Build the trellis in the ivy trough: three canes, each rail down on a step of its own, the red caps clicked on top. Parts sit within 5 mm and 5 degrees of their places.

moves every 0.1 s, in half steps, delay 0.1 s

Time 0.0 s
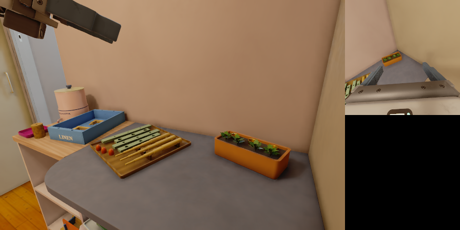C518 R479492321584543531533504406110e415422222

hold
B503500501
B510500503
B520500507
B530500512
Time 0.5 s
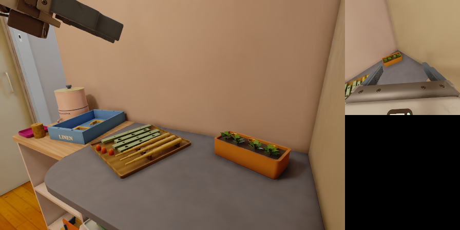C518 R480492323584543531533504406110e416422224

B538501517
B545501520
B549501522
B551501523
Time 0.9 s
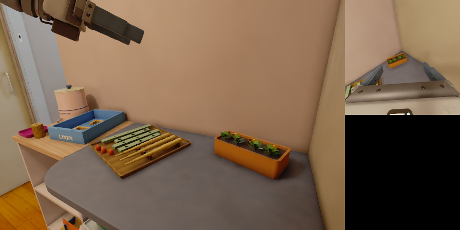C518 R484492340584543534535504407110e422422237

B550501524
B546502524
B540502522
B532502517
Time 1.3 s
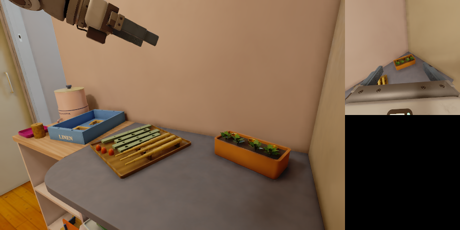C518 R487492362582544538540504408110e430422256

B523503511
B513503506
hold
hold
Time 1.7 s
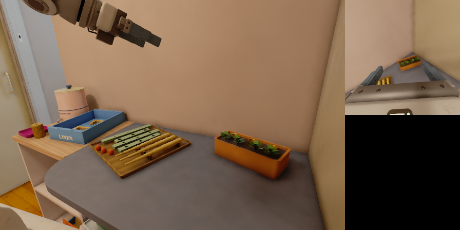C518 R487492371581544540542504410110e434422266

hold
hold
hold
hold
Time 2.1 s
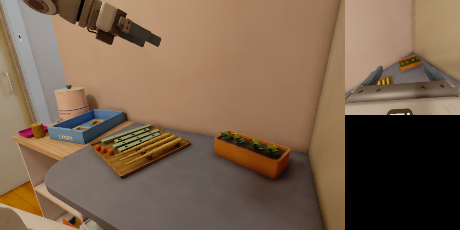C518 R487492371581543540542504410110e434422266

R500498500 B500500500
R500488500e500488500
R500472500e500472500
R500456500e499460498
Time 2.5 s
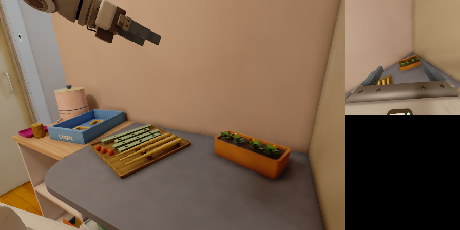C518 R487490371581543540542504410110e434421266

R500450500e500458496
R500452500e500458496
R500460500e501458502
R500476500e501464506
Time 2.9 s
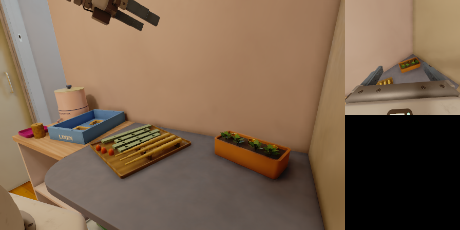C518 R487480371581543540543504410110e434413265

hold
hold
hold
hold
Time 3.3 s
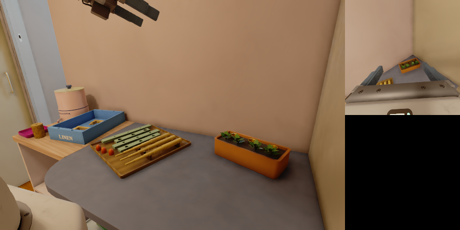C518 R487479371581543540543504410110e434408266

R501502502500500500460
R498522510499498503460
R497546521497496504460
R497574535496494506460
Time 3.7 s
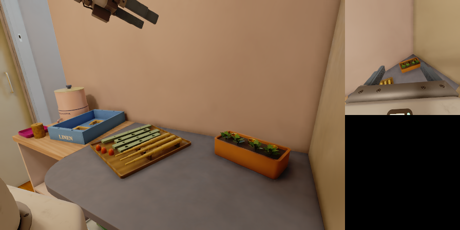C518 R487482372580545540543504410094e434408267

R497594542495494507460
R494606546495492507460
R493606548495492507462
R494606546494492510500
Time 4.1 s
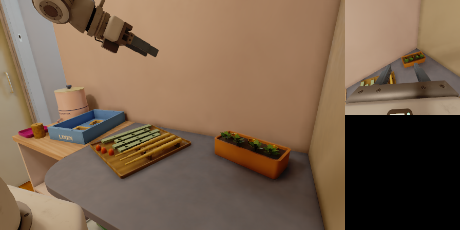C518 R486501381576549543547503412058e435408286

R494606546494492510500
R494606546494490510500
R494606546493490508500
R495606543493490508500
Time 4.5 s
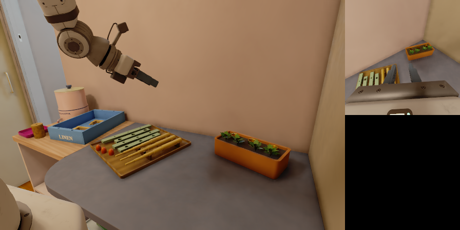C518 R485523391570556544552502415034e438412310

R495608543494490510500
R495606543494490510500
R493606544493490508500
R492606542491490509500
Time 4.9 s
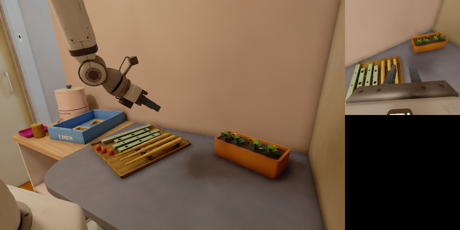C518 R484546400563563546558502418034e442422332

R494606541491490509500
R495604538491492509500
R494600537493492508500
R495578530495492507500
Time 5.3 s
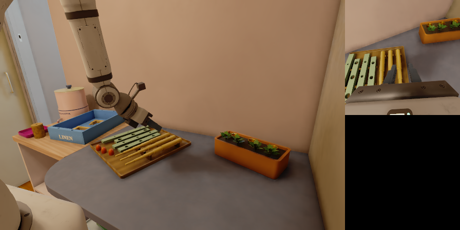C518 R482568408556569545563500422034e445437350

R496550520496494504500
R498524510
R497512504
hold
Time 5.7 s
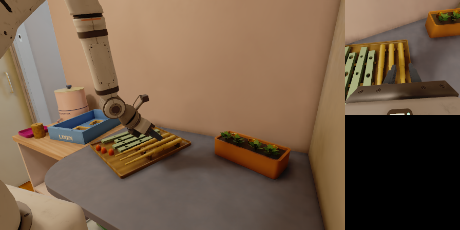C518 R482578412553572545565500424034e447446358

hold
hold
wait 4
R501520502499498503500
R502542504
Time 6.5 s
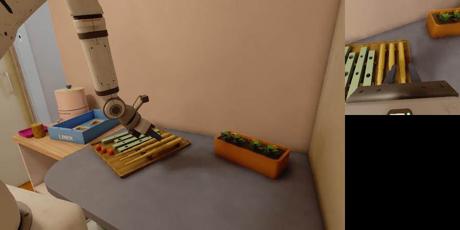C518 R482578412553572545565500424034e447447359

R503554505499500503500
R503552505
R501550502498500501500
R499548498
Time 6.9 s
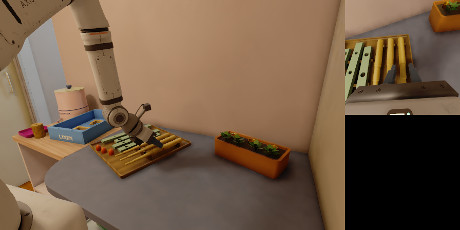C518 R482588413552573545565500424034e448455364

R498532501
hold
hold
R501498497500500500475
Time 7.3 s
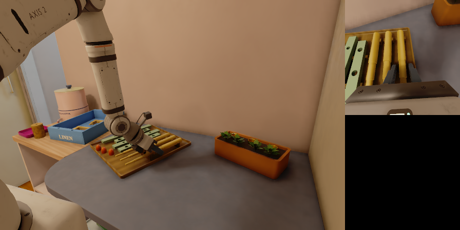C518 R482595413551573544566500424034e449460367

hold
hold
hold
hold
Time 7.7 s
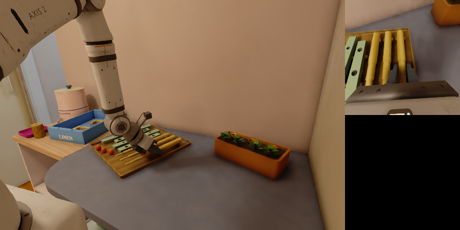C518 R482595413551573544566500424018e449460367

hold
hold
hold
R500474500
R503448501501502502500
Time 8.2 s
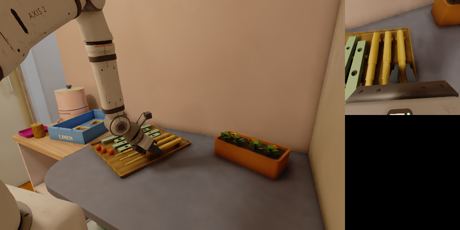C518 R482594413551573544566500424017e449460367

R515432495496512506500
R528436488490524512500
R536446486488530515500
R535456485489532519500
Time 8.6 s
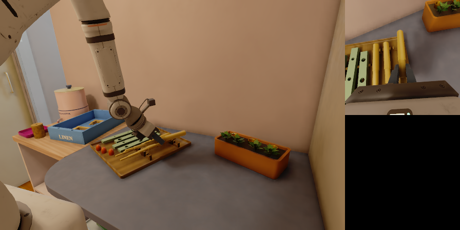C518 R486581411551578535557500418017e450449360

R536462482490534521500
R535462485490534521500
R536464486490534521500
R535464485492534520500
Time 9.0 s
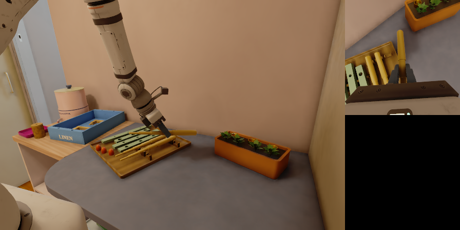C518 R493573408546587518535500406017e454442353

R535462485495534521500
R534462483496534522500
R533462486496534524500
R531464486498534523500
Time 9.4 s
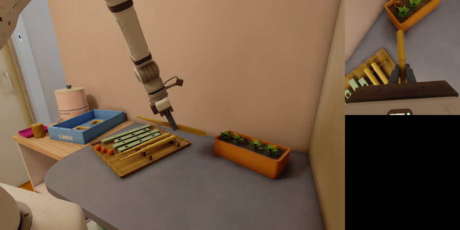C518 R501566405534594504512500401017e459439348

R533466486500534522500
R536466486500534522500
R540466486502534521500
R543470487504534521500
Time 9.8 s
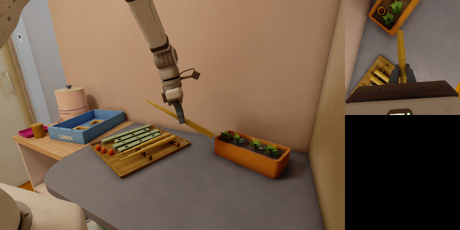C518 R508558403519598498487500401017e466437344

R543472487505534522500
R545472486506532521500
R547474487508532521500
R550474488510534520500
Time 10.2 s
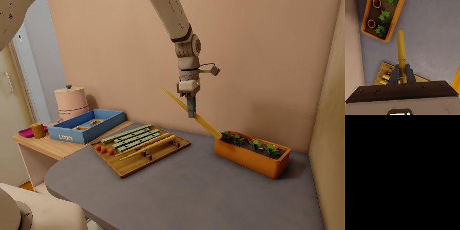C518 R517553400503600499464500407017e474437340

R552476487510534520500
R555478488510534520500
R556482487512534519500
R557482489513534516500
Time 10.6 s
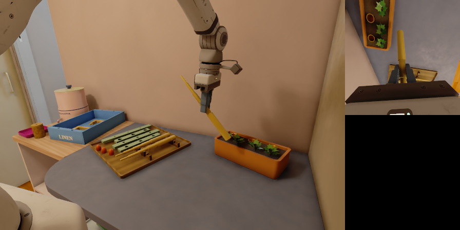C518 R528548398489599507442499419017e482438335

R559480488514534515500
R559480488516534514500
R562482489518532513500
R563480491518532513500
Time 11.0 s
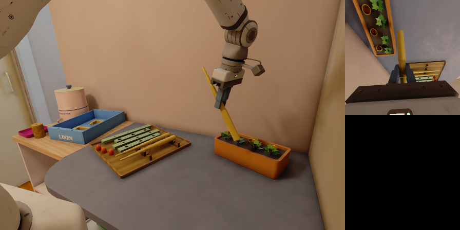C518 R540544396481596522424500435017e490441330

R562480489518534513500
R562478489520534512500
R563480491521534510500
R563480491520534508500
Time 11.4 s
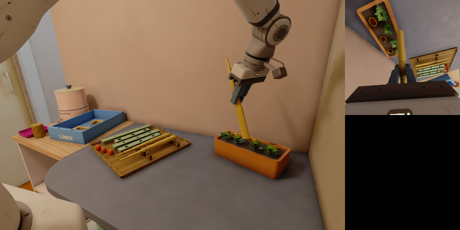C518 R553540394480590539411499455017e497443324

R563480491521534507500
R564478490522534504500
R568486488522534504500
R568496488522534504500
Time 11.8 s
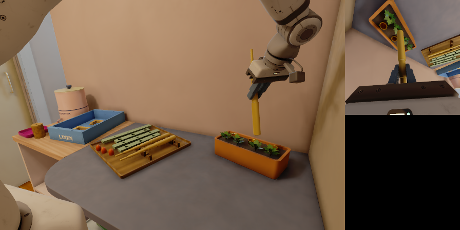C518 R567536392488582556402500479017e502444319

R572516488521534503500
R572532486521532501500
R559538488515524499500
R541532493511516499500
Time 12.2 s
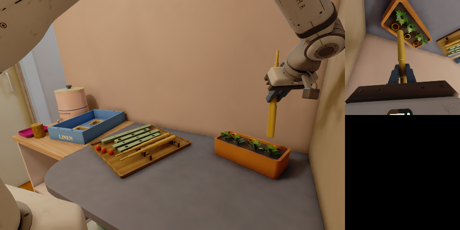C518 R581540389501572569400499502017e508448315

R522518495506510499500
R508506498
R502500499
hold
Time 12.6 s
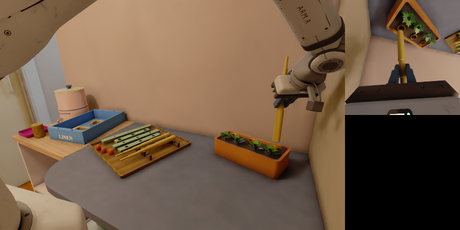C518 R586543389505569572400500508017e511452314

hold
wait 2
R495516503502500499500
R491530504504500500500
R491536504
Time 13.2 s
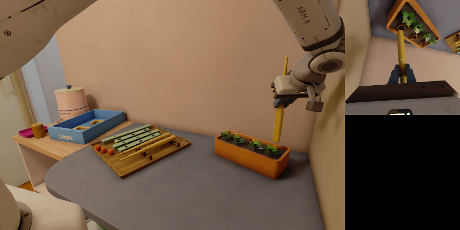C518 R585544389506569572400500508017e511452314

R496530502
R500532500
R500542500
R500552500
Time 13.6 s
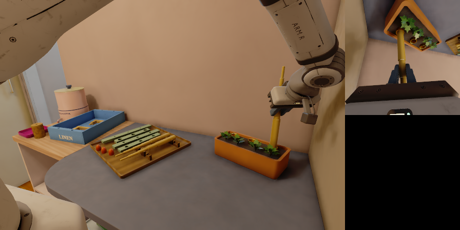C518 R584551390505568573400500508017e513456315

R500554500
R499546498
R500532500
R500516500
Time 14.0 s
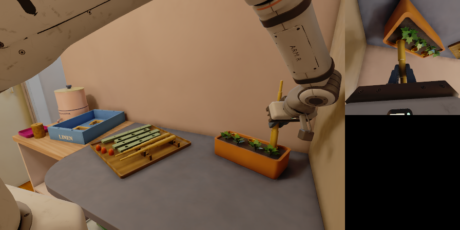C518 R584562390505568573400500508017e516462317

hold
hold
R500500500
hold
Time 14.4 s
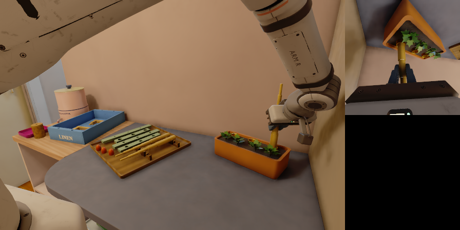C518 R584564390505568573400500508017e517463317

hold
R500500500
R500500500500500500519
hold
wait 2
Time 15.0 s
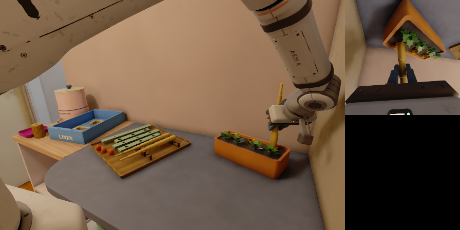C518 R584564390505568573400500508024e517463317

R500500500
hold
hold
hold
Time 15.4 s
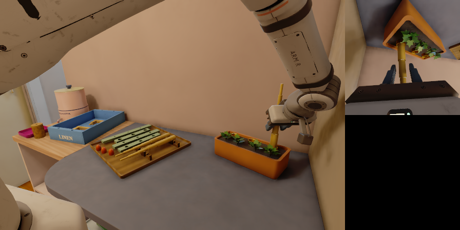C518 R584564390505568573400500508036e517463317

hold
hold
hold
hold
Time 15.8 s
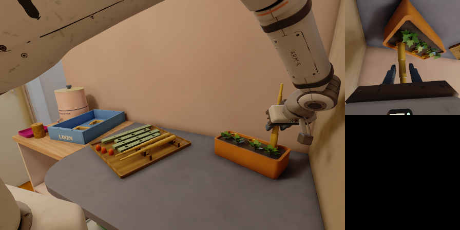C518 R584564390505568573400500508036e517463317

hold
hold
hold
hold
R497494477
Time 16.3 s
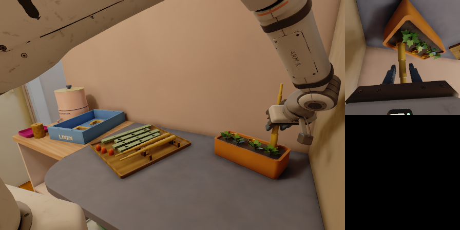C518 R584564390505568573400500508036e517463317

R486488455498498501497
R455482451496492500500
R421482468491486500500
R397486496487482500500
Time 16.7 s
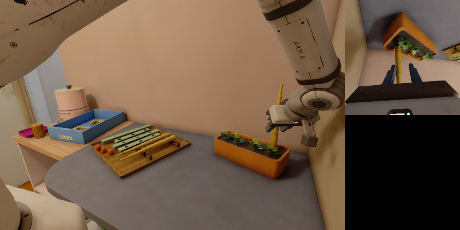C518 R578561382503569572400500504033e515458314

R387490516485480501500
R383494525487480500500
R382494528486480498500
R384494527486478498500
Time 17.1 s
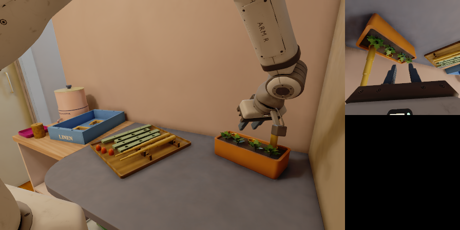C518 R555559385494576565400500491033e506446316

R384494527486478498500
R386496526484476499500
R386496526483472497500
R390500526481470494500
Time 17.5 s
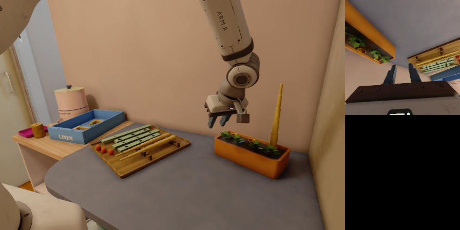C518 R531558390486583554403500475033e494438322

R396504525479468493500
R411508523479468493500
R425510520479466490500
R439512517481466489500
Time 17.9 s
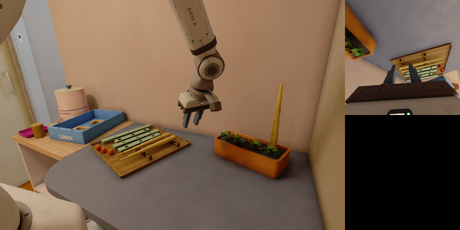C518 R511560395480591537412500453033e483435329

R448512517483466488500
R458514514482466487500
R466516513484466486500
R474518511484468486500
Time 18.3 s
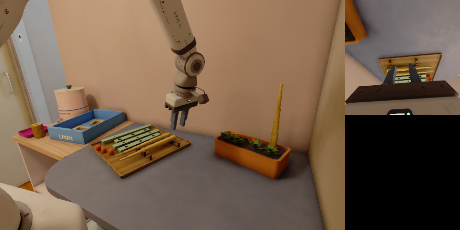C518 R501562398482596520426500433033e476435336

R479518511485468483500
R481518512487468482500
R481518512487466482500
R483518511488466481500
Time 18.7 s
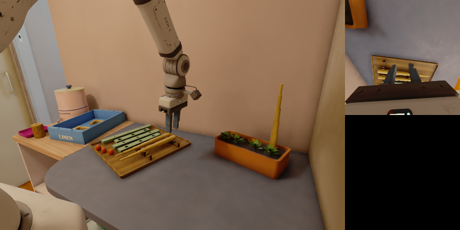C518 R496566401490599507443500418033e472438342

R482518513490468480500
R482516513492468479500
R482516513492468479500
R482516513494466479500
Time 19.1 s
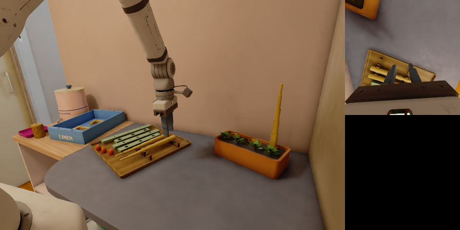C518 R493570403504600498465500406033e466441348

R483516515495466478500
R483516515495468478500
R484516517495468478500
R482516518498466479500
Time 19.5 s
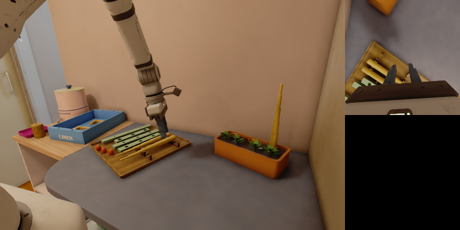C518 R489573407520598497488500401033e460443352

R482516518500466478500
R482514518502468477500
R482514518504468478500
R482516518504466478500
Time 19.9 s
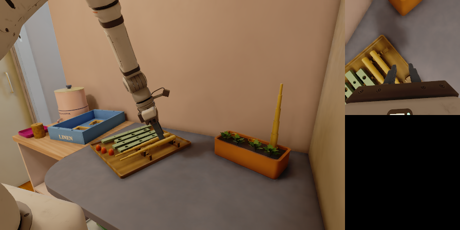C518 R486577410536593504512500401033e454445356

R482514518504466478500
R481514521507466479500
R482514522507468479500
R481514521510468479500
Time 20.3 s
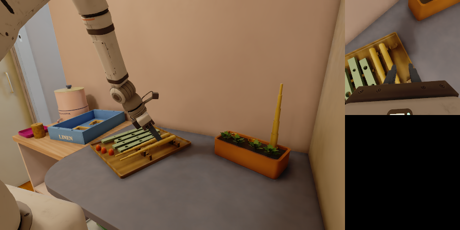C518 R482580414547586518536500407033e448447359

R479514522510466479500
R479512522511466481500
R479512522512468483500
R482510518511474486500
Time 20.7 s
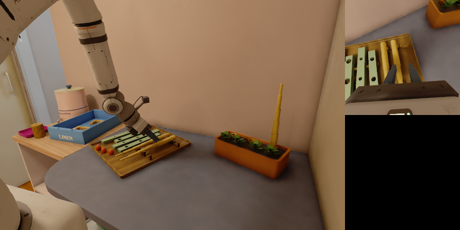C518 R478583419552577536557500418033e444451362

R487506513509482491500
R495502507504490496500
R499500503
hold
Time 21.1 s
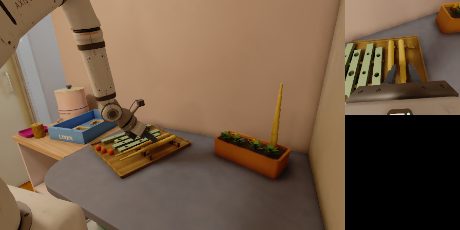C518 R476584421552572545566500424033e443453364

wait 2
R497522499
R497542499499500503500
R497552499
R499544498
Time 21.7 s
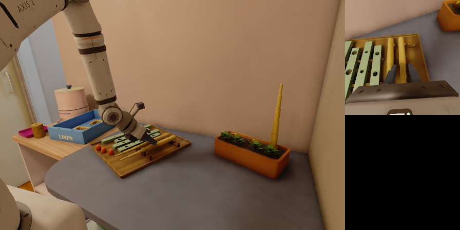C518 R475588421552573545566500425033e443457366

R499528498
hold
hold
R499498498498500501476
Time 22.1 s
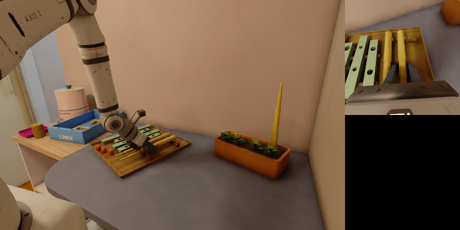C518 R475595421551573545566500424033e443462369

hold
R500498500500500500500
hold
hold
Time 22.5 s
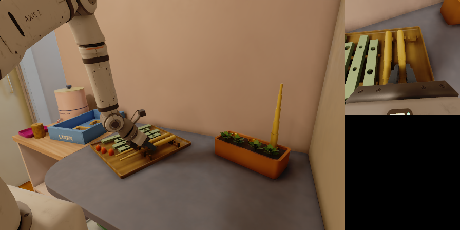C518 R475594421551574544566500424018e443462369

hold
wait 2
R502476499
R504452500500502500500
R513436495496512504500
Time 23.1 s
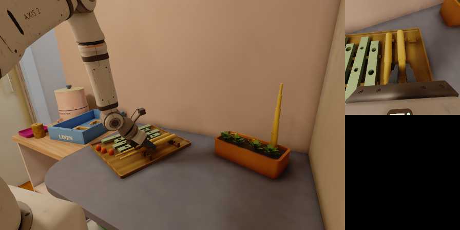C518 R475591421551573545566500425017e443460368

R522438491492524511500
R528448488489530514500
R528462488490534516500
R528468488490534516500
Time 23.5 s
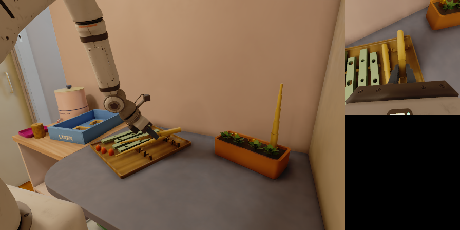C518 R480580419552580531552500415017e445450361

R530468489493534517500
R529468487494534519500
R527468487494536519500
R525470487494536519500
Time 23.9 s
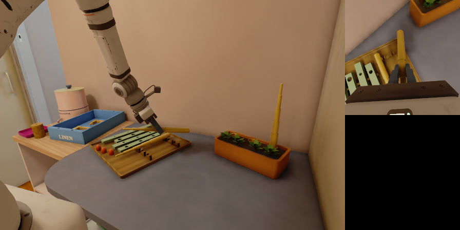C518 R486573417547587515529501404017e449445357

R526470489496534518500
R526468489498534519500
R526466489499534521500
R526468489499534521500
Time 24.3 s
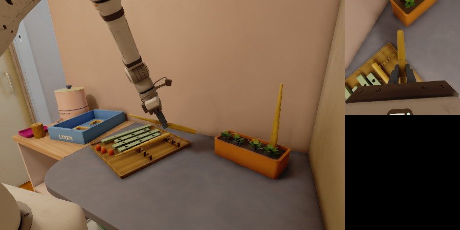C518 R491567415536593502505500400017e454443354

R529468490501536520500
R527470491503536519500
R527470491503534519500
R529472492505534518500
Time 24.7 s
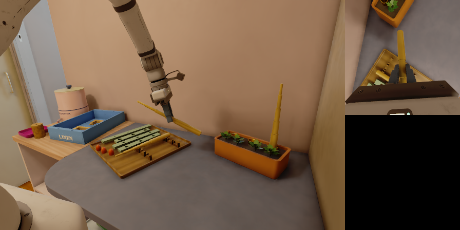C518 R497561413522597496479500402017e460441351

R534472492506534517500
R534474492506534517500
R534474492506534517500
R537476493509534518500
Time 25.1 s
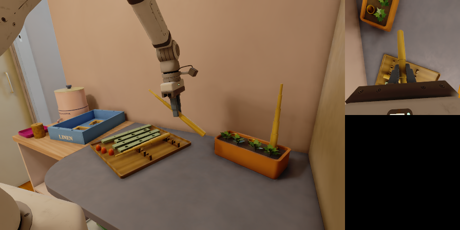C518 R503555411508600496456500410017e466440347

R539478494511534517500
R541480493512534514500
R541480493512534514500
R542482495513534513500
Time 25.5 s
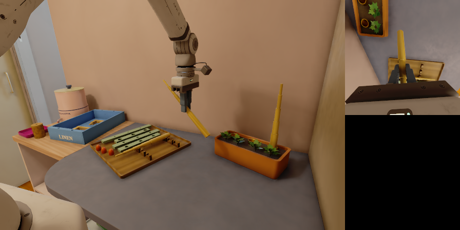C518 R512551410497600503435500424017e473440343

R546482494515534512500
R546482494515534512500
R548482494515534512500
R548484494516534510500
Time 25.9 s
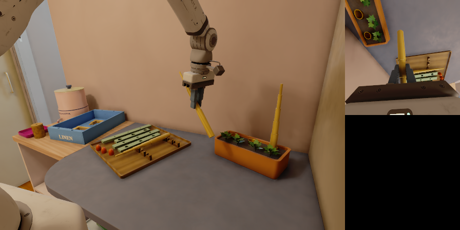C518 R521547409489598515418500442017e479439338

R548484494518536509500
R546482494517534507500
R549482495517534507500
R551482494519534506500
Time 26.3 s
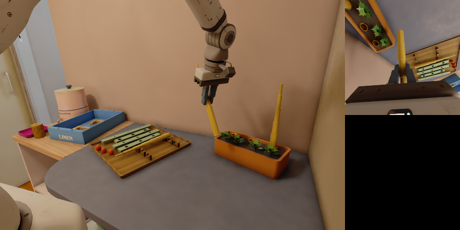C518 R531544408489595530407500464017e484438333

R551484494518534504500
R551482494520534504500
R551482494519534502500
R553482494519534502500
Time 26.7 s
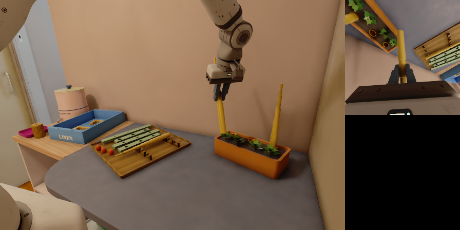C518 R542540407495589545401500489017e487437328

R553480494520534499500
R555480493520536499500
R555482493519534497500
R557492494518534495500
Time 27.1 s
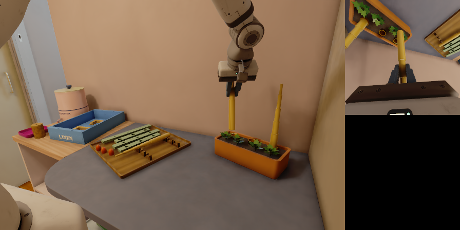C518 R553536406507582556401500514017e489436324

R561504492520534495500
R563524491520534495500
R563536488517532494500
R553536489513526494500
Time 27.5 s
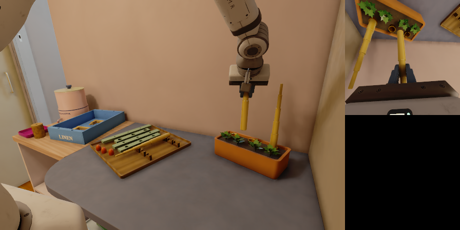C518 R566539404525574563407500537017e492437323

R537528493507518496500
R518514495504510498500
R508504498502504499500
hold
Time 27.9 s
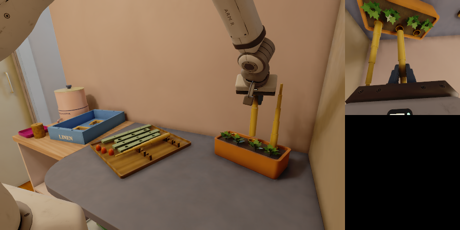C518 R573544403534570563412500547017e496442324

hold
R500500500
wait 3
R497516499505500497500
R496530497508500494500
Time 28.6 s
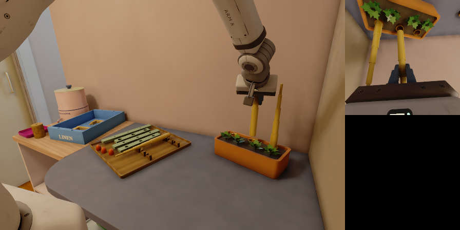C518 R573544403534569563412500547017e496442324

R500526496
hold
hold
hold
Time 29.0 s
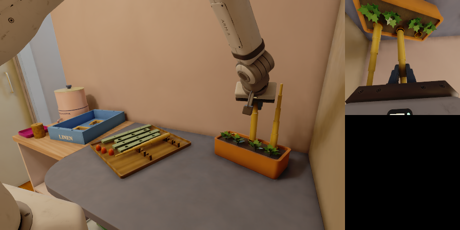C518 R573548402536566566412501547017e498444325

R500500500
R500504500
R500508500
R500512500
R500512500
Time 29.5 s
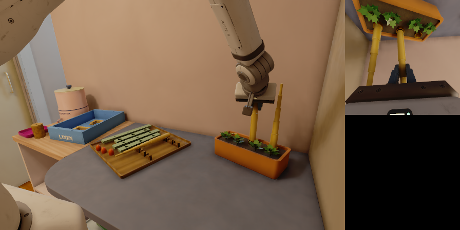C518 R573549402536567566412501548017e498444325

R499510498
R499506498
hold
hold
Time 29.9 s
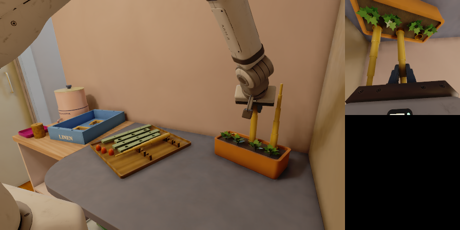C518 R573551402536566566412500547017e499445326

hold
R500518500
R500536500
R500550500
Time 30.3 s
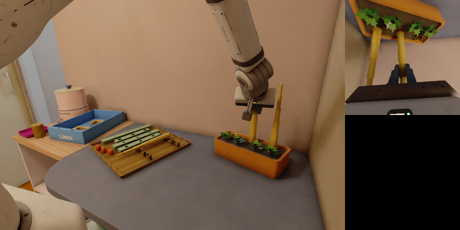C518 R573554402536566566412500547017e499446326

R497548499
R499540498
R499530498
hold
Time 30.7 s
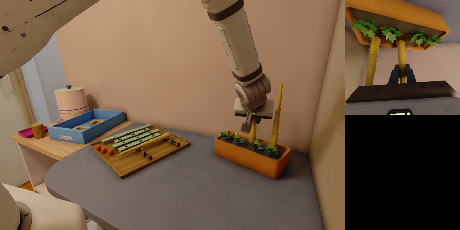C518 R573562403536566566412501548017e502452328

hold
hold
R500498500
hold
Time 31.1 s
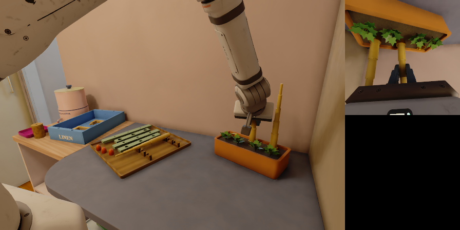C518 R573563403536566566412500548017e503453329

hold
hold
R499500498500500500519
hold
hold
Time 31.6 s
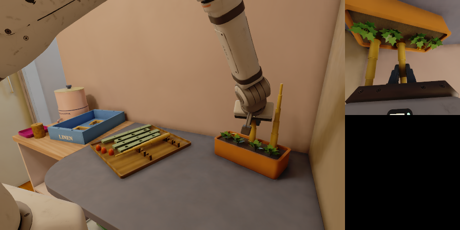C518 R573563403536566566412501548019e503453329

R500498500
hold
hold
hold
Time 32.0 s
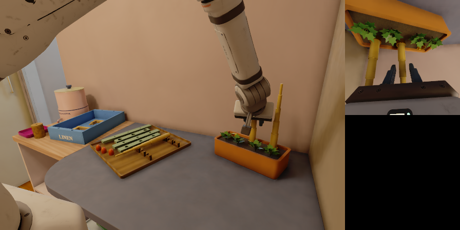C518 R573563403536567565412501548036e503453329

hold
hold
hold
hold
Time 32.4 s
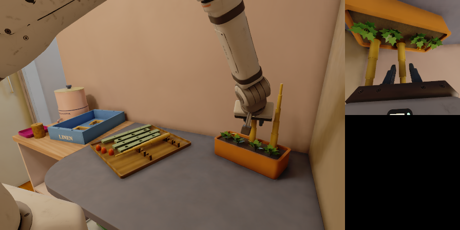C518 R573563403536567565412501548036e503453329

hold
R488496481
R478490460
R466476437
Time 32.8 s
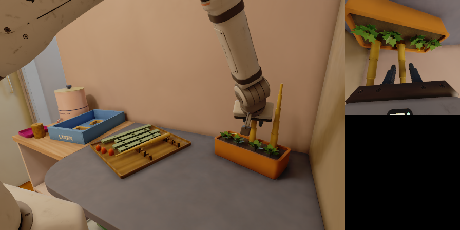C518 R571563400536567565412501548036e503452328

R459466422
R455460420
R457458423
R465466439
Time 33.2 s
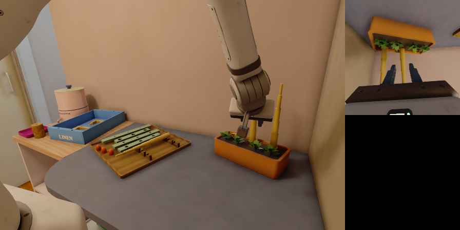C518 R563556385536566566412501548036e498441320

R477476458503504505497
R489488479515530530500
R496496493531558558500
R500500500540572571500
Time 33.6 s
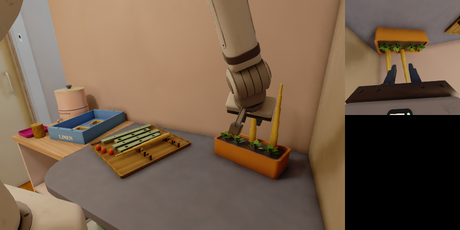C518 R559551377536567565421485559033e494434314

R500502500542574575500
R500500500540576576500
R500498500540576576500
R501498502542576575500
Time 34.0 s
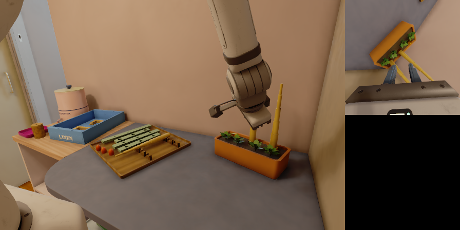C518 R559552377536567565481436575033e494434314

R500500500542576575500
R500500500542576575500
R500500500540576574500
R500500500540576574500
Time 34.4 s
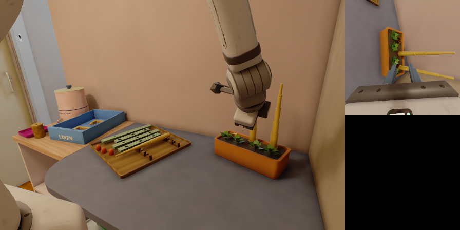C518 R559552377536566566554428543033e494434313

R500500500542576575500
R499500498542576575500
R496500500538570571500
R480504510522548552500
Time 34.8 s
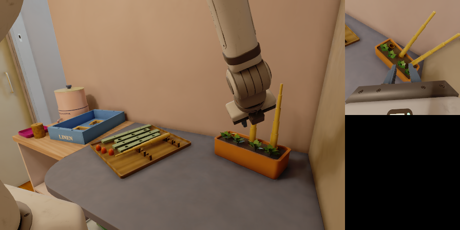C518 R559552377536567566593465485033e494434314

R460510522505522531500
R435518535492508524500
R415524545486506525500
R406528549483508524500
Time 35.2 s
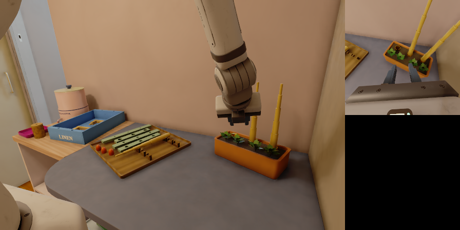C518 R549555382529573561594489468033e491433317

R404528550482510522500
R404528550483512520500
R406528549483512515500
R408530549483514511500
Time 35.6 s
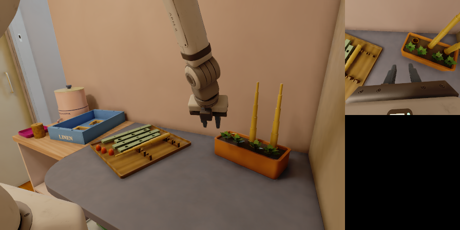C518 R529560393521584549592499461033e482432326

R412530547485516505500
R424526540487516502500
R437522534491512500500
R446520530495512498500
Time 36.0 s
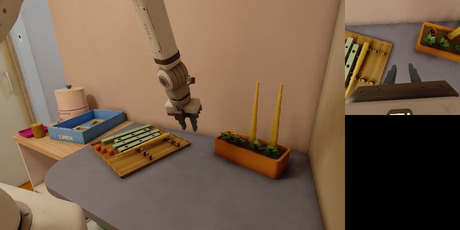C518 R512566402523590538588497452033e473434337

R438522533496514496500
R429526540498516492500
R421528549503518487500
R419530552506520486500
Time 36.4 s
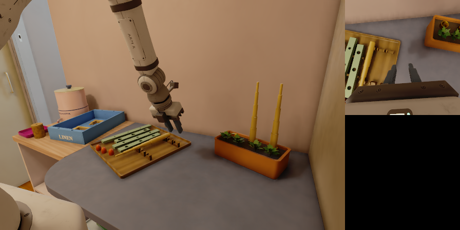C518 R498571409531590532582492444033e464438345

R415532554512520485500
R415534554520520486500
R417532553525520487500
R422530550529518490500
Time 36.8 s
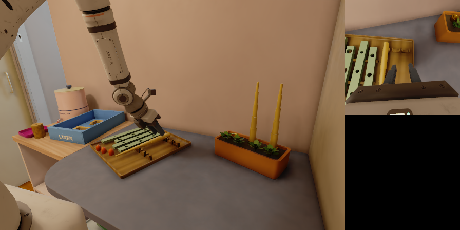C518 R481578421545582535572490432033e450445357

R437524543528514493500
R455516531522508495500
R475510517514504497500
R487504506
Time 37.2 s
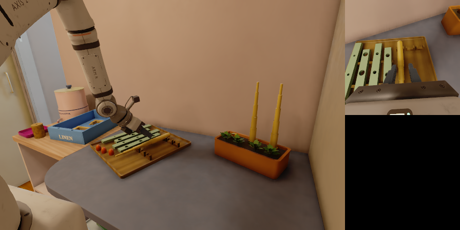C518 R469583428552573544566499425033e438454365

hold
hold
hold
hold
R500524500499500503500
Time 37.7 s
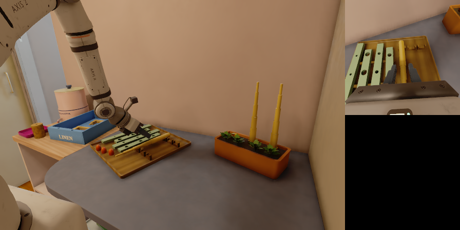C518 R468583429553572545566500424033e437455365

R500548500497500504500
R500558500497500504500
R497550499
R499528498
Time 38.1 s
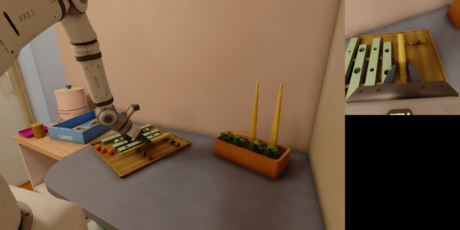C518 R468592429551574544565500424033e438461369

R499510498
hold
R499500498500500500476
hold
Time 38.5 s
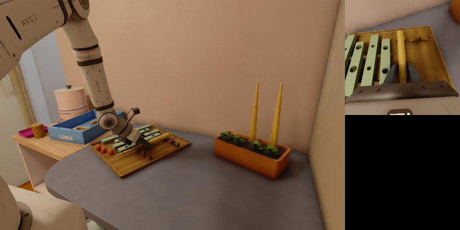C518 R468595429551574544565500424033e438464370

hold
hold
hold
hold
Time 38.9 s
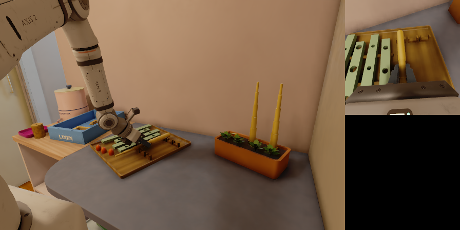C518 R468595429551574544565500424017e437464370

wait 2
R500474500
R503448501498498501500
R513432500494488505500
R524432499491476509500
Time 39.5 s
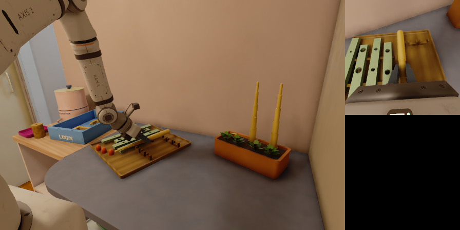C518 R468588429550574544567500425017e438460368

R530438498489468510500
R532446497491464509500
R534452496490462507500
R536454495489460505500
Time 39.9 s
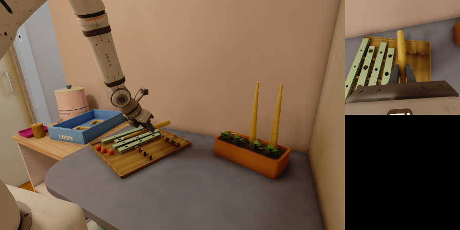C518 R475576429534581549582500443017e447447359

R533454495487462506500
R532456493486464507500
R530458494481466507500
R532462493479466506500
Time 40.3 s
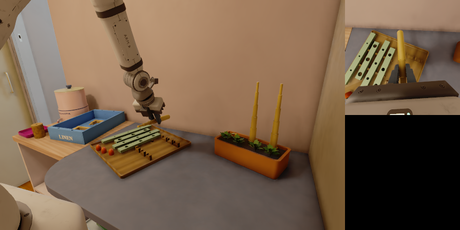C518 R481568428518586548593500464017e456439350

R532464493476468505500
R534466492475468504500
R538468490477468503500
R538470487476468501500
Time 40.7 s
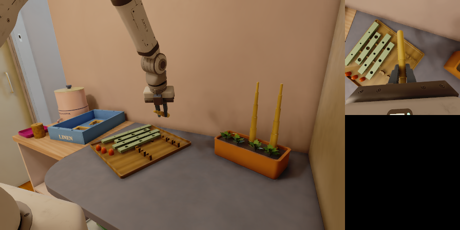C518 R488559426503594534600500491017e461437346

R538472487475468499500
R541472488474470497500
R544474489474470497500
R546476488473470496500
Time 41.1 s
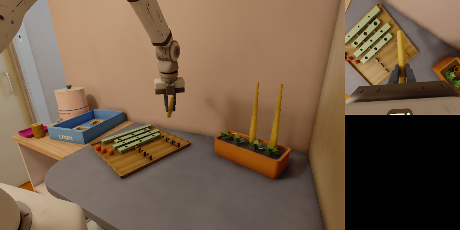C518 R497553423498599517599500513017e466439346

R546478488475470495500
R548480489476470492500
R550480488475468490500
R553480489474468488500
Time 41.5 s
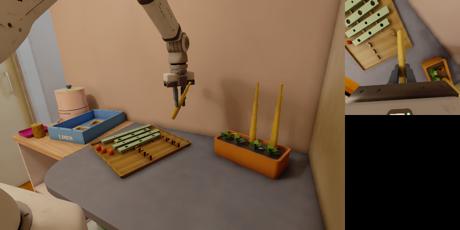C518 R507549421500600498594500535017e470444349

R555482488476470488500
R555482488478470487500
R555482490479470486500
R556480492478470484500
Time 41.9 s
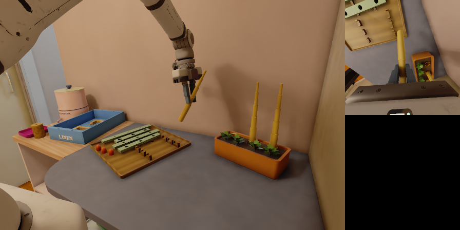C518 R518545419511598482583500555017e472450353

R558480491478470484500
R558478491479470481500
R558480491483468479500
R559478493483468479500
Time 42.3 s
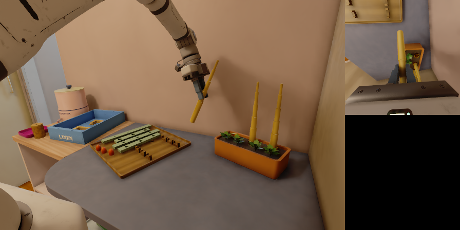C518 R530541417528592472570501572017e474454355

R559478493485468479500
R560480494485470479500
R560484494487468478500
R564494494489468479500
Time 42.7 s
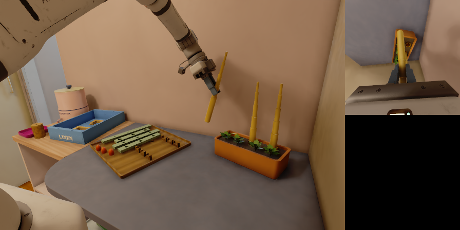C518 R543537416547583471551500586017e475455355

R569512494491468478500
R572530495492470479500
R560536499494476483500
R544532498496484488500
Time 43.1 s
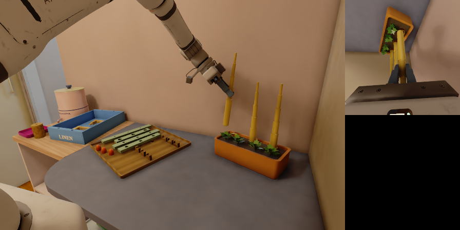C518 R557540415565573478531501595017e477456355

R522518500498490492500
R508508498
hold
hold
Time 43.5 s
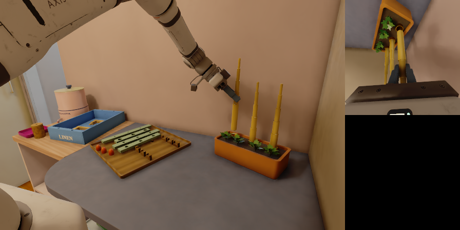C518 R562544415569570482525500597017e479458355

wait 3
R503514496
R504526494499500498500
R504532496
R502528499
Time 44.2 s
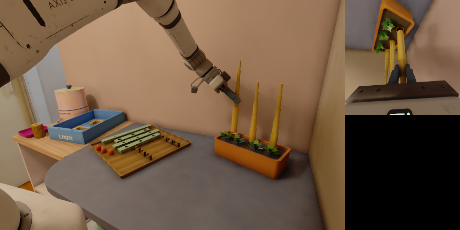C518 R562547414569570481526500597017e480459355

R499532498
R499542498
R500550500
R500554500
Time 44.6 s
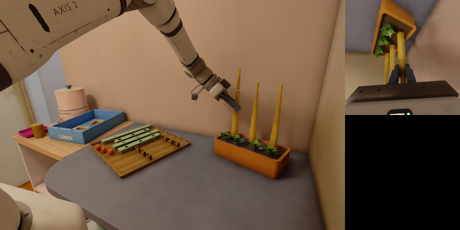C518 R562554414570569481525500597017e481463357

R500546500
R500534500
R500516500
hold
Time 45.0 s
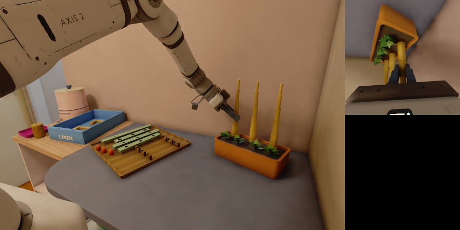C518 R562564414570569481526501597017e483469359

hold
R491504491
R483504484
R478502479
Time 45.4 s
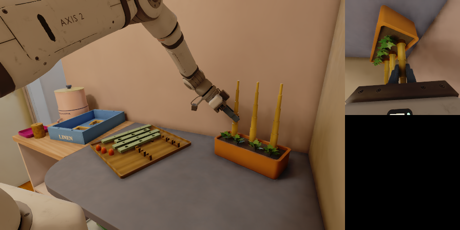C518 R561564413571569482525499597017e482469359

R477502476
R478502478
R478500479
R482500487
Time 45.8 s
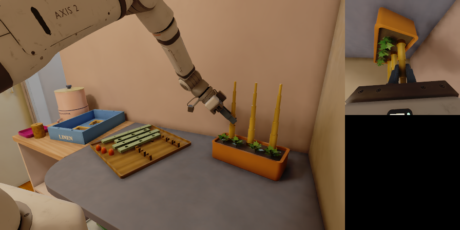C518 R557564409570569481525500597017e480464358

R489500492
R494500496
hold
hold
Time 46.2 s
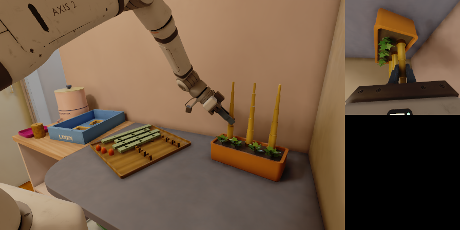C518 R556564408570569482525500597017e479462357

R497500499501500502519
hold
hold
hold
hold
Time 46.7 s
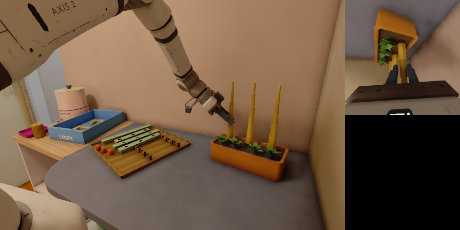C518 R555564408570569482525500597029e479462357

hold
hold
hold
hold
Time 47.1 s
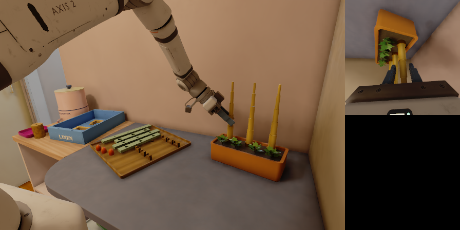C518 R555564408570569482525500597036e479462357

hold
hold
R480494505
R458486510
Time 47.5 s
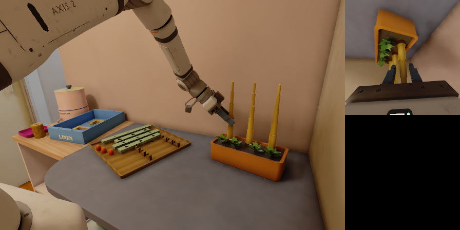C518 R555564408570569482525500597036e479462357

R430474517
R417466522
R411458523
R415458523
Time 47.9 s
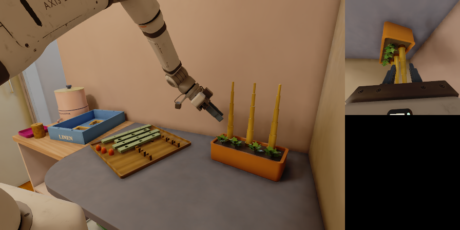C518 R543559411570569482525500597036e472457358

R432466516
R454476512495496503496
R478488505467470510500
R494494501438440515500
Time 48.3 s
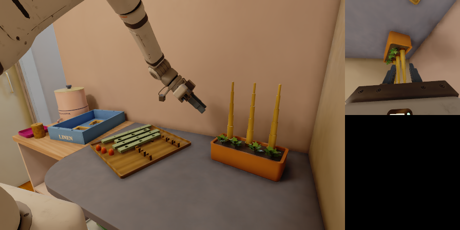C518 R528552415570569482524501597036e463452358

R500500500423424521500
R500500500420422520500
R500500500420420520500
R500500500420420520500
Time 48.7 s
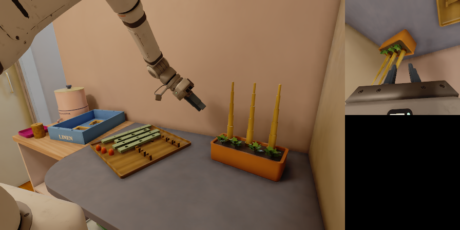C518 R528551415570569481475548584032e463451358

R500498500420422520500
R500500500420422520500
R500500500419420521500
R500500500419420521500
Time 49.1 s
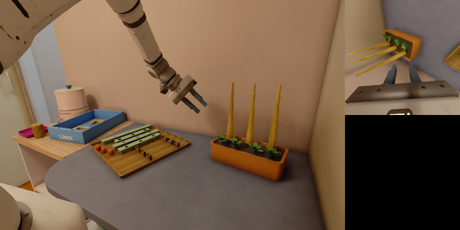C518 R527551415570569482434572521032e463451358

R500498500420422520500
R500500500420422520500
R500500500420420520500
R496500500425424520500
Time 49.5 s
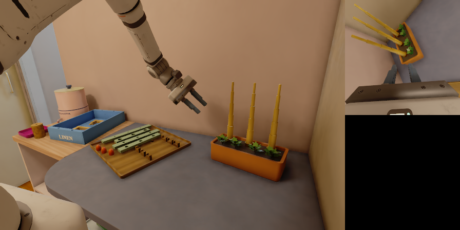C518 R527551415570569481435551444032e463451358

R478504505451446514500
R453512513479468506500
R423522521494474501500
R403528526496472500500
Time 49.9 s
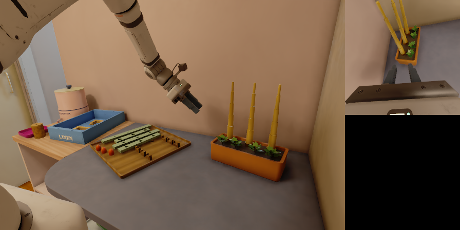C518 R523553416570570484462518409032e460451358

R394530529496468500500
R392532530496466502500
R394534529495466503500
R392534530494466501500
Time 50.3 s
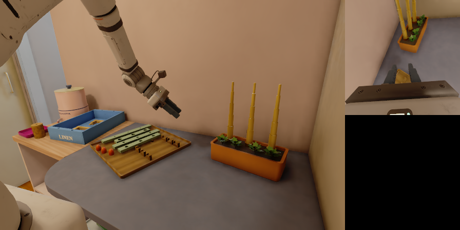C518 R502559422572569498483515403032e449450361

R392536530494464501500
R391536528496462500500
R393536527495462498500
R392538530495462498500
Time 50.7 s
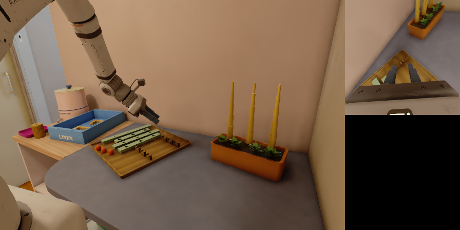C518 R479566428570570514509511401032e437452363

R395540531493460499500
R396538530495460498500
R397536527495460498500
R399538526495460498500
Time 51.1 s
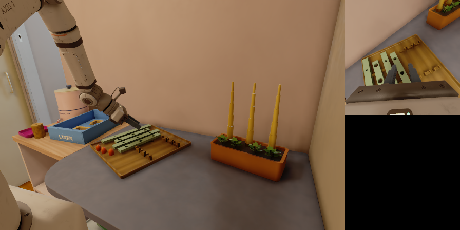C518 R458574434565570530536506407032e425456365

R403538526496462497500
R412536524496464497500
R429528518496470497500
R450520512496478497500
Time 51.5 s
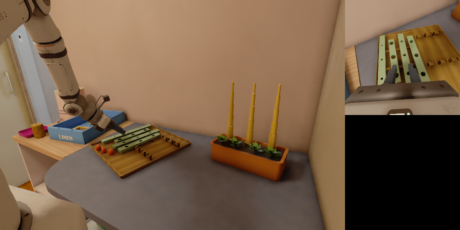C518 R437582440557569544560502420032e415462367

R474510506
R493504504500496500500
hold
hold
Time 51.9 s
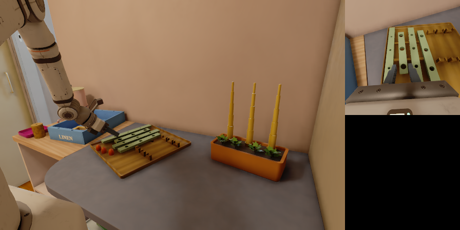C518 R430585442553569549568500426032e412464367

hold
hold
R508518503
R515536508
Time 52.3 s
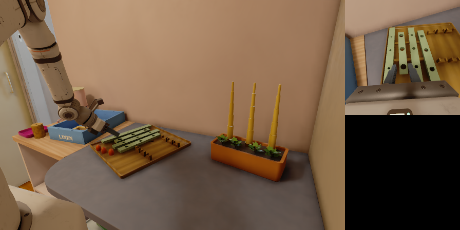C518 R431585442553569549568500427032e412464367

R513546507
R504540504
R500524500
hold
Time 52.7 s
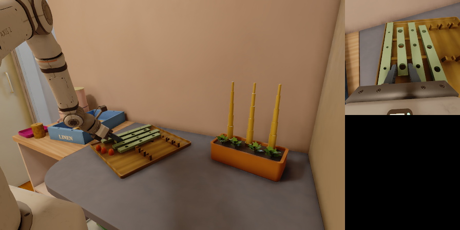C518 R433594443553570549568500427032e413471370

hold
R499500498500500500483
hold
R500500500
hold
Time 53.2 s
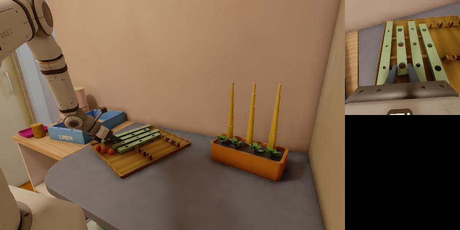C518 R433594443553569549568500426028e412472371

hold
hold
R500476500
R502450499
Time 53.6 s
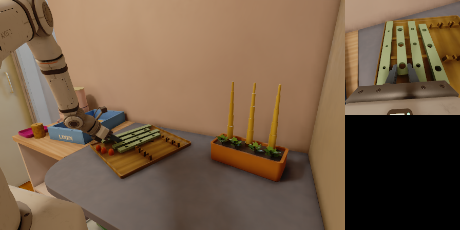C518 R433594443553570549568500427027e413472371

R512420496500504500500
R526406494500512500500
R543402492500520500500
R556404487500524500500
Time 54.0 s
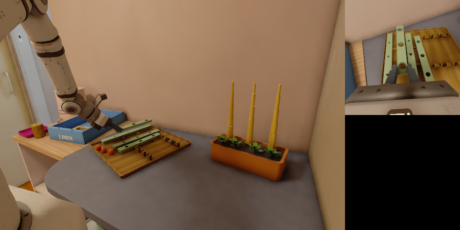C518 R436577442555570546564500423027e415460366

R564408485500526500500
R566408485499528498500
R564408485499530498500
R564408485500530500500
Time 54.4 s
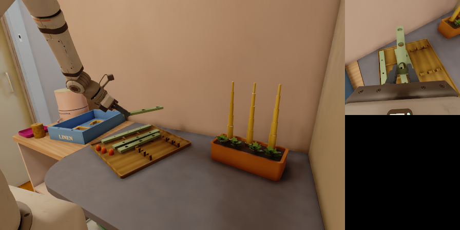C518 R449558439563570534548500412027e421448359

R571412485500530500500
R575418485500530500500
R580426482499530498500
R587430481501532497500
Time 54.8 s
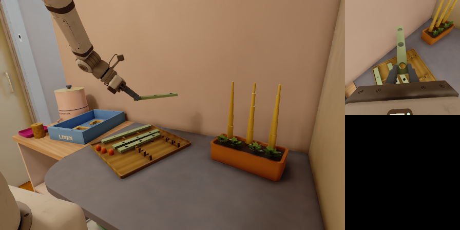C518 R464541436568570520528500404027e429440354

R592438478502532499500
R597446478500534500500
R599454479500534500500
R603462477499532498500
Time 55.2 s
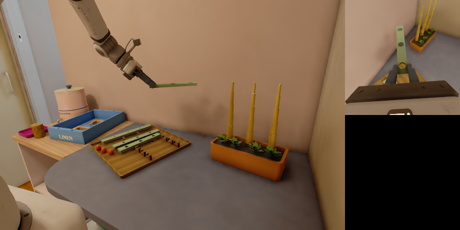C518 R483528432571570503505500400027e437437351

R605470476499532498500
R607476477499532498500
R607482477500532500500
R607484477500530500500
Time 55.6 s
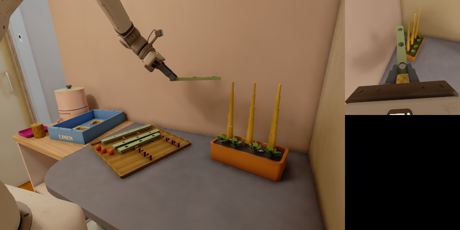C518 R505522427570570486481500402027e447440352

R606484476500530500500
R605484478501532497500
R605486478501532497500
R605488478499530498500
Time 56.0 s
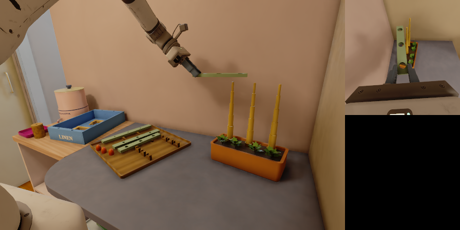C518 R527519422565570471459500409027e459446355

R605494476500530500500
R597502478500530500500
R574508483499524498500
R550510488499518498500
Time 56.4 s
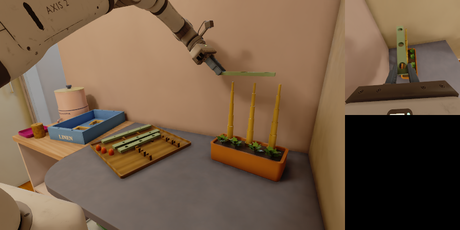C518 R548519418557570457441499420027e473460360

R526504494
R510502497
hold
R500500500
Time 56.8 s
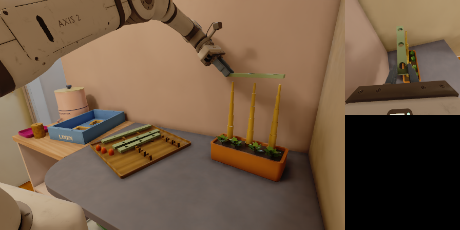C518 R553520417555570454436500423027e478469362

hold
R500500500500502500500
hold
hold
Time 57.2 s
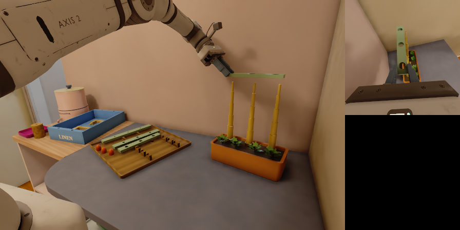C518 R553520417555570454436500424027e478469362

hold
R499502485
R498504470
R498504461500502500500
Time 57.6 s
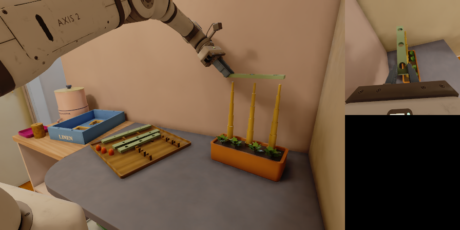C518 R553521415555569453436500424027e478468361

R497508463
R498524479
R498542492
R500560500
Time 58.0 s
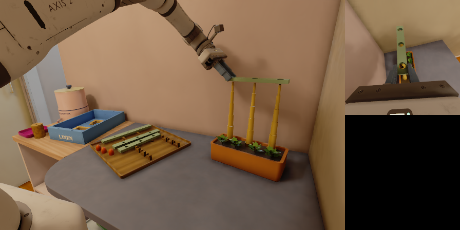C518 R553524409555570453435500424027e477460357

R501568502
R500572500
R499572498
R500572500
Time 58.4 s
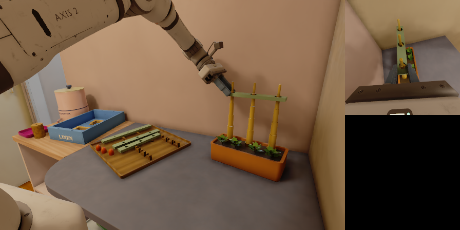C518 R553538409554569453435500424027e479465360

R500570500
R500558500
R500542500
R500524500
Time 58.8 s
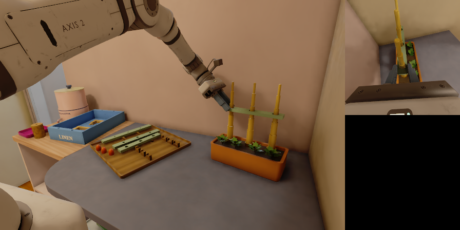C518 R553552409554569453435500424027e480472362

R499512498
hold
hold
hold
hold
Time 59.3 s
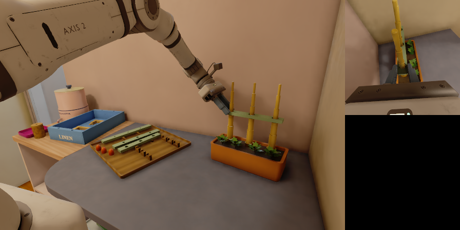C518 R553554409554569453435500424027e480474363

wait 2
R500500500
R500506500
R500510500
R502508499
R500504500
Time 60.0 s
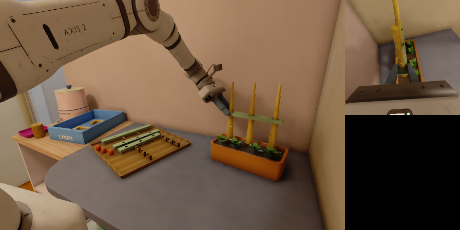C518 R553555409555569453435500424027e481474363

hold
hold
R500494500
R500488500
R502488499
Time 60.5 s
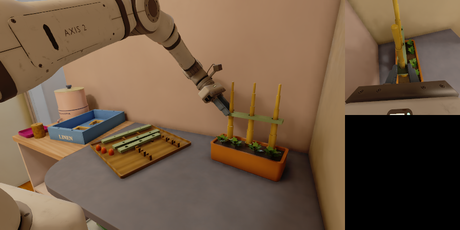C518 R553555409555569453435500424027e480475363

hold
R500498500
hold
hold
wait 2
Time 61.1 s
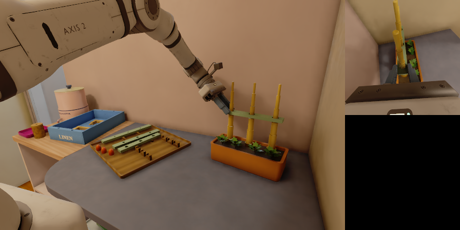C518 R553554409554569453435500424027e481474363

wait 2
R500500500
R500504500
R500508500
R500510500
R500508500
hold
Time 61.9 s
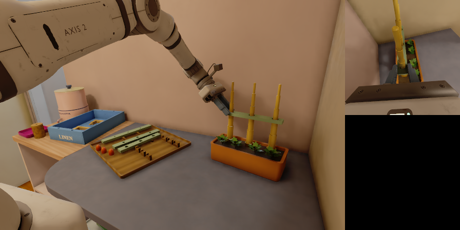C518 R553555409554569453435500424027e481475363

hold
hold
R500514500
R500530500
R500540500
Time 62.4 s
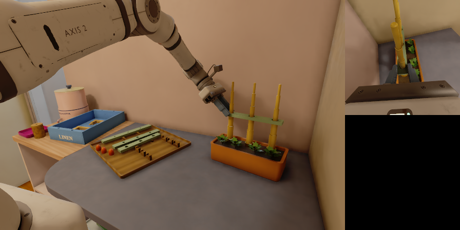C518 R553557409554570453435500424027e481476363

R500538500
R499532498
R499524498
hold
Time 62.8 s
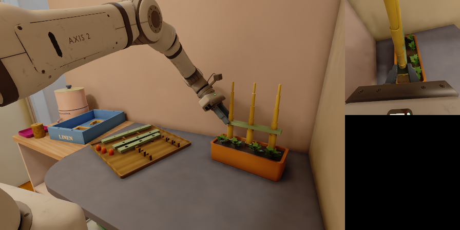C518 R553565409554569453435500424027e482480365

hold
R500500500
hold
R500500500500500500511
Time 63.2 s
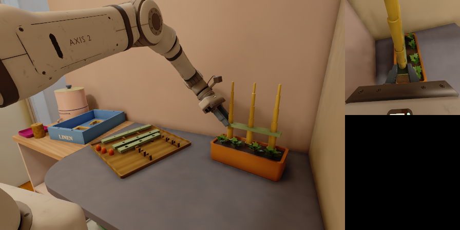C518 R553566409555569453435500424027e482481365

hold
hold
hold
hold
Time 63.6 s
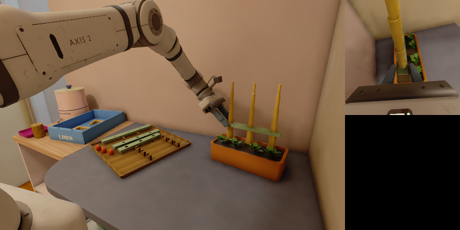C518 R553566409554569453435500424038e482481365

hold
R480492514
R459486530500498500500
R428484539500490500500
R408488535500480500500
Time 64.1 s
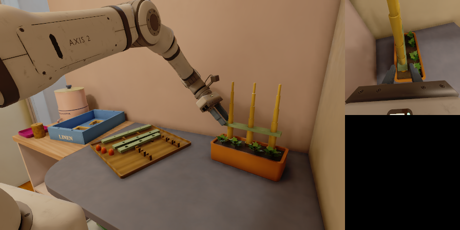C518 R549565412555570453435500424038e479481366

R393494523500470500500
R386502510500464500500
R386506504500462500500
R388508505500460500500
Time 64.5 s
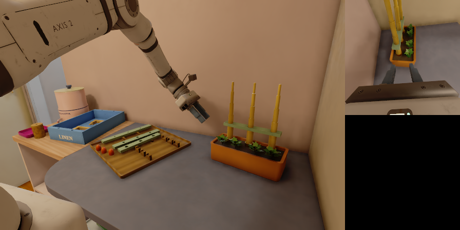C518 R528564417563569465451500413038e466469367

R389510507500460500500
R391512506501460502500
R394516504499460503500
R399518504498460501500
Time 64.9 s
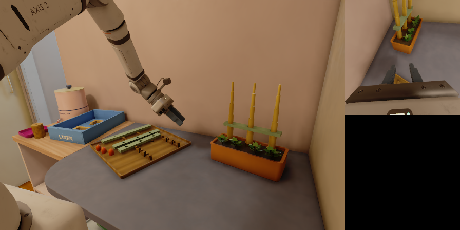C518 R505566419571569485479500402038e452457365

R403520507500460500500
R405522507501460502500
R409524506501462502500
R412528504500462500500
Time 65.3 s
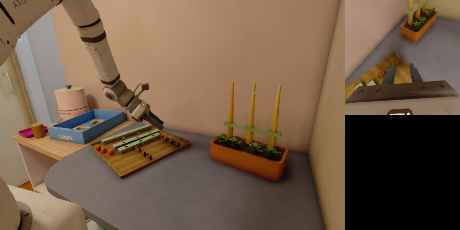C518 R485570420572569506508500400038e440453364

R418532506500460500500
R420532505500460500500
R420532505500460500500
R418532506500460500500
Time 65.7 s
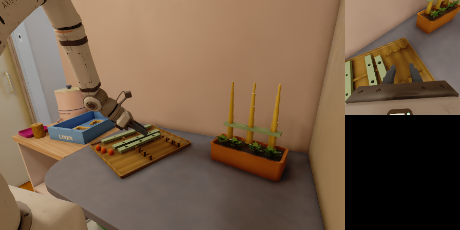C518 R467576421568569526535500406038e430452363

R420532505499460503500
R422530506499462503500
R437524505500470500500
R456518502500478500500
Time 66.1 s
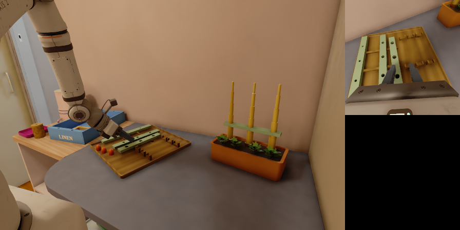C518 R450583422557570543560500420038e422455364

R478510500
R493502499501496502500
hold
R500498500500500500500
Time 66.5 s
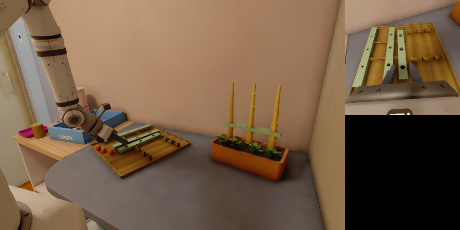C518 R444585422553570549568500427038e419456364

hold
hold
R500520500
R499542498499500498500
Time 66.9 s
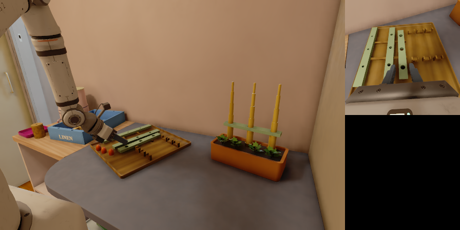C518 R444585422552570549568500427038e419456364

R500550500
R500540500
R501522497
R500508500
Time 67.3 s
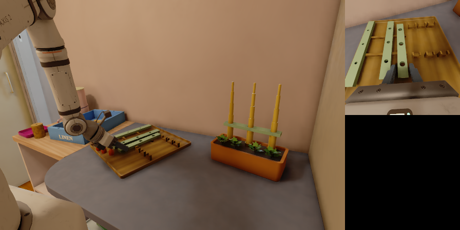C518 R444594422553569549568499427038e418463368

hold
R500500500500500500478
hold
hold
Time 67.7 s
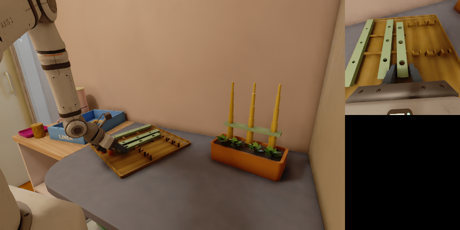C518 R444595422553569549568499427038e418464369

hold
R500498500
hold
hold
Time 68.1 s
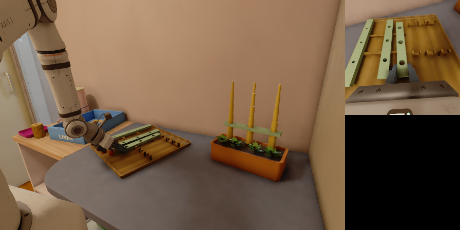C518 R444595422553569549568499427027e418464369

hold
R500476500
R502448499
R511418499500506500500
R523402497500512500500
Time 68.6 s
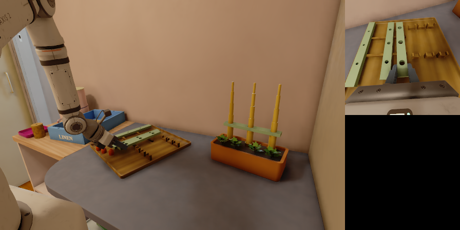C518 R444590422553569549568499427027e418460367

R539396498500520500500
R552398496500524500500
R559398497502528499500
R559400497502528499500
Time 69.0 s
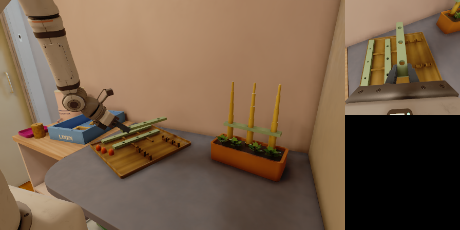C518 R451569422558570542559499419027e423445357

R558400495499528498500
R561400496499528498500
R563404497500530500500
R572410495500532500500
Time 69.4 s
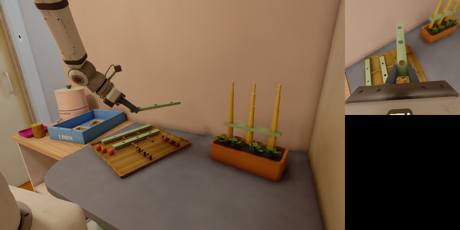C518 R464549421566569529541499409027e430434347

R580418495499534498500
R588424496499536498500
R592434496499536498500
R598442495502536499500
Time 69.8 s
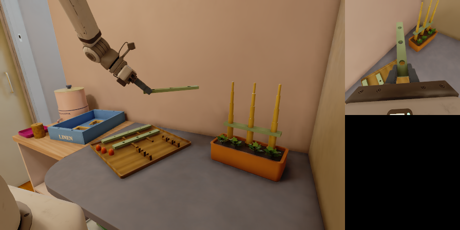C518 R480531420571570512518499402027e437429342

R605454494502538499500
R609464494499538498500
R610476496499538498500
R610482496499536498500
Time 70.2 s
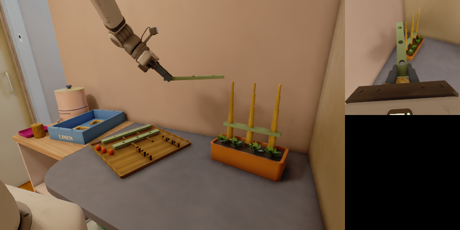C518 R501521419571570493491499400027e446432345

R612486495499536498500
R612488495501536497500
R612490495502538499500
R609492494500536500500
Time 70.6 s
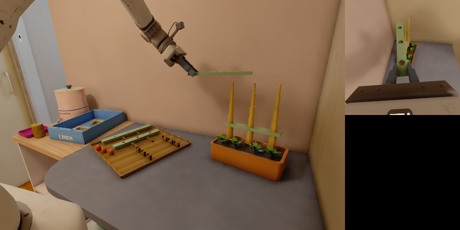C518 R524518418567569474465499406027e458442352

R607504495499536498500
R599514497499534498500
R578520499499526498500
R551516499501516497500
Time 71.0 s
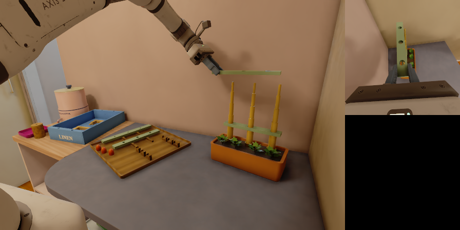C518 R546519417558569457441498419027e473461360

R526508498501508497500
R511502499
hold
hold
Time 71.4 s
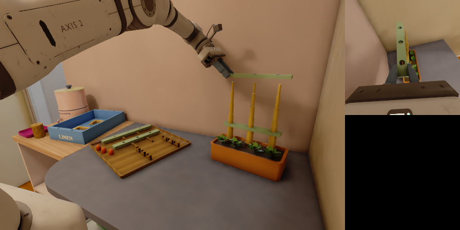C518 R554521417554569453435499424027e479472363

hold
hold
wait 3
R495500487
R493502472
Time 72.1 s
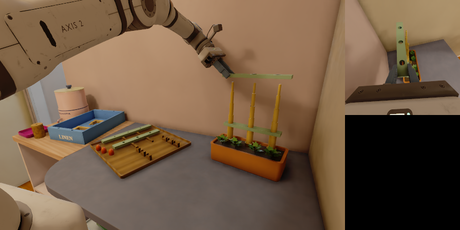C518 R554521417555569453435499424027e479472363

R489500465
R490506467
R493528481
R497552495
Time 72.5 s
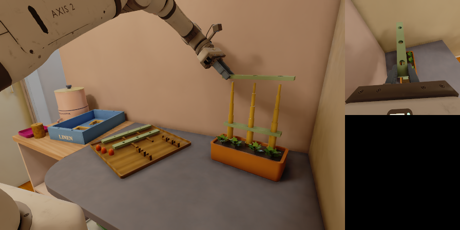C518 R552522411555569453435499424027e477462359

R500572500
R500580500
R500572500
R500554500
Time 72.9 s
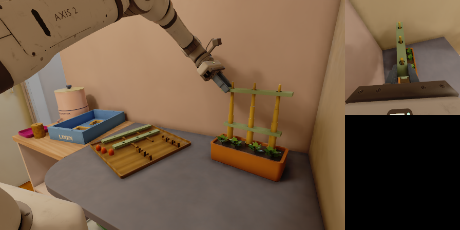C518 R552536410555569453435499424027e478466360

R500532500
R500514500
hold
hold
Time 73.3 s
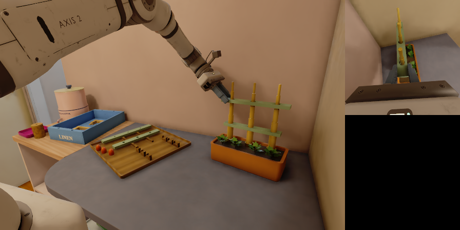C518 R552544411555569453435499424027e479469362

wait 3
R499500498
R499502498
R499506498
R499510498
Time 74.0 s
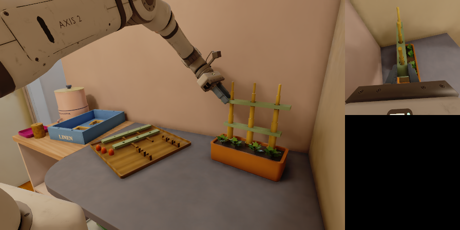C518 R552544410555569453435499424027e479469362

R500508500
hold
hold
hold
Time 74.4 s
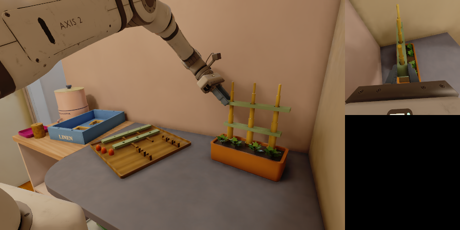C518 R552546410555569453435499424027e479470362

hold
R499514498
R499530498
R500540500
R500538500
R500532500
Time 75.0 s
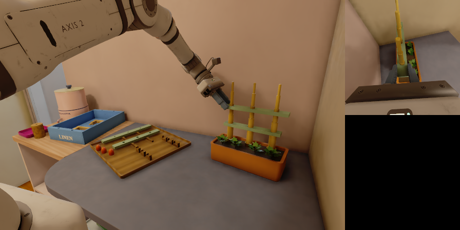C518 R552551410555569453435499424027e479473363

R500522500
R500512500
hold
hold
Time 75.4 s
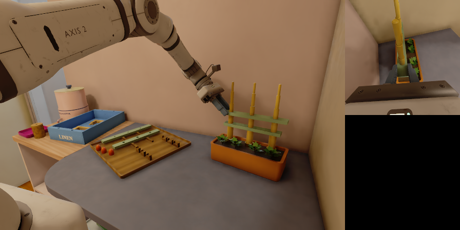C518 R552556410555569453435499424027e480476364

R499500498500500500511
hold
hold
hold
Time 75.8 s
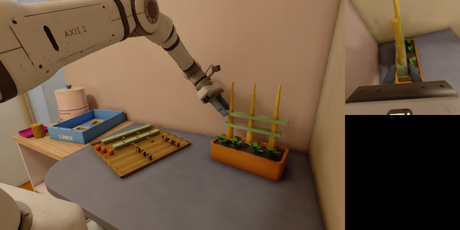C518 R552556410555569453435499424038e480475364

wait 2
R485492514
R465484529
R438482540500494500500
R420488541500488500500
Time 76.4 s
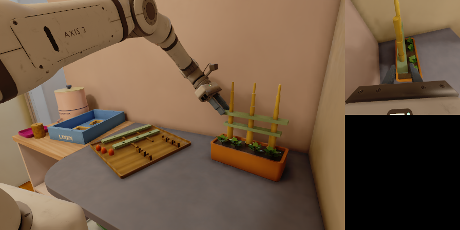C518 R548554413555569453435499424038e478476365

R406500532500478500500
R399516522500472500500
R397524514500468500500
R397528514501466502500
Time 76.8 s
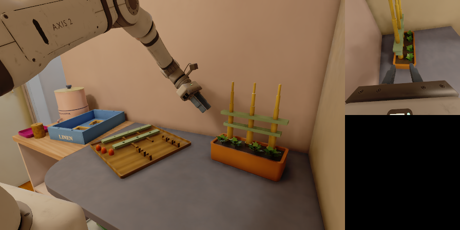C518 R530555420561569461447499415038e467468367

R397528514501466502500
R397528514501466502500
R397528514500466500500
R397528514500464500500
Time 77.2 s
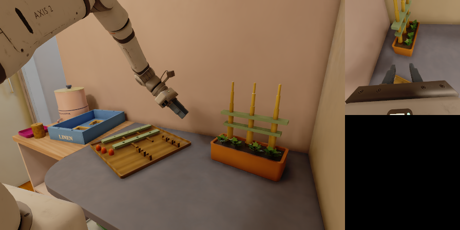C518 R509560423569569477469499405038e454460366

R400530515501462502500
R402530514501462502500
R404530515500464500500
R407530515500464500500
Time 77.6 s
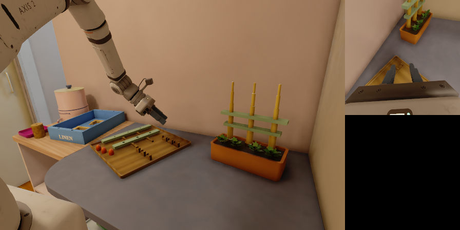C518 R488567426572569496495500400038e441456366

R411532514500462500500
R414532512501462502500
R417532513501462502500
R417530513501462502500
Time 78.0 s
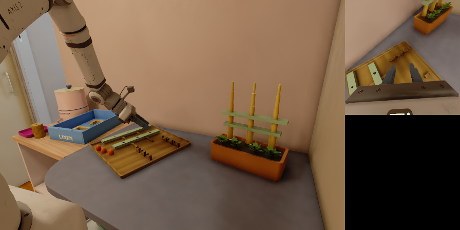C518 R469573428571569516522500402038e430456366

R419532512500462500500
R419532512500464500500
R421530513500464500500
R425528511498466501500
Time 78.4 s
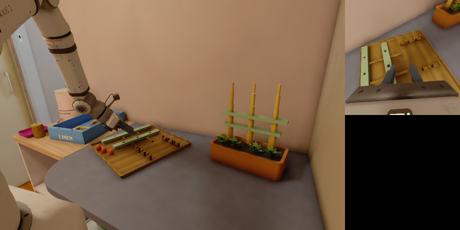C518 R452580431564569534547500412038e422458366

R439522508499472503500
R458516505501480502500
R479508502
hold
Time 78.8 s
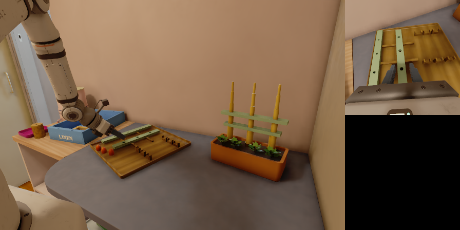C518 R439585433555570546564500423038e416460366

R500500500500500500500
hold
hold
R500498500
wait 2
R500520500
R500542500
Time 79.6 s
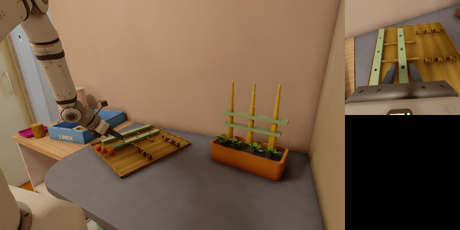C518 R438585433554570547565500424038e415460366

R500550500499500498500
R500540500
R499522498
R499510498
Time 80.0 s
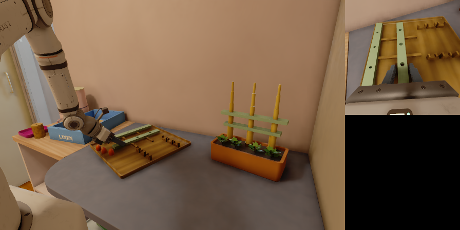C518 R438594433555569547565499424038e414467369

hold
R500500500500500500478
R500498500
hold
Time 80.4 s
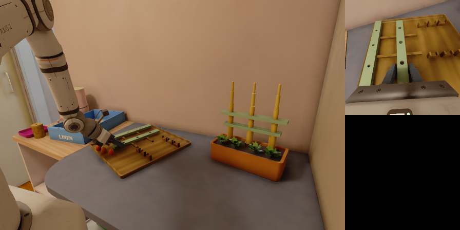C518 R438595433555569547565499424038e414468370

hold
hold
hold
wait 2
R500476500
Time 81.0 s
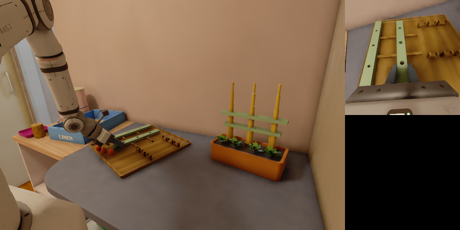C518 R438595433555569547565499424027e414468370

R502452499
R510422497500504500500
R522406495500510500500
R538400495500518500500
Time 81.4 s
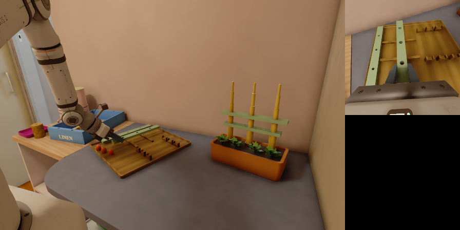C518 R439586433555569546565499424027e415461367

R551402494500522500500
R559404493500524500500
R558404491502526499500
R558404491501526497500
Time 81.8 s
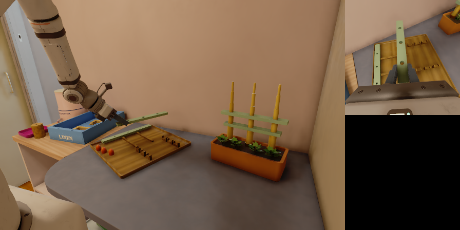C518 R448566432561570538553500415027e421447359

R558404491499526498500
R563408491500528500500
R569412490500528500500
R575418489499530498500
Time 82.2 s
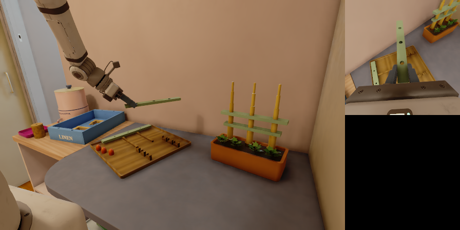C518 R461546430567570526536500407027e428437351

R581424488499530498500
R588432487499532498500
R592438487501532497500
R597448487502534499500
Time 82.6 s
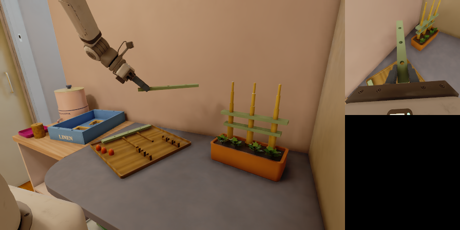C518 R477530427571570510515499401027e435433347

R601458487500534500500
R605468485499532498500
R607476486499532498500
R607482486499532498500
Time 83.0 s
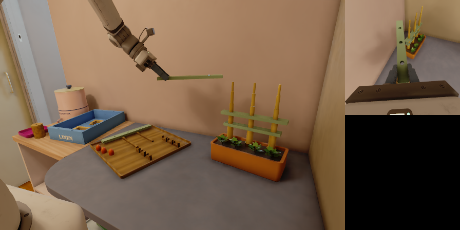C518 R498521425571570493491499400027e445435348

R609488485499532498500
R606490484501532497500
R606490484502532499500
R606490484500532500500
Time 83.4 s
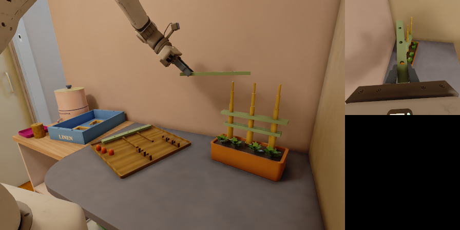C518 R520518422568569476467499405027e456442353

R607494486499532498500
R603506486499532498500
R595516488499530498500
R573518490499522498500
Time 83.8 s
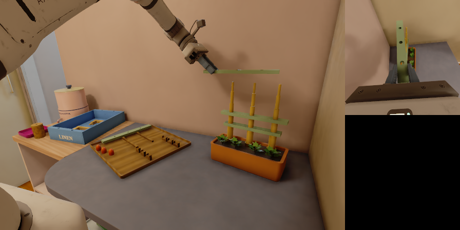C518 R540517419561569462449499414027e470457359

R548516494499516498500
R523508497
R508504498502502499500
R502500499
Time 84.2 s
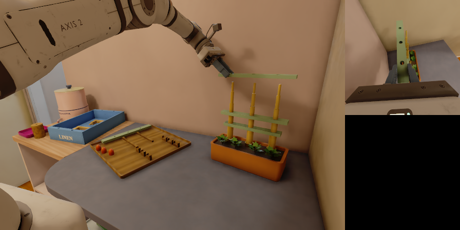C518 R553521417555569453436498423027e478472363

hold
hold
hold
hold
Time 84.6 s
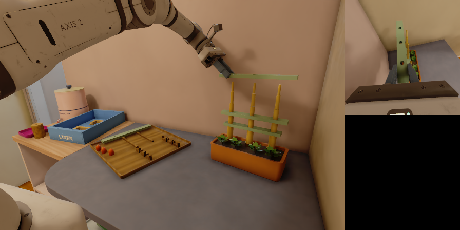C518 R554521417555569453436499423027e479471363

hold
R500498500
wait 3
R495500487
R493500472500502500500
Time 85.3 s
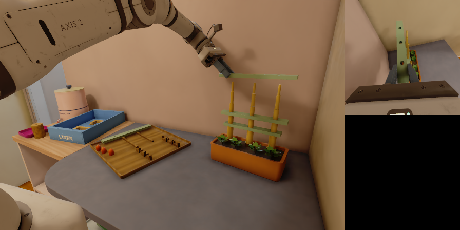C518 R554521417555569454436499423027e479471363

R490498462
R490502467
R493514481
R496526493
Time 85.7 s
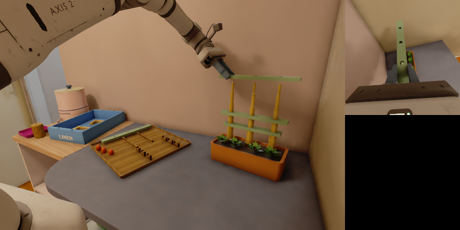C518 R552522411555569453435499424027e477462358

R500536500
R500536500
R500530500
R500524500
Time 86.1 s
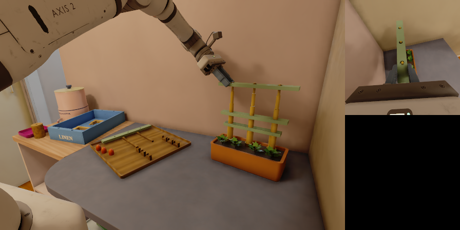C518 R552529410554569453435499424027e477463359

R500516500
R500510500
hold
hold
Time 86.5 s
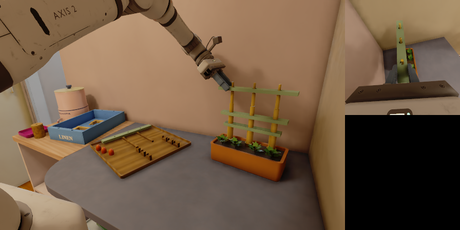C518 R552532411555569453435499424027e478464359

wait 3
R499500498
R499504498
R499508498
R499512498
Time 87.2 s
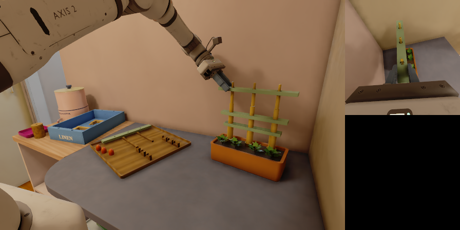C518 R552533410555569453435499424027e478464359

hold
R500502500
hold
hold
R500514500
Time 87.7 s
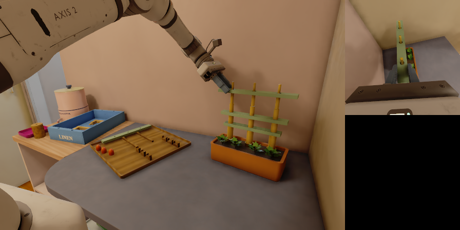C518 R552534410555569453435499424027e478465360

R500530500
R500540500
R498540501
R497532499
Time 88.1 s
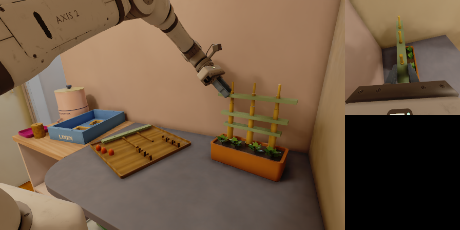C518 R552539410555569453435499424027e478467361

R499522498
R500510500
hold
R500500500
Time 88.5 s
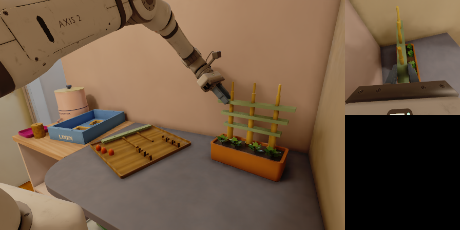C518 R552544410555569453435499424027e479469362

hold
R502500499500500500511
R500500500
hold
hold
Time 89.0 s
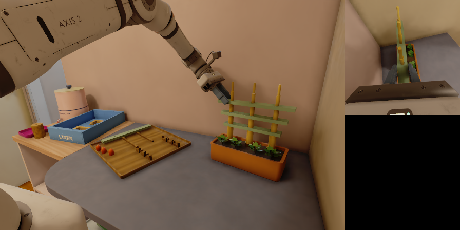C518 R552545410555569453435499424035e479469362

hold
hold
R484490513
R466480526500500500495
R440476541500496500500
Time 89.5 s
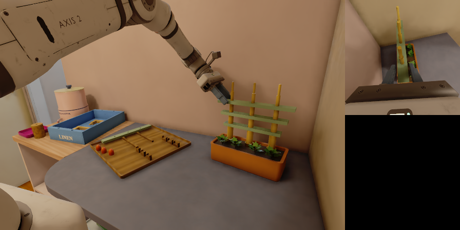C518 R551544411555569453435499424038e478469362

R422482546500490500500
R410500543500482500500
R403518533500476500500
R400530528500474500500
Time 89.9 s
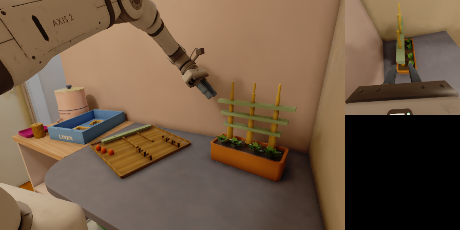C518 R536541420558569457441499419033e469467365

R399532526500472500500
R401534525501472502500
R401534525501472502500
R401534525500472500500
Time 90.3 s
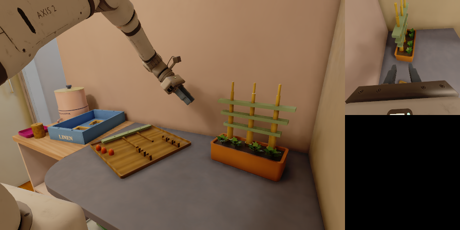C518 R515548426565569469458499409033e457460365

R399534526500470500500
R399536526500470500500
R401536525501468502500
R401538525501468502500
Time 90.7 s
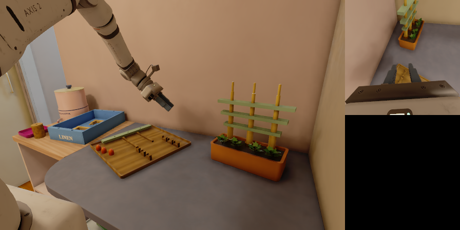C518 R494555431571569484478500402033e445458367

R400538528501466502500
R399540526500466500500
R399540526500464500500
R402540527500464500500
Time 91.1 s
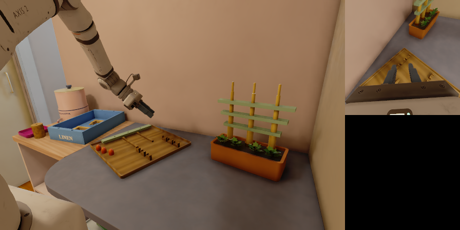C518 R473563437572569501502500400033e433459368

R402540527501464502500
R403542526501462502500
R405542525500462500500
R405540525500462500500
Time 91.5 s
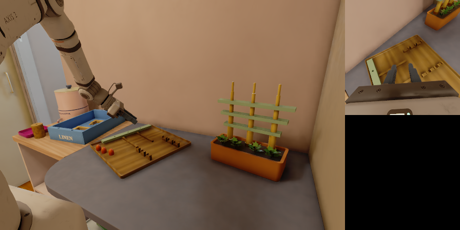C518 R453572442569570520528500404033e422462368

R405540525500462500500
R407540524501462502500
R412538522501464502500
R432530516501472502500
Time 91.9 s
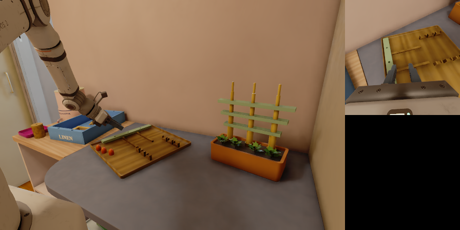C518 R433580448561569538553500415033e412467369

R452520511500480500500
R477510507
R490504503
hold
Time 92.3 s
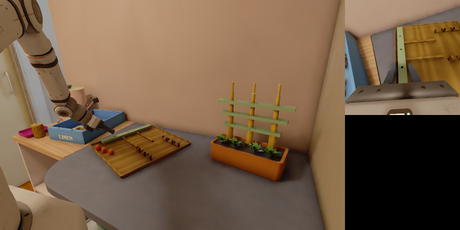C518 R423585450555569547565500424033e407470369

hold
hold
hold
R500514500
R500528500
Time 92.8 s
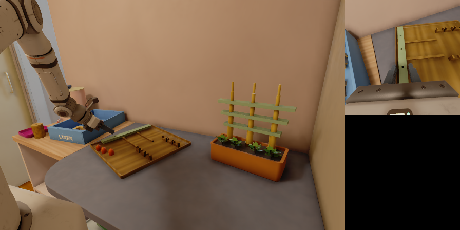C518 R422585450555570547565500424033e407470369

R500534500
R502530499
R505518493
R510506488
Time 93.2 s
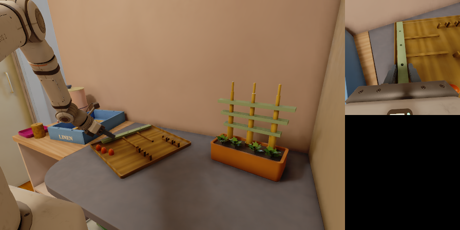C518 R423592450555570547565500424033e407475370

R508498489
R504500494
R500510500
R498520501
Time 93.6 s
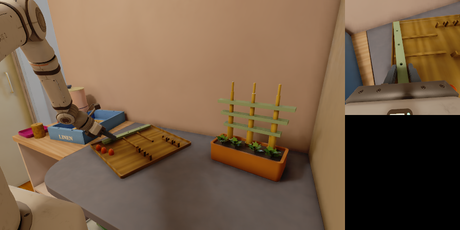C518 R424592448555570547565500424033e407474370

R500518500
hold
hold
hold
hold
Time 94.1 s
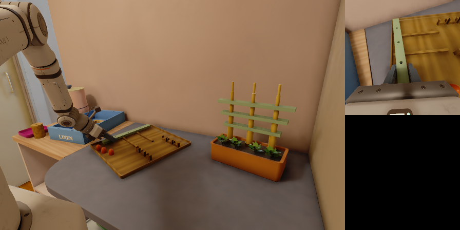C518 R424595449555570547565500424033e407477371

hold
R500498500500500500483
hold
hold
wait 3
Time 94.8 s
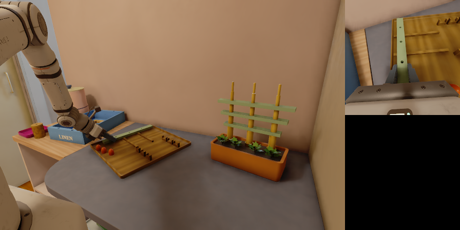C518 R424595449555570547565500424027e407477371

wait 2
R500474500
R502446499
R515416495500506500500
R531402491500512500500
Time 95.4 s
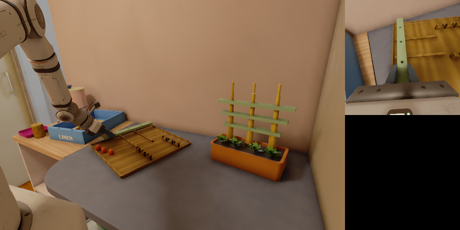C518 R424588449555570547565500424027e408473370

R550398488500520500500
R564402485499526498500
R572406484499528498500
R571406482499528498500
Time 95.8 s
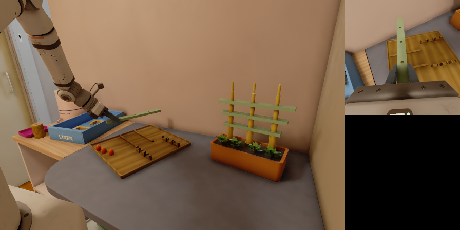C518 R435567446561570538553500415027e413458364

R573406481500530500500
R573408481502530499500
R578414481501530497500
R584418480499530498500
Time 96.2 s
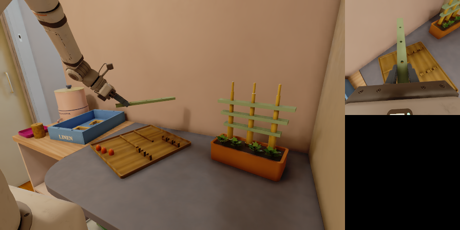C518 R450548442567570524534500406027e421447359

R590424479500530500500
R596432476500530500500
R599442475499532498500
R602448476499532498500
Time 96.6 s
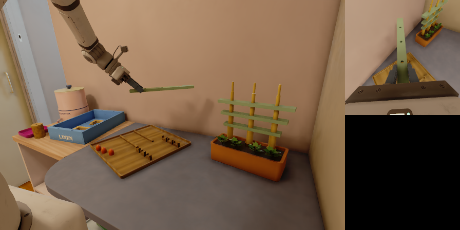C518 R469533438571570509513500401027e430441355

R606458476499530498500
R610466474500530500500
R612476473500530500500
R612480473501530497500
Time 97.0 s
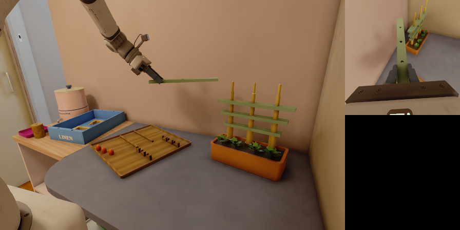C518 R492525432571570492490499400027e441441354

R612484473501530497500
R612484473499530498500
R614486472499530498500
R612486473500528500500
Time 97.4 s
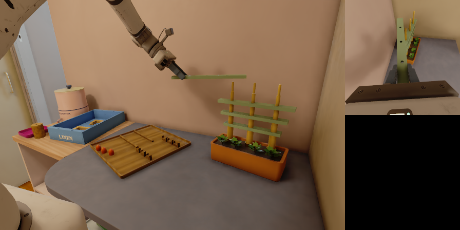C518 R515522427568570477469499405027e453445356

R612484473500528500500
R612486473499528498500
R610494474499530498500
R602502476499530498500
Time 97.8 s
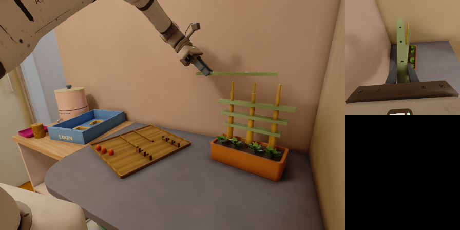C518 R538519421562570463450499414027e466454359

R580508480499524498500
R554510486499518498500
R528504493
R512502496
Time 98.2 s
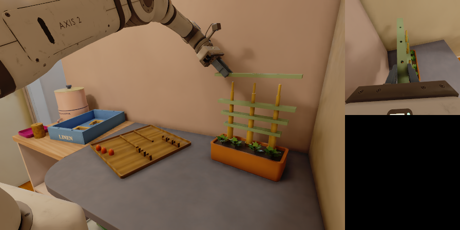C518 R553521418555569453436499423027e478470362

hold
hold
R498498501500502500500
hold
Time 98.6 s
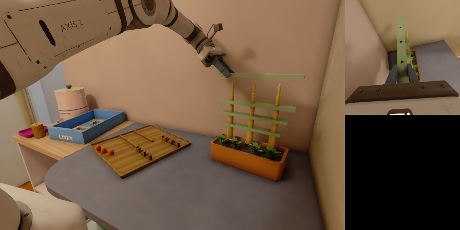C518 R554521417555569453436499423027e479472363

R500500500
hold
hold
hold
R495502487
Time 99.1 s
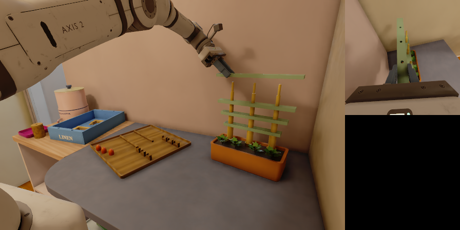C518 R554521418554569453435499424027e479473363

R489506474500498500500
R486506467
R486506469
R493510481
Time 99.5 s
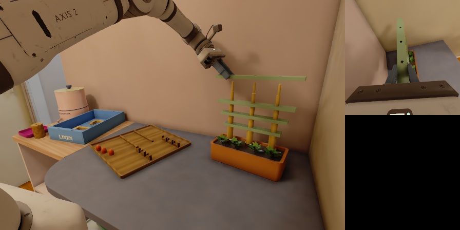C518 R552522413555569453436499423027e477464360

R498512492
R500514500
R500516500
hold
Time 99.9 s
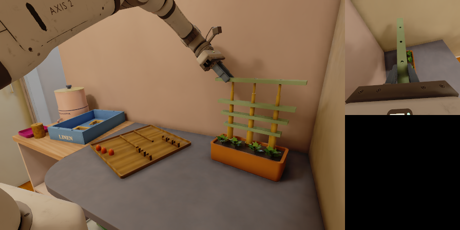C518 R551525411555569453436499423027e477461358

hold
hold
hold
hold
R500518500
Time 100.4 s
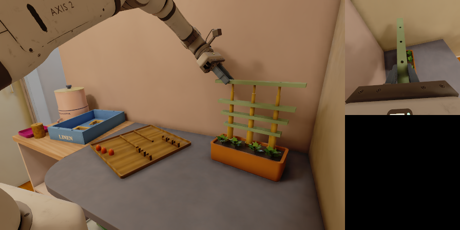C518 R551526411555569453436499423027e477462359

R500536500
R500540500
R500530500
R497516499
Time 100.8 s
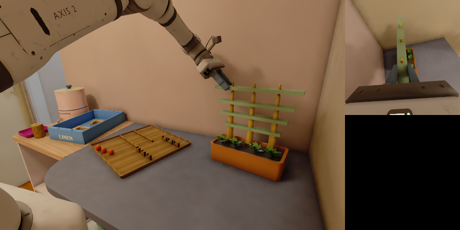C518 R552532411555569453436499423027e478464360

hold
R500502500
hold
R502502499501500502512
hold
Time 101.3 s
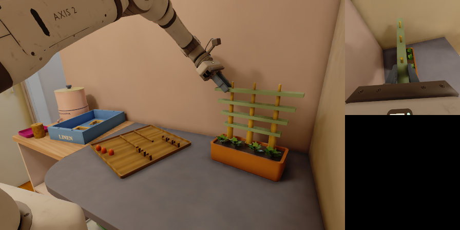C518 R551533411555569453436499423027e478465360

hold
hold
hold
hold
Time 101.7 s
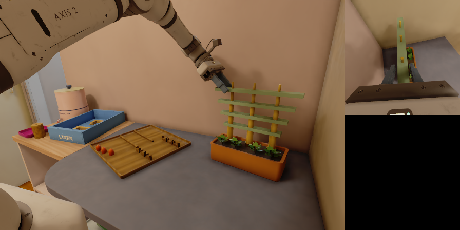C518 R551534411555570453436499423039e478465360

hold
R482488513
R463476528500500500497
R435466540500496500500
R417468540500490500500
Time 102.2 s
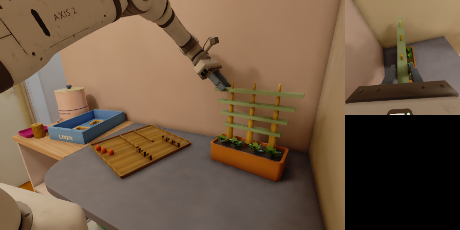C518 R548531414555570454436499423039e476465361

R399480526502482499500
R390498508502474499500
R386506497501470502500
R388510496501470502500
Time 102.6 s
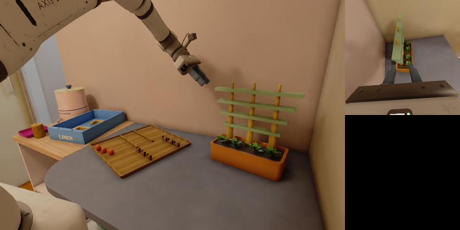C518 R528528419560570461446500416036e464454360

R388512496501470502500
R386516497501470502500
R388520496499470503500
R391526497499470503500
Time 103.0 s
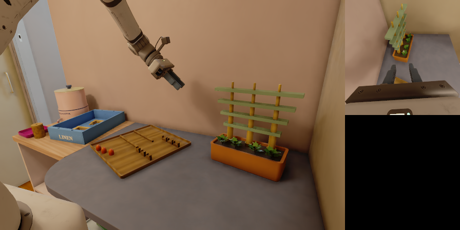C518 R505530418567570476466500406036e450442354

R392536499501468502500
R394542499502466504500
R396552499500466504500
R401558499499468503500
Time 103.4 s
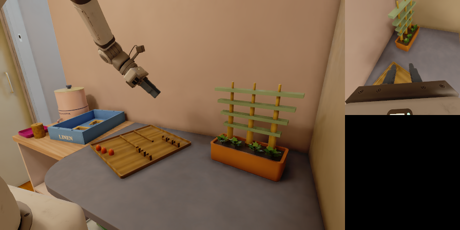C518 R482537418570571492489500401036e438437350

R405566498501468502500
R408572499501468502500
R412576499499466503500
R415580500499466503500
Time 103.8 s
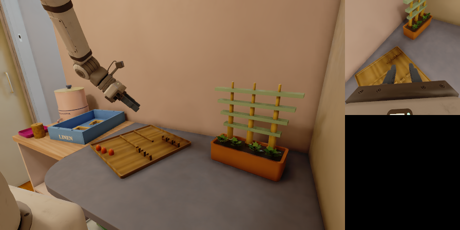C518 R462550418569572509512500401036e428438352

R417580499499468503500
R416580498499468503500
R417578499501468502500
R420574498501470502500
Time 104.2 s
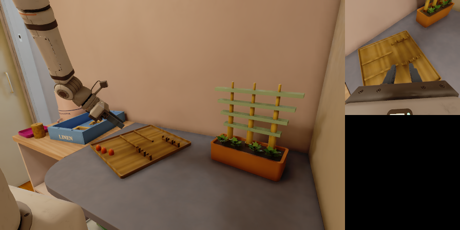C518 R447565418565573522533499405036e418445356

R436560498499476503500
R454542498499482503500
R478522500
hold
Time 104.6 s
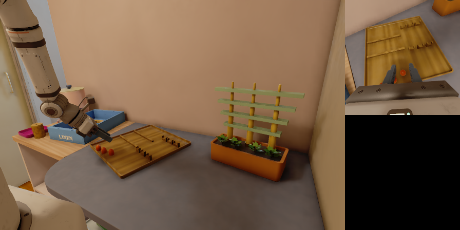C518 R431580417558573535552500414036e409452359

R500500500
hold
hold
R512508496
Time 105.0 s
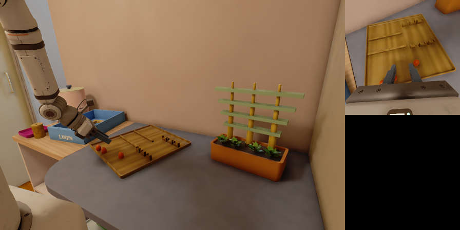C518 R430581417558574536552500415036e409453360

R524518495
R529524492
R528524493
R516528496
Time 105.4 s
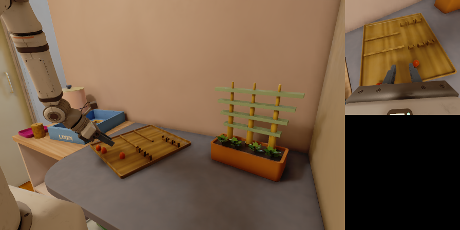C518 R434584416558574535552500415036e411455361

R506536499
R500540500
R500536500
R500522500
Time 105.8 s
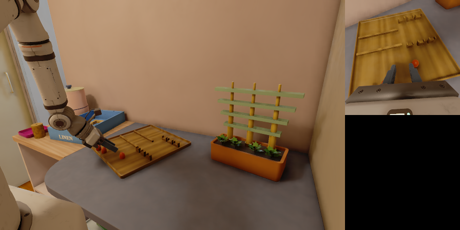C518 R436591416558574535552500415036e411460365

hold
hold
R499498498500498500478
hold
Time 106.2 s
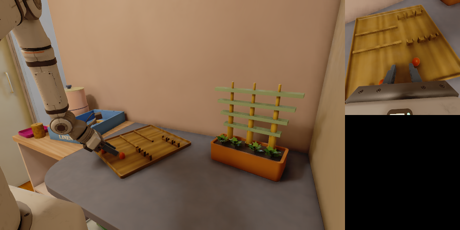C518 R436594416558574536552500415036e411463366

R500500500500500500500
hold
hold
hold
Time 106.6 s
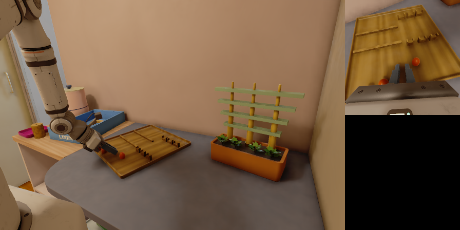C518 R436594416558574536553500415014e411462366

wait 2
R500476500
R504452496500498500523
R522442482500490500500
R541450466498482501500
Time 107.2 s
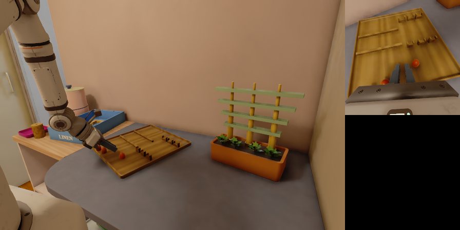C518 R436589416557574536553500415014e411458364

R541464466499478503500
R529476474499482503500
R514490484498490501500
hold
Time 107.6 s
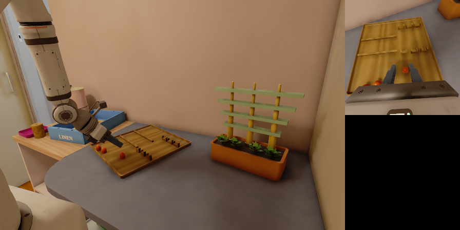C518 R443582410552574542563500422037e419448359

hold
hold
hold
R507516505
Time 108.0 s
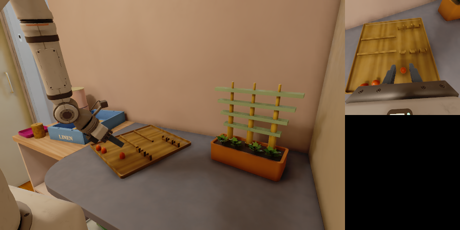C518 R444581409550575543565500424037e420447359

R512534510
R511544508
R504542503
R500540500
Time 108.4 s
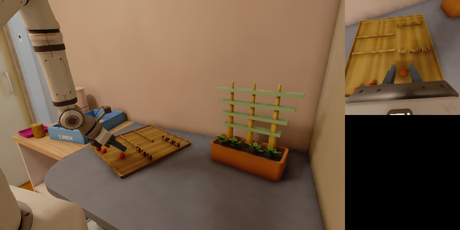C518 R446588410551575543565500424037e420452362

R500536500
R500524500
hold
hold
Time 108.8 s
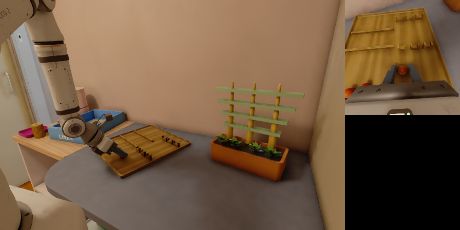C518 R446594410551575543565500424037e420459366

R500498500502500499477
hold
R500500500500500500500
hold
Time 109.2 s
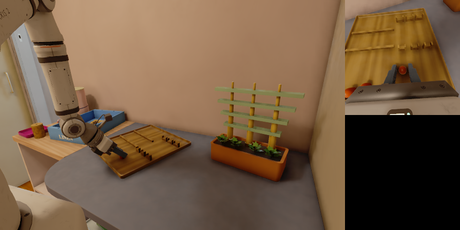C518 R446594410551574544565500424027e420459366

hold
hold
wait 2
R501476497
R504450498500498500500
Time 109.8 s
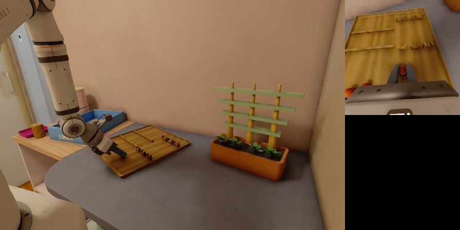C518 R446594410551575543565500424020e420459366

R521424494500496500500
R540412491500494500500
R559410488498490501500
R569414485498488501500
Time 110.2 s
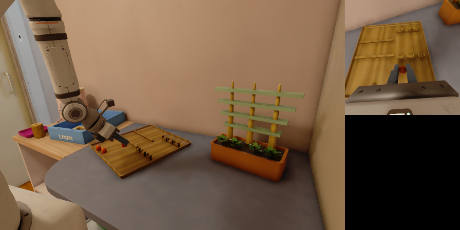C518 R451578409549575545568500427020e424446359

R572416484498488501500
R572418484498488501500
R571418482496486502500
R574418483497486504500
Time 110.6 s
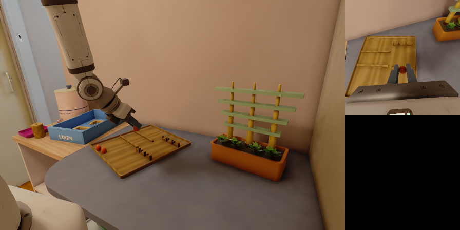C518 R466561406544576548574500433020e437431345

R574416483497488504500
R574418483496488502500
R576422482496488502500
R580428482496488502500
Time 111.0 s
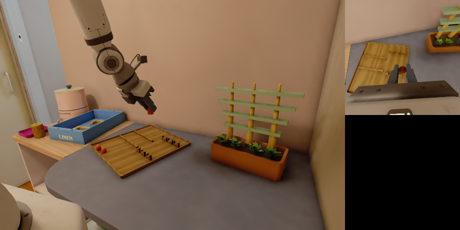C518 R482543402537578550580500441020e446420327

R587434481498488501500
R589438482500486500500
R593446480499488498500
R594452477499488498500
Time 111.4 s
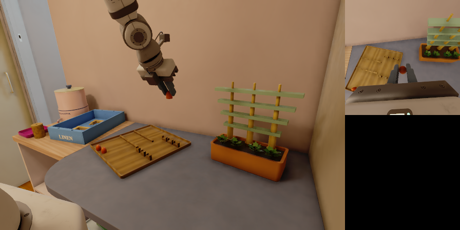C518 R500530398531579553586500449020e452415313

R597458478502488499500
R601464478504488498500
R605470478504488498500
R607476477504488498500
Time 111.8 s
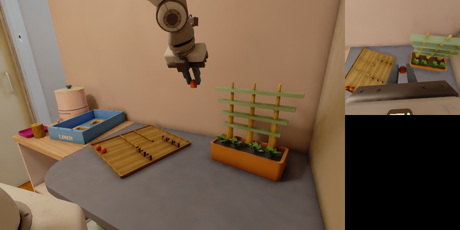C518 R520522394527578556590500456020e458414308

R607480477504490498500
R606484476503490496500
R606486476503490496500
R607488477505490497500
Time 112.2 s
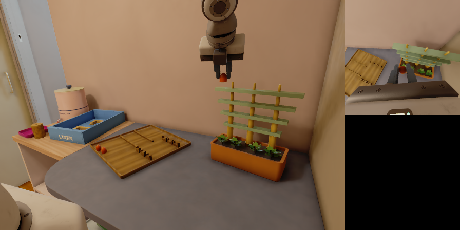C518 R542518389523577560593500464020e468417307

R609490476504490498500
R609492476504490498500
R606500476502490499500
R600510476502492499500
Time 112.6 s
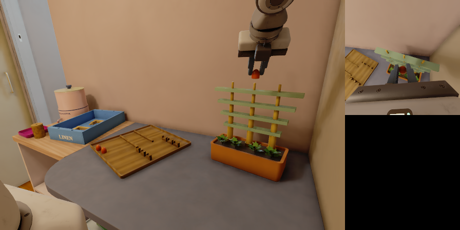C518 R565516384519575564596500471020e482423307

R578514481502494499500
R553512489502496499500
R528506493
R512504496
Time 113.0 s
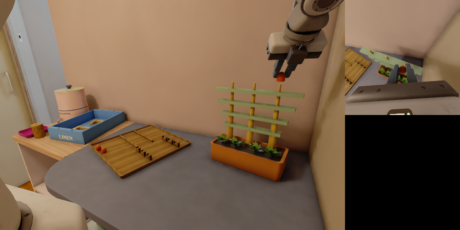C518 R580518381516574565597500475020e494432308

R504500498
hold
hold
R500500500
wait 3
R504502512
R506504526
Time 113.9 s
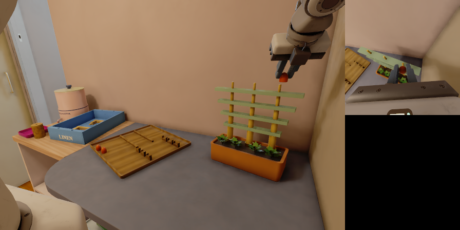C518 R581519381517574565597500475020e496433308

R509506531
R508508529
R505514518
R501522506
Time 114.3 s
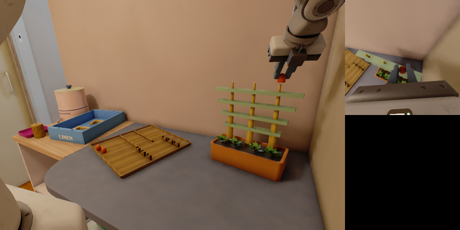C518 R582520386517574565597500475020e498436311

R500516500
hold
hold
hold
hold
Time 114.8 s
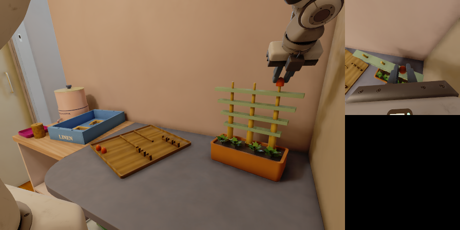C518 R582523387517574565597500475020e499437312

R502508499
R500514500
R500518500
R500516500
hold
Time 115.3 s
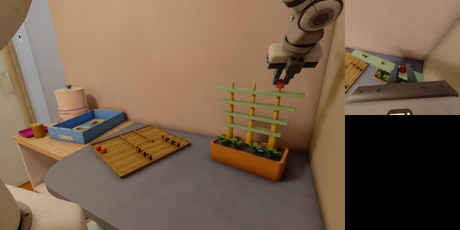C518 R583524387517574565597500475020e499437312

R500516500
hold
hold
hold
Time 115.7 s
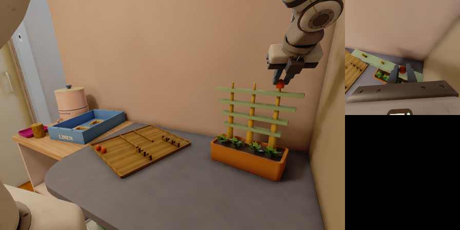C518 R583524387517573566597500475020e499437312

R503502501500500500500
hold
hold
hold
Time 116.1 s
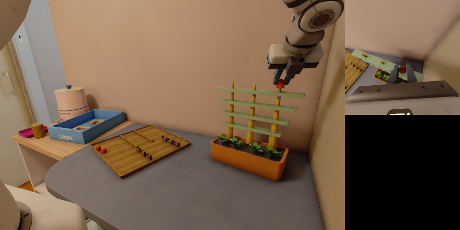C518 R583524387517573566597500475020e499437311

hold
R500500500
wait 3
R500500500500500500511
hold
hold
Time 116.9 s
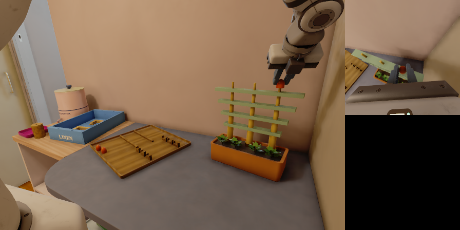C518 R583524387517573566597500475021e499437311

hold
hold
hold
R490490485496498502500
R476482474496496500505
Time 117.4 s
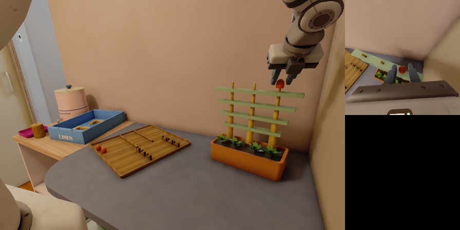C518 R583524386517573566597500475031e499437311

R441482485499492498500
R405494507500486500500
R387502525500482500500
R383506530500480500500
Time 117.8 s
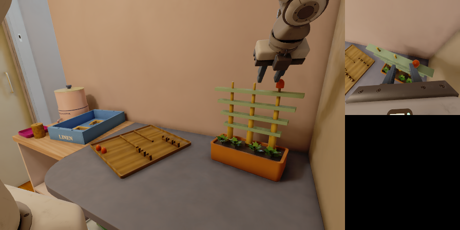C518 R568522385512574566598500482036e492431309

R383508530501480502500
R384508532501480502500
R384508532501480502500
R384508532500480500500
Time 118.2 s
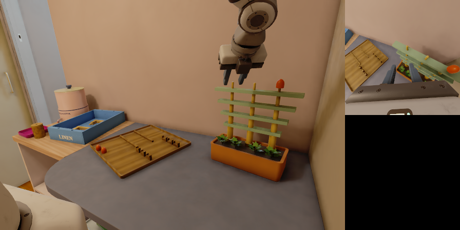C518 R544523392503574567600500496036e482424310

R385512529500478500500
R385514529500478500500
R386520531501478502500
R386524531501478502500
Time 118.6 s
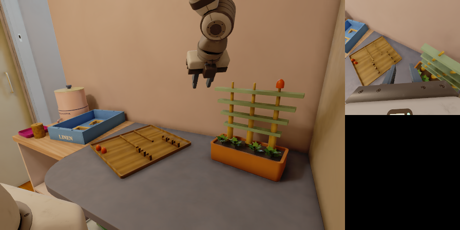C518 R520526398493574567599500511036e473421312

R386530528501478502500
R388532527500478500500
R391536528500478500500
R391542528501478502500
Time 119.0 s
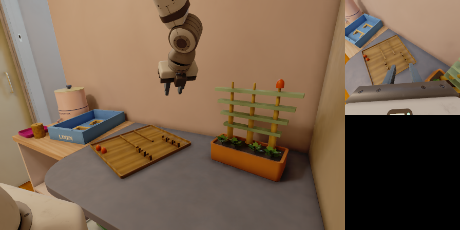C518 R497532404483574565597500526036e467420316

R393548527501478502500
R396552525501476502500
R398556524501476502500
R400560524500476500500
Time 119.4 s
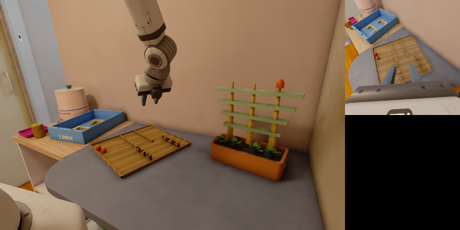C518 R474543409472573562591500542036e464423325

R402564523500478500500
R404566524501478502500
R406568523501476502500
R408570522503476501500
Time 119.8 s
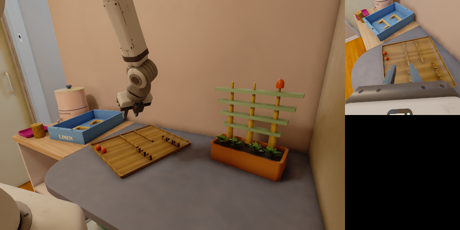C518 R454556414462573556583500556036e460430338

R405568521503476501500
R405568521500476500500
R408568522500478500500
R413566519500480500500
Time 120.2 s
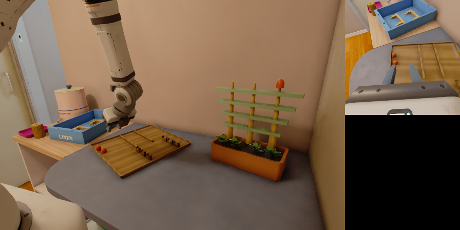C518 R434571419452573549572500570036e455441352

R431552515501482502500
R452534511501486502500
R476516505
R492506502
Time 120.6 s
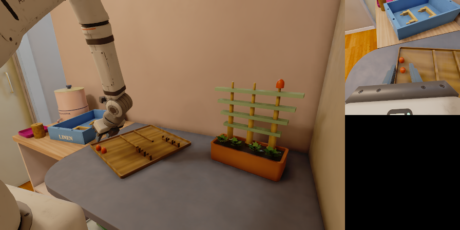C518 R421581422446572543563500577036e448451362

hold
hold
hold
R495516503
R490532507
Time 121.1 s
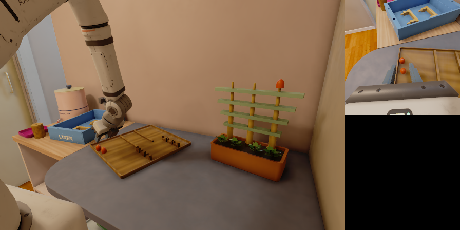C518 R421581422447572544563500577036e448452362

R490542507
R496538504
R499536498
R502532499
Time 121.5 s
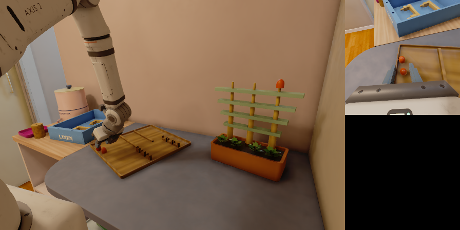C518 R419589423446572543563500577036e447458366

R502520499
hold
hold
R500498500500500500478
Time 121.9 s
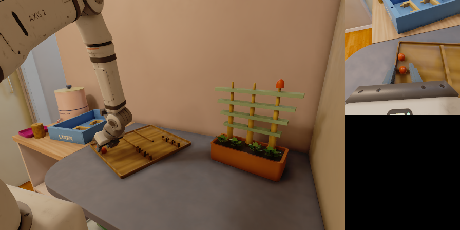C518 R420593423446572544563500577036e447462368

hold
R500500500
hold
hold
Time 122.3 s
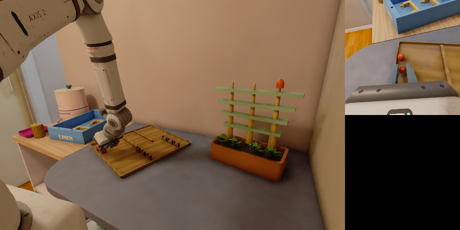C518 R420593423446572544563500577020e447462368

hold
hold
R500500500500500500494
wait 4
R500476500
R504448498500502500500
R524422495500506500500
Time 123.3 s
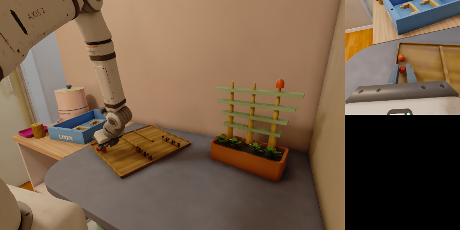C518 R420590423446572544564500577019e447461368

R546410490500512500500
R565410487500518500500
R575414485500520500500
R580416485500522500500
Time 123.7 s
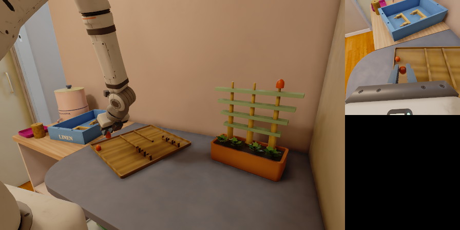C518 R430572421451572549571500570019e450446357

R582416485500522500500
R581416484500522500500
R580416485500522500500
R581416484500522500500
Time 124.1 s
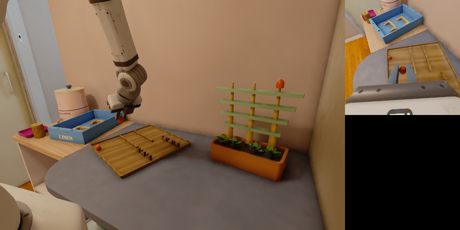C518 R447554418459572556581500558019e456433343

R584418485499522498500
R588424483499522498500
R589428482500522500500
R596434481500522500500
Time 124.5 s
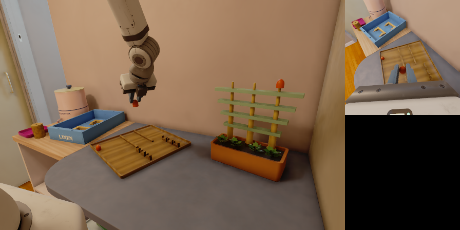C518 R465538414469572562589500545019e458423328

R599438479500522500500
R601446478500522500500
R605452478500522500500
R610458478500522500500
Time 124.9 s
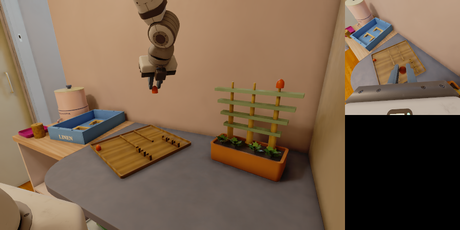C518 R485526410479572566595500530019e460418317

R611464476500522500500
R611472476500520500500
R614478476499520498500
R615484475499518498500
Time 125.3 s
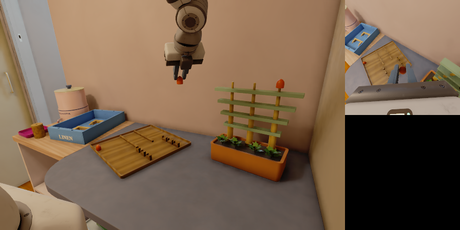C518 R509519405489572568599501516019e465418312

R615486475500518500500
R614486474500518500500
R614488474500520500500
R614490474500520500500
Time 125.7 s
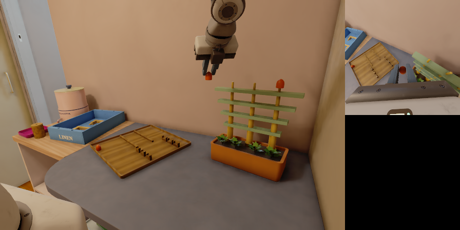C518 R533516400498572569600501503019e473420311

R614494474500518500500
R614502474499516498500
R607510477499516498500
R583514483500512500500
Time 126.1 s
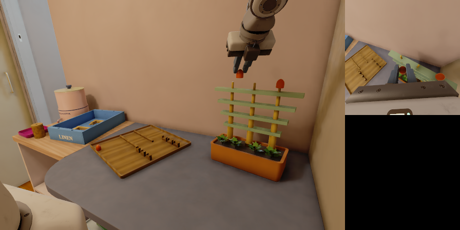C518 R557515394506573568600501490019e483425311

R556512487502508499500
R528508493
R512502496
hold
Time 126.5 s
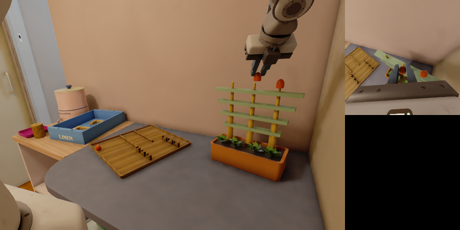C518 R567518392510572569599501485019e490430311

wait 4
R500500500
hold
hold
R502502513
R504504525
R504506534
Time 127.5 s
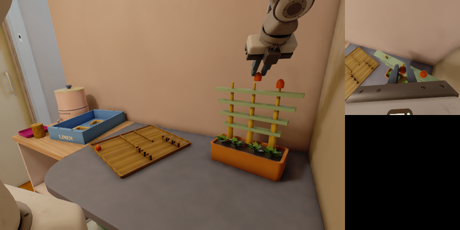C518 R567518393510572569599500485019e491431312

R505508531
R503514519
R501520506
R500516500500502500500
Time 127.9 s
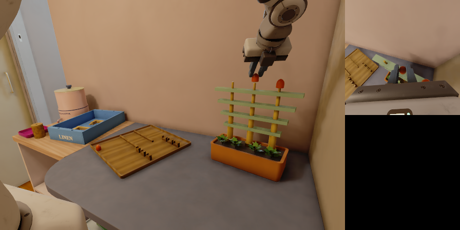C518 R568520399510572568599500486019e492433315

hold
R500502500
hold
hold
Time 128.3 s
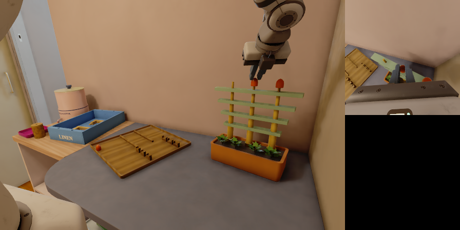C518 R568521398510572568599500485013e493434315

R500510500
R500518500
R500518500
hold
hold
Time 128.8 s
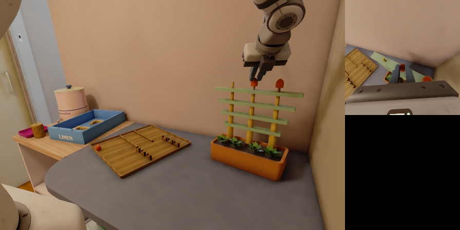C518 R568522398511572569599500485014e493434315

R501502502500500500500
hold
hold
hold
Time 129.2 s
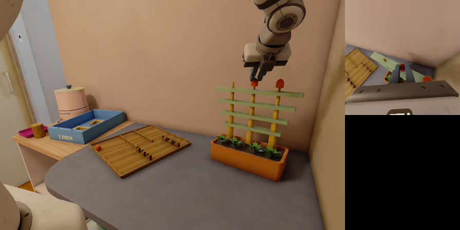C518 R568522398511572569599500485014e493434315

R500500500
hold
hold
hold
R501500502500500500518
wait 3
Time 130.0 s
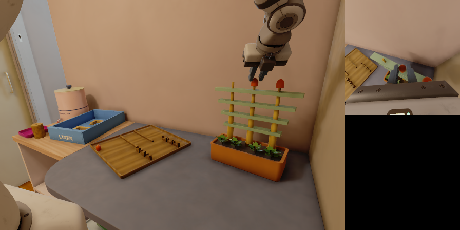C518 R568522398511572569599500485025e493434315

hold
hold
R494490487
R482482478498500501505
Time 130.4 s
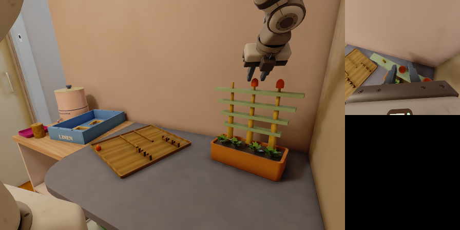C518 R568522398511572569599500485031e493434315

R449480483498504501500
R418488501498508501500
R396500516497510499500
R393506523497510499500
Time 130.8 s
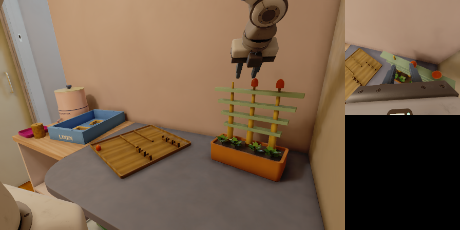C518 R556519396513573568598500481036e485427312

R393508523496510502500
R393508523495510503500
R394508524495510503500
R394510524495510503500
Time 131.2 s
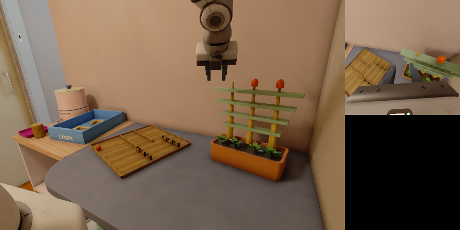C518 R534521401518575564596500473036e472420313

R394512524495510503500
R393514523494512501500
R393518523496512502500
R394520524496510502500
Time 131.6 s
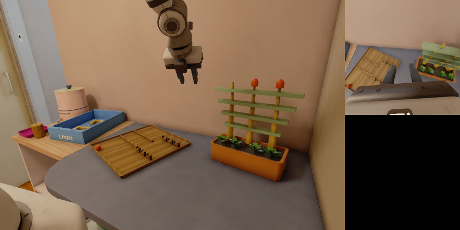C518 R514523405521577560594500466036e460417313

R395526524496510502500
R398528524498510501500
R397534523500512500500
R399538522500512500500
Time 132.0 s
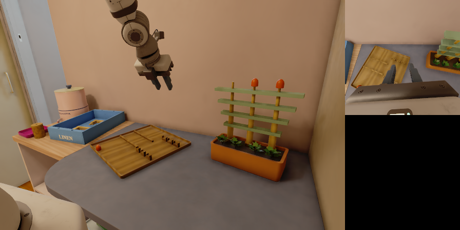C518 R490529410526578557591500458036e451416317

R400542524503512501500
R403546524503512501500
R406548523504512498500
R408552522504512498500
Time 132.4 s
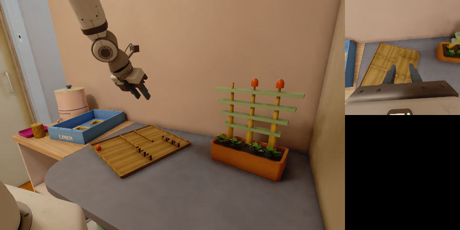C518 R469538415532577555587500450036e443419325

R410558521504512498500
R411560523504512498500
R412564522504512498500
R413566519504512498500
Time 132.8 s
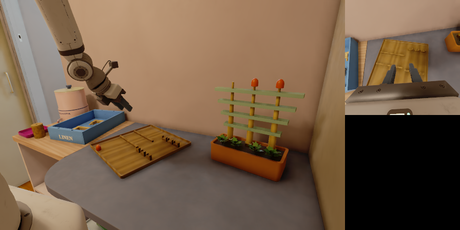C518 R451550420538575554582500442036e433426337

R417568517504512498500
R418566519504512498500
R416566520504512498500
R415566518504512498500
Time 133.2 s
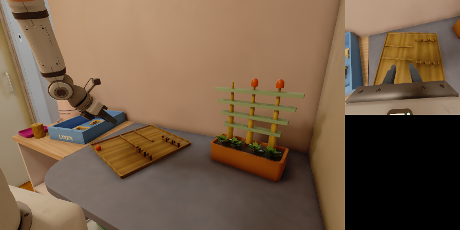C518 R433564424544573552576500435036e419437350

R417566517502510499500
R421562517502510499500
R437550514500508500500
R455534509500506500500
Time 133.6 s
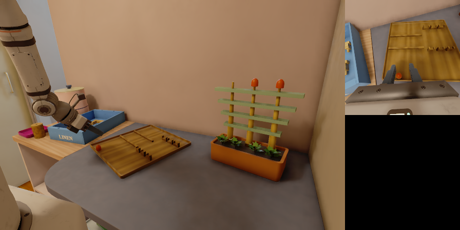C518 R416578427550572549570500429036e405451357

R478516505
R494506501
hold
hold
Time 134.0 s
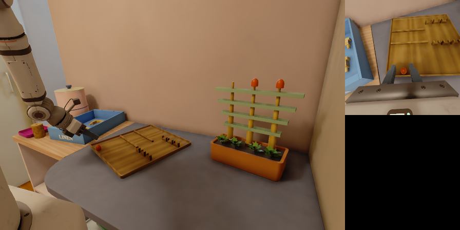C518 R412581428551572548569500428036e400457359

hold
R507516505
R512534510
R511544508
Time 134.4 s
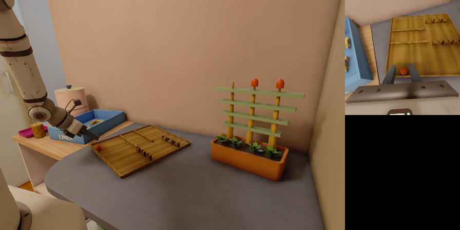C518 R413583429550572548569500428036e401458360

R504542503
R500540500
R499538498
R500524500
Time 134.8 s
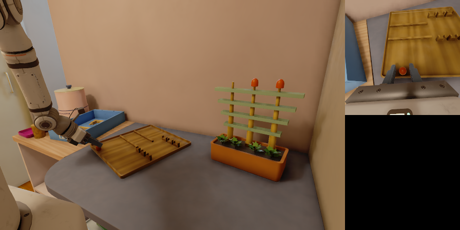C518 R414592429551572548569500428036e400465364

hold
hold
R500500500500500500478
R500500500
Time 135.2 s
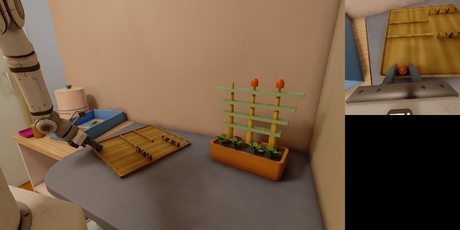C518 R414594429550572548569500428036e400467365

hold
hold
hold
hold
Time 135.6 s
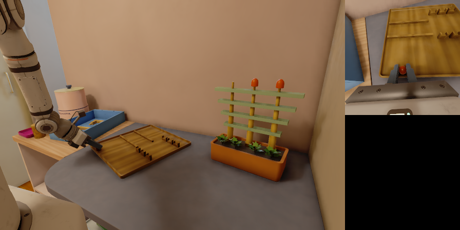C518 R414594429550572548569500428020e400468365

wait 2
R500474500
R506448499500502500500
R524420495500506500500
R546410493500508500500
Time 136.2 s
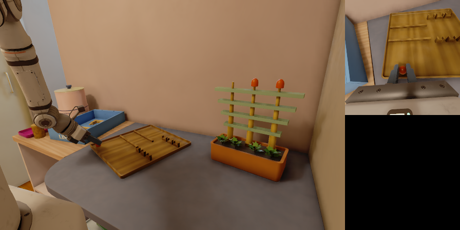C518 R415587429551572548569500427020e401463363

R563406491500512500500
R574408487500514500500
R579410487500514500500
R580412486499514498500
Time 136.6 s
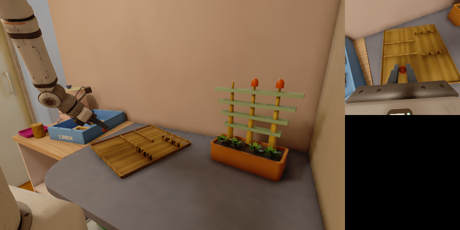C518 R428568427554572544562500422020e410448356

R579412487499516498500
R579412487500516500500
R579412487500516500500
R582416485499514498500
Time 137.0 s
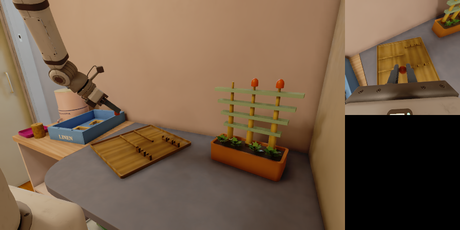C518 R445550425558572537554500416020e420435348

R585420486499514498500
R589424486500514500500
R596430485502516499500
R599438484501516497500
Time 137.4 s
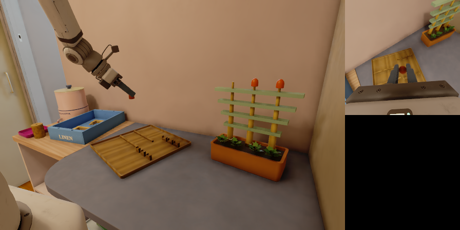C518 R463533422562572531545500411020e430426338

R604448484499514498500
R608454484500514500500
R612460482500514500500
R612468482500514500500
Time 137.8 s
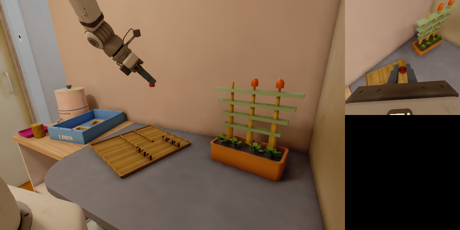C518 R485523418565572524535500406020e439422332

R612476482499512498500
R614482483501512497500
R616484482501514497500
R616486482500514500500
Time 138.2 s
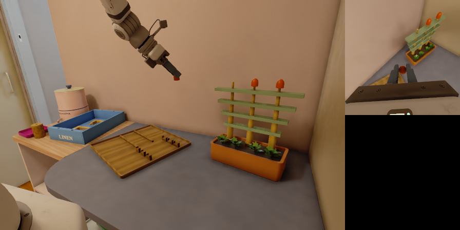C518 R508518414567572518526500404020e448422330

R614488481500512500500
R615492480500512500500
R614500481499510498500
R606508484499510498500
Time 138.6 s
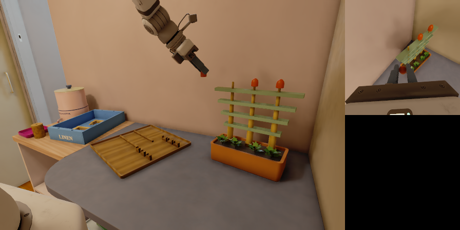C518 R532516411568572512517500402020e458425331

R583512487
R555512490502504499500
R529508495
R511502499500502500500
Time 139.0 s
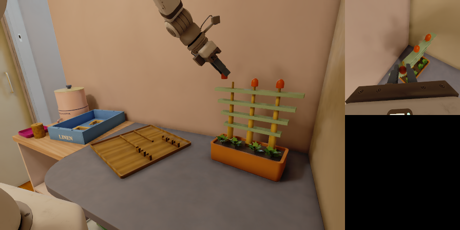C518 R548519408569572509513500401020e466429333

hold
R500500500
hold
hold
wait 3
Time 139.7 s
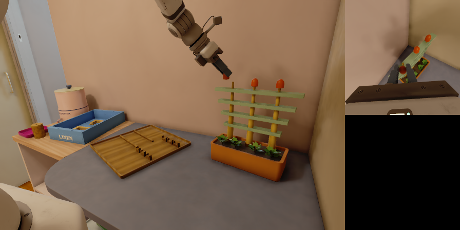C518 R549519408569572508513500401020e467430334

R513502500
R525504501
R532506502
R530506503
R518514500
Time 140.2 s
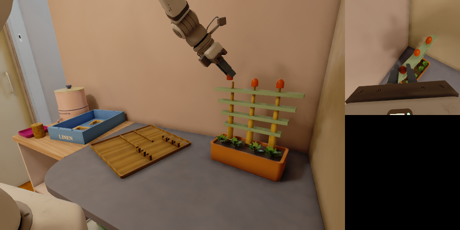C518 R552520408569572508512500401020e470431335

R506520499
R500514500
hold
R500500500
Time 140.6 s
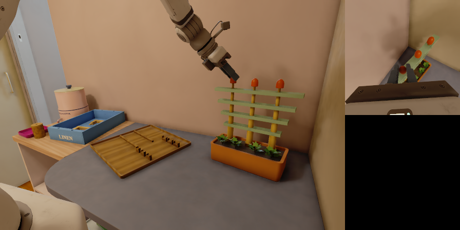C518 R555523409569572508512500401020e471433336

hold
R500502500
R500506500
R500514500
R500516500
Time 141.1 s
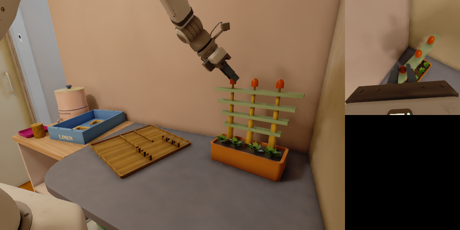C518 R555524409569572508513500401020e472433336

R499516498
hold
R502516499
hold
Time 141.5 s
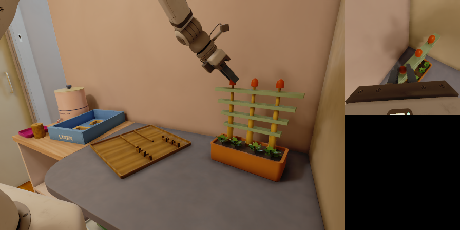C518 R555524409570571509513500401020e472434337

hold
R501502502500500500500
hold
hold
hold
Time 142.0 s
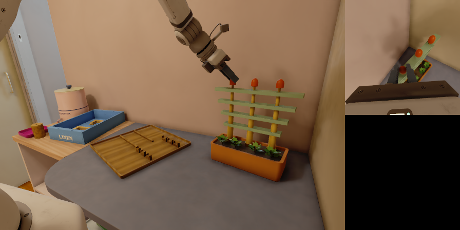C518 R555524409570571509513500401020e472434337

hold
R500500500
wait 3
R500500500500500500511
hold
hold
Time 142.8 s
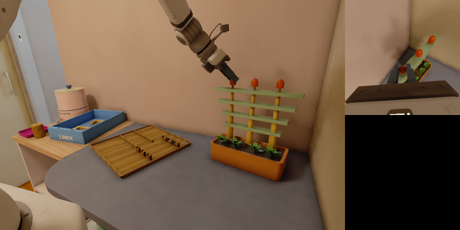C518 R555524409570571509513500401020e472434337

hold
hold
hold
R485494496499500503500
R467484492499500503529
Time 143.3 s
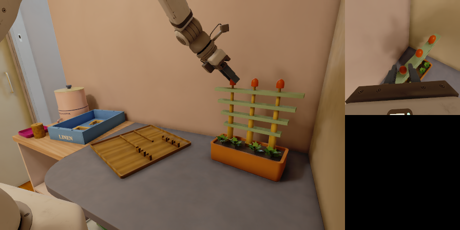C518 R555524409570571509513500401031e472434337

R441468489
R421458490
R411458489
R414462490
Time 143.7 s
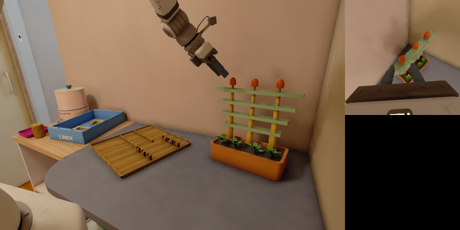C518 R542518407569572509513500401048e465428333

R431470492
R453480495
R476492496
hold
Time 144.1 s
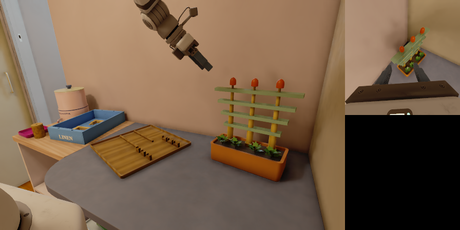C518 R529512405569572509513500401060e457422328

R499500498
hold
hold
hold
hold
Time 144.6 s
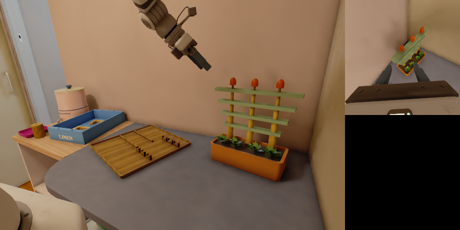C518 R529512405569572509513500401060e456422327

hold
hold
hold
hold
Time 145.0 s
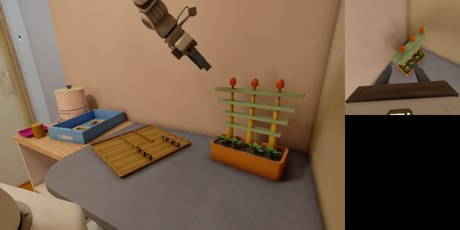C518 R529512405569572509513500401060e456422327

hold
hold
hold
hold
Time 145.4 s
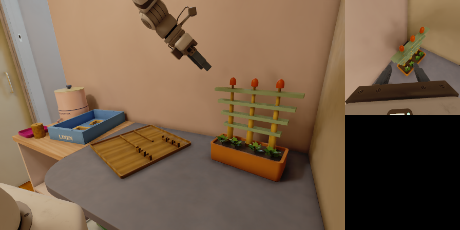C518 R529512405569572509513500401060e456422327

done
